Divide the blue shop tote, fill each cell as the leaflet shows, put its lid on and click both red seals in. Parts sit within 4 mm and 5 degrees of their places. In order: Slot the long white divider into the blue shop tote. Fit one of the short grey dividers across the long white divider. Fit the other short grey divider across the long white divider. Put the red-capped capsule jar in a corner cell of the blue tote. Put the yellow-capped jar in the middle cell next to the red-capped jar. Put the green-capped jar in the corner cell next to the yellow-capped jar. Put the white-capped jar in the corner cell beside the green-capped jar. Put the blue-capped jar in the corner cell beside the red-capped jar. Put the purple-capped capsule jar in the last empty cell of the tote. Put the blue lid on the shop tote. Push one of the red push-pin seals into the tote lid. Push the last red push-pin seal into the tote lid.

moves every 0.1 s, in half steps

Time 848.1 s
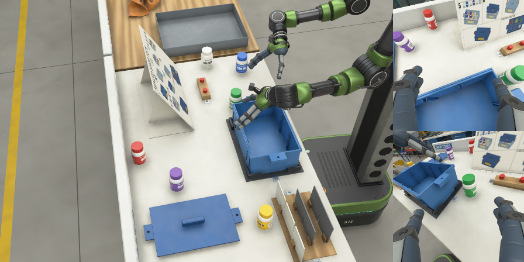C548 R568832634448551432427515566126t500425646i512574647m488574647e668786694 L538824565431572509523510597126t500575645i512426647m488426647e653783575

R502498500 L502498500t500499500i500501500m500501500
L507498485500492500500t500491500i500509500m500509500
L518500459500480498500t500488500i500512500m500512500
L528500428502462498500t500489500i500511500m500511500
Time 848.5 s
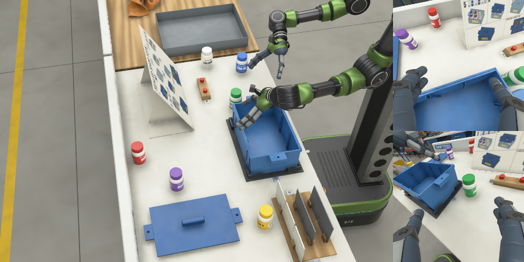C548 R568832634448552432427515566126t500425646i512574647m488574647e668786694 L540824561432573505517510598112t500565646i512436647m488436647e654783575

L539502401502446496500t500489500i500511500m500511500
L542500385502434496500t500489500i500511500m500511500
L545502379503428494500t500489500i500511500m500511500
L542500381503426494500t500489500i500511500m500511500
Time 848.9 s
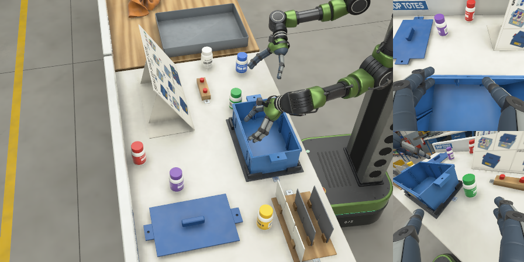C548 R568832634448552432427515566126t500425646i512574647m488574647e668786694 L546825542436575482482508598086t500552646i512449647m488449647e660784576

L542502383503426494500t500489500i500511500m500511500
L540500387500424496500t500489500i500511500m500511500
L538502389501424494500t500489500i500511500m500511500
L538500391501424494500t500489500i500512500m500512500
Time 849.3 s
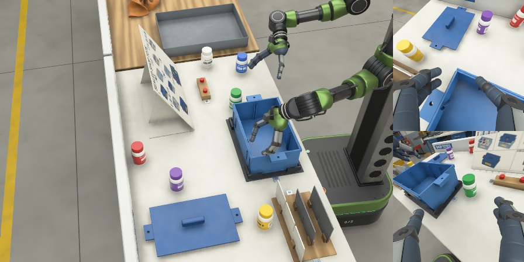C548 R568832634448552432427515566126t500425646i512574647m488574647e668786694 L553825523452577459443508582059t500539646i512462647m488462647e663785576

L536498391503424494500t500488500i500512500m500512500
L536500391502424496500t500488500i500512500m500512500
L536500391502424496500t500487500i500513500m500513500
L536500389501426494500t500495499i500504499m500504499
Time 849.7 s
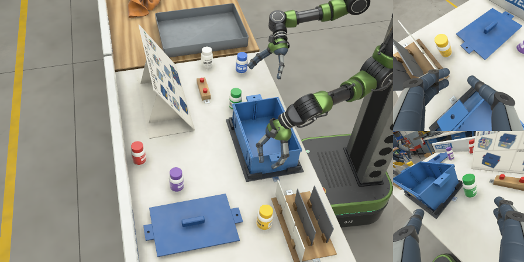C548 R568832634448552432427515566126t500425646i512574647m488574647e668786694 L559826504475579444414509551030t500524646i512477647m488477647e661784574

L536500387501426494500t500484494i500513496m500513496
R502500502 L538500383501424494500t500496499i500503499m500503499
L539502379503424494500t500487495i500511497m500511497
L541504375503424494500t500503503i500499502m500499502
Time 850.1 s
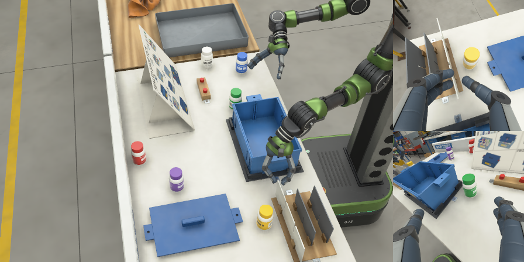C548 R568832634448552432427515566126t500425646i512574647m488574647e668786694 L565826484503581441401512511011t500513642i512485644m488485644e653782567

L541508371503428494500t500495499i500504499m500504499
L538514383500436496500t500487494i500511496m500511496
L533520402500452496500t500505502i500497501m500497501
L524518436500468498500
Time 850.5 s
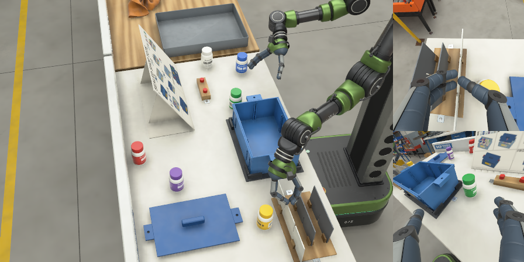C548 R568832634449552432427515566126t500425646i512574647m488574647e668786694 L571829466524581446404514478006t500511643i512488644m488488644e642775556

L515510467
hold
L504498500
L502498502
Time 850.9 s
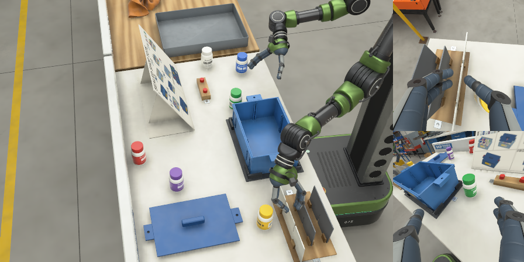C548 R568832634448552432427515566126t500425646i512574647m488574647e668786694 L573830463527581448405514473020t500519646i512482646m488482646e640773553

hold
hold
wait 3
L504496504
hold
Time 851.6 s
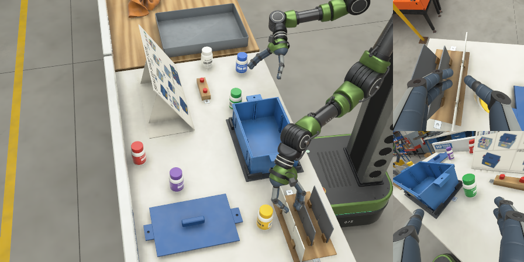C548 R568832634448552432427515566126t500425646i512574647m488574647e668786694 L572830463527581447405514473020t500519646i512482646m488482646e640773553

hold
hold
L502516502
L504534500
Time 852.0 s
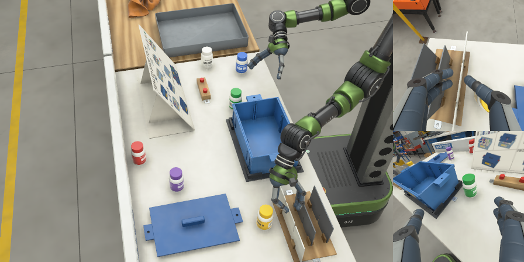C548 R568832634448552432427515566126t500425646i512574647m488574647e668786694 L573832463527581447405514473020t500519646i512482646m488482646e640773553

L504548500
L504550502
L502548502
L502540502
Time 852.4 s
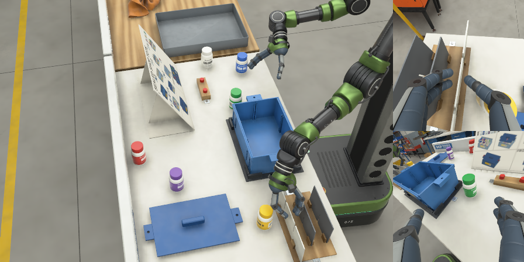C548 R568832634448552432427515566126t500425646i512574647m488574647e668786694 L573840463527581447405515473020t500519646i512482646m488482646e639772552

L502526502
L502512502500500500500
hold
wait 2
Lt500495500i500503501m500503501
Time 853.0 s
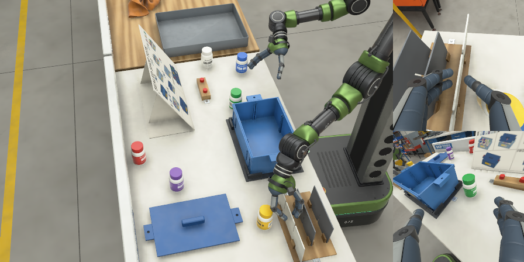C548 R568832634448552432427515566126t500425646i512574647m488574647e668786694 L573843463527581448405515473020t500519646i512482646m488482646e638771551

Li500504501m500504501
Lt500494500i500505500m500505500
Lt500494500i500506500m500506500
Lt500494500i500506500m500506500
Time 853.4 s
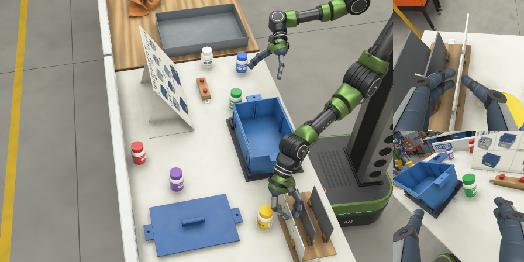C548 R568832634448552432427515566126t500425646i512574647m488574647e668786694 L573843463527581448405515473009t500513646i512487647m488487647e638771551

Lt500494500i500506500m500506500
Lt500494500i500506500m500506500
Lt500496498i500504498m500504498
Lt500487493i500511495m500510495
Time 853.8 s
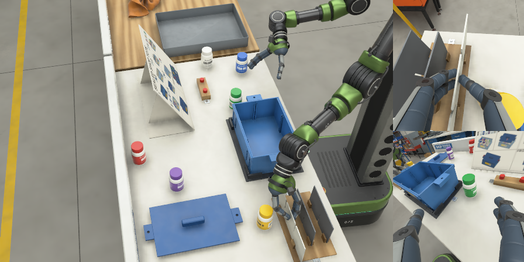C548 R568832634448552432427515566126t500425646i512574647m488574647e668786694 L573843463527581448405515473000t500508646i512491648m488491648e638771551

Lt500479487i500517491m500517491
L502492502t500477485i500519490m500519490
L502470502t500477486i500519490
L502442502t500478487
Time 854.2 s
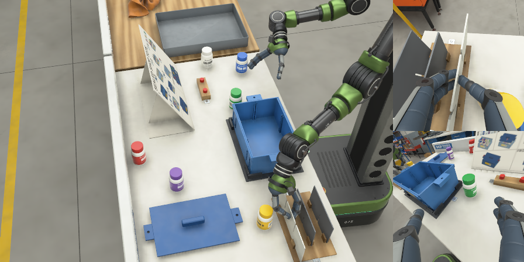C548 R568832634448552432427515566126t500425646i512574647m488574647e668786694 L573842463527581448405515473000t500506644i512492646m488492646e638772551

L502412502498502504500
L504396502495504508500
L505402506488508519500
L505418508483514529500
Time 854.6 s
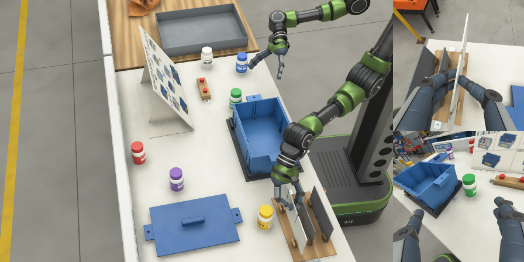C548 R568832634448552432427515566126t500425646i512574647m488574647e668786694 L573827463523581445404510475000t500506644i512492646m488492646e642775555

L507432515479518534500
L506438521477520536500
L503442530475520538500
L503444540475520538500
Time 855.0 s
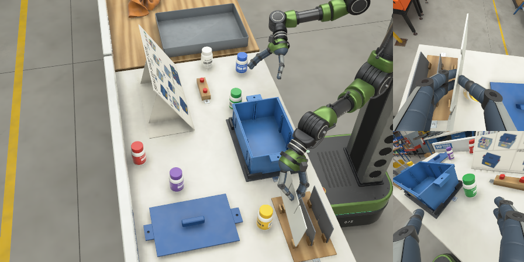C548 R568832634448552432427515566126t500425646i512574647m488574647e668786694 L573817465500576435402488486000t500506644i512492646m488492646e653781563

L500448550473520538500
L499450558473520538500
L498454566472518540500
L498456574474514540500
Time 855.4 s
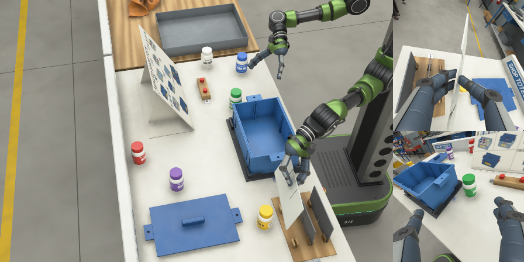C548 R568832634448552432427515566126t500425646i512574647m488574647e668786694 L571809474477563426406466500000t500506644i512492646m488492646e665785574

L497460584474510542500
L494464590476506540500
L498474574483500533500
L499482554490498523500
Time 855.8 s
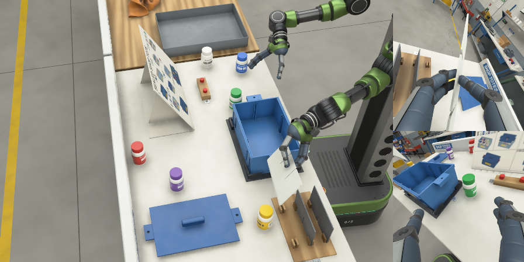C548 R568832634448552432427515566126t500425646i512574647m488574647e668786694 L570803487462546420416447510000t500506644i512492646m488492646e675786583

L497486540493498515500
L495488536495498514500
L497492532495498512500
L499494530497496510500
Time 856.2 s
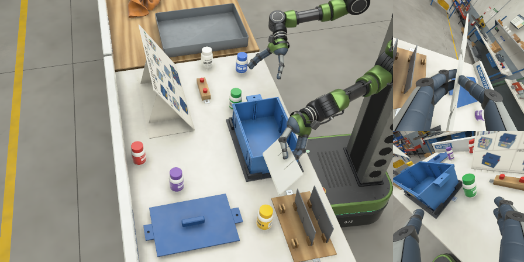C548 R568832634449552432427515566126t500425646i512574647m488574647e668786694 L569801493459540418421440511000t500506644i512492646m488492646e678786585

L501494530497496508500
L496488548497492512500
L492484572499486516500
L488486593505480516500t500479488i500520490m500520490
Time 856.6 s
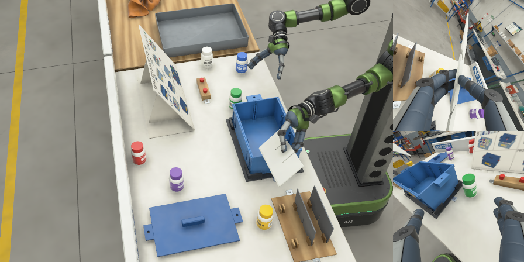C548 R568832634448552432427515566126t500425646i512574647m488574647e668786694 L568799500459535416425435509000t500506644i512492646m488492646e680786586

L489492603509478513500
L489498607518476506500
L489502609524474496500
L487506605529476486500
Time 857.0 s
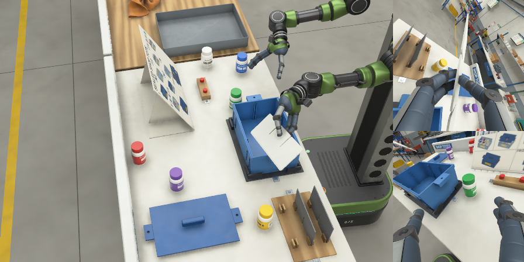C548 R568832634448552432427515566126t500425646i512574647m488574647e668786694 L566798517469540414428431494000t500506644i512492646m488492646e681786585

L487512601534478477500
L488516593535484471500
L488516587535488465500
L489518581533492463500
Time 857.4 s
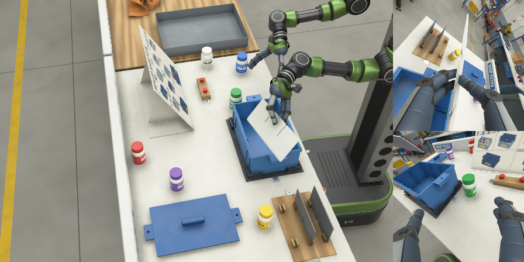C548 R568832634448552432427515566126t500425646i512574647m488574647e668786694 L565801532485559420421445474000t500506644i512492646m488492646e673786584

L490516573534496461500
L490518569532500461500
L490518565530504458500
L491518561528508458500
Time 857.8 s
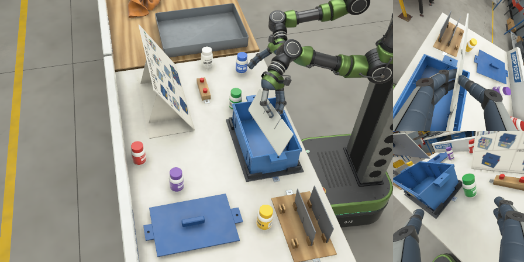C548 R568832634448552432427515566126t500425646i512574647m488574647e668786694 L563804544501573432411469466000t500506644i512492646m488492646e663785585

L491518557528510458500
L493520554526510458500
L494520552524512460500
L494522544519512464500
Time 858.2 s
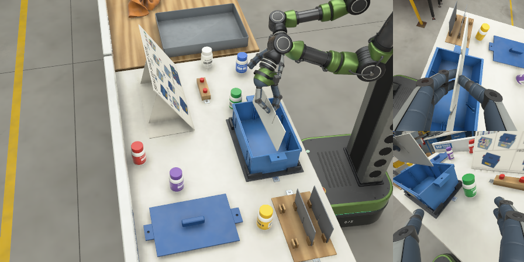C548 R568832634448552432427515566126t500425646i512574647m488574647e668786694 L562808554516580442405496468000t500506644i512492646m488492646e654783586

L495526536515510471500
L498522524510506481500
hold
hold
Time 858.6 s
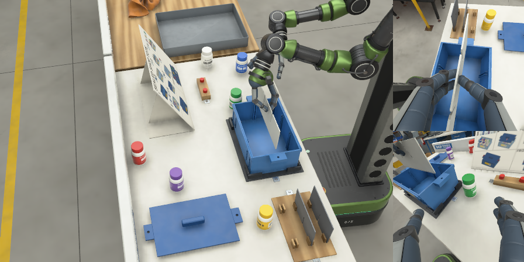C548 R568832634448552432427515566126t500425646i512574647m488574647e668786694 L561812559524581447404511473000t500506644i512492646m488492646e649782586

hold
L502498500500500500500
hold
L502502500500500498500
L500510500500498496500
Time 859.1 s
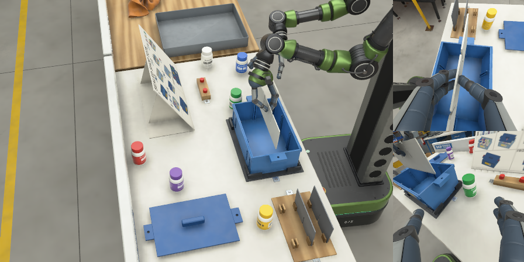C548 R568832634448552432427515566126t500425646i512574647m488574647e668786694 L561812559525581447404512473000t500506644i512492646m488492646e649782586

L500520498501498494500
L500528498
L500536498
L502544500
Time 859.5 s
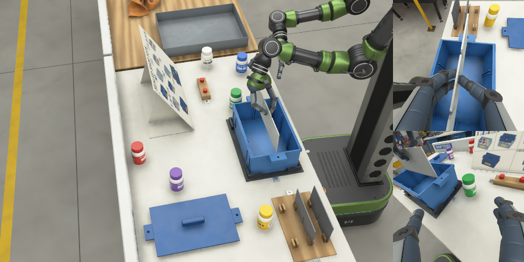C548 R568832634448552432427515566126t500425646i512574647m488574647e668786694 L561817559528580447405514472000t500506644i512492646m488492646e648782586

L502552500t500480489i500520489
L502560500
L502568500
L502572500
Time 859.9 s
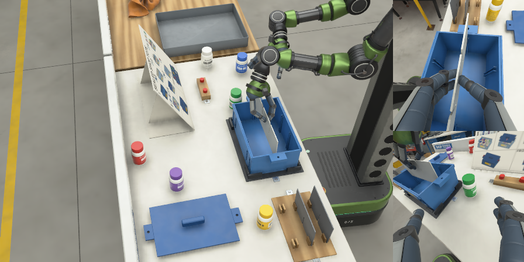C548 R568832634448552432427515566126t500425646i512574647m488574647e668786694 L561827559528580447405514472000t500506644i512493646m488493646e648782586

L502572500
L502566500
L502558500
L502548500
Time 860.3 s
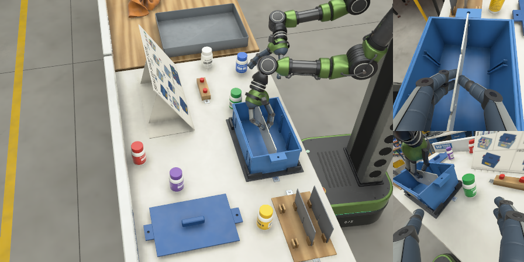C548 R568832634448552432427515566126t500425646i512574647m488574647e668786694 L561838558528580447405514472000t500506644i512493646m488493646e648782586

L504538500
L502524500
hold
hold
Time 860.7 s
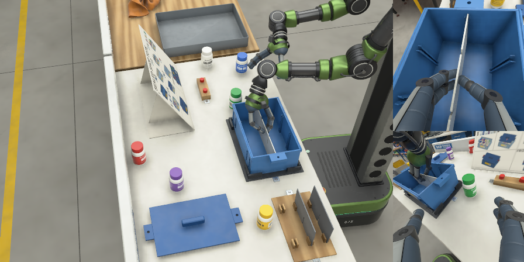C548 R568832634448552432427515566126t500425646i512574647m488574647e668786694 L561842558527580447405514472000t500506644i512493646m488493646e647782586

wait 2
L502500500t500485493i500514493m500514493
L502498500t500496498i500504498m500504498
Lt500501500i500499500m500499500
L502492500t500502500i500498500m500498500
L504474500500500502500t500503500i500497500m500497500
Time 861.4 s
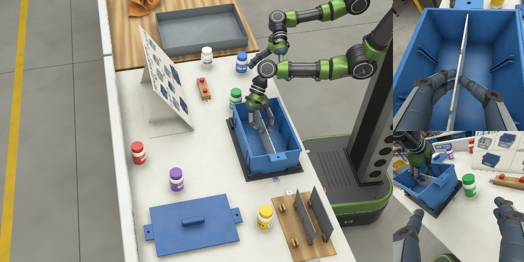C548 R568832634448552432427515566126t500425646i512574647m488574647e668786694 L561842558527580447405514472002t500509645i512490647m488490647e648782586

L504452498499500506500t500504500i500496500m500496500
L509440489492500523500t500509500i500492500m500492500
L514440475482500543500i500494500
L522450454473500556500
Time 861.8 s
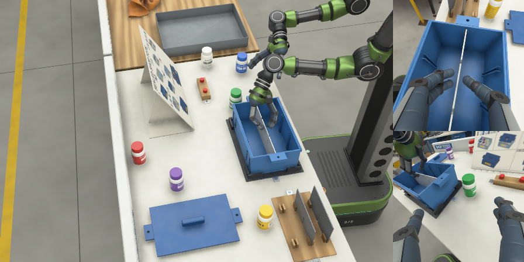C548 R568832634449552431427515566126t500425646i512574647m488574647e668786694 L561833556516581443404499472017t500517645i512483647m488483647e654783586

L528458436469502562500t500503500i500498500
L531468418467506561500
L534476411465512557500
L534482407466518549500
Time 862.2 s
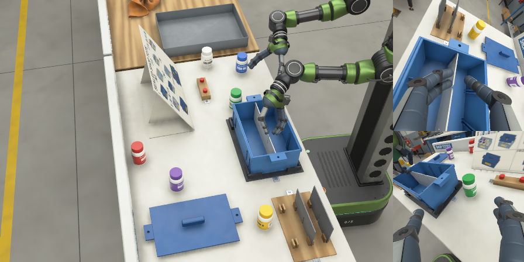C548 R568832634449552431427515566126t500425646i512574647m488574647e668786694 L565828543488570429410462478020t500519645i512482647m488482647e672786584

L534486409468522541500
L532488410473524532500
L532490412478524522500
L531490414483524513500
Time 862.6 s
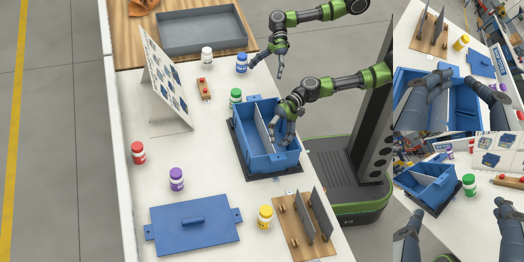C548 R568832634449552431427515566126t500425646i512574647m488574647e668786694 L569825527467555423417445496020t500519645i512482647m488482647e685786586

L529492414488524505500
L529490414492522497500
L527490416497518492500
L522490434499514490500
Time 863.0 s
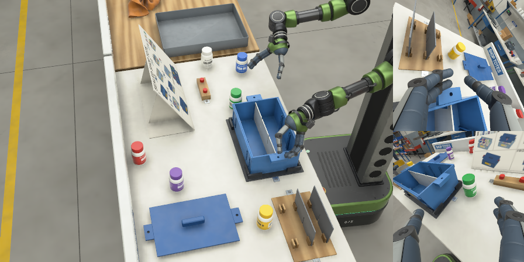C548 R568832634449552432427515566126t500425646i512574647m488574647e667786694 L573824514458552426416446509020t500519645i512482647m488482647e688785589

L518494449501508488500
L515496463501504490500
L513496469503502490500
L510496473503500490500
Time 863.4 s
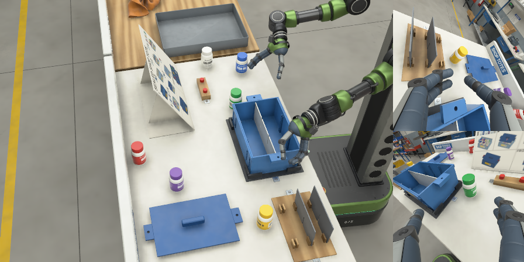C548 R568832634448552432427515566126t500425646i512574647m488574647e667786694 L575823507459555427414450511020t500519645i512482647m488482647e686785590

L510496473503500490500
L511494461503500484500
L517492441506498474500
L521490422511494465500
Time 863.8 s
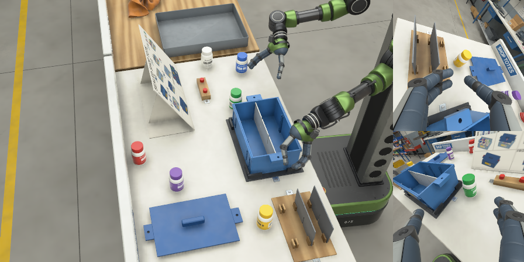C548 R568832634448552432427515566126t500425646i512574647m488574647e668786694 L577822500465561429409459510020t500519645i512482647m488482647e683786589

L524492408514486459500
L527498402516476453500
L527502398518468449500
L527512402519462447500
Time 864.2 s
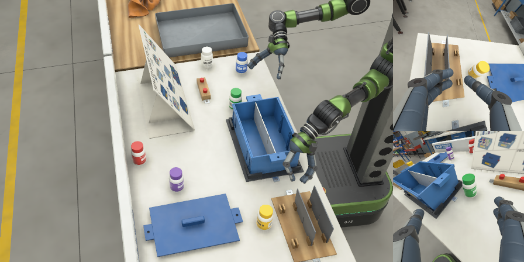C548 R568832634448552432427515566126t500425646i512574647m488574647e668786694 L581823484491573433401484496020t500519645i512482647m488482647e672786580

L524522412519458447500
L518532431518460453500
L510536455515468461500
L506530476510480475500
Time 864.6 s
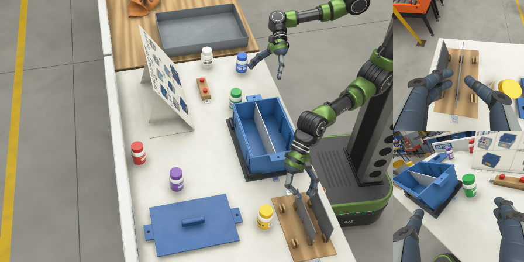C548 R568832634449552432427515566126t500425646i512574647m488574647e668786694 L584829473524578442404511475020t500519645i512482647m488482647e656782567

hold
hold
hold
L502498502
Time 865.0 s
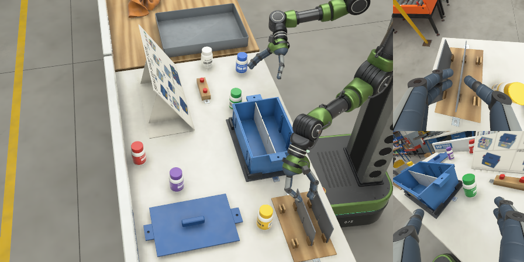C548 R568832634448552432427515566126t500425646i512574647m488574647e668786694 L585830473528577443405515473020t500519645i512482647m488482647e652781564

hold
L500504502
L502520502
L502536502
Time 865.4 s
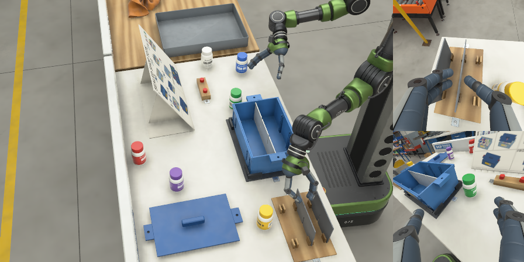C548 R568832634449552432427515566126t500425646i512574647m488574647e668786694 L585832473528577443405515473020t500519645i512482647m488482647e652781564

L502548502
L502550502500500500500
L502546502
L502540502
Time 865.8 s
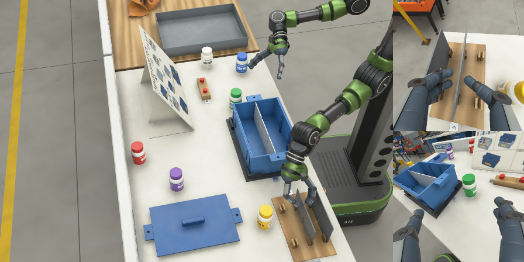C548 R568832634448552432427515566126t500425646i512574647m488574647e668786694 L585840473528577443405515473020t500519645i512482647m488482647e652781564

L502526502
hold
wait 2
Li500501500m500501500
Lt500496501i500505500m500505500
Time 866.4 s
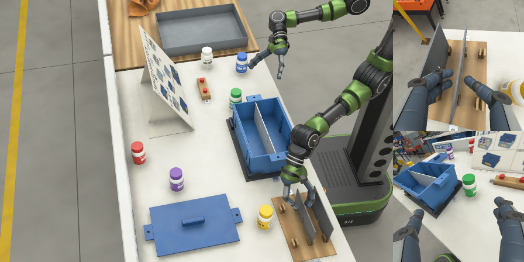C548 R568832634448552432427515566126t500425646i512574647m488574647e668786694 L585843473528577443405515473020t500519645i512482647m488482647e651780563

hold
Lt500496500i500505500m500505500
Lt500494500i500505500m500505500
Lt500494500i500505500m500505500
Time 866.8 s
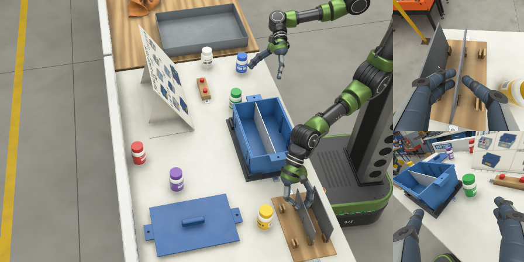C548 R568832634448552432427515566126t500425646i512574647m488574647e668786694 L585843473528577443405515473009t500514646i512488647m488488647e651780563

Lt500495500i500505500m500505500
Lt500494500i500505500m500505500
Lt500495500i500505500m500505500
L502482500t500488493i500509495m500509495
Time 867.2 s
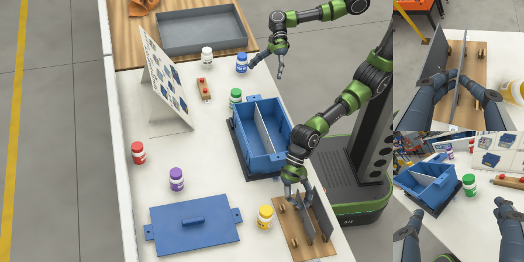C548 R568832634448552432427515566126t500425646i512574647m488574647e668786694 L585843473528577443405515473000t500509646i512492647m488492647e651780563

L502458500t500477485i500518489m500518489
L502424500t500470478i500524485m500524485
L504396502500504500500t500472481m500523487
L501386512500514500500t500473482
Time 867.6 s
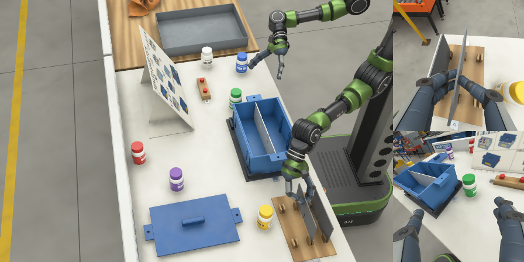C548 R568832634448552432427515566126t500425646i512574647m488574647e668786694 L585834472528577443405515473000t500506644i512493646m488493646e652781564

L498392528500528500500
L492412547500540500500
L486436567500546500500
L485456577500548500500
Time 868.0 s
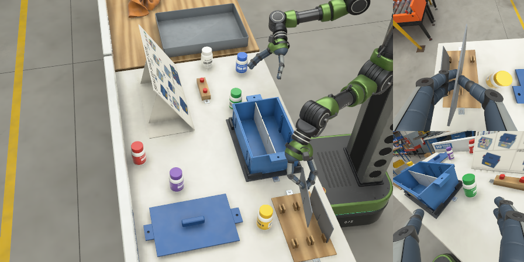C548 R568832634448552432427515566126t500425646i512574647m488574647e668786694 L583818478516578439401514492000t500506644i512493646m488493646e658783569

L485470583500548502500
L487478583502548502500
L489484583502548502500
L491486580502548500500
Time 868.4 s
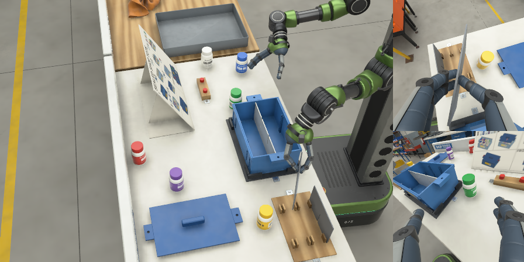C548 R568832634448552432427515566126t500425646i512574647m488574647e668786694 L580814492499578437403514519000t500506644i512493646m488493646e665785575

L491488578500546500500
L491490578500546500500
L491490578502548502500
L491492578502548502500
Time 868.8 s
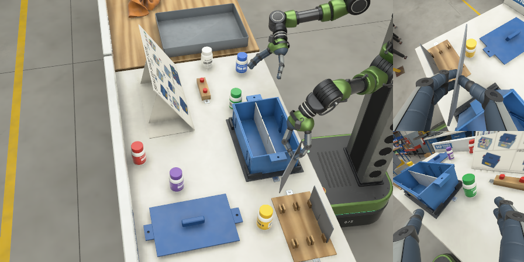C548 R568832634448552432427515566126t500425646i512574647m488574647e668786694 L578813504482578440411514544000t500506644i512493646m488493646e671786580

L493490578502548502500
L493490578502548502500
L493492578502548502500
L491492580502548500500
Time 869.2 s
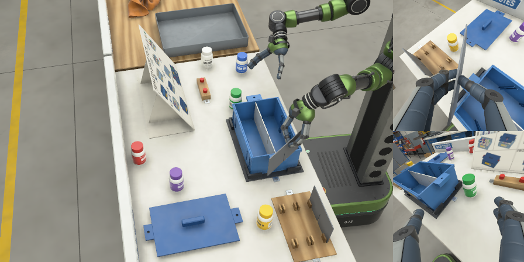C548 R568832634448552432427515566126t500425646i512574647m488574647e668786694 L576811517466578448426512566000t500506644i512493646m488493646e676786584

L491492580500548500500
L491492582500548500500
L491494586502548502500t500474483i500524486m500524487
L490496588502548502500
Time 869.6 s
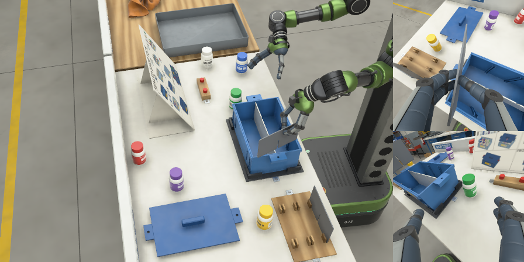C548 R568832634448552432427515566126t500425646i512574647m488574647e668786694 L574810531453578459447512584000t500506644i512493646m488493646e679786586

L490500589502546502500
L491504584502542502500
L492512574502532500500
L496514552500522500500
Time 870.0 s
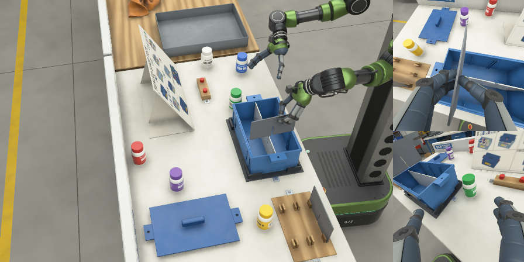C548 R568832634448552432427515566126t500425646i512574647m488574647e668786694 L572811545444578472468511594000t500506644i512493646m488493646e681786587

hold
hold
hold
hold
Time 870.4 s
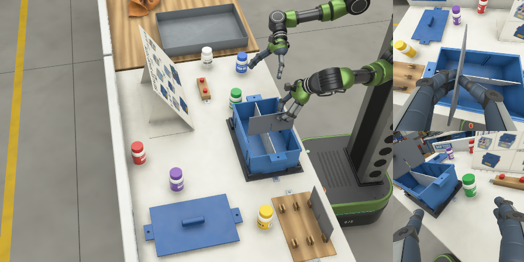C548 R568832634448552432427515566126t500425646i512574647m488574647e668786694 L572812548443578474473512595000t500506644i512493646m488493646e682786587

hold
hold
L500508502500500502500
L498520502498498504500
L500530502
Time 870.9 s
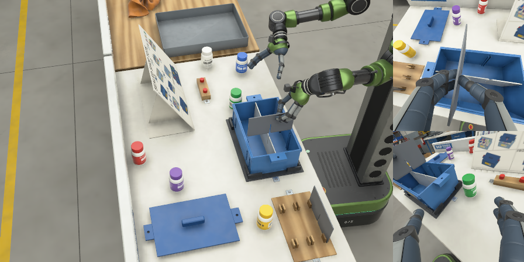C548 R568832634448552432427515566126t500425646i512574647m488574647e668786694 L571814548442577474472512595000t500506644i512493646m488493646e682786587

L502534502
L502538502
L502544502
L502548500
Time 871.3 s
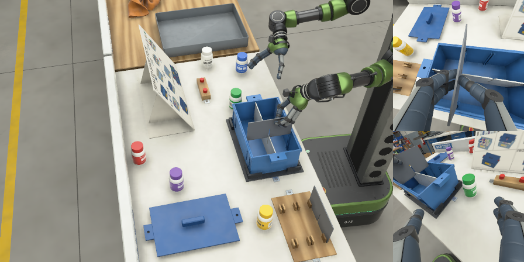C548 R568832634448552432427515566126t500425646i512574647m488574647e668786694 L571821549442577473472512595000t500506644i512493646m488493646e684786588

L502552500
L502554500
L502556500
L504556500
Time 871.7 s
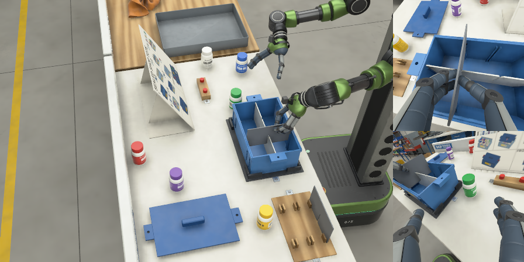C548 R568832634448552432427515566126t500425646i512574647m488574647e668786694 L571830548442577473472512595000t500506644i512493646m488493646e684786588

L504554502
L502550502
L502546502t500475484i500525485m500524486
L502540500
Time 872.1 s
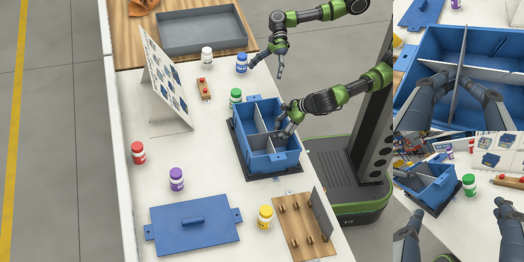C548 R568832634448552432427515566126t500425646i512574647m488574647e668786694 L571839549442577473472512595000t500506644i512493646m488493646e684786588

L502536500
L502524500
hold
hold
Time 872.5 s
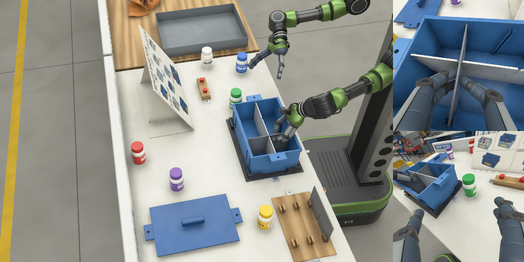C548 R568832634448552432427515566126t500425646i512574647m488574647e668786694 L571842548442577473472512595000t500507644i512493646m488493645e683786588

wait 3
Lt500486493i500513494m500513494
L502498500t500501500i500501500m500501500
L502496500t500501500i500499500m500499500
L502492502t500502500i500497500m500497500
L502470502500498500500t500503500i500497500m500497500
L505448494500494500500t500508500i500492500m500492500
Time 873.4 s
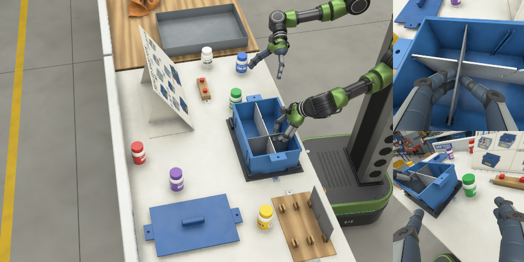C548 R568832634449552432427515566126t500425646i512574647m488574647e667786694 L571841549442577473471512595003t500510644i512490646m488490646e684786588

L515434465500476500500
L528434432502456502500t500506501i500494500m500494500
L539448403502438502500
L546464388502428502500t500501500
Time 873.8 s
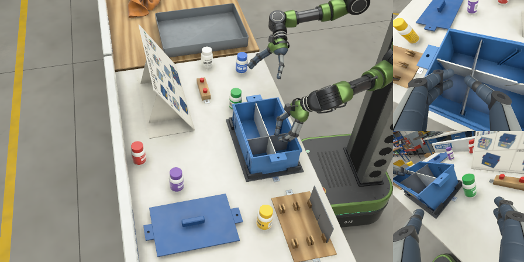C548 R568832634448551431427515566126t500425646i512574647m488574647e668786694 L574831540448577463454511588019t500519645i512483646m488483646e685786590

L548478384502424502500t500500501
L546486386502424502500t500501500
L544490389502424502500t500499500
L542492391500424502500t500500499
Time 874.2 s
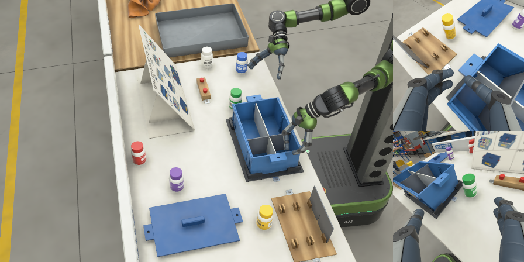C548 R568832634449552432427515566126t500425646i512574647m488574647e667786694 L582828520467577446421509561020t500519646i512482646m488482646e685786590

L542494391500424502500
L542494387500424502500
L544496385502424502500
L544496381502424502500
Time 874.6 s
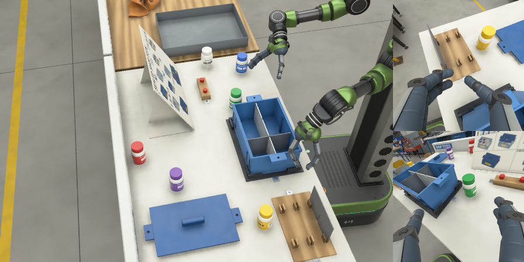C548 R568832634448552432427515566126t500425646i512574647m488574647e667786694 L589828502492578438403508523020t500519645i512482646m488482646e679786586

L547498378500424502500t500500501
L547502378500428502500
L541510393500440500500
L533516415500456500500
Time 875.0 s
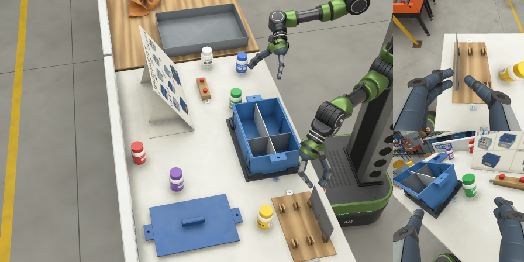C548 R568832634449552432427515566126t500425646i512574647m488574647e668786694 L597828482516579440402507483020t500519646i512482646m488482646e669786578

L521514448
L512508475
hold
hold
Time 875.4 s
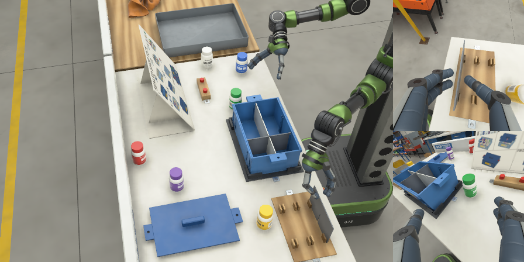C548 R568832634448552432427515566126t500425646i512574647m488574647e668786694 L600830476522579442404507473020t500519646i512482646m488482646e666785574

hold
hold
L500518500500498500500
L502536500
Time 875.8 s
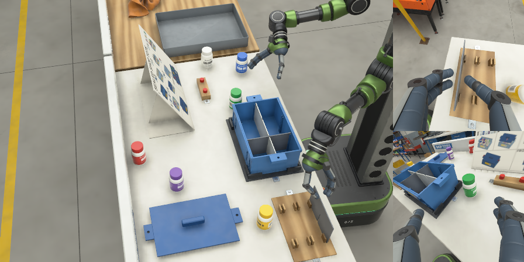C548 R568832634448552432427515566126t500425646i512574647m488574647e668786694 L600831476522579442404507473020t500519646i512482646m488482646e666785574

L502548500
L502550502
L502548502
L502542502
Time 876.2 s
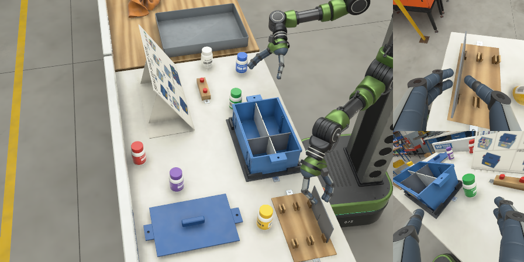C548 R568832634448552432427515566126t500425646i512574647m488574647e668786694 L600839475523579442404507472020t500519646i512482646m488482646e665785573

L502528502
hold
hold
hold
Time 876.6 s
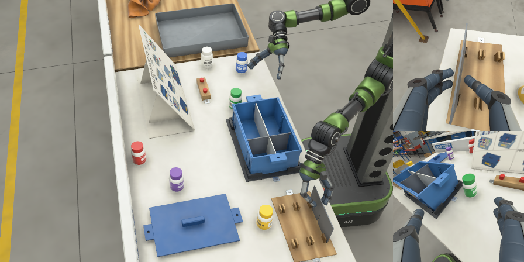C548 R568832634448552432427515566126t500425646i512574647m488574647e668786694 L600843476523579442404507472020t500519646i512482646m488482646e665785573

hold
Lt500494500i500504501m500504501
hold
Lt500494499i500505500m500504500
Lt500494500i500506500m500506500
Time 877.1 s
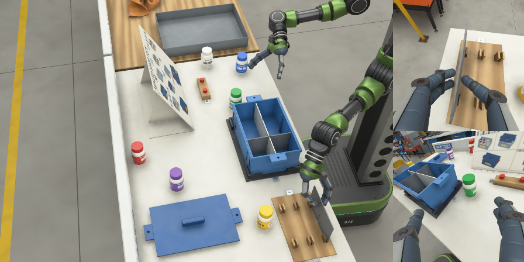C548 R568832634448552432427515566126t500425646i512574647m488574647e668786694 L600843476523579442404507472010t500513646i512487647m488486647e665785573

Lt500494500i500506500m500506500
Lt500495500i500506500m500505500
Lt500495500i500506500m500506500
Lt500494497i500505498m500505498
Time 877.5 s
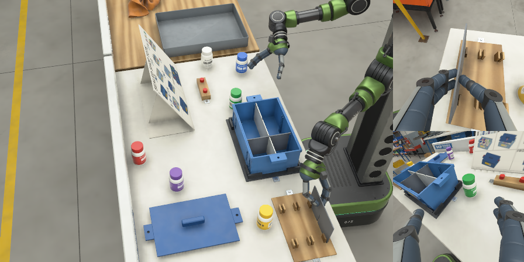C548 R568832634448552432427515566126t500425646i512574647m488574647e668786694 L600843476523579442404507472000t500509646i512492648m488492647e665785573

Lt500482490i500514493m500514493
Lt500472481i500522487m500522487
L502484500t500470479i500525485m500524486
L502460500t500471480
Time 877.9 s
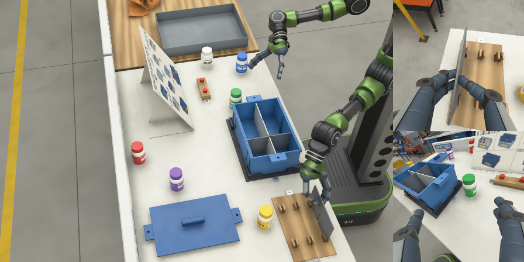C548 R568832634448552432427515566126t500425646i512574647m488574647e668786694 L600842476523579442404507472000t500506644i512493646m488493646e665785573

L502426500t500472481
L502396502500504500500
L499380512500512500500m500524486
L495376532500526500500
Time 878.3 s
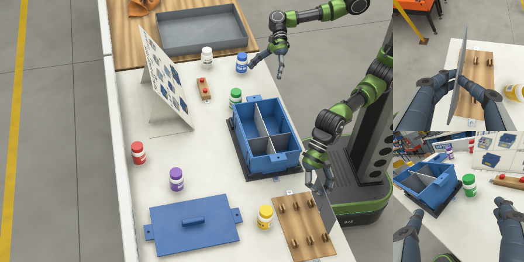C548 R568832634448552432427515566126t500425646i512574647m488574647e668786694 L599826476520579442403507476000t500506644i512493646m488493646e666785574

L487390555500538498500
L479412578498544498500
L472440596498548498500
L469460606498548500500
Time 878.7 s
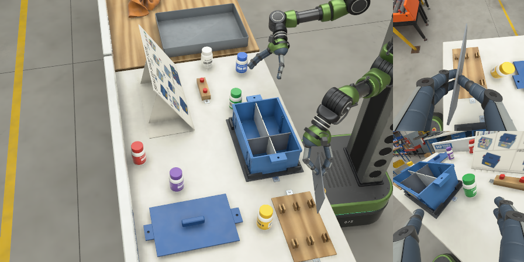C548 R568832634448552432427515566126t500425646i512574647m488574647e668786694 L595812488506578438400508500000t500506644i512493646m488493646e671786579

L469474606500548500500
L469484606500548500500
L469490602500548500500
L471494600500548500500
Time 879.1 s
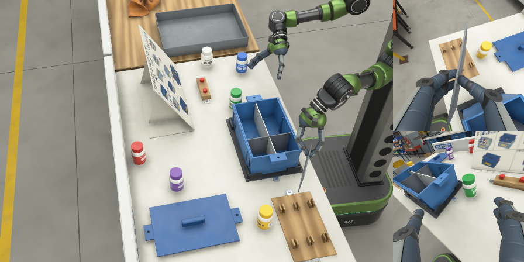C548 R568832634448552432427515566126t500425646i512574647m488574647e668786694 L589810506489578438404508527000t500506644i512493646m488493646e678786586

L471496600500548500500
L471496598500548498500
L471498598500548498500
L469496598500548500500
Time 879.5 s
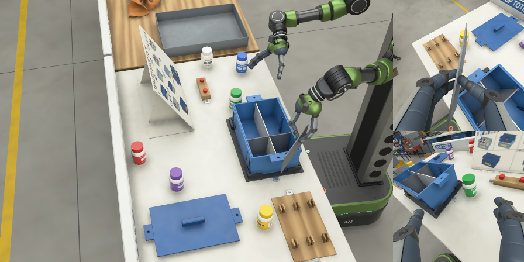C548 R568832634448552432427515566126t500425646i512574647m488574647e668786694 L584809522474578443415510552000t500506644i512493646m488493646e684786589

L469498598500550500500
L469496600500550500500
L469498600500548500500
L469498602500548500500
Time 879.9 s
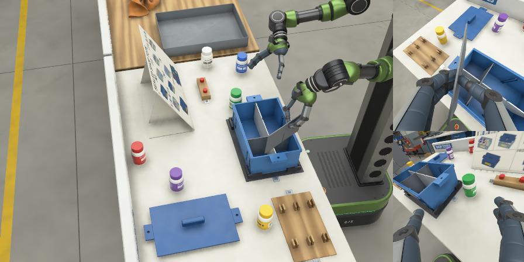C548 R568832634448552432427515566126t500425646i512574647m488574647e667786694 L578809538460578452432510573000t500506644i512493646m488493646e687785590

L467498604500548498500
L467498608500548498500
L464500611500548498500
L464504615500548500500
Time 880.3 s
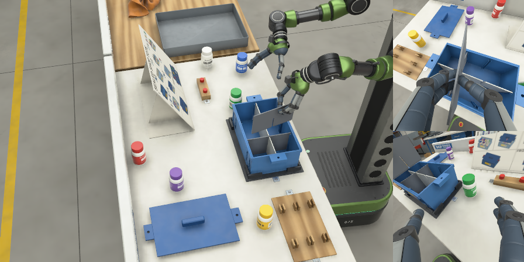C548 R568832634448552432427515566126t500425646i512574647m488574647e667786694 L572809556449578463454511588000t500506644i512493646m488493646e688785589

L467510608502542500500t500473482i500526485m500525486
L472518590502534500500
L481518563502522500500
hold
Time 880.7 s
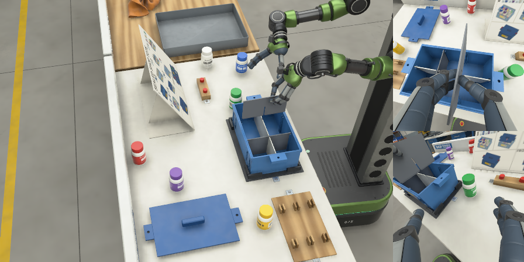C548 R568832634448552432427515566126t500425646i512574647m488574647e668786694 L567812570443578474471511595000t500506644i512493646m488493646e687786587

hold
L502500504500502500500
hold
hold
L500508500496500500500
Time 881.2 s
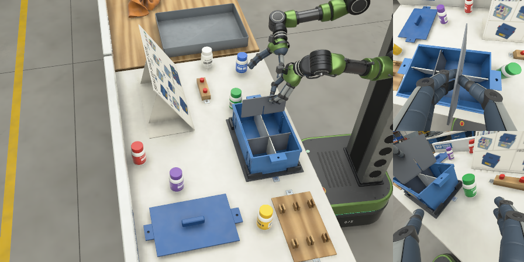C548 R568832634448552432427515566126t500425646i512574647m488574647e668786694 L567812571443578474472511595000t500506644i512493646m488493646e686786586

L500518500494498501500
L500528500494498501500
L502534502
L502538502
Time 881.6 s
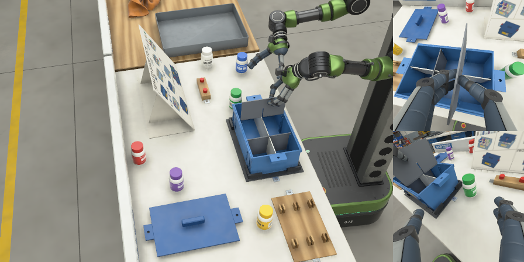C548 R568832634449552432427515566126t500425646i512574647m488574647e668786694 L567816571443577472471513595000t500506644i512493646m488493646e687786586

L502542500
L502548500
L502552500
L502556500
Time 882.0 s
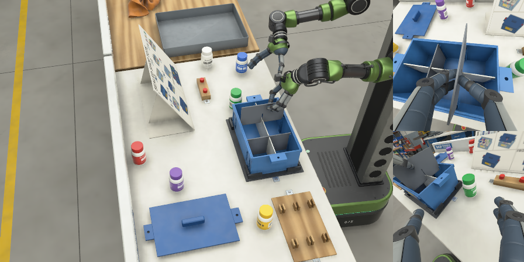C548 R568832634448552432427515566126t500425646i512574647m488574647e668786694 L567824571443577472471514595000t500506644i512493646m488493646e688785587

L502556500
L502558500
L502556500
L502552500
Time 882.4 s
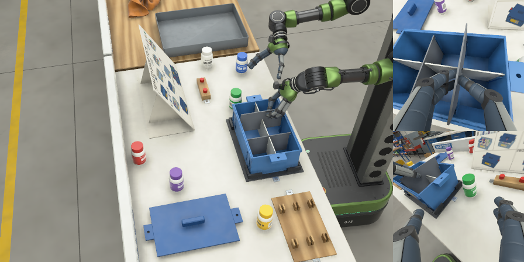C548 R568832634448552432427515566126t500425646i512574647m488574647e668786694 L567834571443577472471514595000t500506644i512493646m488493646e688785587

L502546500
L504542500
L502536500
L504524502
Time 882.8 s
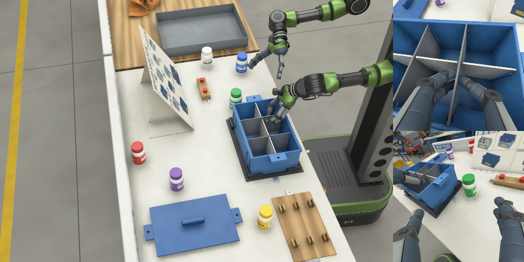C548 R568832634448552432427515566126t500425646i512574647m488574647e668786694 L567841571443577472471514595000t500506644i512493646m488493646e688785587

hold
Lt500473483i500526484
hold
L502500500
hold
R496490502502502498500t500508500i500492500m500492500 Lt500486493i500514493m500513494
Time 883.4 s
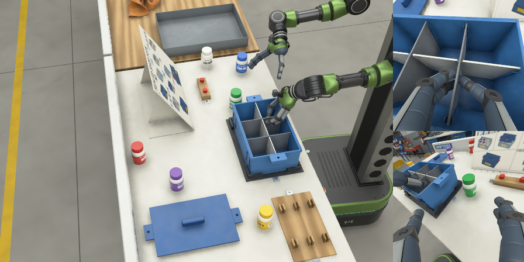C548 R568832634448552432427515566126t500425646i512574647m488574647e667786694 L567842571443577472471514595000t500506644i512493646m488493646e688785586

R484474505505508492500t500512500i500488500m500488500 Lt500499500i500501500m500501500
R467456509509514485500t500511500i500489500m500489500 L502498500t500501500i500499500m500499500
R455440512512520479500t500510499i500490499m500490499 Lt500502500i500498500m500498500
R445430513516526475500t500511500i500489500m500489500 L502484500t500503499i500497499m500497499
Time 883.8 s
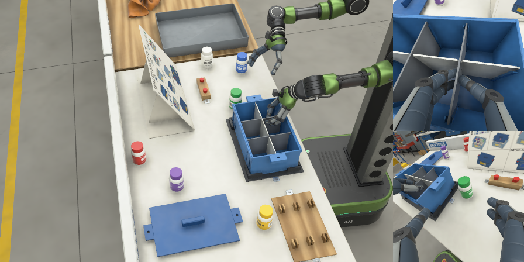C548 R564827635448558437432517571104t500439646i512560647m488560647e666786694 L567842571443577472471514595001t500508645i512490647m488490647e688785586

R443426513517528471500t500511500i500489500m500489500 L502460500t500508500i500492500m500492500
R443424513519530469500t500512500i500488500m500488500 L503430486502504502500t500518500i500484500m500484500
R444424515519532469500t500511500i500489500m500489500 L505408460505510506500t500524501i500478500m500478500
R442424515521532468500t500511500i500489500m500489500 L508400428509516511500t500522501i500479500m500479500
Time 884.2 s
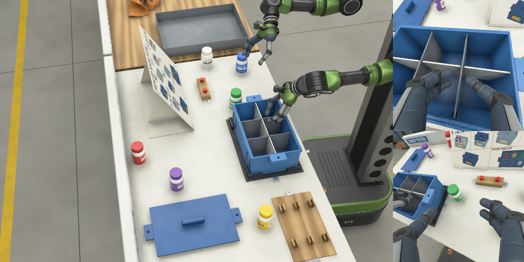C548 R554815638450572452448519583075t500453646i512546647m488546647e658786693 L567834569442577474473512595032t500525645i512476647m488476647e688785587

R443424513521534466500t500504500i500497500m500497500 L511404401511520513500
R439422513521536464500t500516498i500488499m500488499 L512416385511520515500
R437422515523538464500t500503500i500498500m500498500 L515426377511520515500
R432416516524538460500t500515497i500487498m500487498 L514442383511518513500
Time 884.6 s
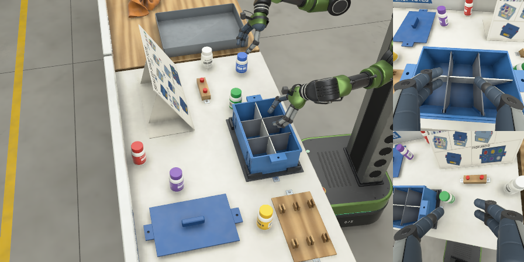C548 R544803641458586471469517594053t500465645i512536646m488536646e643783690 L568819552434573486483504599059t500538646i512463647m488463647e682786588

R428410516526540458500t500495500i500502500m500502500 L513464399507514509500
R422404519526544456500 L510484429505510506500
R418402521528544456500t500492501 L505494460
R416400523528544456500
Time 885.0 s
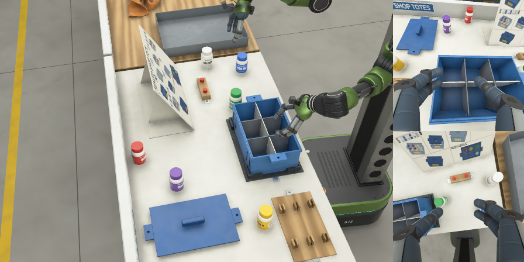C548 R532789644476597492495507600058t500462645i512537646m488537646e620774684 L570815539429571493490500600059t500539646i512462647m488463647e674786583

R414398523526542458500
R420410523523536464500
R432432520516528473500
R452456516512518483500
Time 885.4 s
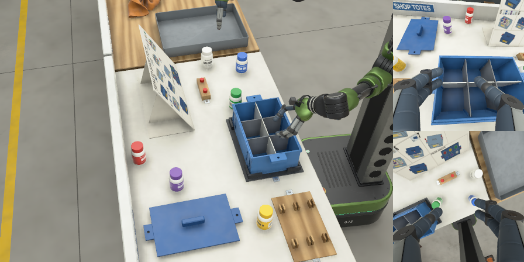C548 R518775647498600508516493598059t500461645i512538646m488538646e598756678 L569815538429570493490500600059t500539646i512462647m488463647e674786582

R475478510
R492490505
hold
R502498502
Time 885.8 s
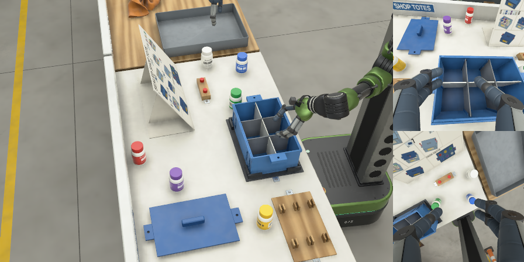C548 R515772649502599510519489598059t500461645i512538646m488538646e594751678 L570815538429570493490500600059t500539646i512462647m488463647e674786582

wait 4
R504498502
hold
hold
hold
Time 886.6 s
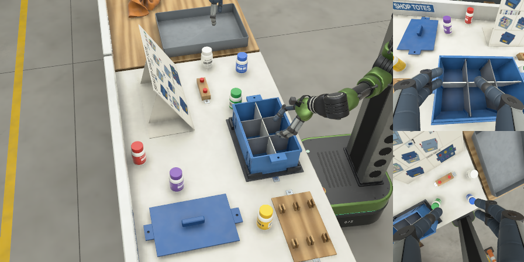C548 R515772649502599510519489598059t500461645i512538646m488538646e594751678 L570815538429570493490500600059t500539646i512462647m488463647e674786582

hold
B503503501
B509508502
B517514503
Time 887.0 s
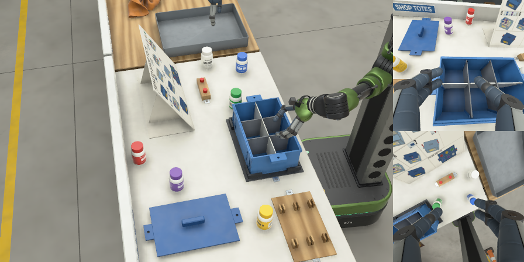C548 R514772647502599510519490598059t500461645i512538646m488538646e592751676 L569814536429570493490500599059t500539646i512462647m488463647e673786581

B524520504
B530526506
L499504494 B535531507
B540535508
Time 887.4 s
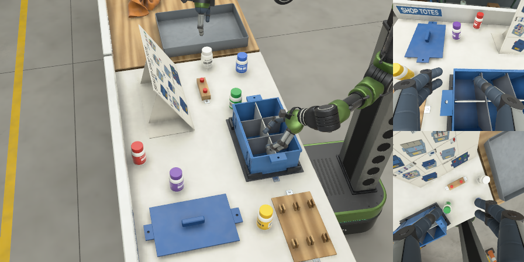C548 R500772630502599510517490598059t500461645i512538646m488538646e581751663 L557815521430571492488500599059t500539646i512462647m488463647e663786569

B544539509
B548542509
B551544510
B553546510
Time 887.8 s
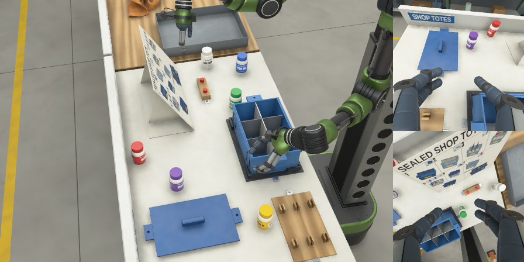C548 R483772604501599510514490598059t500461645i512538646m488538646e562751640 L543815497430570490485500599059t500539646i512462647m488463647e647786549

B553547511
B553547510
B553546511
B552545510
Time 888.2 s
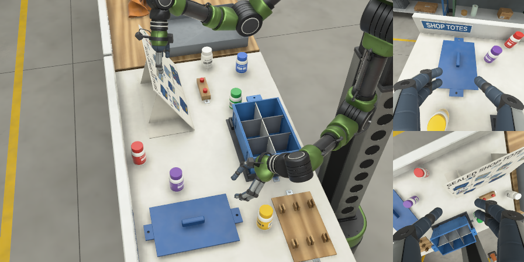C548 R463772575501599511511489599059t500461645i512538646m488538646e542751614 L527815469430571488482499598059t500539646i512462647m488463647e630786525

B549543510
B545539509
B541535508
B536531507
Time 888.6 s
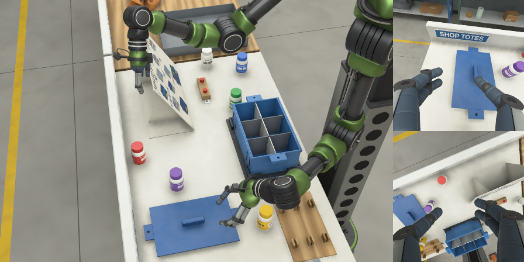C548 R448772551501599511509489599059t500461645i512538646m488538646e525751591 L514815447431571486480499598059t500539646i512462647m488463647e615786505

B530527506
B524522505
B518516503
B512510502
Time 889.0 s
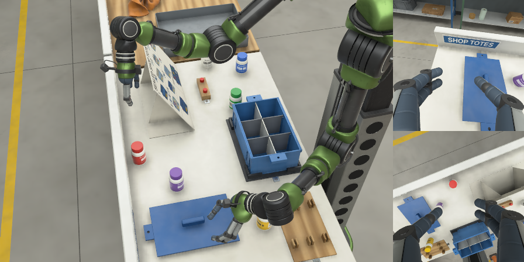C548 R441772538501599511508489599059t500461645i512538646m488538646e516752578 L508815435431571485478499598059t500539646i512462647m488463647e608786493

hold
hold
hold
hold
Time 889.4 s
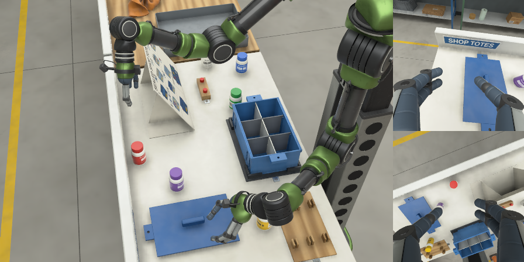C548 R441772539501599510507490599059t500461645i512538646m488538646e515752577 L508814435431570485478500598059t500539646i512462647m488463647e607786492

hold
hold
hold
hold
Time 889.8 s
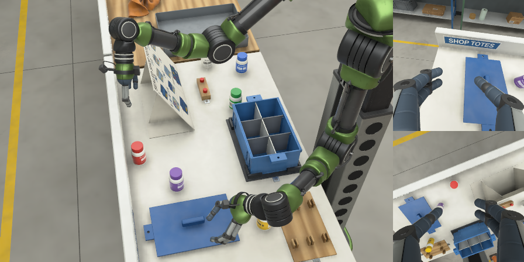C548 R440772538501599511507489599059t500461645i512538646m488538646e515751576 L508815435431571485478500598059t500539646i512462647m488463647e606786491

hold
hold
R502524504
R498552502
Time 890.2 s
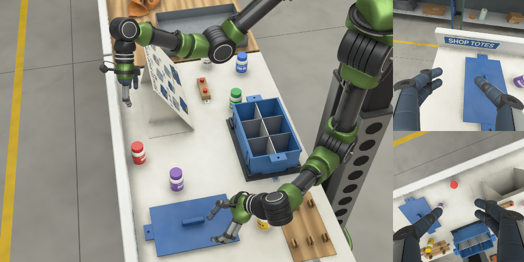C548 R440774538501599510507489599059t500461645i512538646m488538646e515752576 L508815435431570485478500598059t500539646i512462647m488463647e606786491

R496590502
R494612501
R494628501
R494634501
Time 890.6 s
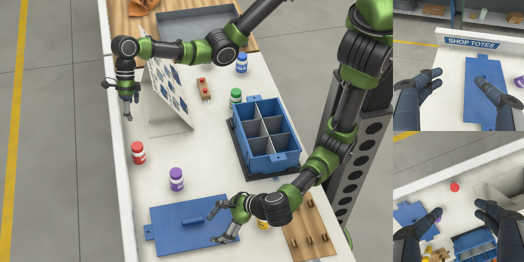C548 R439792538501599511507489599059t500461645i512538646m488538646e518755578 L508815435431570485478500598059t500539646i512462647m488463647e606786491

R494636501
R496638502
R496636502
R494630501
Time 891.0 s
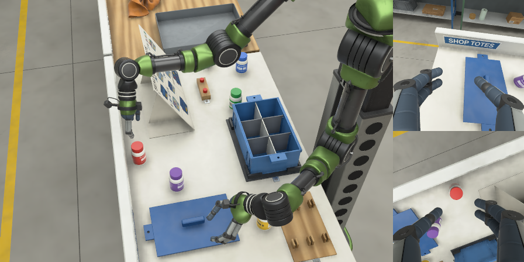C548 R438815538501599511507489599059t500461645i512538646m488538646e520757578 L508815435431570485478500598059t500539646i512462647m488463647e606786491

R496612502
R498588504
R500556504
hold
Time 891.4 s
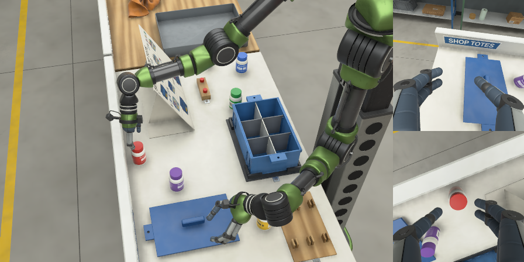C548 R437829538501599511507489599059t500461645i512538646m488538646e518755578 L508815435431570485478500598059t500539646i512462647m488463647e606786491

hold
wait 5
R502496500
hold
hold
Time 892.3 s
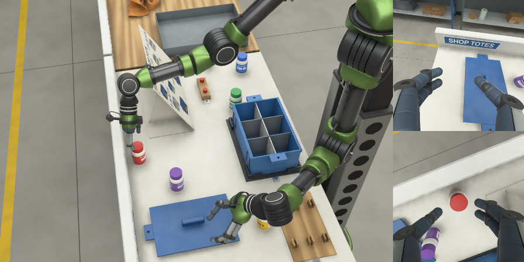C548 R436829538501599511507489599059t500461645i512538646m488538646e518755578 L508815435431570485478500598059t500539646i512462647m488463647e606786491

R504496502500510500500
R506496503500520502500
R508496505500530502500
R508496505500534502500
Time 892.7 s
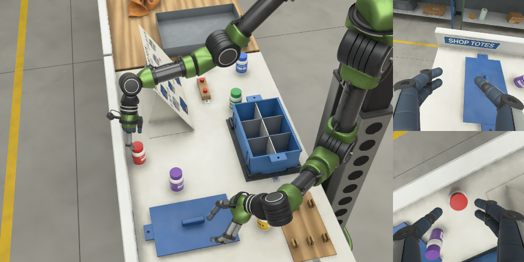C548 R437829538502599511519489598059t500461645i512538646m488538646e520757578 L508815435431570485478500598059t500539646i512462647m488463647e606786491

R509498507498532500500
R511500507498526500500
hold
R508500505
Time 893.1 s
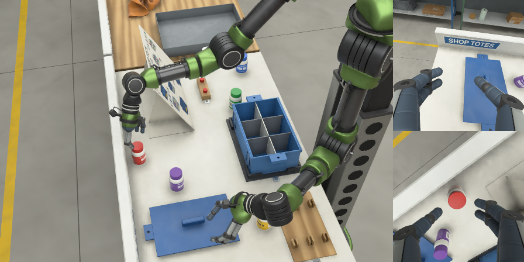C548 R438829539503600509532490594059t500461645i512538646m488538646e523761579 L508815435431570485478500598059t500539646i512462647m488463647e606786491

hold
hold
hold
R502516500502502500500
R502532502
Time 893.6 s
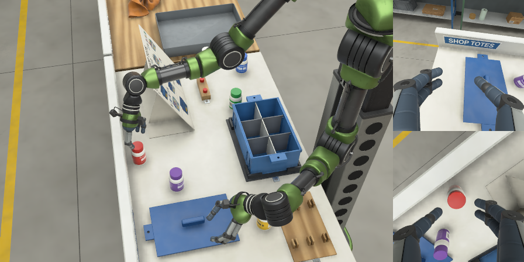C548 R438830539503599510532490594059t500461645i512538646m488538646e523761579 L508815435431570485478500598059t500539646i512462647m488463647e606786491

R502546502
R502548502
R502544502
R502536500
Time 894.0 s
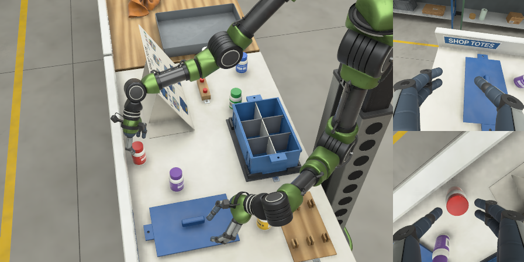C548 R438837539503599510533489594059t500461645i512538646m488538646e521759579 L508815435431570485478500598059t500539646i512462647m488463647e606786491

R502522500
hold
hold
hold
hold
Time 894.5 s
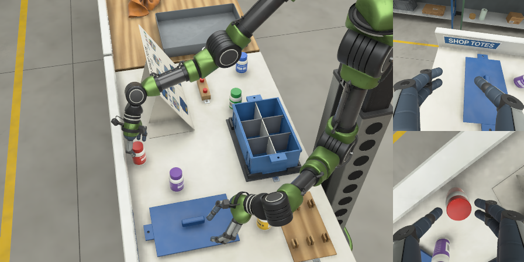C548 R438840539503599510533489594059t500461645i512538646m488538646e520758578 L508815435431570485478500598059t500539646i512462647m488463647e606786491

Rt500508500i500492500m500492500
Rt500512500i500488500m500488500
Rt500502500i500499500m500499500
Rt500509498i500493499m500493499
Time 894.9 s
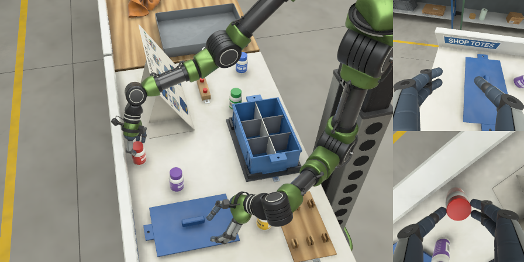C548 R438841539503599510533489594045t500468645i512531647m488531647e520758578 L508815435431570485478500598059t500539646i512462647m488463647e606786491

Rt500522493i500483496m500483496
Rt500533486i500473491m500473491
Rt500531487i500473491m500475492
R502498502t500529488
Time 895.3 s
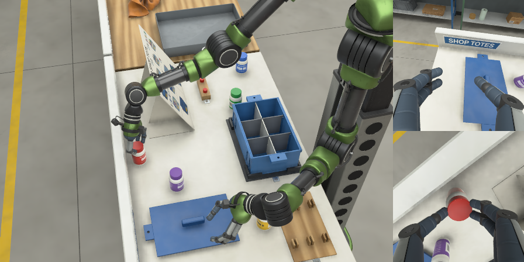C548 R438841539503599510533489594036t500474644i512528646m488527646e520758578 L508815435431570485478500598059t500539646i512462647m488463647e606786491

R504484502t500527490i500475492m500477493
R504460502t500525491i500476493m500478494
R518440500t500524491i500477493m500479494
R545430496m500480494
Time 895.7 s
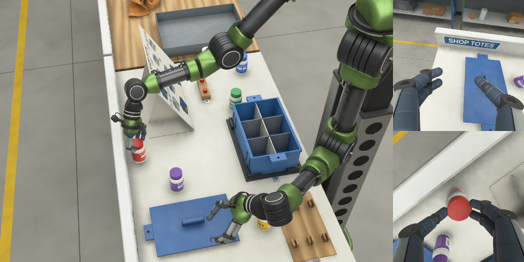C548 R439835539503599510533489594036t500474644i512528646m488527646e523760579 L508815435431571485478500598059t500539646i512462647m488463647e606786491

R575430488500498500500t500523492i500479494m500481494
R604434487
R622438482500496498500t500522492
R632444481502496498500t500522493i500480494m500482495
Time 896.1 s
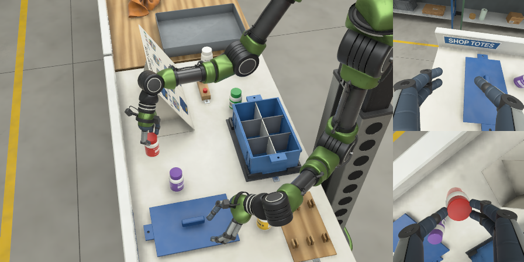C548 R455824536503599510531490594037t500473644i512528646m488527646e537771581 L508815435431570485478500598059t500539646i512462647m488463647e606786491

R636448480502494498500
R638450478t500521493
R638452478500494498500
R640454478
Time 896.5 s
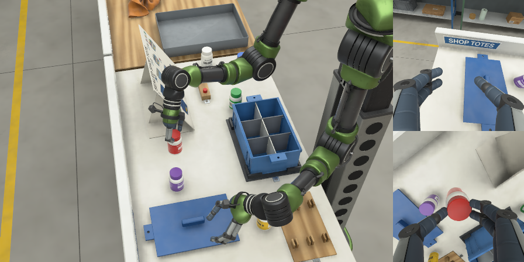C548 R478816532503599511529489595037t500473644i512528646m488527646e553779584 L508815435431570485478500598059t500539646i512462647m488463647e606786491

R640454480500496498500
R640454480500496498500
R638454478500494498500
R638456478
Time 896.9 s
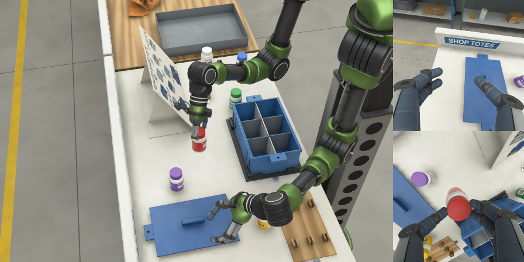C548 R500809528502599511526489596037t500473644i512528646m488527646e566783588 L508815435431570485478500598059t500539646i512462647m488463647e606786491

R640458478500496498500
R638462480500496500500
R628472481
R606486485500496498500
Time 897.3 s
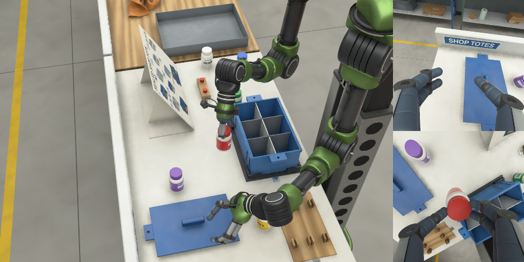C548 R522804525502599511524489596037t500473644i512528646m488527646e575785592 L508815435431570485478500598059t500539646i512462647m488463647e606786491

R575496490500498498500
R543500496
hold
hold
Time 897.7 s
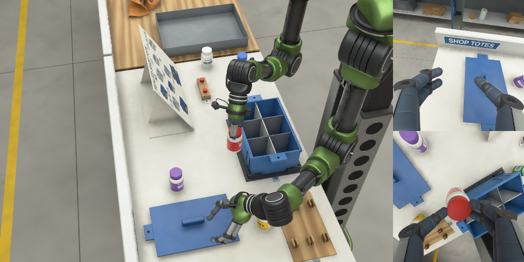C548 R529804524502599511523488597037t500473644i512528646m488527646e579786595 L508815435431570485478500598059t500539646i512462647m488463647e606786491

hold
hold
B499501499
L502498502 B495504491
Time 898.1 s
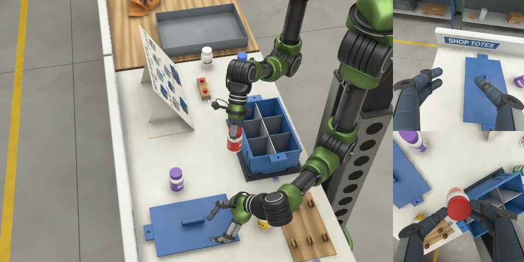C548 R529804524503599511524488596037t500473644i512528646m488527646e579786595 L508815435431571485479500598059t500539646i512462647m488463647e606786491

B486512476
B476521458
B468529444
B464533436
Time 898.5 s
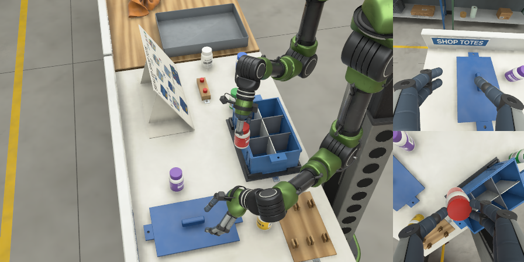C548 R538804529504599511536489593037t500473644i512528646m488527646e594786593 L505815444429571494492500600059t500539646i512462647m488463647e610786487

B462535433
B464533435
Rt500520494i500481495m500483495 B468529442
B475523453
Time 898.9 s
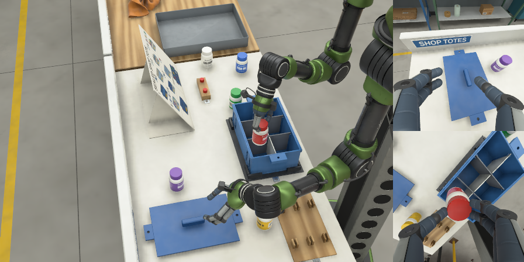C548 R553803531506599510552488584037t500473644i512528646m488527646e620786585 L506815454429570507510499600059t500539646i512462647m488463647e615786478

B483515469
B493506487
Ri500482495
Rm500484495
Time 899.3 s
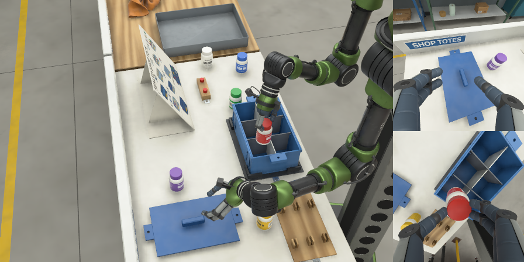C548 R556804533506599510555488582037t500473644i512528646m488527646e627786582 L505815457430570510514500599059t500539646i512462647m488463647e617786475

Rt500520494
hold
hold
hold
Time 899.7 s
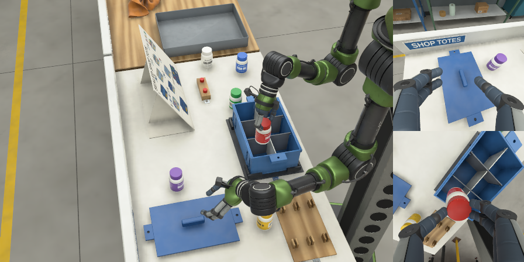C548 R555804533506599510555488582037t500473644i512528646m488526646e627786582 L505815457430570510514500599059t500539646i512462647m488463647e616786476

hold
hold
hold
hold
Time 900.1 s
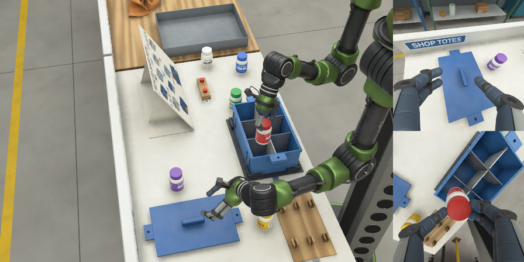C548 R555804533507599510555488582037t500473644i512528646m488526646e627786582 L504815457430571510514500599059t500539646i512462647m488463647e616786475

hold
hold
hold
hold
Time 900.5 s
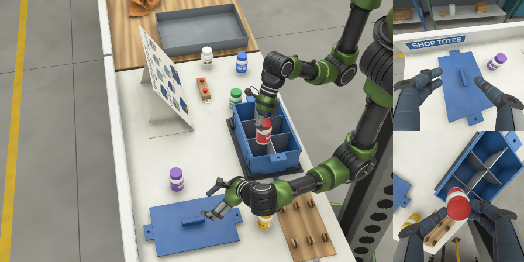C548 R555804533506599510555488582037t500473644i512528646m488526646e627786582 L505815457430570510514500599059t500539646i512462647m488463647e616786475

hold
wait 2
R500520500
R500542498
R500568498
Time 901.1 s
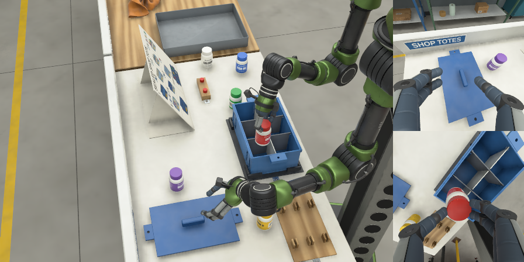C548 R555806532507599510555488582037t500473644i512528646m488526646e628786583 L504815457430570510514500599059t500539646i512462647m488463647e616786475

R500584500
R500602502
R500610502
R502606502
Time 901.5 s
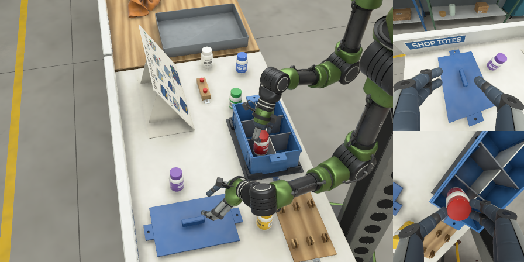C548 R554822532507599510555488582037t500473644i512528646m488526646e632786585 L505815457430570510514500599059t500539646i512462647m488463647e616786475

R504592502
R504568500
R504550500
R502534500
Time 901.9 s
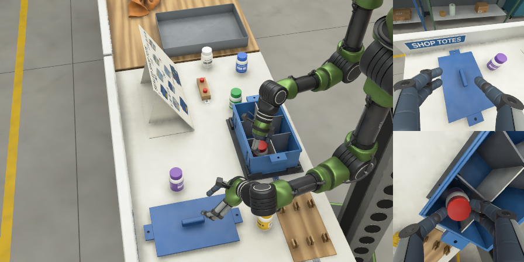C548 R555835532507599510555488582037t500473644i512528646m488526646e634786586 L505815457430570510514500599059t500539646i512462647m488463647e616786475

R502524502
R502514502
hold
hold
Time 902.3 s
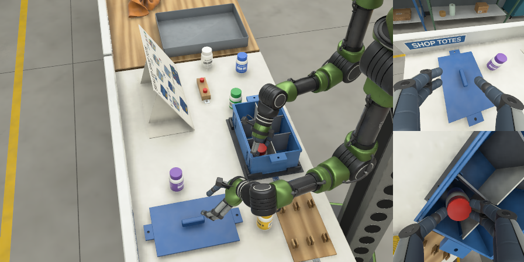C548 R555838532506599510555488582037t500473644i512528646m488526646e634786587 L505815457430570510514500599059t500539646i512462647m488463647e616786475

hold
Rt500510498i500491498m500492498 L500496480
R502498500t500500501i500499500m500499500 L496492455
R502496500t500499500i500501500m500501500 L492488427
R502492500t500498500i500503500m500503500 L490490411
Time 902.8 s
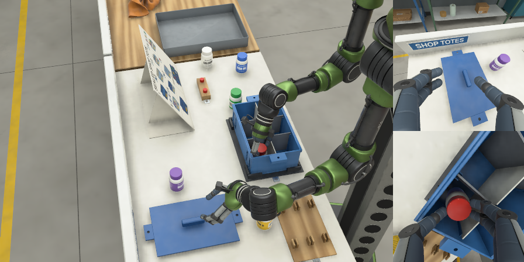C548 R555838532506599510555488582040t500471645i512529647m488528646e634786587 L504814451430570510514500599059t500539646i512462647m488463647e613786473

R502476500t500497499i500503500m500503500 L491498415498498500500
R502454496 L494504429
R501440470500492502500m500502500 L498506458
R501436442500484500500t500499501i500501500m500502500
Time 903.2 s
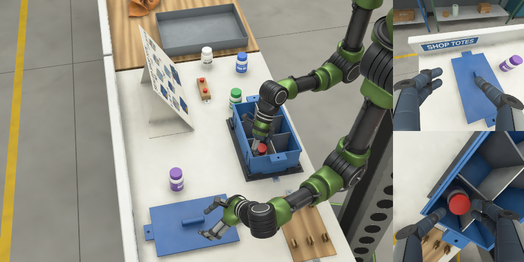C548 R555833531506599510555489583045t500468644i512532647m488531646e633786586 L502814439430570509513500599059t500539646i512462647m488463647e608785468

R502448408500478500500t500499501 L503500494
R500464386498474500500t500499501
R501480374498470500500
R501490370498468500500t500499500
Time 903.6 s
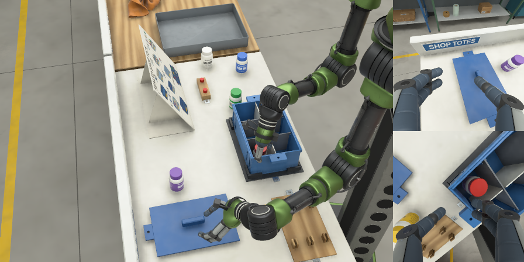C548 R554826514505599510543489590048t500467645i512532647m488532646e624785578 L502815438430571509513500599059t500539646i512462647m488463647e607785468

R501494368498468500500
R501498368498468500500
R501500370498468500500
R501502370498468500500
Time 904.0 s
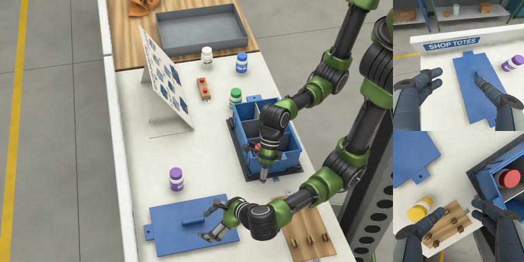C548 R554826492503599511526489596048t500466645i512532647m488532646e615782566 L502815438430571509513500599059t500539646i512462647m488463647e607785468

R501506372498470500500
R501510378498474500500
R501516398498480502500
R503518422498486502500
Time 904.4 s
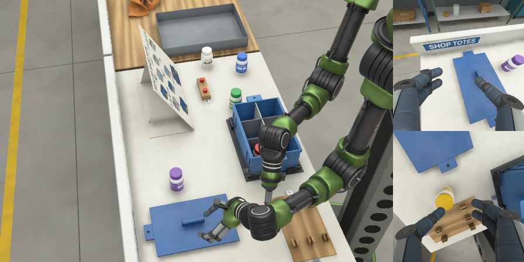C548 R553827472501599511510489599048t500466645i512532647m488532646e607775552 L502815438430571509513500599059t500539646i512462647m488463647e607785468

R502514454
hold
R502502496498498500500
hold
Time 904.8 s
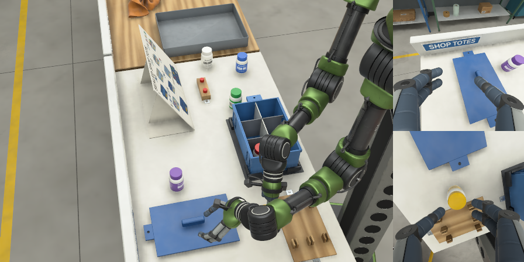C548 R553829466501599511507489599048t500466645i512532647m488532646e605773547 L502815438430571509513500599059t500539646i512462647m488463647e607785468

hold
hold
hold
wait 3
R502516502t500495500i500506500m500506500
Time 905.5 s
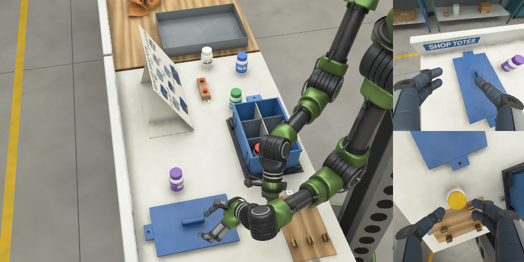C548 R553830466501599510507490599048t500466645i512532647m488532646e605773548 L502815438430571509513500599059t500539646i512462647m488463647e607785468

R502532502
R502544502
R504546502t500498500
R504542502
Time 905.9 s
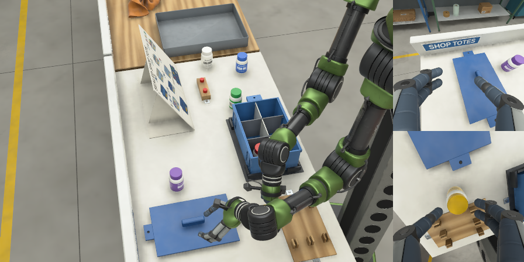C548 R553836466501599511507489599058t500462645i512537647m488537646e605773547 L502815438430571509513500599059t500539646i512462647m488463647e607785468

R504536502
R502524502
hold
hold
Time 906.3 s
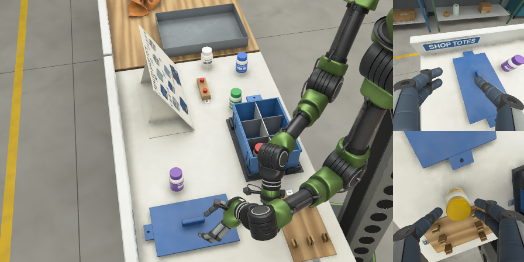C548 R553840466501599511507489599059t500461645i512538647m488537646e605773547 L502815438430571509513500599059t500539646i512462647m488463647e607785468

hold
hold
Rt500508500i500492500m500492500
Rt500512500i500488500m500488500
Rt500503500i500498500m500498500
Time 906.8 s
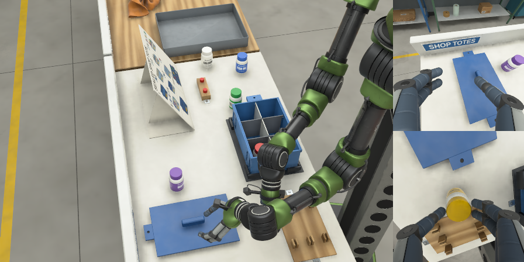C548 R553841466501599510507490599043t500469645i512530647m488530647e605773547 L502815438430571509513500599059t500539646i512462647m488463647e607785468

Rt500514497i500489498m500489498
Rt500502500i500498500m500499500
Rt500513497i500489498m500489498
Rt500524491i500481494m500481494
Rt500529488i500477493m500477493
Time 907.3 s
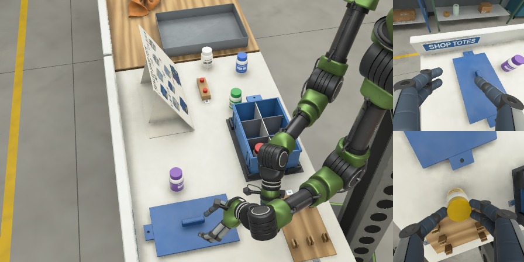C548 R553841466501599510507489599037t500473645i512528646m488528646e605773547 L502815438430571509513500599059t500539646i512462647m488463647e607785468

R504484502t500526490i500479494m500479494
R504458504500502500500t500525491
R502432520500506502500t500523491m500480494
R500410548500510500500t500522492i500480494
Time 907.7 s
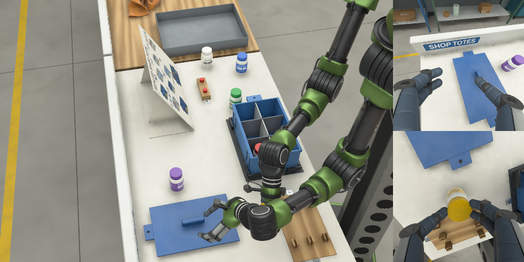C548 R553836467501599510508490599036t500474644i512527646m488527646e606773548 L502815438430571509513500599059t500539646i512462647m488463647e607785468

R499404578500514500500i500481495m500481495
R497404602500518500500t500521493
R498412614502520500500m500482495
R497418622502522500500
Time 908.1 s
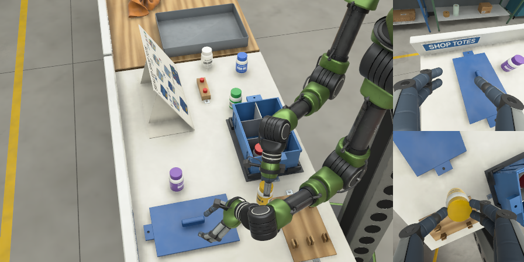C548 R553821481501600510516490598037t500474644i512528646m488528646e610779558 L502815438430571509513500599059t500539646i512462647m488463647e607785468

R497426626502524500500
R497432628502524498500t500520493i500482495
R497440632502524498500
R496448636502524498500t500520494m500483495
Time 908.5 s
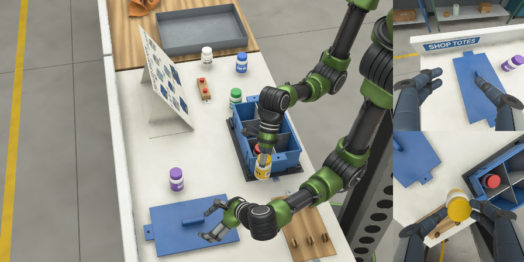C548 R552809501503599510529490595037t500474644i512528646m488528646e614782568 L502815438430571509513500599059t500539646i512462647m488463647e607785468

R496460640502524500500
R498470642502524500500
R498482644502524500500
R498492644502524500500
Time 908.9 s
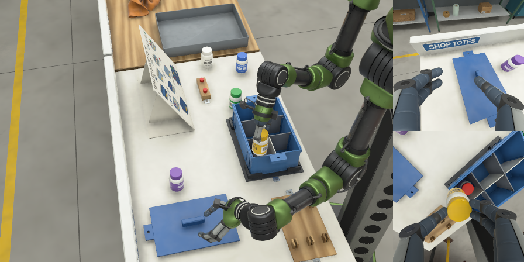C548 R551804524504599509542490590037t500473644i512527646m488527646e621785578 L502815438430571509513500599059t500539646i512462647m488463647e607785468

R496504644502522500500t500519494i500483496
R496512642502520500500
R497518626502516500500
R499526602502514500500
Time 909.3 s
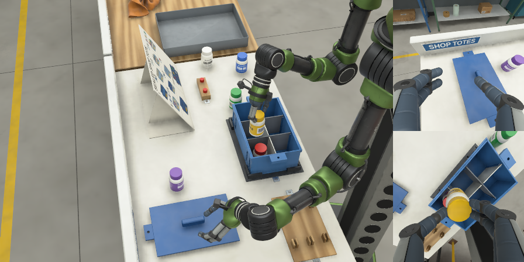C548 R550805546505599509552489585037t500473644i512527647m488527646e629786584 L502815438430571509513500599059t500539646i512462647m488463647e607785468

R500526570t500518494i500484495m500484496
R501518538
hold
hold
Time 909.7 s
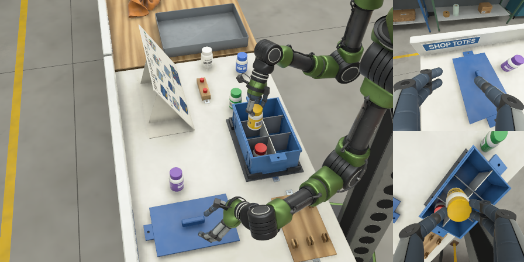C548 R550809555506599509555489583037t500473644i512527646m488527646e633786586 L502815438430571509513500599059t500539646i512462647m488463647e607785468

hold
R504498502
R504502502
R504520502
R502542500500500498500
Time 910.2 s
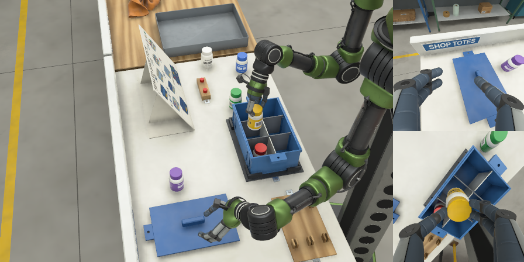C548 R550810555506599510555489583037t500473644i512527646m488527646e633786586 L502815438430571509513500599059t500539646i512462647m488463647e607785468

R502568500
R502586500
R502598502
R502598502
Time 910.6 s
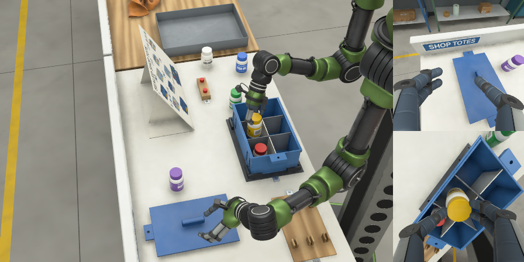C548 R550822555507599510555488583037t500473644i512527646m488527646e636786587 L502815438430571509513500599059t500539646i512462647m488463647e607785468

R504586502
R504568500
R502548500
R502532500
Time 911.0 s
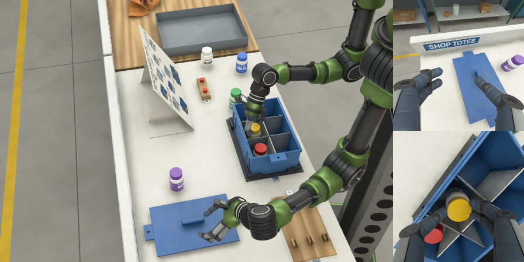C548 R550835555507599510555488583037t500473644i512527646m488527646e639786588 L502815438430571509513500599059t500539646i512462647m488463647e607785468

R502522502
R502518502
hold
hold
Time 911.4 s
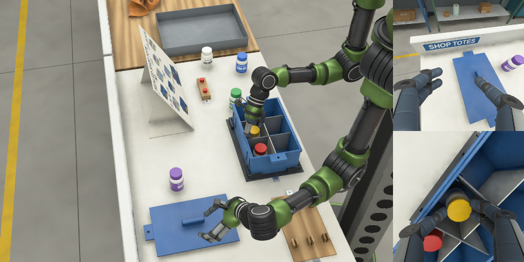C548 R550839555507599510555488583037t500473644i512527646m488527646e639786588 L502815438430571509513500599059t500539646i512462647m488463647e607785468

hold
Rt500514496i500488497m500488497
Rt500505499i500496499m500496499
R502500500t500499500i500501500m500501500
R504494500t500498500i500502500m500502500
R504474502t500497500i500503500m500503500
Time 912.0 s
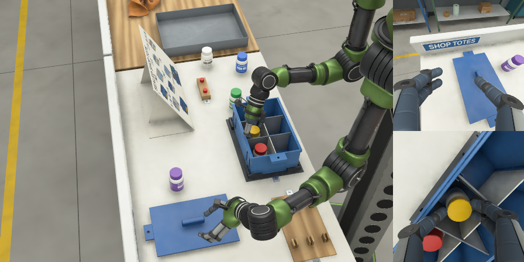C548 R550838555507599510555488583042t500471645i512530647m488530646e639786588 L502815438430571509513500599059t500539646i512462647m488463647e607785468

R501452506t500497500
R495436534
R486434565i500501500
R477448598t500498500i500501500m500501500
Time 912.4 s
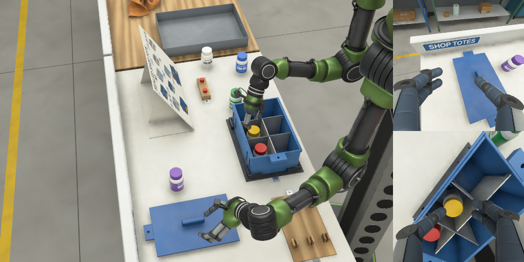C548 R549829561507599509555488583046t500469645i512532647m488532646e638786587 L502815438430571509513500599059t500539646i512462647m488463647e607785468

R472466620t500498501
R469482632500500500500
R468492636
R470498636
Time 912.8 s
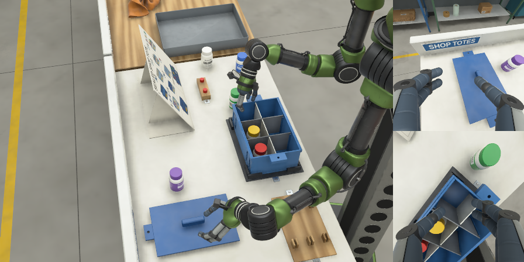C548 R543826582507599509555489583048t500467645i512532647m488532646e634786586 L502815438430571509513500599059t500539646i512462647m488463647e607785468

R470500636
R470504634500500502500
R471508628
R475516608
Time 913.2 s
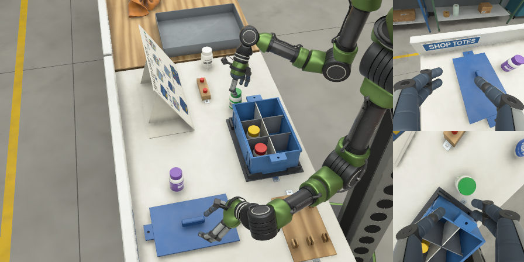C548 R538827603506599508555490583048t500467645i512532647m488532646e627786588 L502815438430571509513500599059t500539646i512462647m488463647e607785468

R483520583
R490518551
hold
hold
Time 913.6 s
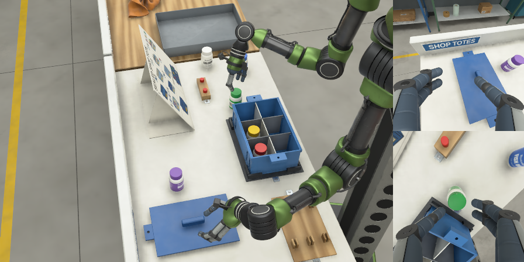C548 R536829612506599508555490583048t500467645i512532647m488532646e622785591 L502815438430571509513500599059t500539646i512462647m488463647e607785468

hold
hold
hold
hold
R502516500t500496500i500504500m500504500
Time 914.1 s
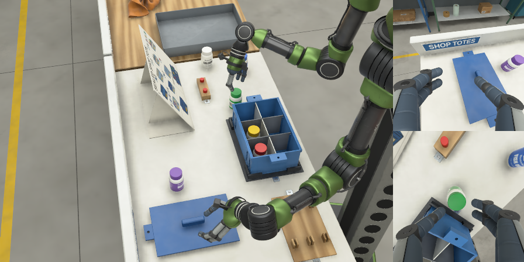C548 R536830612506599509555489583048t500467645i512532647m488532646e622785591 L502815438430571509513500599059t500539646i512462647m488463647e607785468

R504532500t500494500i500506500m500506500
R504544500
R504544500
R502542500
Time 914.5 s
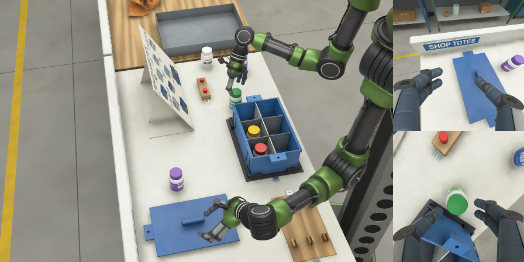C548 R536835612506599509555489583059t500461645i512537646m488537646e623786591 L502815438430571509513500599059t500539646i512462647m488463647e607785468

R502538500
R502526500
hold
hold
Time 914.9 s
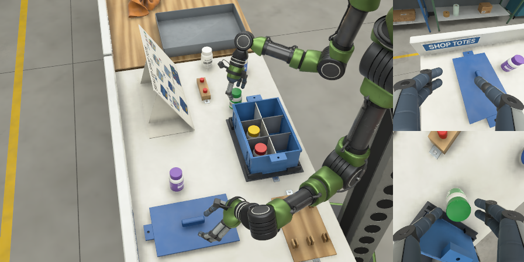C548 R536841612506599509555489583059t500461645i512538646m488538646e623786590 L502815438430571509513500599059t500539646i512462647m488463647e607785468

hold
hold
Rt500508500i500492500m500492500
Rt500512500i500488500m500488500
Rt500502500i500499500m500499500
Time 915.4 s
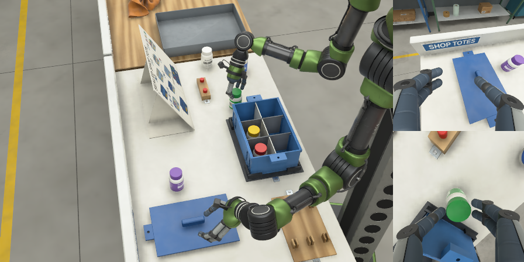C548 R536841612506599509555489583044t500469646i512530647m488530646e623786590 L502815438430571509513500599059t500539646i512462647m488463647e607785468

Rt500510498i500492499m500493499
Rt500522493i500483496m500483496
Rt500533487i500473492m500473492
hold
Rt500524491i500481494m500480494
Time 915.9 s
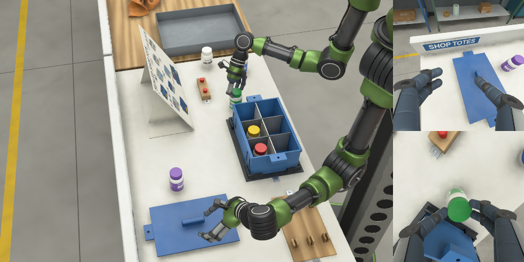C548 R536841612506599509555489583036t500474644i512527646m488528646e623786590 L502815438430571509513500599059t500539646i512462647m488463647e607785468

R502484500t500522492
R502456500t500521493i500482495m500481495
R502422496i500483495m500482495
R503390492t500520493
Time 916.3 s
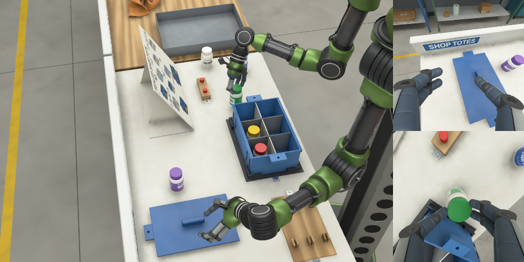C548 R536833611506599509555490583037t500474644i512527646m488528646e623786590 L502815438430571509513500599059t500539646i512462647m488463647e607785468

R508372479
R513366461502502498500
R522380436
R530404408
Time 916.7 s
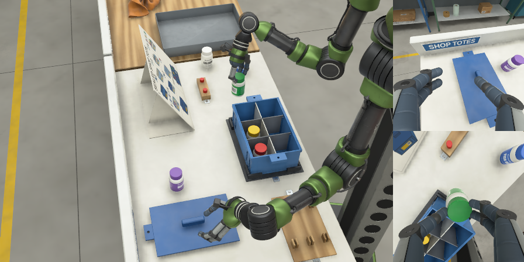C548 R538813605506599510556488582037t500474644i512527646m488528646e622785590 L502815438430571509513500599059t500539646i512462647m488463647e607785468

R536434385
R539462371
R537486379
R533508400
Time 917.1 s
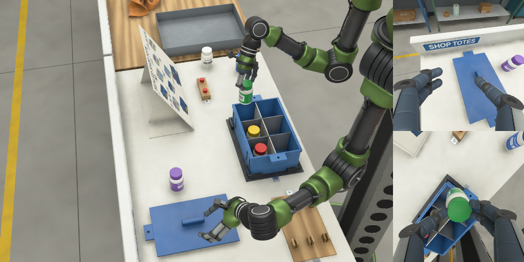C548 R544807585506599510556488582037t500474644i512527646m488528646e627786587 L502815438430571509513500599059t500539646i512462647m488463647e607785468

R522516432
R513514463
hold
hold
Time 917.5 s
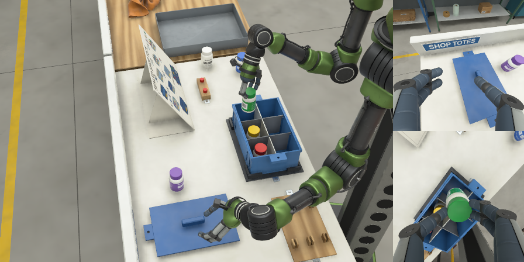C548 R546809578507599510556488582037t500474644i512527646m488528646e631786586 L502815438430571509513500599059t500539646i512462647m488463647e607785468

hold
hold
R502526500498498500500t500519494i500484495m500483495
R502556500
R502590500
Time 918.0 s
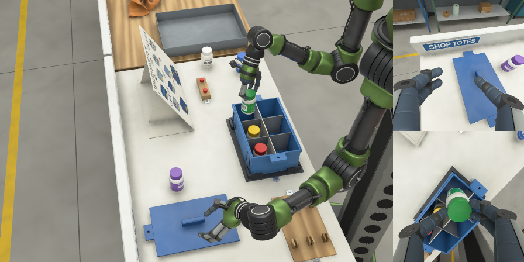C548 R545812578507599509555489583037t500473644i512527646m488528646e632786586 L502815438430571509513500599059t500539646i512462647m488463647e607785468

R502608502
R502610502
R502600502
R502576500
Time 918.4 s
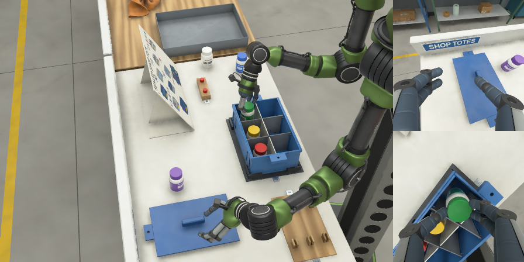C548 R545830578507599509555489583037t500473644i512527646m488528646e636786586 L502815438430571509513500599059t500539646i512462647m488463647e607785468

R504554500
R504536500
R502524500
R502514500
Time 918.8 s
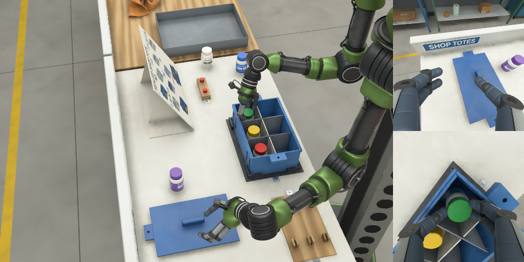C548 R545838578507599509555489583037t500473644i512527646m488528646e638786586 L502815438430571509513500599059t500539646i512462647m488463647e607785468

hold
hold
R502500502
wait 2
Rt500510497i500492498m500491498
R502498500t500501500i500500501m500500501
R502496500t500499500i500501500m500501500
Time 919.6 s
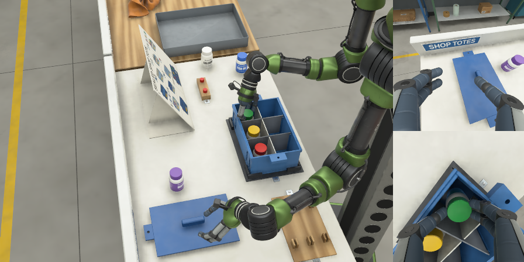C548 R545839578507599509555489583038t500472644i512528646m488528646e638786586 L502815438430571509513500599059t500539646i512462647m488463647e607785468

R502492500t500498500i500503500m500503500
R502472502t500497500
R499448508500502500500t500498500i500502500m500502500
R489434537500514500500m500501500
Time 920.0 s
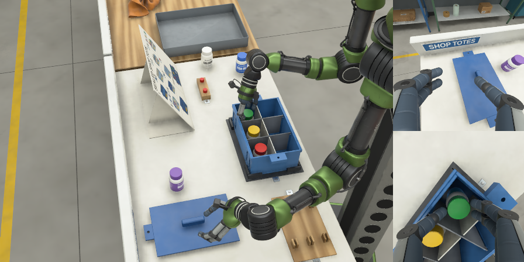C548 R545835578507599509555489583044t500469644i512530646m488531646e637786586 L502815438430571509513500599059t500539646i512462647m488463647e607785468

R476436574500526500500t500498500i500502500
R463452607500538500500t500498501m500501500
R455470629500544500500t500498501
R450484636500548500500
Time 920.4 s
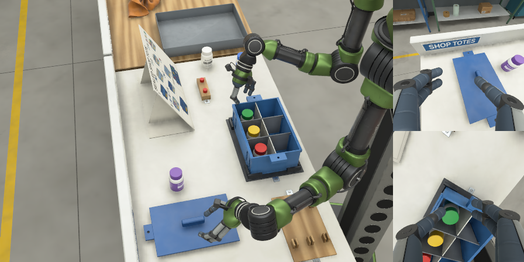C548 R540826592508599507569489572047t500467645i512532646m488532646e631786587 L502815438430571509513500599059t500539646i512462647m488463647e607785468

R450492640502550500500
R450496640502550500500
R452498640502552502500
R452498640502554502500
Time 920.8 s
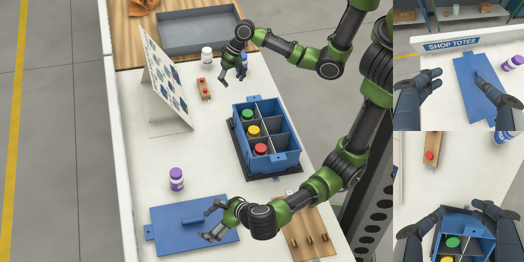C548 R531826615510599505586489549048t500467645i512532646m488532646e620785591 L502815438430571509513500599059t500539646i512462647m488463647e607785468

R452498640502554502500
R450498638502554500500
R450498640502554500500
R450500638502554500500
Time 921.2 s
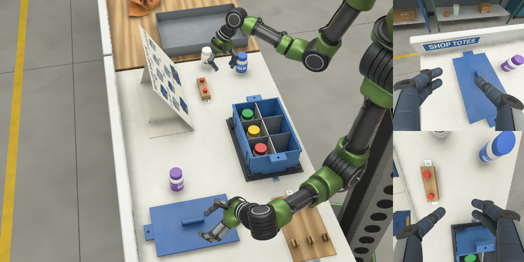C548 R523826637511599501597489521048t500467645i512532646m488532646e609782600 L502815438430571509513500599059t500539646i512462647m488463647e607785468

R450500638502554502500
R450500638502552502500
R450500638502550502500
R450504636502546502500
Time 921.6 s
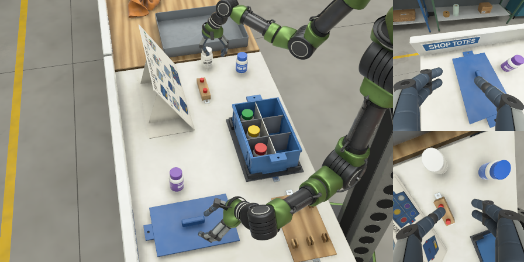C548 R514826660511599498599489491048t500467645i512532646m488532646e597775611 L502815438430571509513500599059t500539646i512462647m488463647e607785468

R452508632502542502500
R460514609502532502500
R473518582502522500500
R486516545502512500500
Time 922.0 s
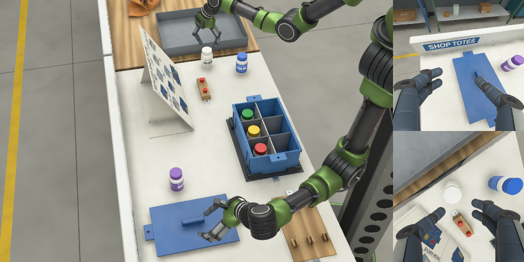C548 R507828679510599496595489471048t500467645i512532646m488532646e587765623 L502815438430571509513500599059t500539646i512462647m488463647e607785468

R494508520
hold
hold
hold
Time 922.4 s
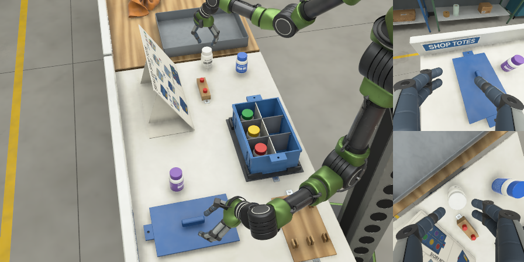C548 R506829682510599496594489468048t500467645i512532646m488532646e585763625 L502815438430571509513500599059t500539646i512462647m488463647e607785468

hold
hold
hold
R500498496
hold
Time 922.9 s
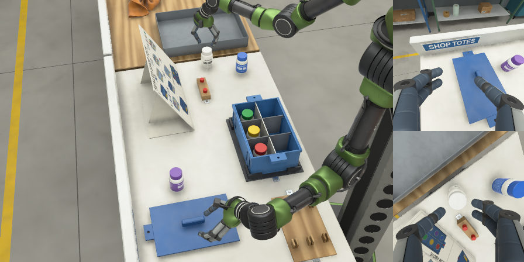C548 R506830682510599497594490469048t500467645i512532646m488532646e585763625 L502815438430571509513500599059t500539646i512462647m488463647e607785468

hold
hold
hold
R502516498500502500500t500494500i500506500m500506500
R504532498
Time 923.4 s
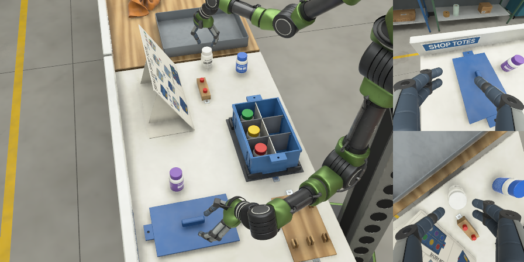C548 R506831682510599496594489468053t500464645i512535646m488535646e585763625 L502815438430571509513500599059t500539646i512462647m488463647e607785468

R504544498
R502544500
R502542500
R504536498
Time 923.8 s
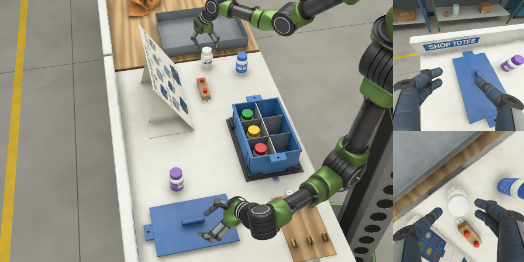C548 R506838682510599496594489468059t500461645i512538646m488538646e584762626 L502815438430571509513500599059t500539646i512462647m488463647e607785468

R504524498
hold
hold
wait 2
Rt500508500i500492500m500492500
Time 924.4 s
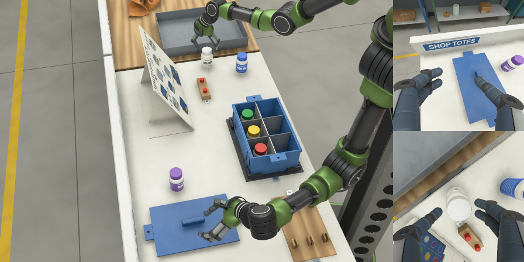C548 R506841682510599497594489468059t500461645i512538646m488538646e583761626 L502815438430571509513500599059t500539646i512462647m488463647e607785468

Rt500512500i500488500m500488500
Rt500502500i500499500m500499500
Rt500510498i500493499m500493499
Rt500522493i500483496m500483496
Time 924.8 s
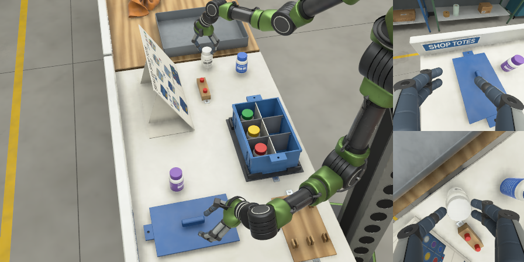C548 R506841682510599497594489468040t500472645i512529646m488529646e583761626 L502815438430571509513500599059t500539646i512462647m488463647e607785468

Rt500533487i500473492m500473492
Rt500530486i500473491m500475491
Rt500529488i500475492m500476493
R502484498t500526490i500476493m500478493
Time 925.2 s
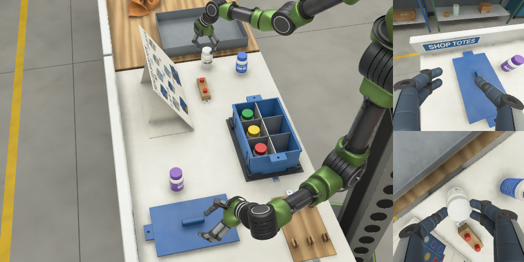C548 R506841682510599496594489468036t500474644i512528646m488527646e583761626 L502815438430571509513500599059t500539646i512462647m488463647e607785468

R502458496500498500500t500525491i500477493m500479494
R512436481500492502500t500523492i500478494
R528428456500482500500i500479494m500480494
R549432426500474500500t500522492m500481494
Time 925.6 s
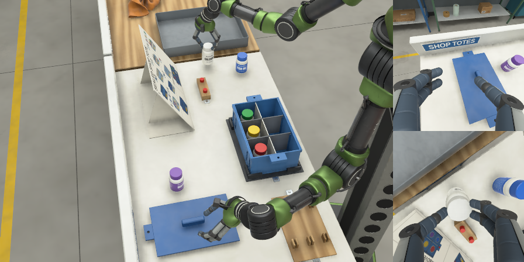C548 R509832678510599497596490473036t500474644i512528646m488527646e587765623 L502815438430571509513500599059t500539646i512462647m488463647e607785468

R563436403500466500500i500480494m500482495
R572442388500462500500t500521493
R576448382500458498500i500481495
R577454378500456498500
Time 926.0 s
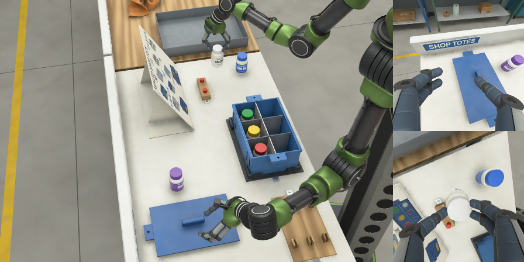C548 R519823660510600500599490494037t500474644i512528646m488527646e600776611 L502815438430571509513500599059t500539646i512462647m488463647e607785468

R577458376498454498500
R577460376498452498500
R577460376498450498500
R579460376498450498500
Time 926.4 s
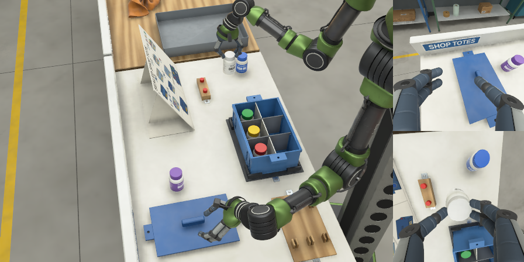C548 R532816640510599503597490521037t500474644i512528646m488527646e612783600 L502815438430571509513500599059t500539646i512462647m488463647e607785468

R579460376498450500500
R579462376498450498500
R579462378498450498500
R577462376498450498500
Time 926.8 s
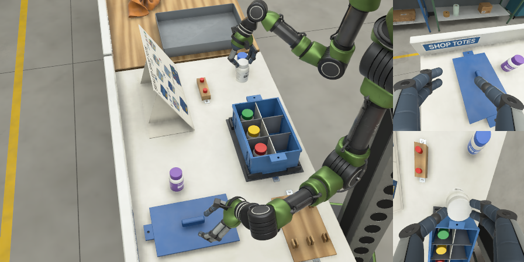C548 R544810620509599506588489547037t500474644i512528646m488527646e624786591 L502815438430571509513500599059t500539646i512462647m488463647e607785468

R577462378498452498500
R577464376498452500500t500520494m500483496
R579466376498454500500
R579476376498456500500
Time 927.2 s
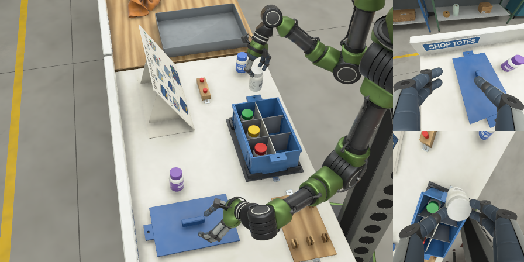C548 R556804600507599508572489568037t500473644i512528646m488527646e637786585 L502815438430571509513500599059t500539646i512462647m488463647e607785468

R579490378498460498500
R569512394498466498500t500519494i500483495m500484495
R553534420498474498500m500485495
R532540451498482500500i500484496m500485496
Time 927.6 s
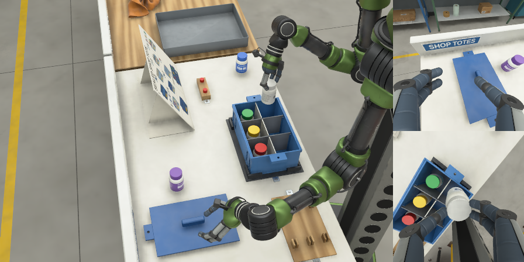C548 R566806584506599510558489581037t500473644i512528646m488527646e650785584 L502815438430571509513500599059t500539646i512462647m488463647e607785468

R518530477t500518495m500486496
hold
R504504498
hold
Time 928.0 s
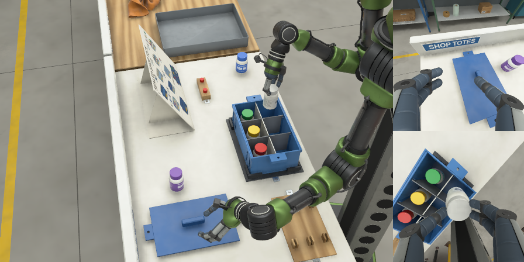C548 R568809582506599509556489582037t500473645i512527646m488526646e654784585 L502815438430571509513500599059t500539646i512462647m488463647e607785468

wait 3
R502498502i500485496
Rt500518495
hold
hold
R504526502
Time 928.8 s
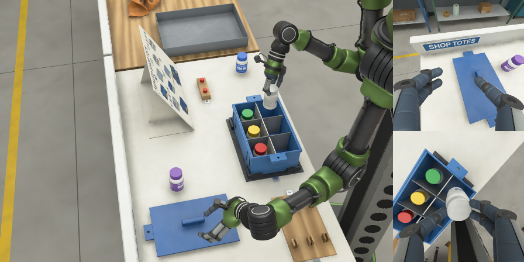C548 R568809582506599509556489582037t500473645i512528646m488526646e654784585 L502815438430571509513500599059t500539646i512462647m488463647e607785468

R506556503
R506590503500498500500
R504606502
R504608500t500517495m500487497
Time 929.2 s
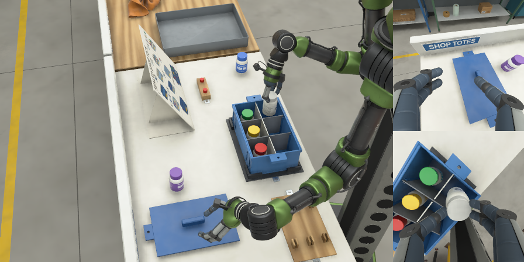C548 R568821582506599509555489583037t500473645i512528646m488526646e658783584 L502815438430571509513500599059t500539646i512462647m488463647e607785468

R504596500
R504574500
R504552500
R502536500
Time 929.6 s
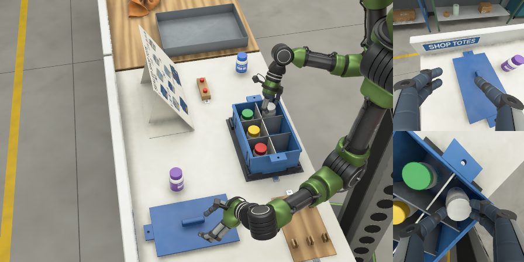C548 R568835582506599509555489583037t500473645i512528646m488527646e660782584 L502815438430571509513500599059t500539646i512462647m488463647e607785468

R502526502
hold
hold
hold
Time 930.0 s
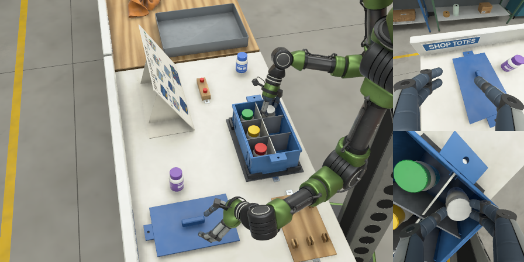C548 R568838582506599509555489583037t500473645i512528646m488527646e660782584 L502815438430571509513500599059t500539646i512462647m488463647e607785468

hold
Rt500512497i500489498m500490498
Rt500504499i500496499m500497499
R502496500t500499500i500501500m500501500
R502492500t500498500i500502500m500502500
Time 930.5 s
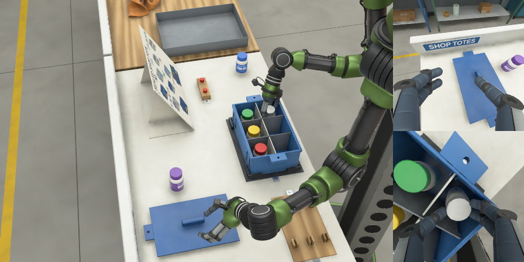C548 R568838582506599509555489583040t500471645i512529647m488528646e660782584 L502815438430571509513500599059t500539646i512462647m488463647e607785468

R504474500t500497500i500503500m500504500
R501452506500502502500i500503500
R495438534500504502500m500503500
R486436565500506500500t500498500
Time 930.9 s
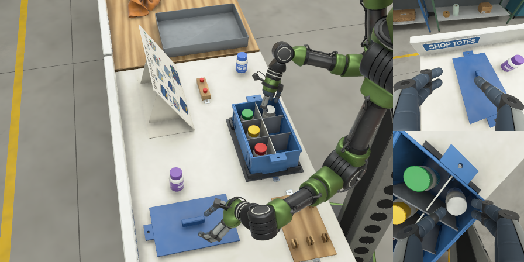C548 R568831585505599509556490582046t500468645i512532647m488531647e660782583 L502815438430571509513500599059t500539646i512462647m488463647e607785468

R477450598500508500500
R472466618500510500500m500501500
R469482630500510500500
R470492634502510498500
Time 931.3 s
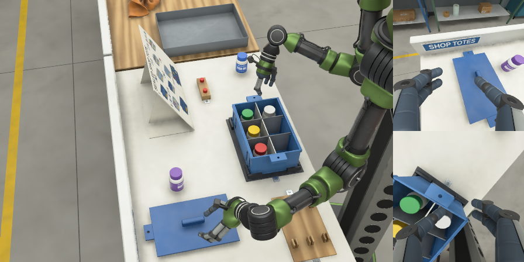C548 R563825603506600508561490579048t500467645i512532647m488532647e650785580 L502815438430571509513500599059t500539646i512462647m488463647e607785468

R470496636502512498500
R470498636502512498500
R470500636500512500500
R470500636500512500500
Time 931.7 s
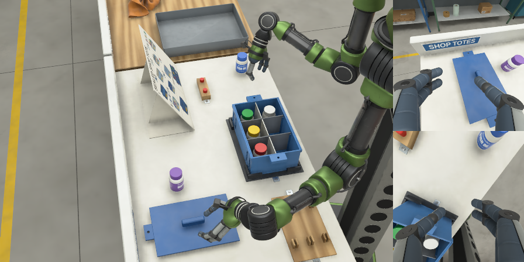C548 R557825625507599507566490575048t500467645i512532647m488532647e636786585 L502815438430571509513500599059t500539646i512462647m488463647e607785468

R470500636502512500500
R470500636502512500500
R468502634502512500500
R468504634502512500500
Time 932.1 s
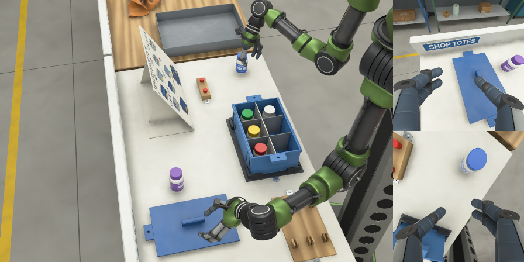C548 R552826647508599507571490570048t500467645i512532647m488532647e623785596 L502815438430571509513500599059t500539646i512462647m488463647e607785468

R471506632502510500500
R471510626502510500500
R477514606
R483518581500506500500
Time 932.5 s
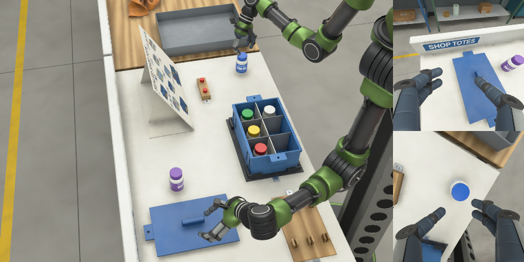C548 R547828667508599507574489566048t500467645i512532647m488532647e613781609 L502815438430571509513500599059t500539646i512462647m488463647e607785468

R492516549
hold
hold
hold
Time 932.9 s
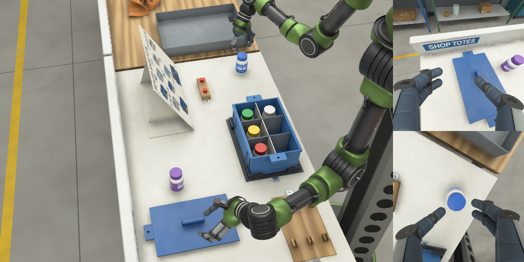C548 R547830672508599506575489566048t500467645i512532647m488532647e611779614 L502815438430571509513500599059t500539646i512462647m488463647e607785468

hold
hold
hold
R502514498t500495500i500505500m500504500
R502530496t500494500i500506500m500506500
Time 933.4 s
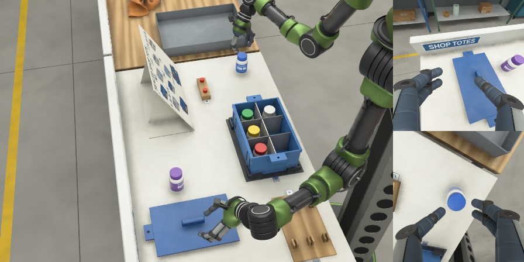C548 R546830672508599507575489566049t500466645i512533647m488533647e611779614 L502815438430571509513500599059t500539646i512462647m488463647e607785468

R502544496
R502546496
R502544498502500502500
R502538498
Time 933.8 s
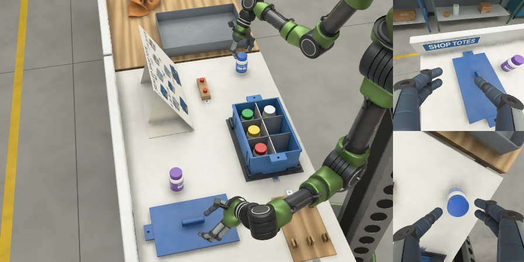C548 R546837671508599507575489566059t500461645i512537647m488538646e611779613 L502815438430571509513500599059t500539646i512462647m488463647e607785468

R502526498
hold
R502502500500500500500
hold
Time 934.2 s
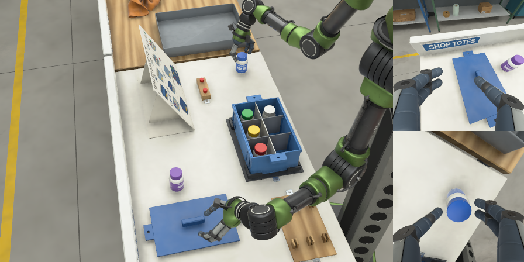C548 R547841671508599507575489565059t500461645i512538647m488538646e611780613 L502815438430571509513500599059t500539646i512462647m488463647e607785468

R502498500
hold
Rt500508500i500492500m500492500
Rt500512500i500488500m500488500
Rt500503500i500498500m500498500
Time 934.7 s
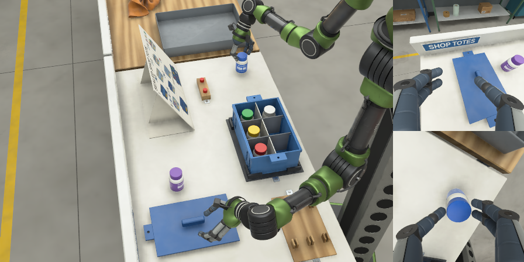C548 R547841671508599507575489565043t500469645i512530647m488530647e611780613 L502815438430571509513500599059t500539646i512462647m488463647e607785468

Rt500514497i500489498m500489498
Rt500501500i500498500m500498500
Rt500513497i500489498m500489498
Rt500524491i500481494m500479494
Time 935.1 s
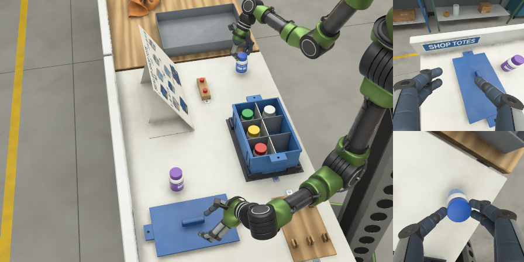C548 R547841671508599507575489565038t500472645i512527646m488529646e611780613 L502815438430571509513500599059t500539646i512462647m488463647e607785468

Rt500531487i500476492m500474492
R502484498t500527489i500479493m500476492
R502460496t500526490
R506434476500498500500t500524491i500480494m500477493
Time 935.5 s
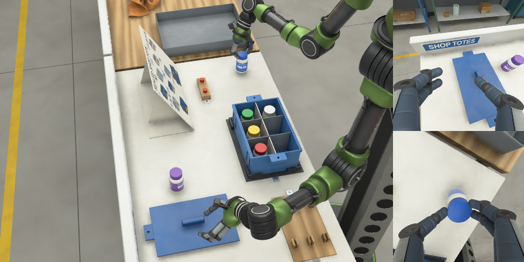C548 R547837671508599507575489565036t500474644i512526646m488528646e611780613 L502815438430571509513500599059t500539646i512462647m488463647e607785468

R513420445500496500500t500523492i500481495m500478494
R522418414500496500500t500522493i500482495m500479494
R528422390500494500500
R531430378500494500500t500521493i500483495m500480494
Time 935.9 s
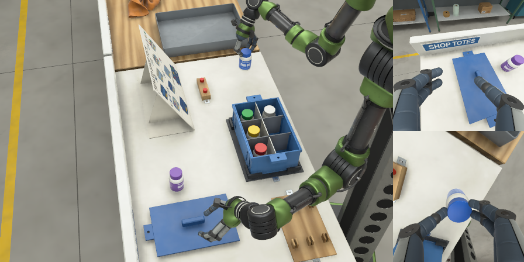C548 R549825657507599508573489567037t500473644i512526646m488528646e616783605 L502815438430571509513500599059t500539646i512462647m488463647e607785468

R531438374500492500500
R531442372498492498500t500520493i500484495
R531446372498492498500m500481495
R531448370498492498500t500520494
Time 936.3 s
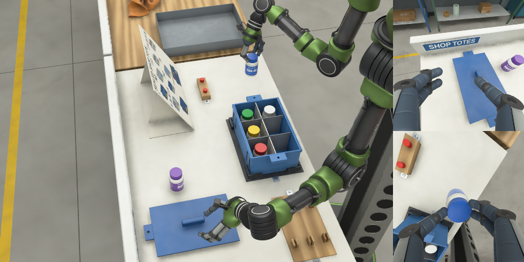C548 R554815637507599508570489571037t500473644i512526646m488528646e625785594 L502815438430571509513500599059t500539646i512462647m488463647e607785468

R533452370498492500500
R533454368500492500500
R534458366500492500500
R534464366498492500500
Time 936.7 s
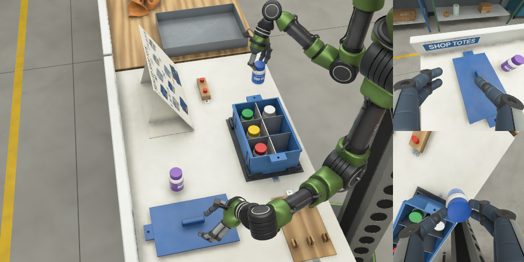C548 R559808615507599509567488574037t500473644i512526646m488528646e635786586 L502815438430571509513500599059t500539646i512462647m488463647e607785468

R532470364498492500500t500520494i500485496m500482495
R532476364498492500500
R534480364498492500500
R534486362498492500500t500519494
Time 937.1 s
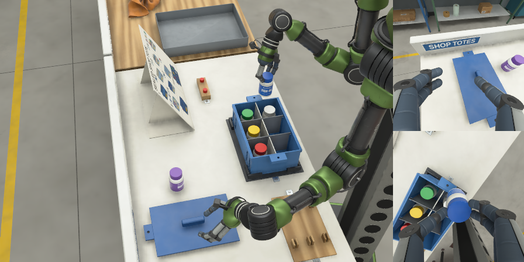C548 R564804593507599510563488577037t500473644i512526646m488528646e645785583 L502815438430571509513500599059t500539646i512462647m488463647e607785468

R534490362498492500500
R534496362498492500500i500486496
R534500362498492500500
R534506362498494500500
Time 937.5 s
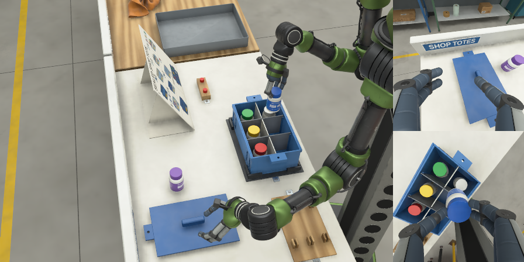C548 R569803570507599510560488579037t500473644i512526646m488528646e652784588 L502815438430571509513500599059t500539646i512462647m488463647e607785468

R532508362498494500500
R532510362498494500500
R532512362498494500500
R529518376498494502500
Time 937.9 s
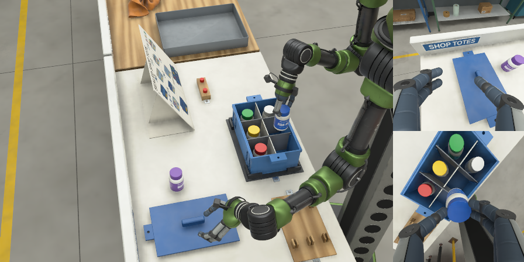C548 R574805548507599510557488581037t500473644i512526646m488528646e649785594 L502815438430571509513500599059t500539646i512462647m488463647e607785468

R525524398
R518524431498496500500
R509516461498498500500
R505506484
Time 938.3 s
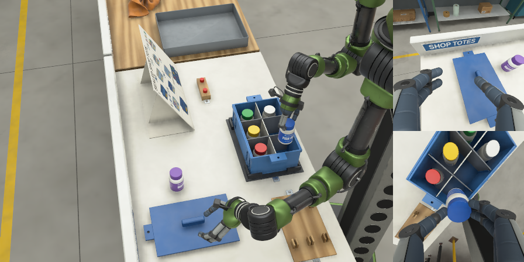C548 R576808536506599510555488582037t500473644i512526646m488528646e645785595 L502815438430571509513500599059t500539646i512462647m488463647e607785468

hold
hold
hold
R500526504496500498500
R497556506494500497500
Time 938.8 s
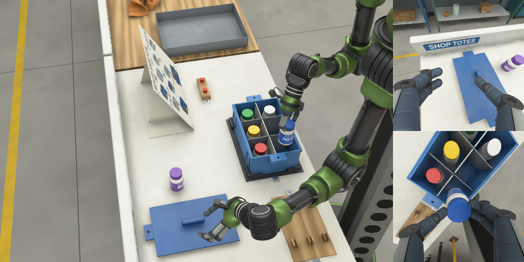C548 R577809536506599509555489583037t500473644i512526646m488528646e645785595 L502815438430571509513500599059t500539646i512462647m488463647e607785468

R497590506
R500608504
R502610502
R504600502
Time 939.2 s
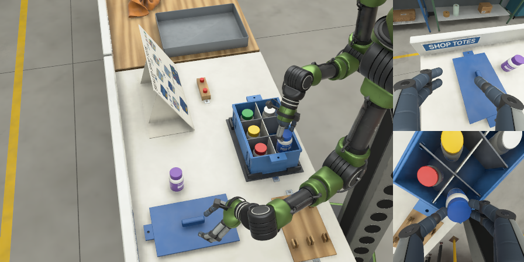C548 R576825537508599508555489583037t500473644i512526646m488528646e649784598 L502815438430571509513500599059t500539646i512462647m488463647e607785468

R504576502
R504554502
R502536500
R502526500
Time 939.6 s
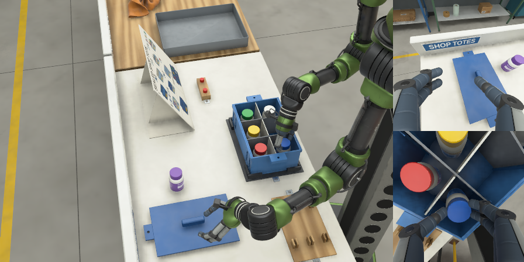C548 R576836537508599507555490583037t500473644i512526646m488528646e651784599 L502815438430571509513500599059t500539646i512462647m488463647e607785468

hold
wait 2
R502500502
hold
hold
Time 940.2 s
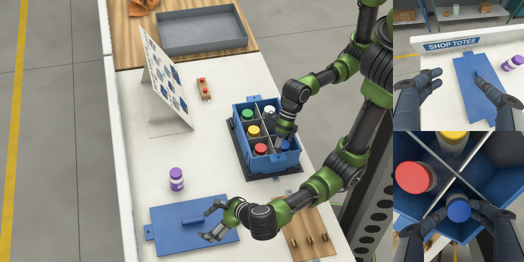C548 R576838537507599507555490583037t500473644i512526646m488528646e651784599 L502815438430571509513500599059t500539646i512462647m488463647e607785468

Rt500510498i500493499m500491498 L492502525499502494500
R502498500t500499500i500499500m500499500 L482504551495504488500
R502496500t500499500i500501500m500501500 L469508584492504477500
R502492502t500498500i500503500m500503500 L461512605488506471500
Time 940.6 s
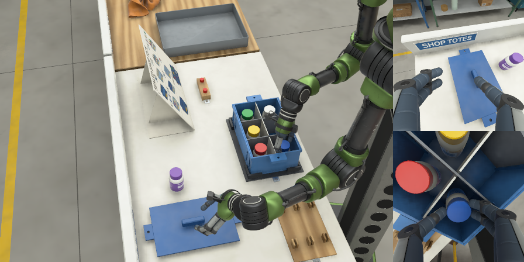C548 R576838537507599507555490583041t500470645i512527646m488530647e651784599 L499816446436576508515502599059t500539646i512462647m488463647e606785468

R502472502t500498500i500504500m500503500 L455514621487506465500
R499450506500502500500 L453514626487508463500
R484434527500506500500 L453514628485508461500
R465428553500512500500t500499500i500502500 L453514628486510459500
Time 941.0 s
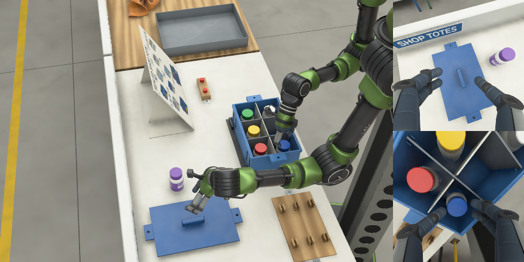C548 R575830539507599507557490582045t500469645i512531646m488532647e651784599 L491819466454589504520506598059t500539646i512462647m488463647e597783470

R445438582500516500500t500498500 L453516630484510456500
R433452601500520500500 L451516630486510457500
R426466612500520500500t500498501 L451518630486508459500
R424474616502522500500 L451520628485508461500
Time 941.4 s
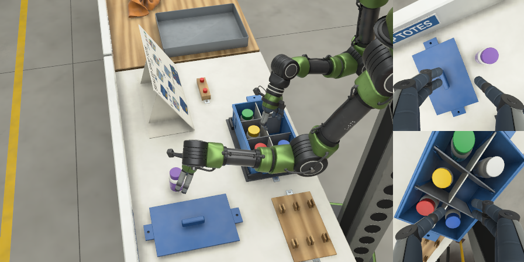C548 R564823554508599506565490575048t500467645i512532646m488532647e651784593 L483823487477597497527509596059t500539646i512462647m488463647e580778474

R424480616502522500500 L455522623487508463500
R424484616502524500500 L460524613489508467500
R424488616502524500500 L470526590492506475500
R422490614502524502500 L478526566495504486500
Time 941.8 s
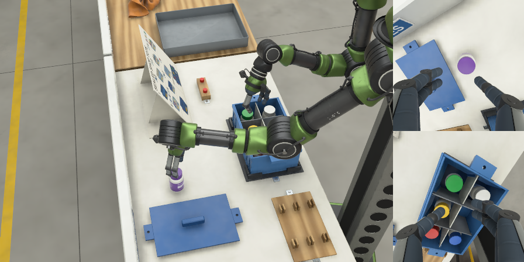C548 R551820573510599505575490566048t500466646i512532646m488532647e643786587 L477827505495599491532510594059t500539646i512462647m488463647e562767483

R424496614504524502500 L491518537497502492500
R424500614504524502500
R424508614504524500500 L502502504500500500500
R424512614502526500500
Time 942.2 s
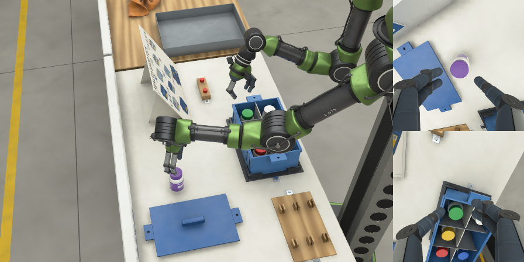C548 R538821592510599504583490555048t500466646i512532646m488532647e631786587 L476829508497599490533510594059t500539646i512462647m488463647e557763485

R422518614502526500500
R422524614502526502500
R422530612502524502500
R426534612502524502500
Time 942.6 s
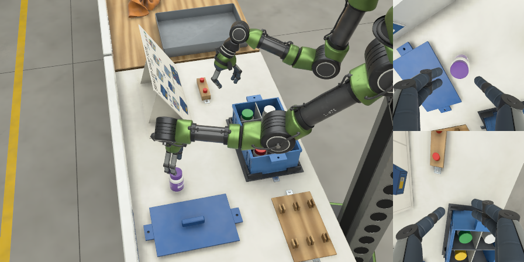C548 R525825611510599503590490542048t500466646i512532646m488532647e618785591 L476829508497599490533510594059t500539646i512462647m488463647e558763485

R426538610502524502500
R426540608502522502500
R426542608502522502500
R427544606502522500500
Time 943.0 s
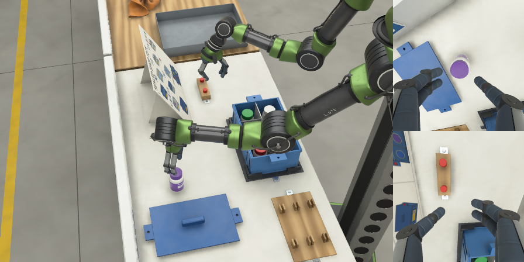C548 R512832629510599502595490530048t500466646i512532646m488532647e605781598 L476829508497599490533510594059t500539646i512462647m488463647e558763485

R429546604502520500500
R433548599504518502500
R447546580502514502500
R463542557502510502500
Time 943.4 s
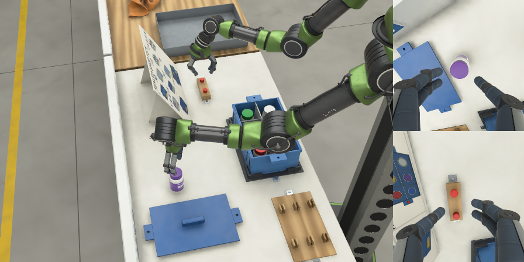C548 R502840644511599501597489521048t500466646i512532646m488532647e591773607 L476829508497599490533510594059t500539646i512462647m488463647e558763485

R479528532
hold
hold
hold
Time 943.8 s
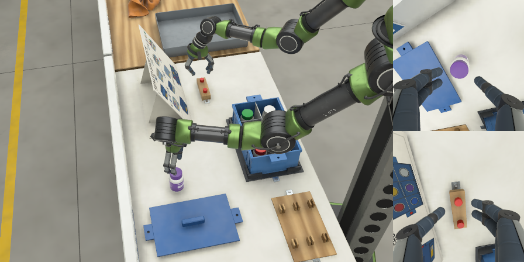C548 R500843647510599501598490519048t500466646i512532646m488532647e587770611 L476829508497599490533510594059t500539646i512462647m488463647e558763485

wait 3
R502498496 L502498498
L502498496
R502496496
hold
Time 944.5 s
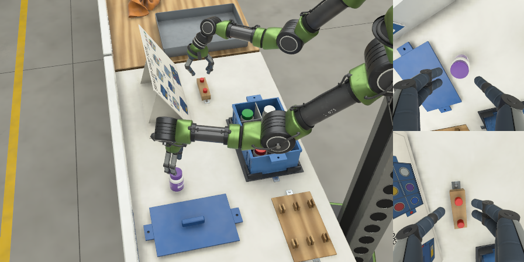C548 R500843647510599502598490519048t500466646i512532646m488532647e587770610 L476829508497599490533510594059t500539646i512462647m488463647e558763485

L502498498
hold
hold
L502514500
R502498498 L502530498
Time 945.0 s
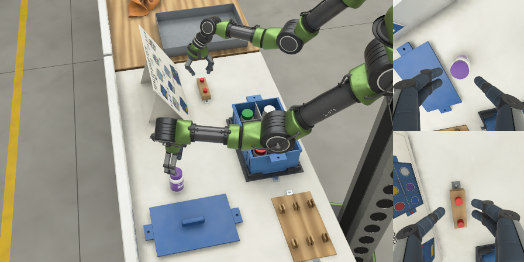C548 R500843647510599502598490519048t500466646i512532646m488532647e587770610 L476830508497599490533510594059t500539646i512462647m488463647e558763485

L502544498500498500500
L502546498
L502542498
L504538498
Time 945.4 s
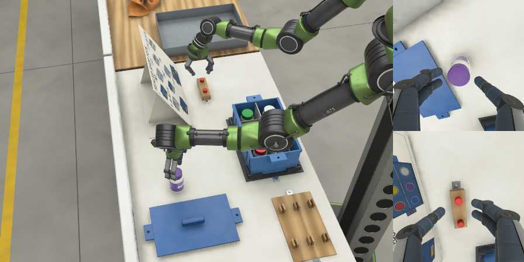C548 R499843647510599502598490519048t500466646i512532646m488532647e587770610 L476838508497599490532510594059t500539646i512462647m488463647e556762485

L502524498
hold
hold
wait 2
Lt500491500i500508500m500508500
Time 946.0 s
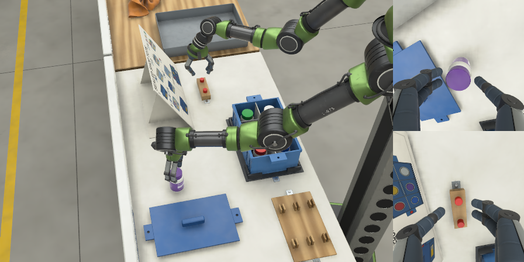C548 R500843647510599502598490519048t500466646i512532646m488532647e587770610 L476840508497599490532510594059t500539646i512462647m488463647e555761485

Lt500497500i500503500m500502500
Lt500485497i500511498m500511498
Lt500494500i500505500m500505500
Lt500495500i500505500m500504500
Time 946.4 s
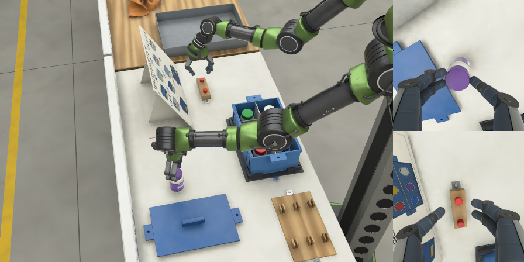C548 R499843647510599502598490519048t500466646i512532646m488532647e587770610 L476841508497599490532510594041t500528645i512470646m488470646e555761485

Lt500495499i500504500m500504500
Lt500481494i500514497m500514497
Lt500470487i500523493m500523493
L504490500500500502500m500523493
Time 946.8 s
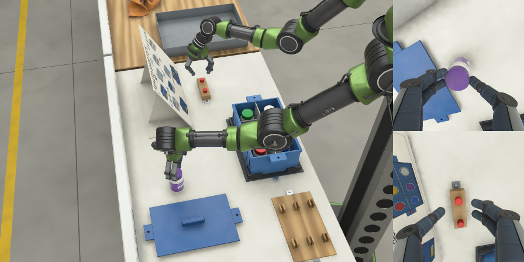C548 R499843647510599502598490519048t500466646i512532646m488532647e587770610 L476840508497599490532510594038t500526644i512472646m488471646e555761485

L504476500501500508500t500473489m500524493
L506462501503500514500t500475491m500523493
L510454501502500524500t500476491i500521493
L524448506504498528500t500477492i500520494m500522494
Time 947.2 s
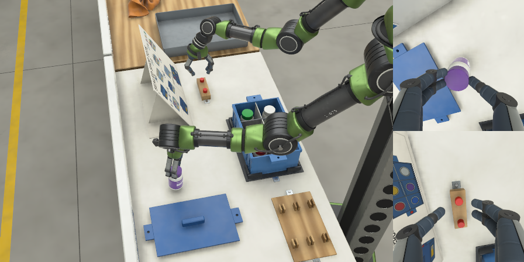C548 R499843647510599502598490519048t500466646i512532646m488532647e587771610 L476836508490599491531512594037t500526644i512472646m488471646e561766485

L543442518503498530500m500521494
L564434530506498529500t500478492
L585430541506498525500i500519494m500520494
L598428551506500519500
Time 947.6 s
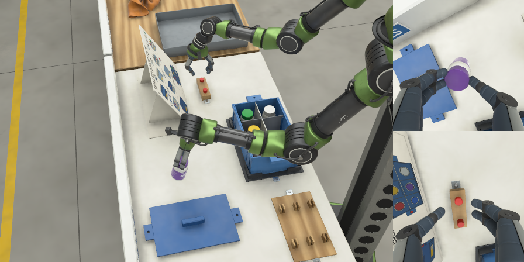C548 R500843647510599502598490519048t500466646i512532646m488532647e587770610 L484826512474596493528514595037t500526644i512472646m488471646e579777484

L608430553505500514500
L611432558505500508500
L613436558506502505500
L615440558
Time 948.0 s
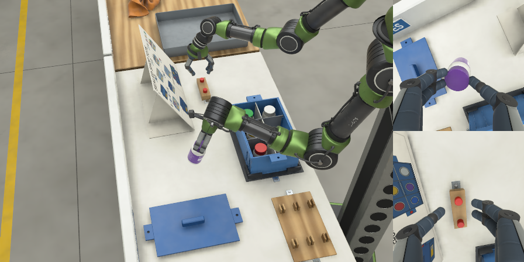C548 R500843647510599502598490519048t500466646i512532646m488532647e587770610 L501815522468595496527513595037t500526644i512472646m488471646e595783484

L617446560504504498500
L619452560505504494500
L621458563505506492500
L621466563503508488500
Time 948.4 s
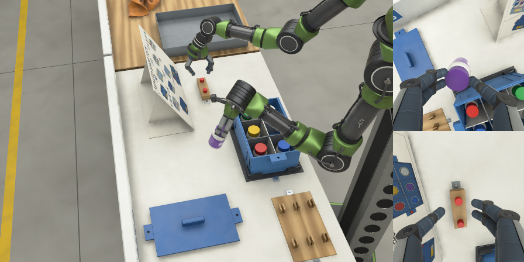C548 R500843647510599502598490519048t500466646i512532646m488532647e587770610 L520807532469595499529511595037t500526644i512472646m488471646e606785483

L623474565501512486500
L623480565497514484500
L623488565495514484500
L623496565494516481500
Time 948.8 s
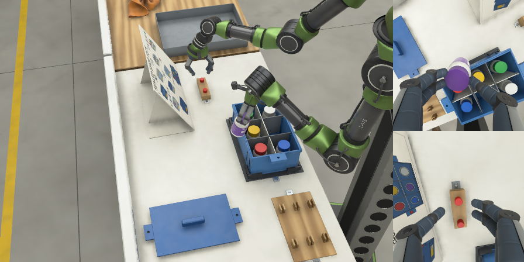C548 R500843647510599502598490519048t500466646i512532646m488532647e587770610 L540803543477597500537509593037t500526644i512472646m488471646e611786482

L625502565492518481500
L623508565490520481500
L623512565488522481500
L609518560488520481500
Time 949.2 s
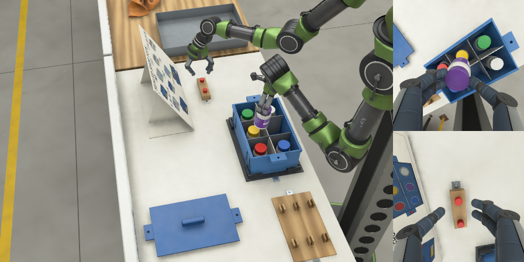C548 R500843647510599502598490519048t500466646i512532646m488532647e587770610 L561805554486599496547510588037t500526644i512472646m488471646e613786484

L588524548487518483500
L560524531491512489500
L533516515495506494500
L516506505
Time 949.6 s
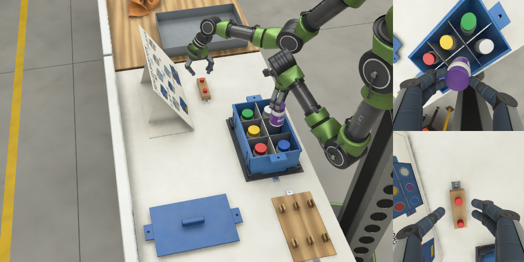C548 R500843647510599502598490519048t500466646i512532646m488532647e587770610 L572808560493599490555512583037t500526644i512472646m488471646e613786486

hold
hold
hold
L500526498498502498500t500479493
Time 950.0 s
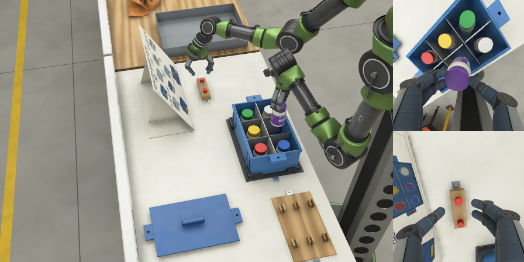C548 R499843647510599502598490519048t500466646i512532646m488532647e587770610 L573809560494599490555512583037t500526644i512472646m488471646e613786486

L500556500
L500590498
L500608498
L502610496
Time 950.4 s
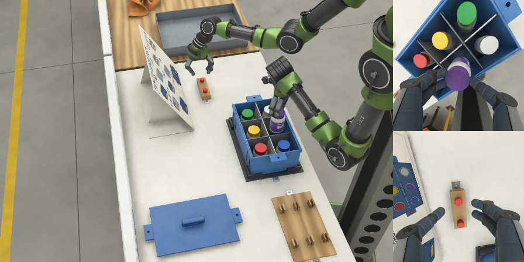C548 R500843647510599501598490519048t500466646i512532646m488532647e587770610 L573821561495599489556512582037t500526644i512472646m488471646e614786484

L502600496500500500500
L502576496
L502554498
L502536498
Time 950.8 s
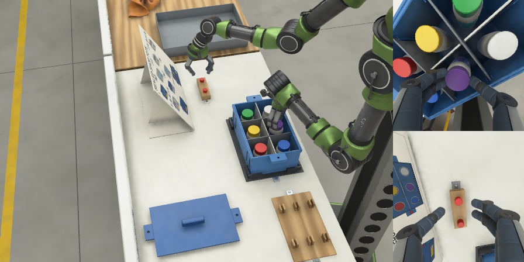C548 R500843647510599502598490519048t500466646i512532646m488532647e587770610 L573835560495599489556512582037t500526644i512472646m488471646e616786482

L502526498
hold
hold
hold
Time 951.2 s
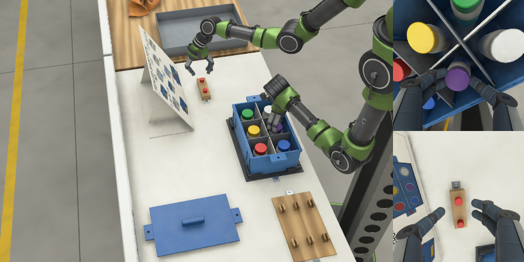C548 R500843647510599502598490519048t500466646i512532646m488532647e587770610 L573838560495599489556512582037t500526644i512472646m488471646e616786481

Lt500484495i500514496m500515496
Lt500494499i500505499m500505499
L500498498t500501500i500499500m500499500
L500492498t500502500i500498500m500498500
L502472498504500504500t500503500i500497500m500497500
L499452494507500507500
L480438470515492511500t500502500
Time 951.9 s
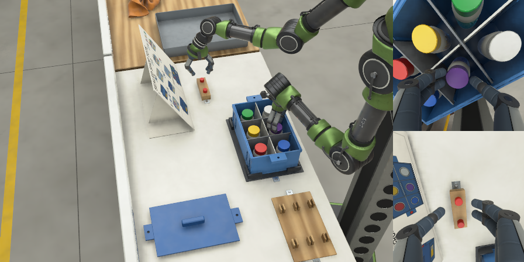C548 R499843647510599501598490519048t500466646i512532646m488532647e587770610 L573835560493599491556512582044t500530645i512469646m488468646e616786481

L459440442519484516500t500503500m500501500
L437456414519476518500i500499500m500501500
L422474399517470517500
L415490392513466517500
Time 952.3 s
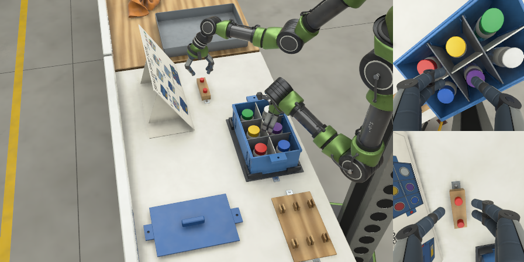C548 R500843647510599501598490519048t500466646i512532646m488532647e587770610 L564827550485599500545507589047t500532645i512468646m488468646e623786473

L413500392511466517500t500501501m500499500
L413504392507466517500
L413508392505466516500
L413508392504466518500
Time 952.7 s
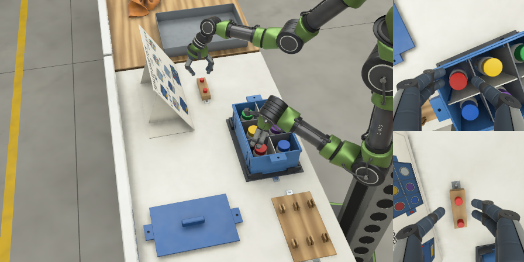C548 R500843647510599502598490519048t500466646i512532646m488532647e587770610 L549827532477597502527505596049t500533646i512468646m488467646e630785470

L411508392504466518500
L411510392502468520500
L411510392500468520500
L411510392498470520500
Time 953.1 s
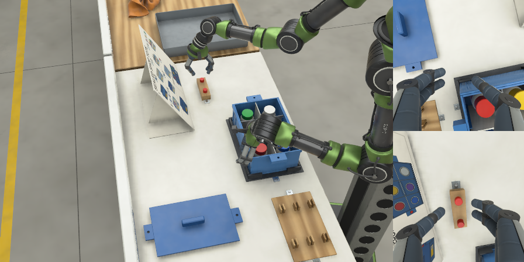C548 R500843647510599502598490519048t500466646i512532646m488532647e587770610 L534829515467594499508504600049t500533646i512468646m488467646e633785473

L411510392498472520500
L411510392496474520500
L411510394494476520500
L411510394494478520500
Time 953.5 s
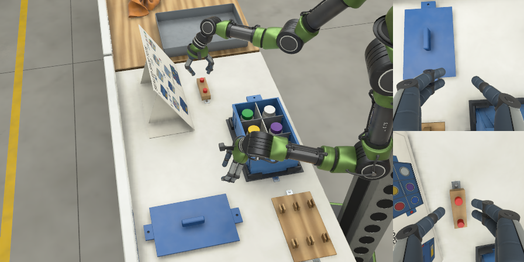C548 R500843647510599502598490519048t500466646i512532646m488532647e587770610 L519830498458591492493505600049t500533646i512468646m488467646e629786476

L411512394492478517500
L411516394493480515500
L413522396493482513500
L416534398493484507500
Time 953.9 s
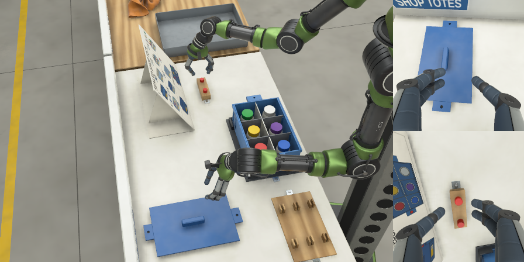C548 R500843647510599502598490519048t500466646i512532646m488532647e587770610 L504833481452586484481507598049t500533646i512468646m488467646e620786477

L424546407494486503500
L442554429494490497500
L462556453496494496500
L482542476
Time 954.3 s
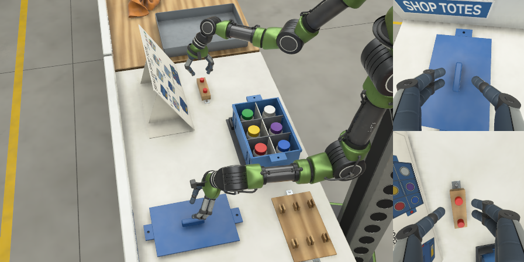C548 R499843647510599502598490519048t500466646i512532646m488532647e587770610 L493841468453586479475510596049t500533646i512468646m488467646e609786475

L495522490
hold
hold
hold
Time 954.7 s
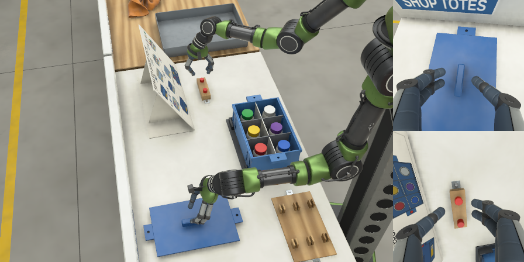C548 R500843647510599502598490519048t500466646i512532646m488532647e587770610 L492844466453586478474510596049t500533646i512468646m488467646e607785475

hold
L502518500t500495500i500505500m500504500
L502536500500500498500
L502550500t500495500m500504500
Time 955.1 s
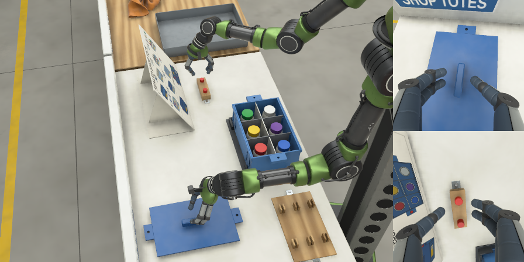C548 R499843647510599502598490519048t500466646i512532646m488532647e587770610 L492846467454586478474510596043t500530646i512471646m488470646e607785475

L502552498t500496500i500504500m500504500
L502550498t500499499i500500501m500500501
L502542498t500493498i500505499m500505499
L502528500t500499500i500502500m500503500
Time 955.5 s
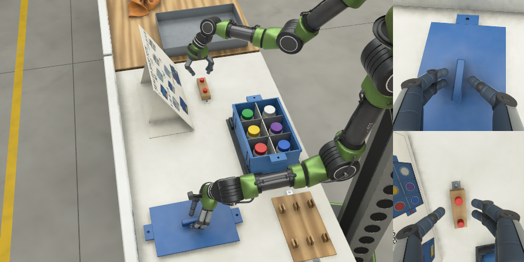C548 R499843647510599502598490519048t500466646i512532646m488532647e587770610 L492855466454586478474511596036t500526645i512474647m488472647e605785475

Lt500495499i500504499m500504499
Lt500502501i500499501m500501501
hold
hold
Lt500492500i500508500m500507500
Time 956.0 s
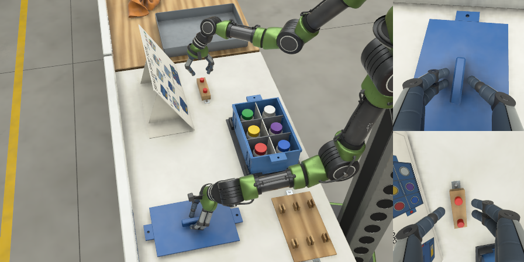C548 R500843647510599502598490519048t500466646i512532646m488532647e587770610 L492856467454586478474511596033t500525645i512475647m488475647e605785475

Lt500488500i500513500m500512500
Lt500488500i500513500m500513500
Lt500494498i500506498m500507498
Lt500483491i500512494m500513494
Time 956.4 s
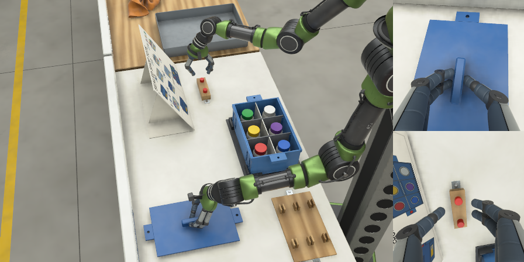C548 R500843647510599502598490519048t500466646i512532646m488532647e587770610 L492856467454586478475511596015t500516646i512485648m488484647e605785475

Lt500473483i500521488m500519490
L502486498t500472483i500523488m500520490
L504460500500504500500i500524488m500521491
L511426509500514502500t500475486i500522489m500519492
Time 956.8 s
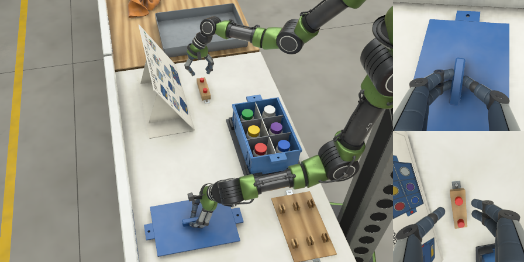C548 R499843647510599502598490519048t500466646i512532646m488532647e587770610 L492855467455586478475511596012t500514643i512485646m488485645e605785475

L522398526500526502500i500523489m500520492
L540388546500536502500t500473485i500524488m500521491
L557390565500542500500
L567402580500546500500
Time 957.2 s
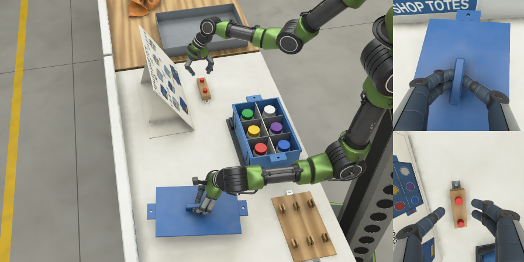C548 R499843647510599502598490519048t500466646i512532646m488532647e587770610 L497839473451586486491511599012t500514643i512485646m488485645e611786476

L573416589500548500500
L574430591500550500500
L574440593500552500500
L574446593500552500500
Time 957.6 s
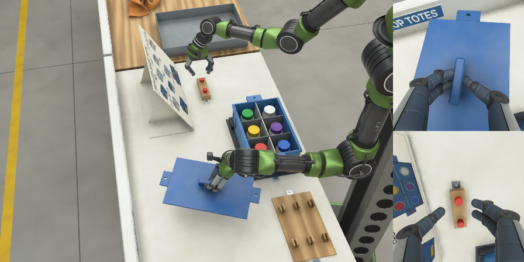C548 R499843647510599502598490519048t500466646i512532646m488532647e587770610 L508827488449586500518511598012t500514643i512485646m488485645e619786477

L576452593500552500500
L576458593502550500500
L576464595502550500500
L578470595502550498500
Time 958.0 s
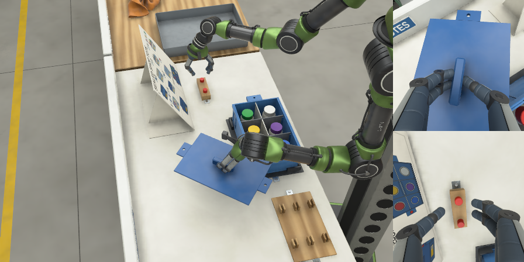C548 R499843647510599502598490519048t500466646i512532646m488532647e587770610 L520820503451586514545511589012t500514643i512485646m488485645e625786477

L578474595500552498500
L578480597500552500500
L578486599500552500500
L582492599502550500500
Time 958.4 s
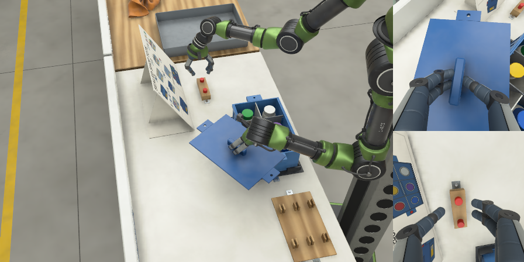C548 R499843647510599502598490519048t500466646i512532646m488532647e587770610 L533817519457586527568512572012t500514643i512485646m488485645e628786475

L582498601502550500500
L585504604502550498500
L585508608500550500500
L585514608500548500500
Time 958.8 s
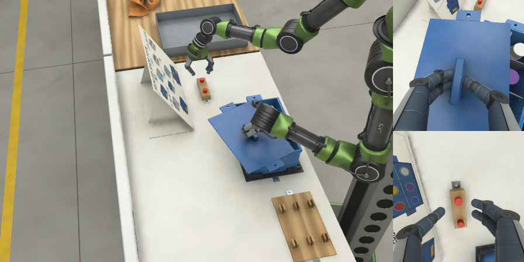C548 R500843647510599502598490519048t500466646i512532646m488532647e587770610 L546817537466586538586511551012t500513643i512485646m488485645e628786473

L585518608500546500500
L576524597502540498500
L564528578502532498500
L544526552502520498500
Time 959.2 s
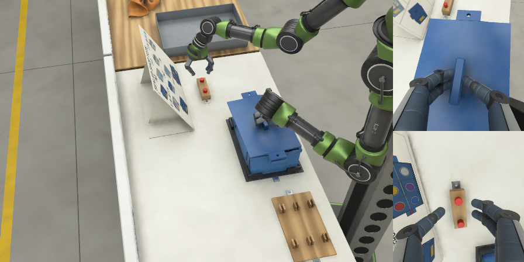C548 R499843647510599502598490519048t500466646i512532646m488532647e587770610 L559821553476586544595511529012t500513643i512485646m488485645e625786473

L526516528t500474485i500525487
hold
hold
hold
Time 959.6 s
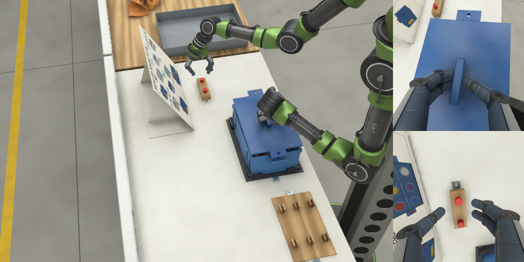C548 R499843647510599502598490519048t500466646i512532646m488532647e587770610 L562824557479586546596510525012t500514643i512485646m488485645e624786473

hold
L502506500498500502500
L502516502496498504500
L502524502496498504500
L504526500
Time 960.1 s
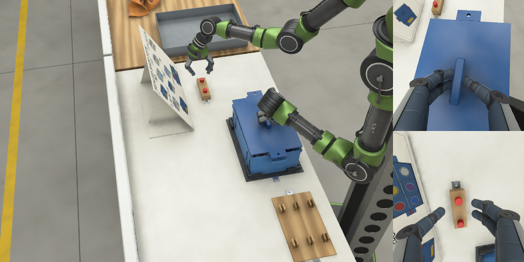C548 R500843647510599502598490519048t500466646i512532646m488532647e587770610 L562826557477587544596512526012t500514643i512485646m488485645e624786473

L504526498
L502522496
hold
L502504498
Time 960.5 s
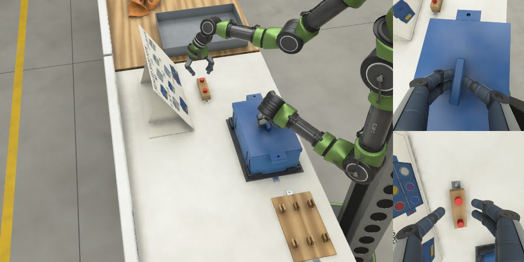C548 R500843647510599502598490519048t500466646i512532646m488532647e587770610 L562830557477587544596513526012t500514643i512485646m488485645e624786473

hold
hold
hold
hold
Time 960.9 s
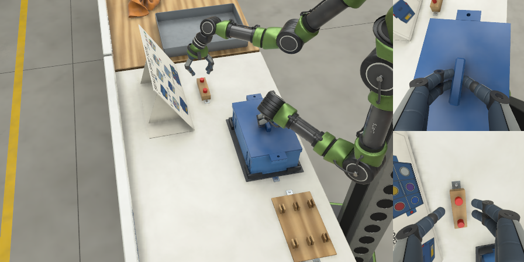C548 R499843647510599502598490519048t500466646i512532646m488532647e587770610 L562830557477587544596513526012t500514643i512485646m488485645e624786473

R502514498t500505500i500496500m500496500 L502502500500500500500t500480490i500520491m500516494
R502532498i500495500m500495500 L502500500t500493497i500507497m500506498
R502544498t500505500m500495500 Lt500501500i500499500m500499500
R502546498t500506500i500495500m500495500 L500494500t500502500i500498500m500498500
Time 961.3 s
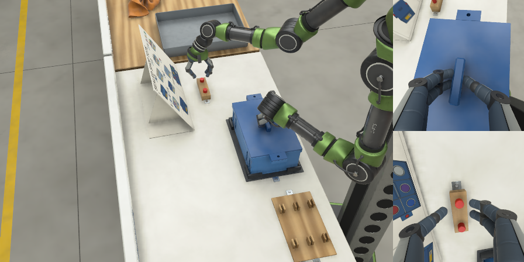C548 R499848647510599502598490519039t500471646i512527646m488527647e586769611 L562830557477587544596513526015t500515644i512483646m488483645e624786473

R502542498t500506500i500495500m500495500 L500476498500498500500t500503500i500497500m500497500
R502536498t500502500i500499500m500499500 L496456496500496500500t500504500i500497500m500496500
R502522498t500508498i500494499m500494499 L476440476500488500500t500507501i500495500m500495501
Rt500501500i500498500m500498500 L452438452500478500500t500506501i500495500
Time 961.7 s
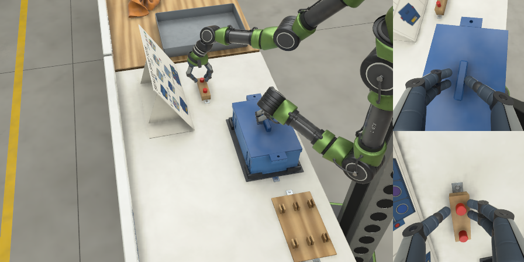C548 R500854647510599501598490519027t500478645i512523646m488522646e584768612 L560823556475587543595513529025t500521644i512479646m488479646e624786473

R502502498t500506498i500496499m500496499 L428446432500470500500
R502500498502500500500t500498501i500501501m500501501 L415458418500464500500t500502501m500498501
L409470414500460500500
R502498498 L407476412500458500500t500501501m500499500
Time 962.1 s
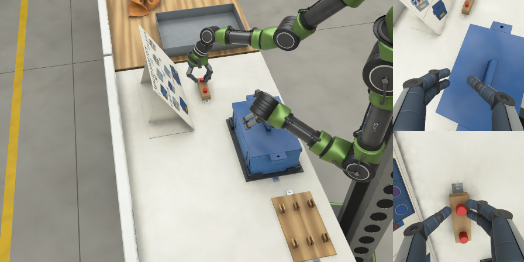C548 R499854647510599502598489519028t500478646i512523647m488523647e584768612 L546816543468587537587512548031t500524645i512477646m488477647e623786475

L405480412500458502500
Rt500499500 L405482412498458502500
L405486412498458502500
L405488412498458500500
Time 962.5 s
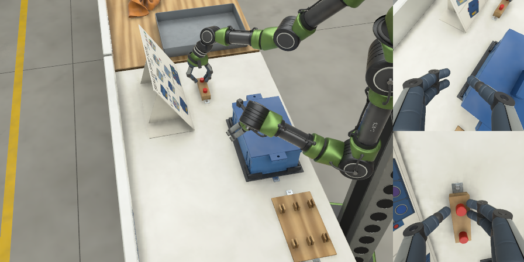C548 R500854647510599502598489519029t500476646i512523647m488523647e584768612 L529814529460587528574512567031t500525646i512476646m488477647e620786477

L405490414500460500500
L409494418500464502500
L424504429500472502500
L443510445500480502500
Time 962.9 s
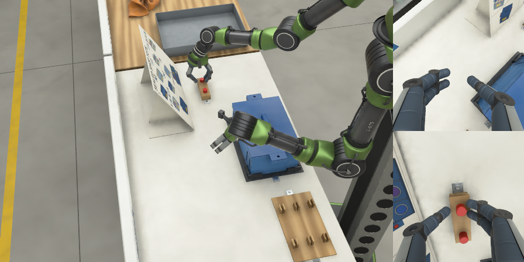C548 R499854647510599502598489519029t500476646i512523647m488523647e584768612 L515813516455587520560512579031t500525646i512476646m488476647e613786478

L467510465
hold
hold
hold
hold
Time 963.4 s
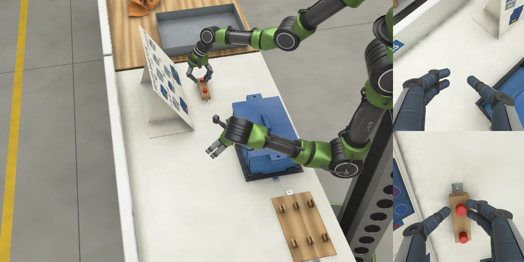C548 R500854647510599502598489519029t500476646i512523647m488523647e584768612 L512814513454587519557513581031t500525646i512476646m488476647e611786478

Rt500506500i500494500m500494500
hold
Rt500506500i500494500m500494500
Rt500506500i500494500m500493500
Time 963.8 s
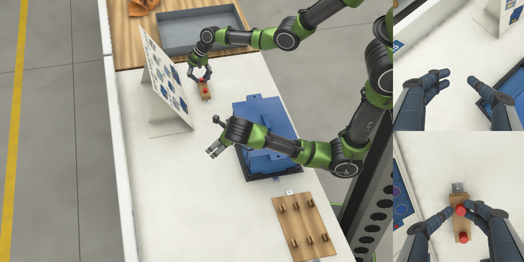C548 R499854647510599502598489519017t500483646i512517647m488517647e584768612 L512814513454587519557513581031t500525646i512476646m488476647e611786478

Rt500506500i500494500m500493500
Rt500506499i500494499m500499499
Rt500507497i500494498m500493497
Rt500519490i500486493m500483492
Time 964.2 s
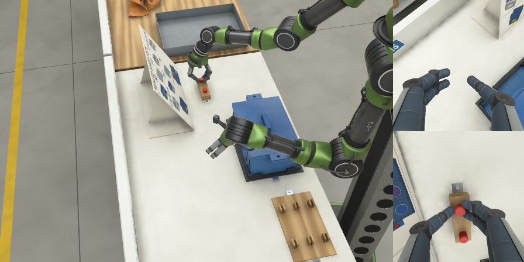C548 R499854647510599502598489519012t500485646i512514647m488515647e584768612 L512814513454587519557513581031t500525646i512476646m488476647e611786478

Rt500525486i500481491m500479491
Ri500483492
R502484498
R502462498
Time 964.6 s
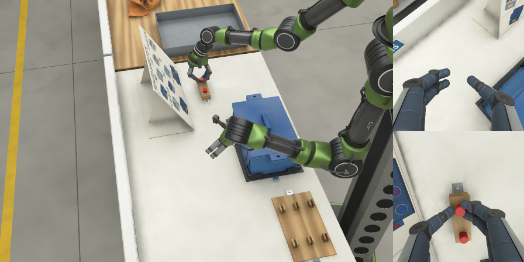C548 R500854647510599502598490519011t500485646i512512646m488513646e584768612 L511815513454587519557513581031t500525646i512476646m488476647e611786478

R511436491t500526485i500483492m500480491
R524412476t500529483i500481491m500478490
R548418454t500523488i500482492m500479491
R568428438500500498500t500525486i500479490m500476488
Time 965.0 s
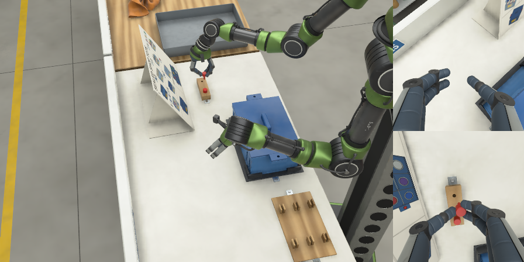C548 R504842643510599502598490519008t500488644i512512646m488514647e591773608 L512814513454587519557513581031t500525646i512476646m488476647e611786478

R581438425t500527484i500477489m500473487 L500500498
R589446417500500496500t500529483i500476488m500472486
R594452412
R596456410500502496500
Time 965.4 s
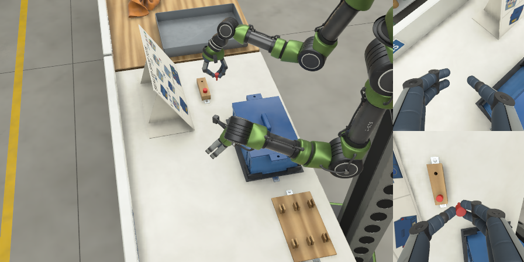C548 R518833630511599503598489519007t500488643i512512646m488514647e606781598 L511815513454587519557513581031t500525646i512476646m488476647e610786478

R596456408
R598458408498500496500
R596460408498500496500
R596462410
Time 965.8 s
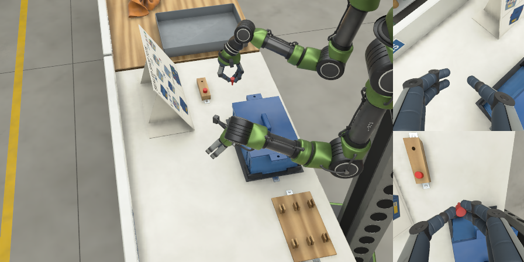C548 R533826615512599503597487519007t500488643i512512646m488514647e622785590 L512815513454587519557513581031t500525646i512476646m488476647e610786478

R596464412500500496500
R596466412500500496500
R587476419
R572488434
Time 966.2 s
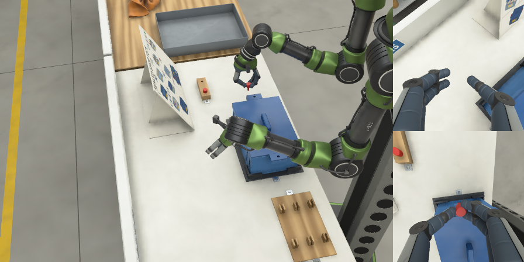C548 R548821601514599503597486519007t500488643i512512646m488514647e638786585 L512815513454587519557513581031t500525646i512476646m488476647e610786478

R552498454
R528502474
hold
R504500496500500498500
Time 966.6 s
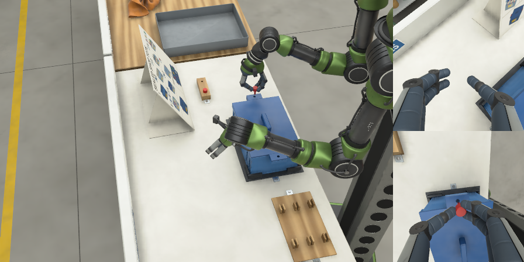C548 R553822596514599503597486519007t500488643i512512646m488514647e644786585 L512815513454587519557513581031t500525646i512476646m488476647e610786478

R502500500
hold
R502500500498500500500
R504504502494500503500
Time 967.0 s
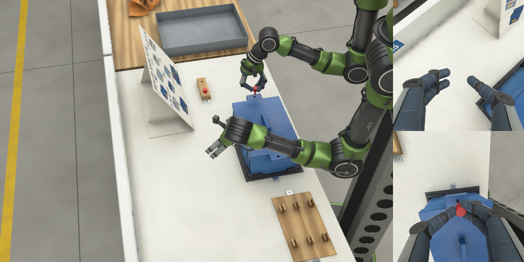C548 R553822596515599503597485519007t500488643i512512646m488514647e644786585 L511815513454587519557513581031t500525646i512476646m488476647e610786478

R504510502489500507500
R504518502489500507500t500528484m500472485
R502526502
R502530500
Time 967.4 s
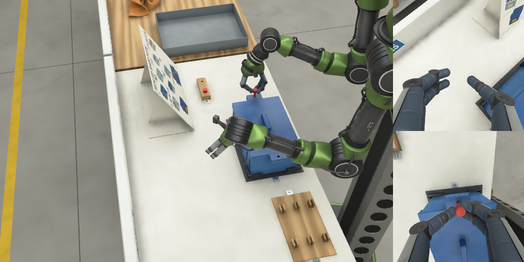C548 R553825597512599498597489519007t500488643i512512646m488514647e646785584 L512815513454587519557513581031t500525646i512476646m488476647e610786478

R502530500
R502528500
R502528498
R502530498
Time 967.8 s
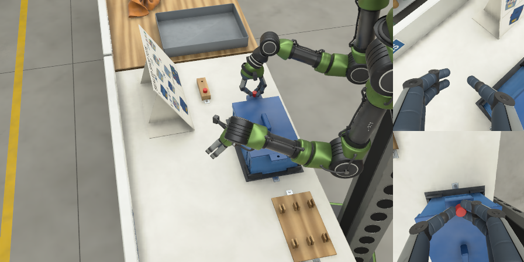C548 R552829597511599498598489519007t500488643i512512646m488513646e647785584 L512814513454587519557513581031t500525646i512476646m488476647e610786478

R504530498
R504528500
Rt500529483i500476488m500473487
R504510500
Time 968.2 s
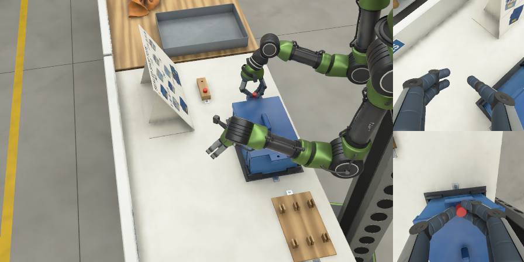C548 R553831596511599498598490519007t500489643i512513646m488514647e647785584 L512814512454587519557513581031t500525646i512476646m488476647e610786478

R504504500
R502498500
R502494500
hold
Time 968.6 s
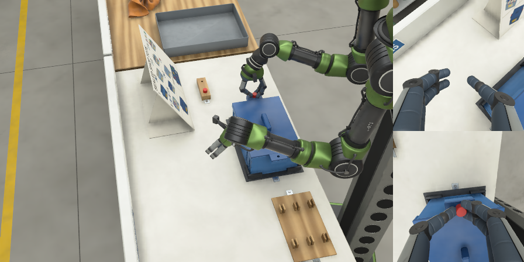C548 R553830597512599498597489519007t500489643i512513646m488514647e647785584 L511815513454587519557513581031t500525646i512476646m488476647e610786478

hold
Rt500526486i500478490m500475488
Rt500528483i500475488m500473486
Rt500529483
hold
Rt500515493i500487495m500486494
R502494498t500499500i500499500m500499500
R502492498t500499500i500501500m500501500
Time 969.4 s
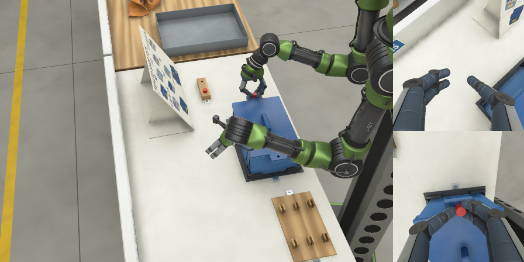C548 R553830597512599498598489519010t500487644i512514647m488515648e647785583 L512814513454587519557513581031t500525646i512476646m488476647e610786478

Rt500498500i500502500m500502500
R500482500t500497499i500503499m500503499
R498462504500498500500t500493500i500507499m500507499
R477456516502492500500t500492501i500508500m500507499
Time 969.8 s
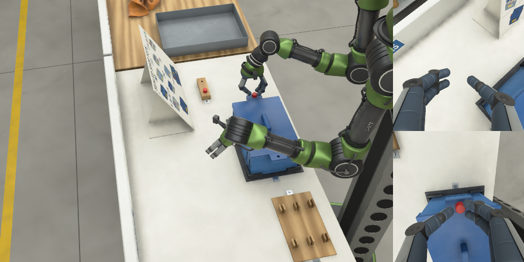C548 R552827597511599498597489520021t500482644i512519646m488520647e647785584 L512814513454587519557513581031t500525646i512476646m488476647e610786478

R442470539502482500500t500494502m500505500
R411494559502474500500i500502500m500501500
R394516569502468500500
R387530575502466502500t500499500
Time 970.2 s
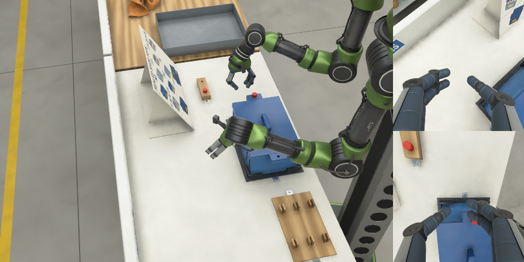C548 R538826606512599501594489533028t500477645i512522646m488523647e632786587 L511815513454587519557513581031t500525646i512476646m488476647e610786478

R389536575502464502500
R391540573502464504500
R391542571504464504500
R394546569504464504500
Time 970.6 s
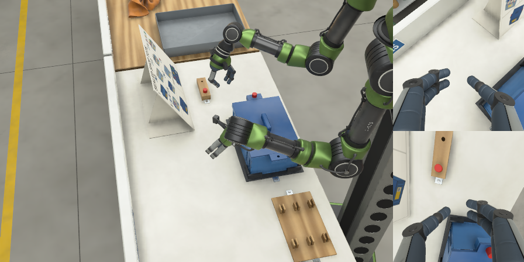C548 R520833618510599504585489552029t500476645i512522646m488523647e612783594 L512815513454587519557513581031t500525646i512476646m488476647e610786478

R396548569504466502500
R410548561502472502500
R430546546502480502500
R457536530
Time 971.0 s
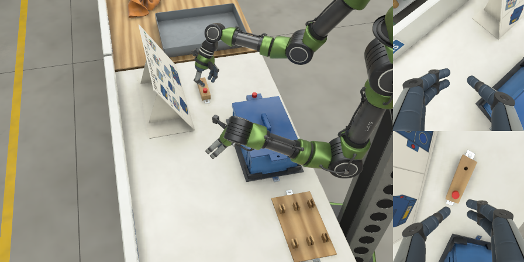C548 R505841628509599506576489564029t500476645i512522646m488523647e595776602 L511815513454587519557513581031t500525646i512476646m488476647e610786478

R479520514
R494506503500498502500
R500500500
hold
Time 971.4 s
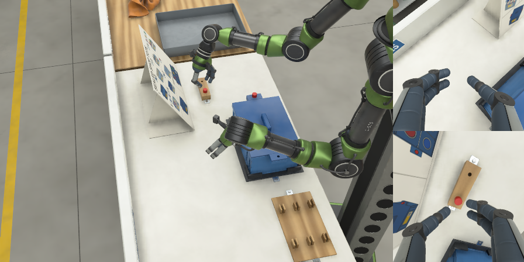C548 R503843629508599506575490565029t500476645i512522646m488523647e591774604 L512814513454587519557513581031t500525646i512476646m488476647e611786478

hold
R502516498
R502532498502500500500
R502544498
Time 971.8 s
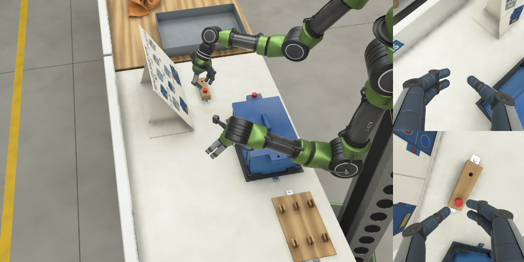C548 R503846629508599507575489565029t500476645i512522646m488523647e591774604 L511815513454587519557513581031t500525646i512476646m488476647e610786478

R502546498
R502542498
R502536498
R502524498
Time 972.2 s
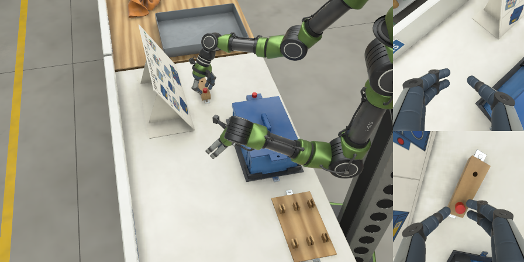C548 R503853629508599507575489565029t500476645i512522646m488523647e590773605 L512815513454587519557513581031t500525646i512476646m488476647e610786478

hold
hold
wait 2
Rt500504500i500496500m500495500
hold
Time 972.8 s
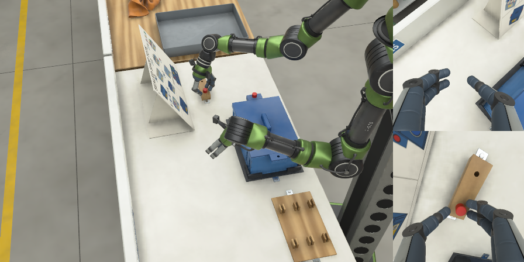C548 R503854629508599507575489565027t500477645i512522646m488522647e589773605 L512815513454587519557513581031t500525646i512476646m488476647e610786478

R502498500t500504500m500495500
Rt500499500i500496500m500495500
Rt500499500i500496501m500495500
Rm500495500
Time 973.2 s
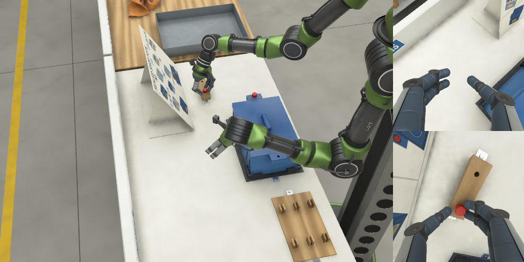C548 R503854629508599507575489565021t500478645i512517646m488516647e589773605 L511815513454587519557513581031t500525646i512476646m488476647e610786478

Ri500495500m500499500
Ri500494500m500501500
Ri500494500
Rt500504499i500497499m500495499
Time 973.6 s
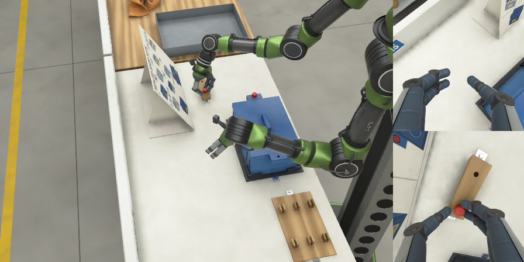C548 R503854629508599507575489565019t500478645i512513647m488516647e589773605 L512815513454587519557513581031t500525646i512476646m488476647e610786478

Rt500515495i500490495m500487495
Rt500526488i500481490m500479491
Rt500533482i500477487m500475487
Ri500479489
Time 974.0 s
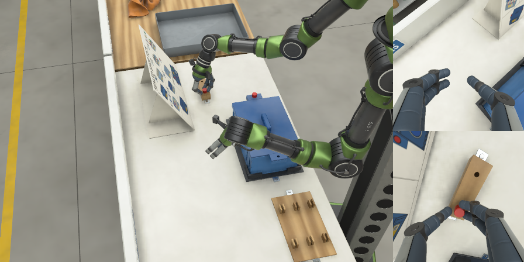C548 R503854629508599507575489565014t500480645i512509645m488513646e589773605 L511815513454587519557513581031t500525646i512476646m488476647e610786478

R504498498500498500500m500474487
hold
Ri500478488
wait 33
R504482498
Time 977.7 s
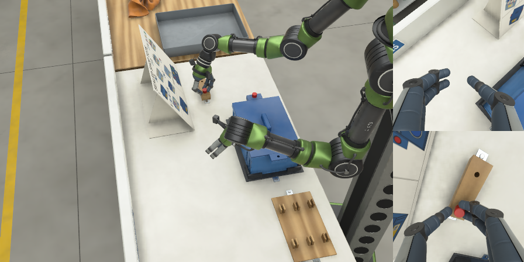C548 R503854629507599507575490565014t500480645i512509645m488513646e590773605 L511815513454587519557513581031t500525646i512476646m488476647e611786478

R504456498
R512428483500496498500
R526404454500492500500t500525486m500473486
R545406426502488498500i500481490
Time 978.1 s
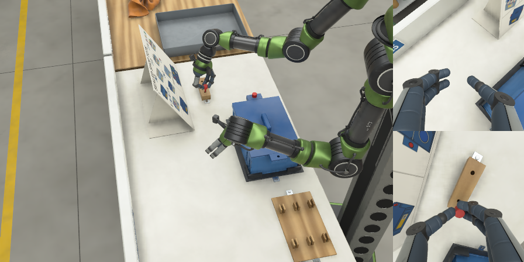C548 R504846627507599507574490566006t500487642i512506644m488513646e593776603 L512815513454587519557513581031t500525646i512476646m488476647e611786478

R558414405502486498500t500524488m500471485
R563426393502486498500
R568434387500484498500
R570440384500484498500
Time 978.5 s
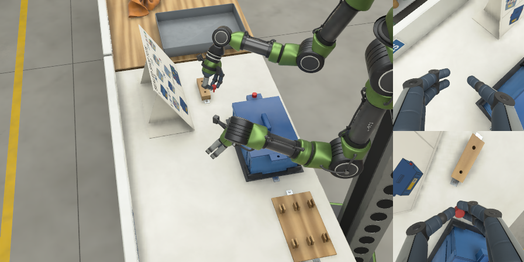C548 R514833611507599509569489572006t500487642i512506644m488513646e605781595 L512815513454587519557513581031t500525646i512476646m488476647e610786478

R572442382500484498500
R575446380500484498500
R575450380500482498500
R575456380500482498500
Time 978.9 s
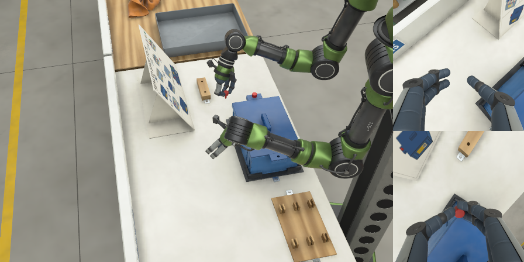C548 R525824591507599510562488578006t500487642i512506644m488513646e616785589 L512815513454587519557513581031t500525646i512476646m488476647e610786478

R573462378500482498500
R575468376500482498500
R575474376500482498500
R577480374500482498500
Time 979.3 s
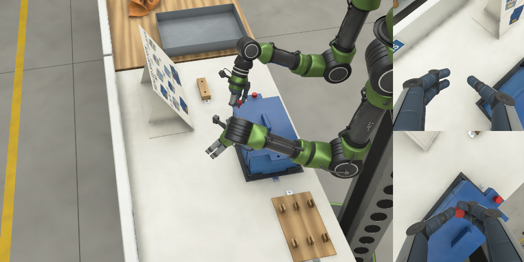C548 R537818571506599512553486584006t500487642i512506644m488513646e625786586 L511815513454587519557513581031t500525646i512476646m488476647e610786478

R577486374500482498500
R577492374500482498500
R577498374500484498500
R577502374500484498500
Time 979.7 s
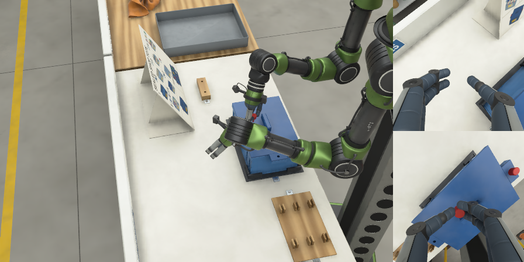C548 R549816551506599514544485588006t500487642i512506644m488513646e631786585 L512815513454587519557513581031t500525646i512476646m488476647e610786478

R577506374500484498500t500523489m500471484
R575510374500484500500
R575516376500486500500
R568520389498488500500
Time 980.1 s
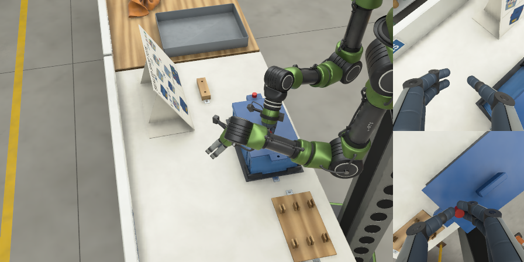C548 R561818530505599515536484592006t500486642i512506644m488513646e632786585 L511815513454587519557513581031t500525646i512476646m488476647e610786478

R556526410498490498500
R539524439
R523516466
hold
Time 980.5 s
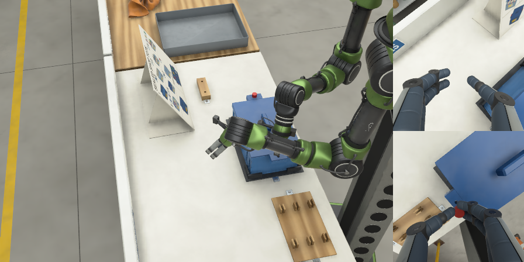C548 R568822518505599515532484593006t500486642i512506644m488513646e631786584 L512815512454587519557513581031t500525646i512476646m488476647e610786478

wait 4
Rm500470483
R502500502
hold
hold
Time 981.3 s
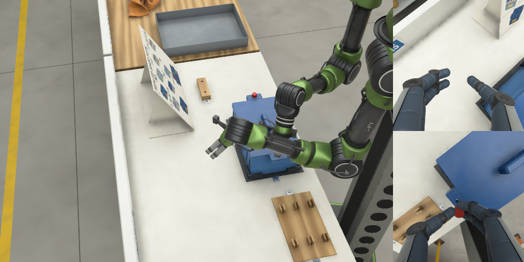C548 R569822517505599515532484593006t500486642i512505644m488513646e631786584 L511815513454587519557513581031t500525646i512476646m488476647e610786478

R500502504492500497500
R497504506487500493500
R497508508483500490500
R497512508485500491500
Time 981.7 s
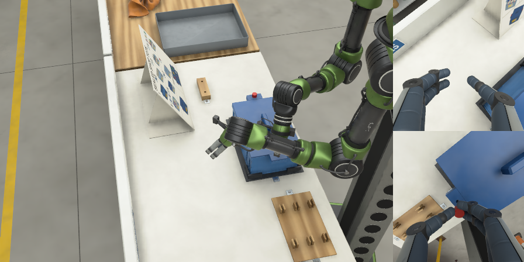C548 R568823518508599509532489594006t500486642i512505644m488513646e632786585 L512815513454587519557513581031t500525646i512476646m488476647e610786478

R499520506
R500526502494500495500
R502528502
R502528500
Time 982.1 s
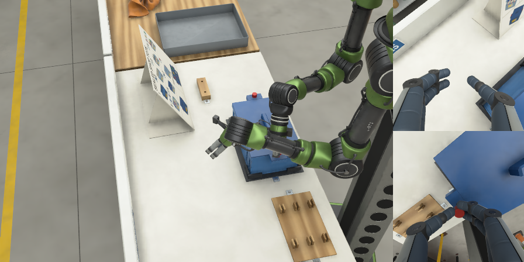C548 R568827518511599505531492595006t500486642i512505644m488513646e633786586 L511815513454587519557513581031t500525646i512476646m488476647e610786478

R504528500
R504528500
R504528500
R504530500
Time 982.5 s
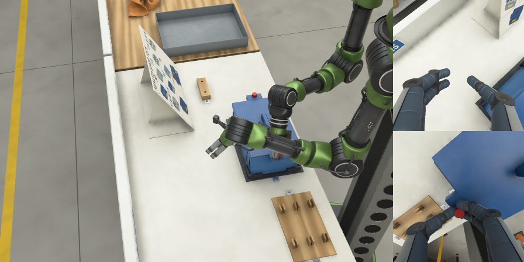C548 R568830518511599504531492595005t500486642i512505644m488513646e633786586 L512814513454587519557513581031t500525646i512476646m488476647e610786478

R504528500
R504518500t500525486m500473487
R504512502
R504504502
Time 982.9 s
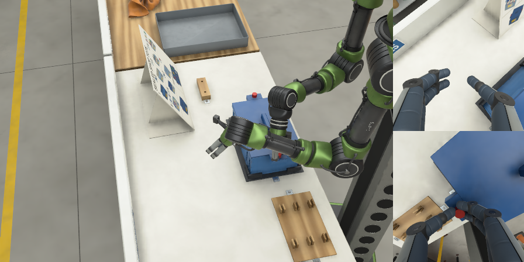C548 R568831518511599504531492595005t500487641i512505644m488513646e633786586 L512814513454587519557513581031t500525646i512476646m488476647e610786478

R504500500
R504496500
hold
hold
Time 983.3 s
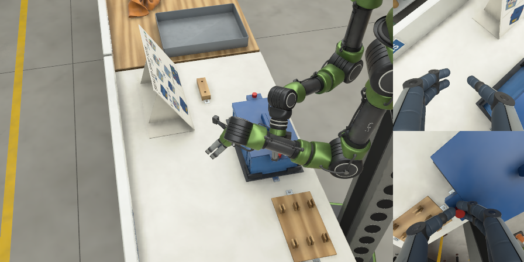C548 R568831518512599505531492595005t500487641i512505644m488514647e633786586 L511815513454587519557513581031t500525646i512476646m488476647e610786478

hold
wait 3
R502496500t500514494i500490495m500484493
R502494500t500501500i500499500m500498500
Rt500499500i500501500m500501500
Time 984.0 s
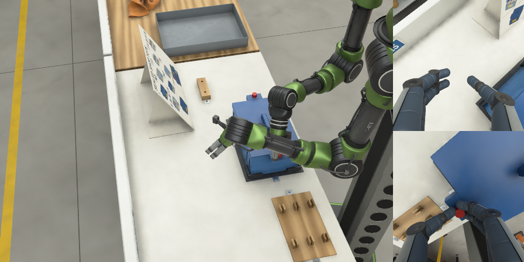C548 R568830518511599505531492595006t500486642i512505644m488515647e633786586 L511815513454587519557513581031t500525646i512476646m488476647e610786478

R502490500t500498500i500503500m500502500
R502476502500500502500t500497499i500503499m500503499
R506456503498500504500t500497500i500504500m500503499
R513432511493500507500i500503500
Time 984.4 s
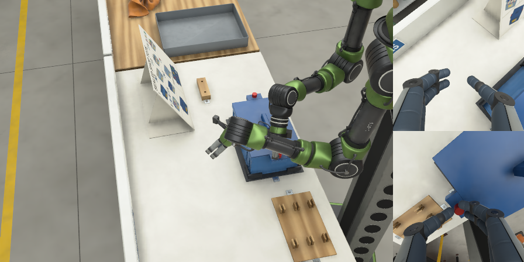C548 R568827518511599504531492595013t500483642i512509644m488518647e633786586 L511815513454587519557513581031t500525646i512476646m488476647e610786478

R524414522487500511500t500498501i500508501m500504500
R535402535483500517500t500498502i500509502
R544398544480500518500t500497503i500509502
R548400548480500518500t500497502
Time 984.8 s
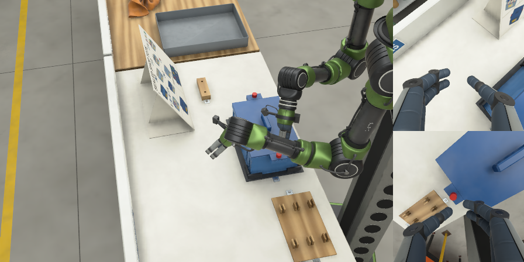C548 R572813523503600496531503595022t500480644i512518646m488522647e641786592 L511815512454587519557513581031t500525646i512476646m488476647e610786478

R548406548482500519500
R542426544487500515500
R535448535491500509500i500501500
R522472522i500501500
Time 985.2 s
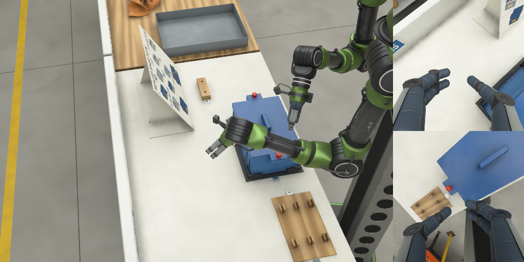C548 R579799530494599487531514594026t500478645i512520646m488522647e651784599 L512814513454587519557513581031t500525646i512476646m488476647e610786478

R513486511498500502500
hold
hold
R502500500
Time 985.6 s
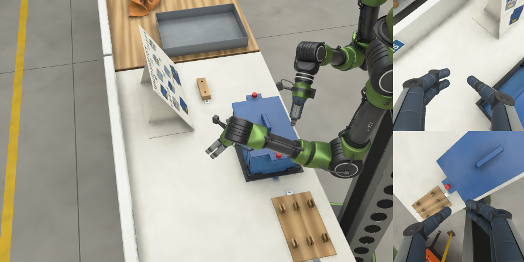C548 R580798531493599486531516594026t500478645i512521646m488522647e653783600 L511815513454587519557513581031t500525646i512476646m488476647e610786478

hold
hold
hold
hold
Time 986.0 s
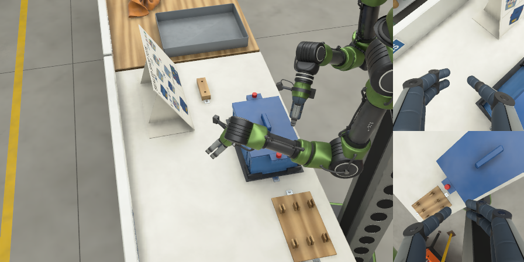C548 R580798531493599486531515594026t500478645i512521646m488522647e653783600 L512815513454587519557513581031t500525646i512476646m488476647e610786478

hold
hold
hold
hold
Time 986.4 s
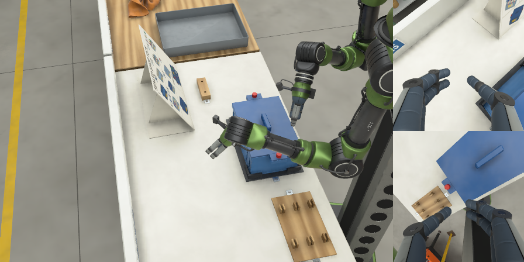C548 R580798531493599486531515594026t500478645i512521646m488522647e653783600 L511815513454587519557513581031t500525646i512476646m488476647e610786478

done
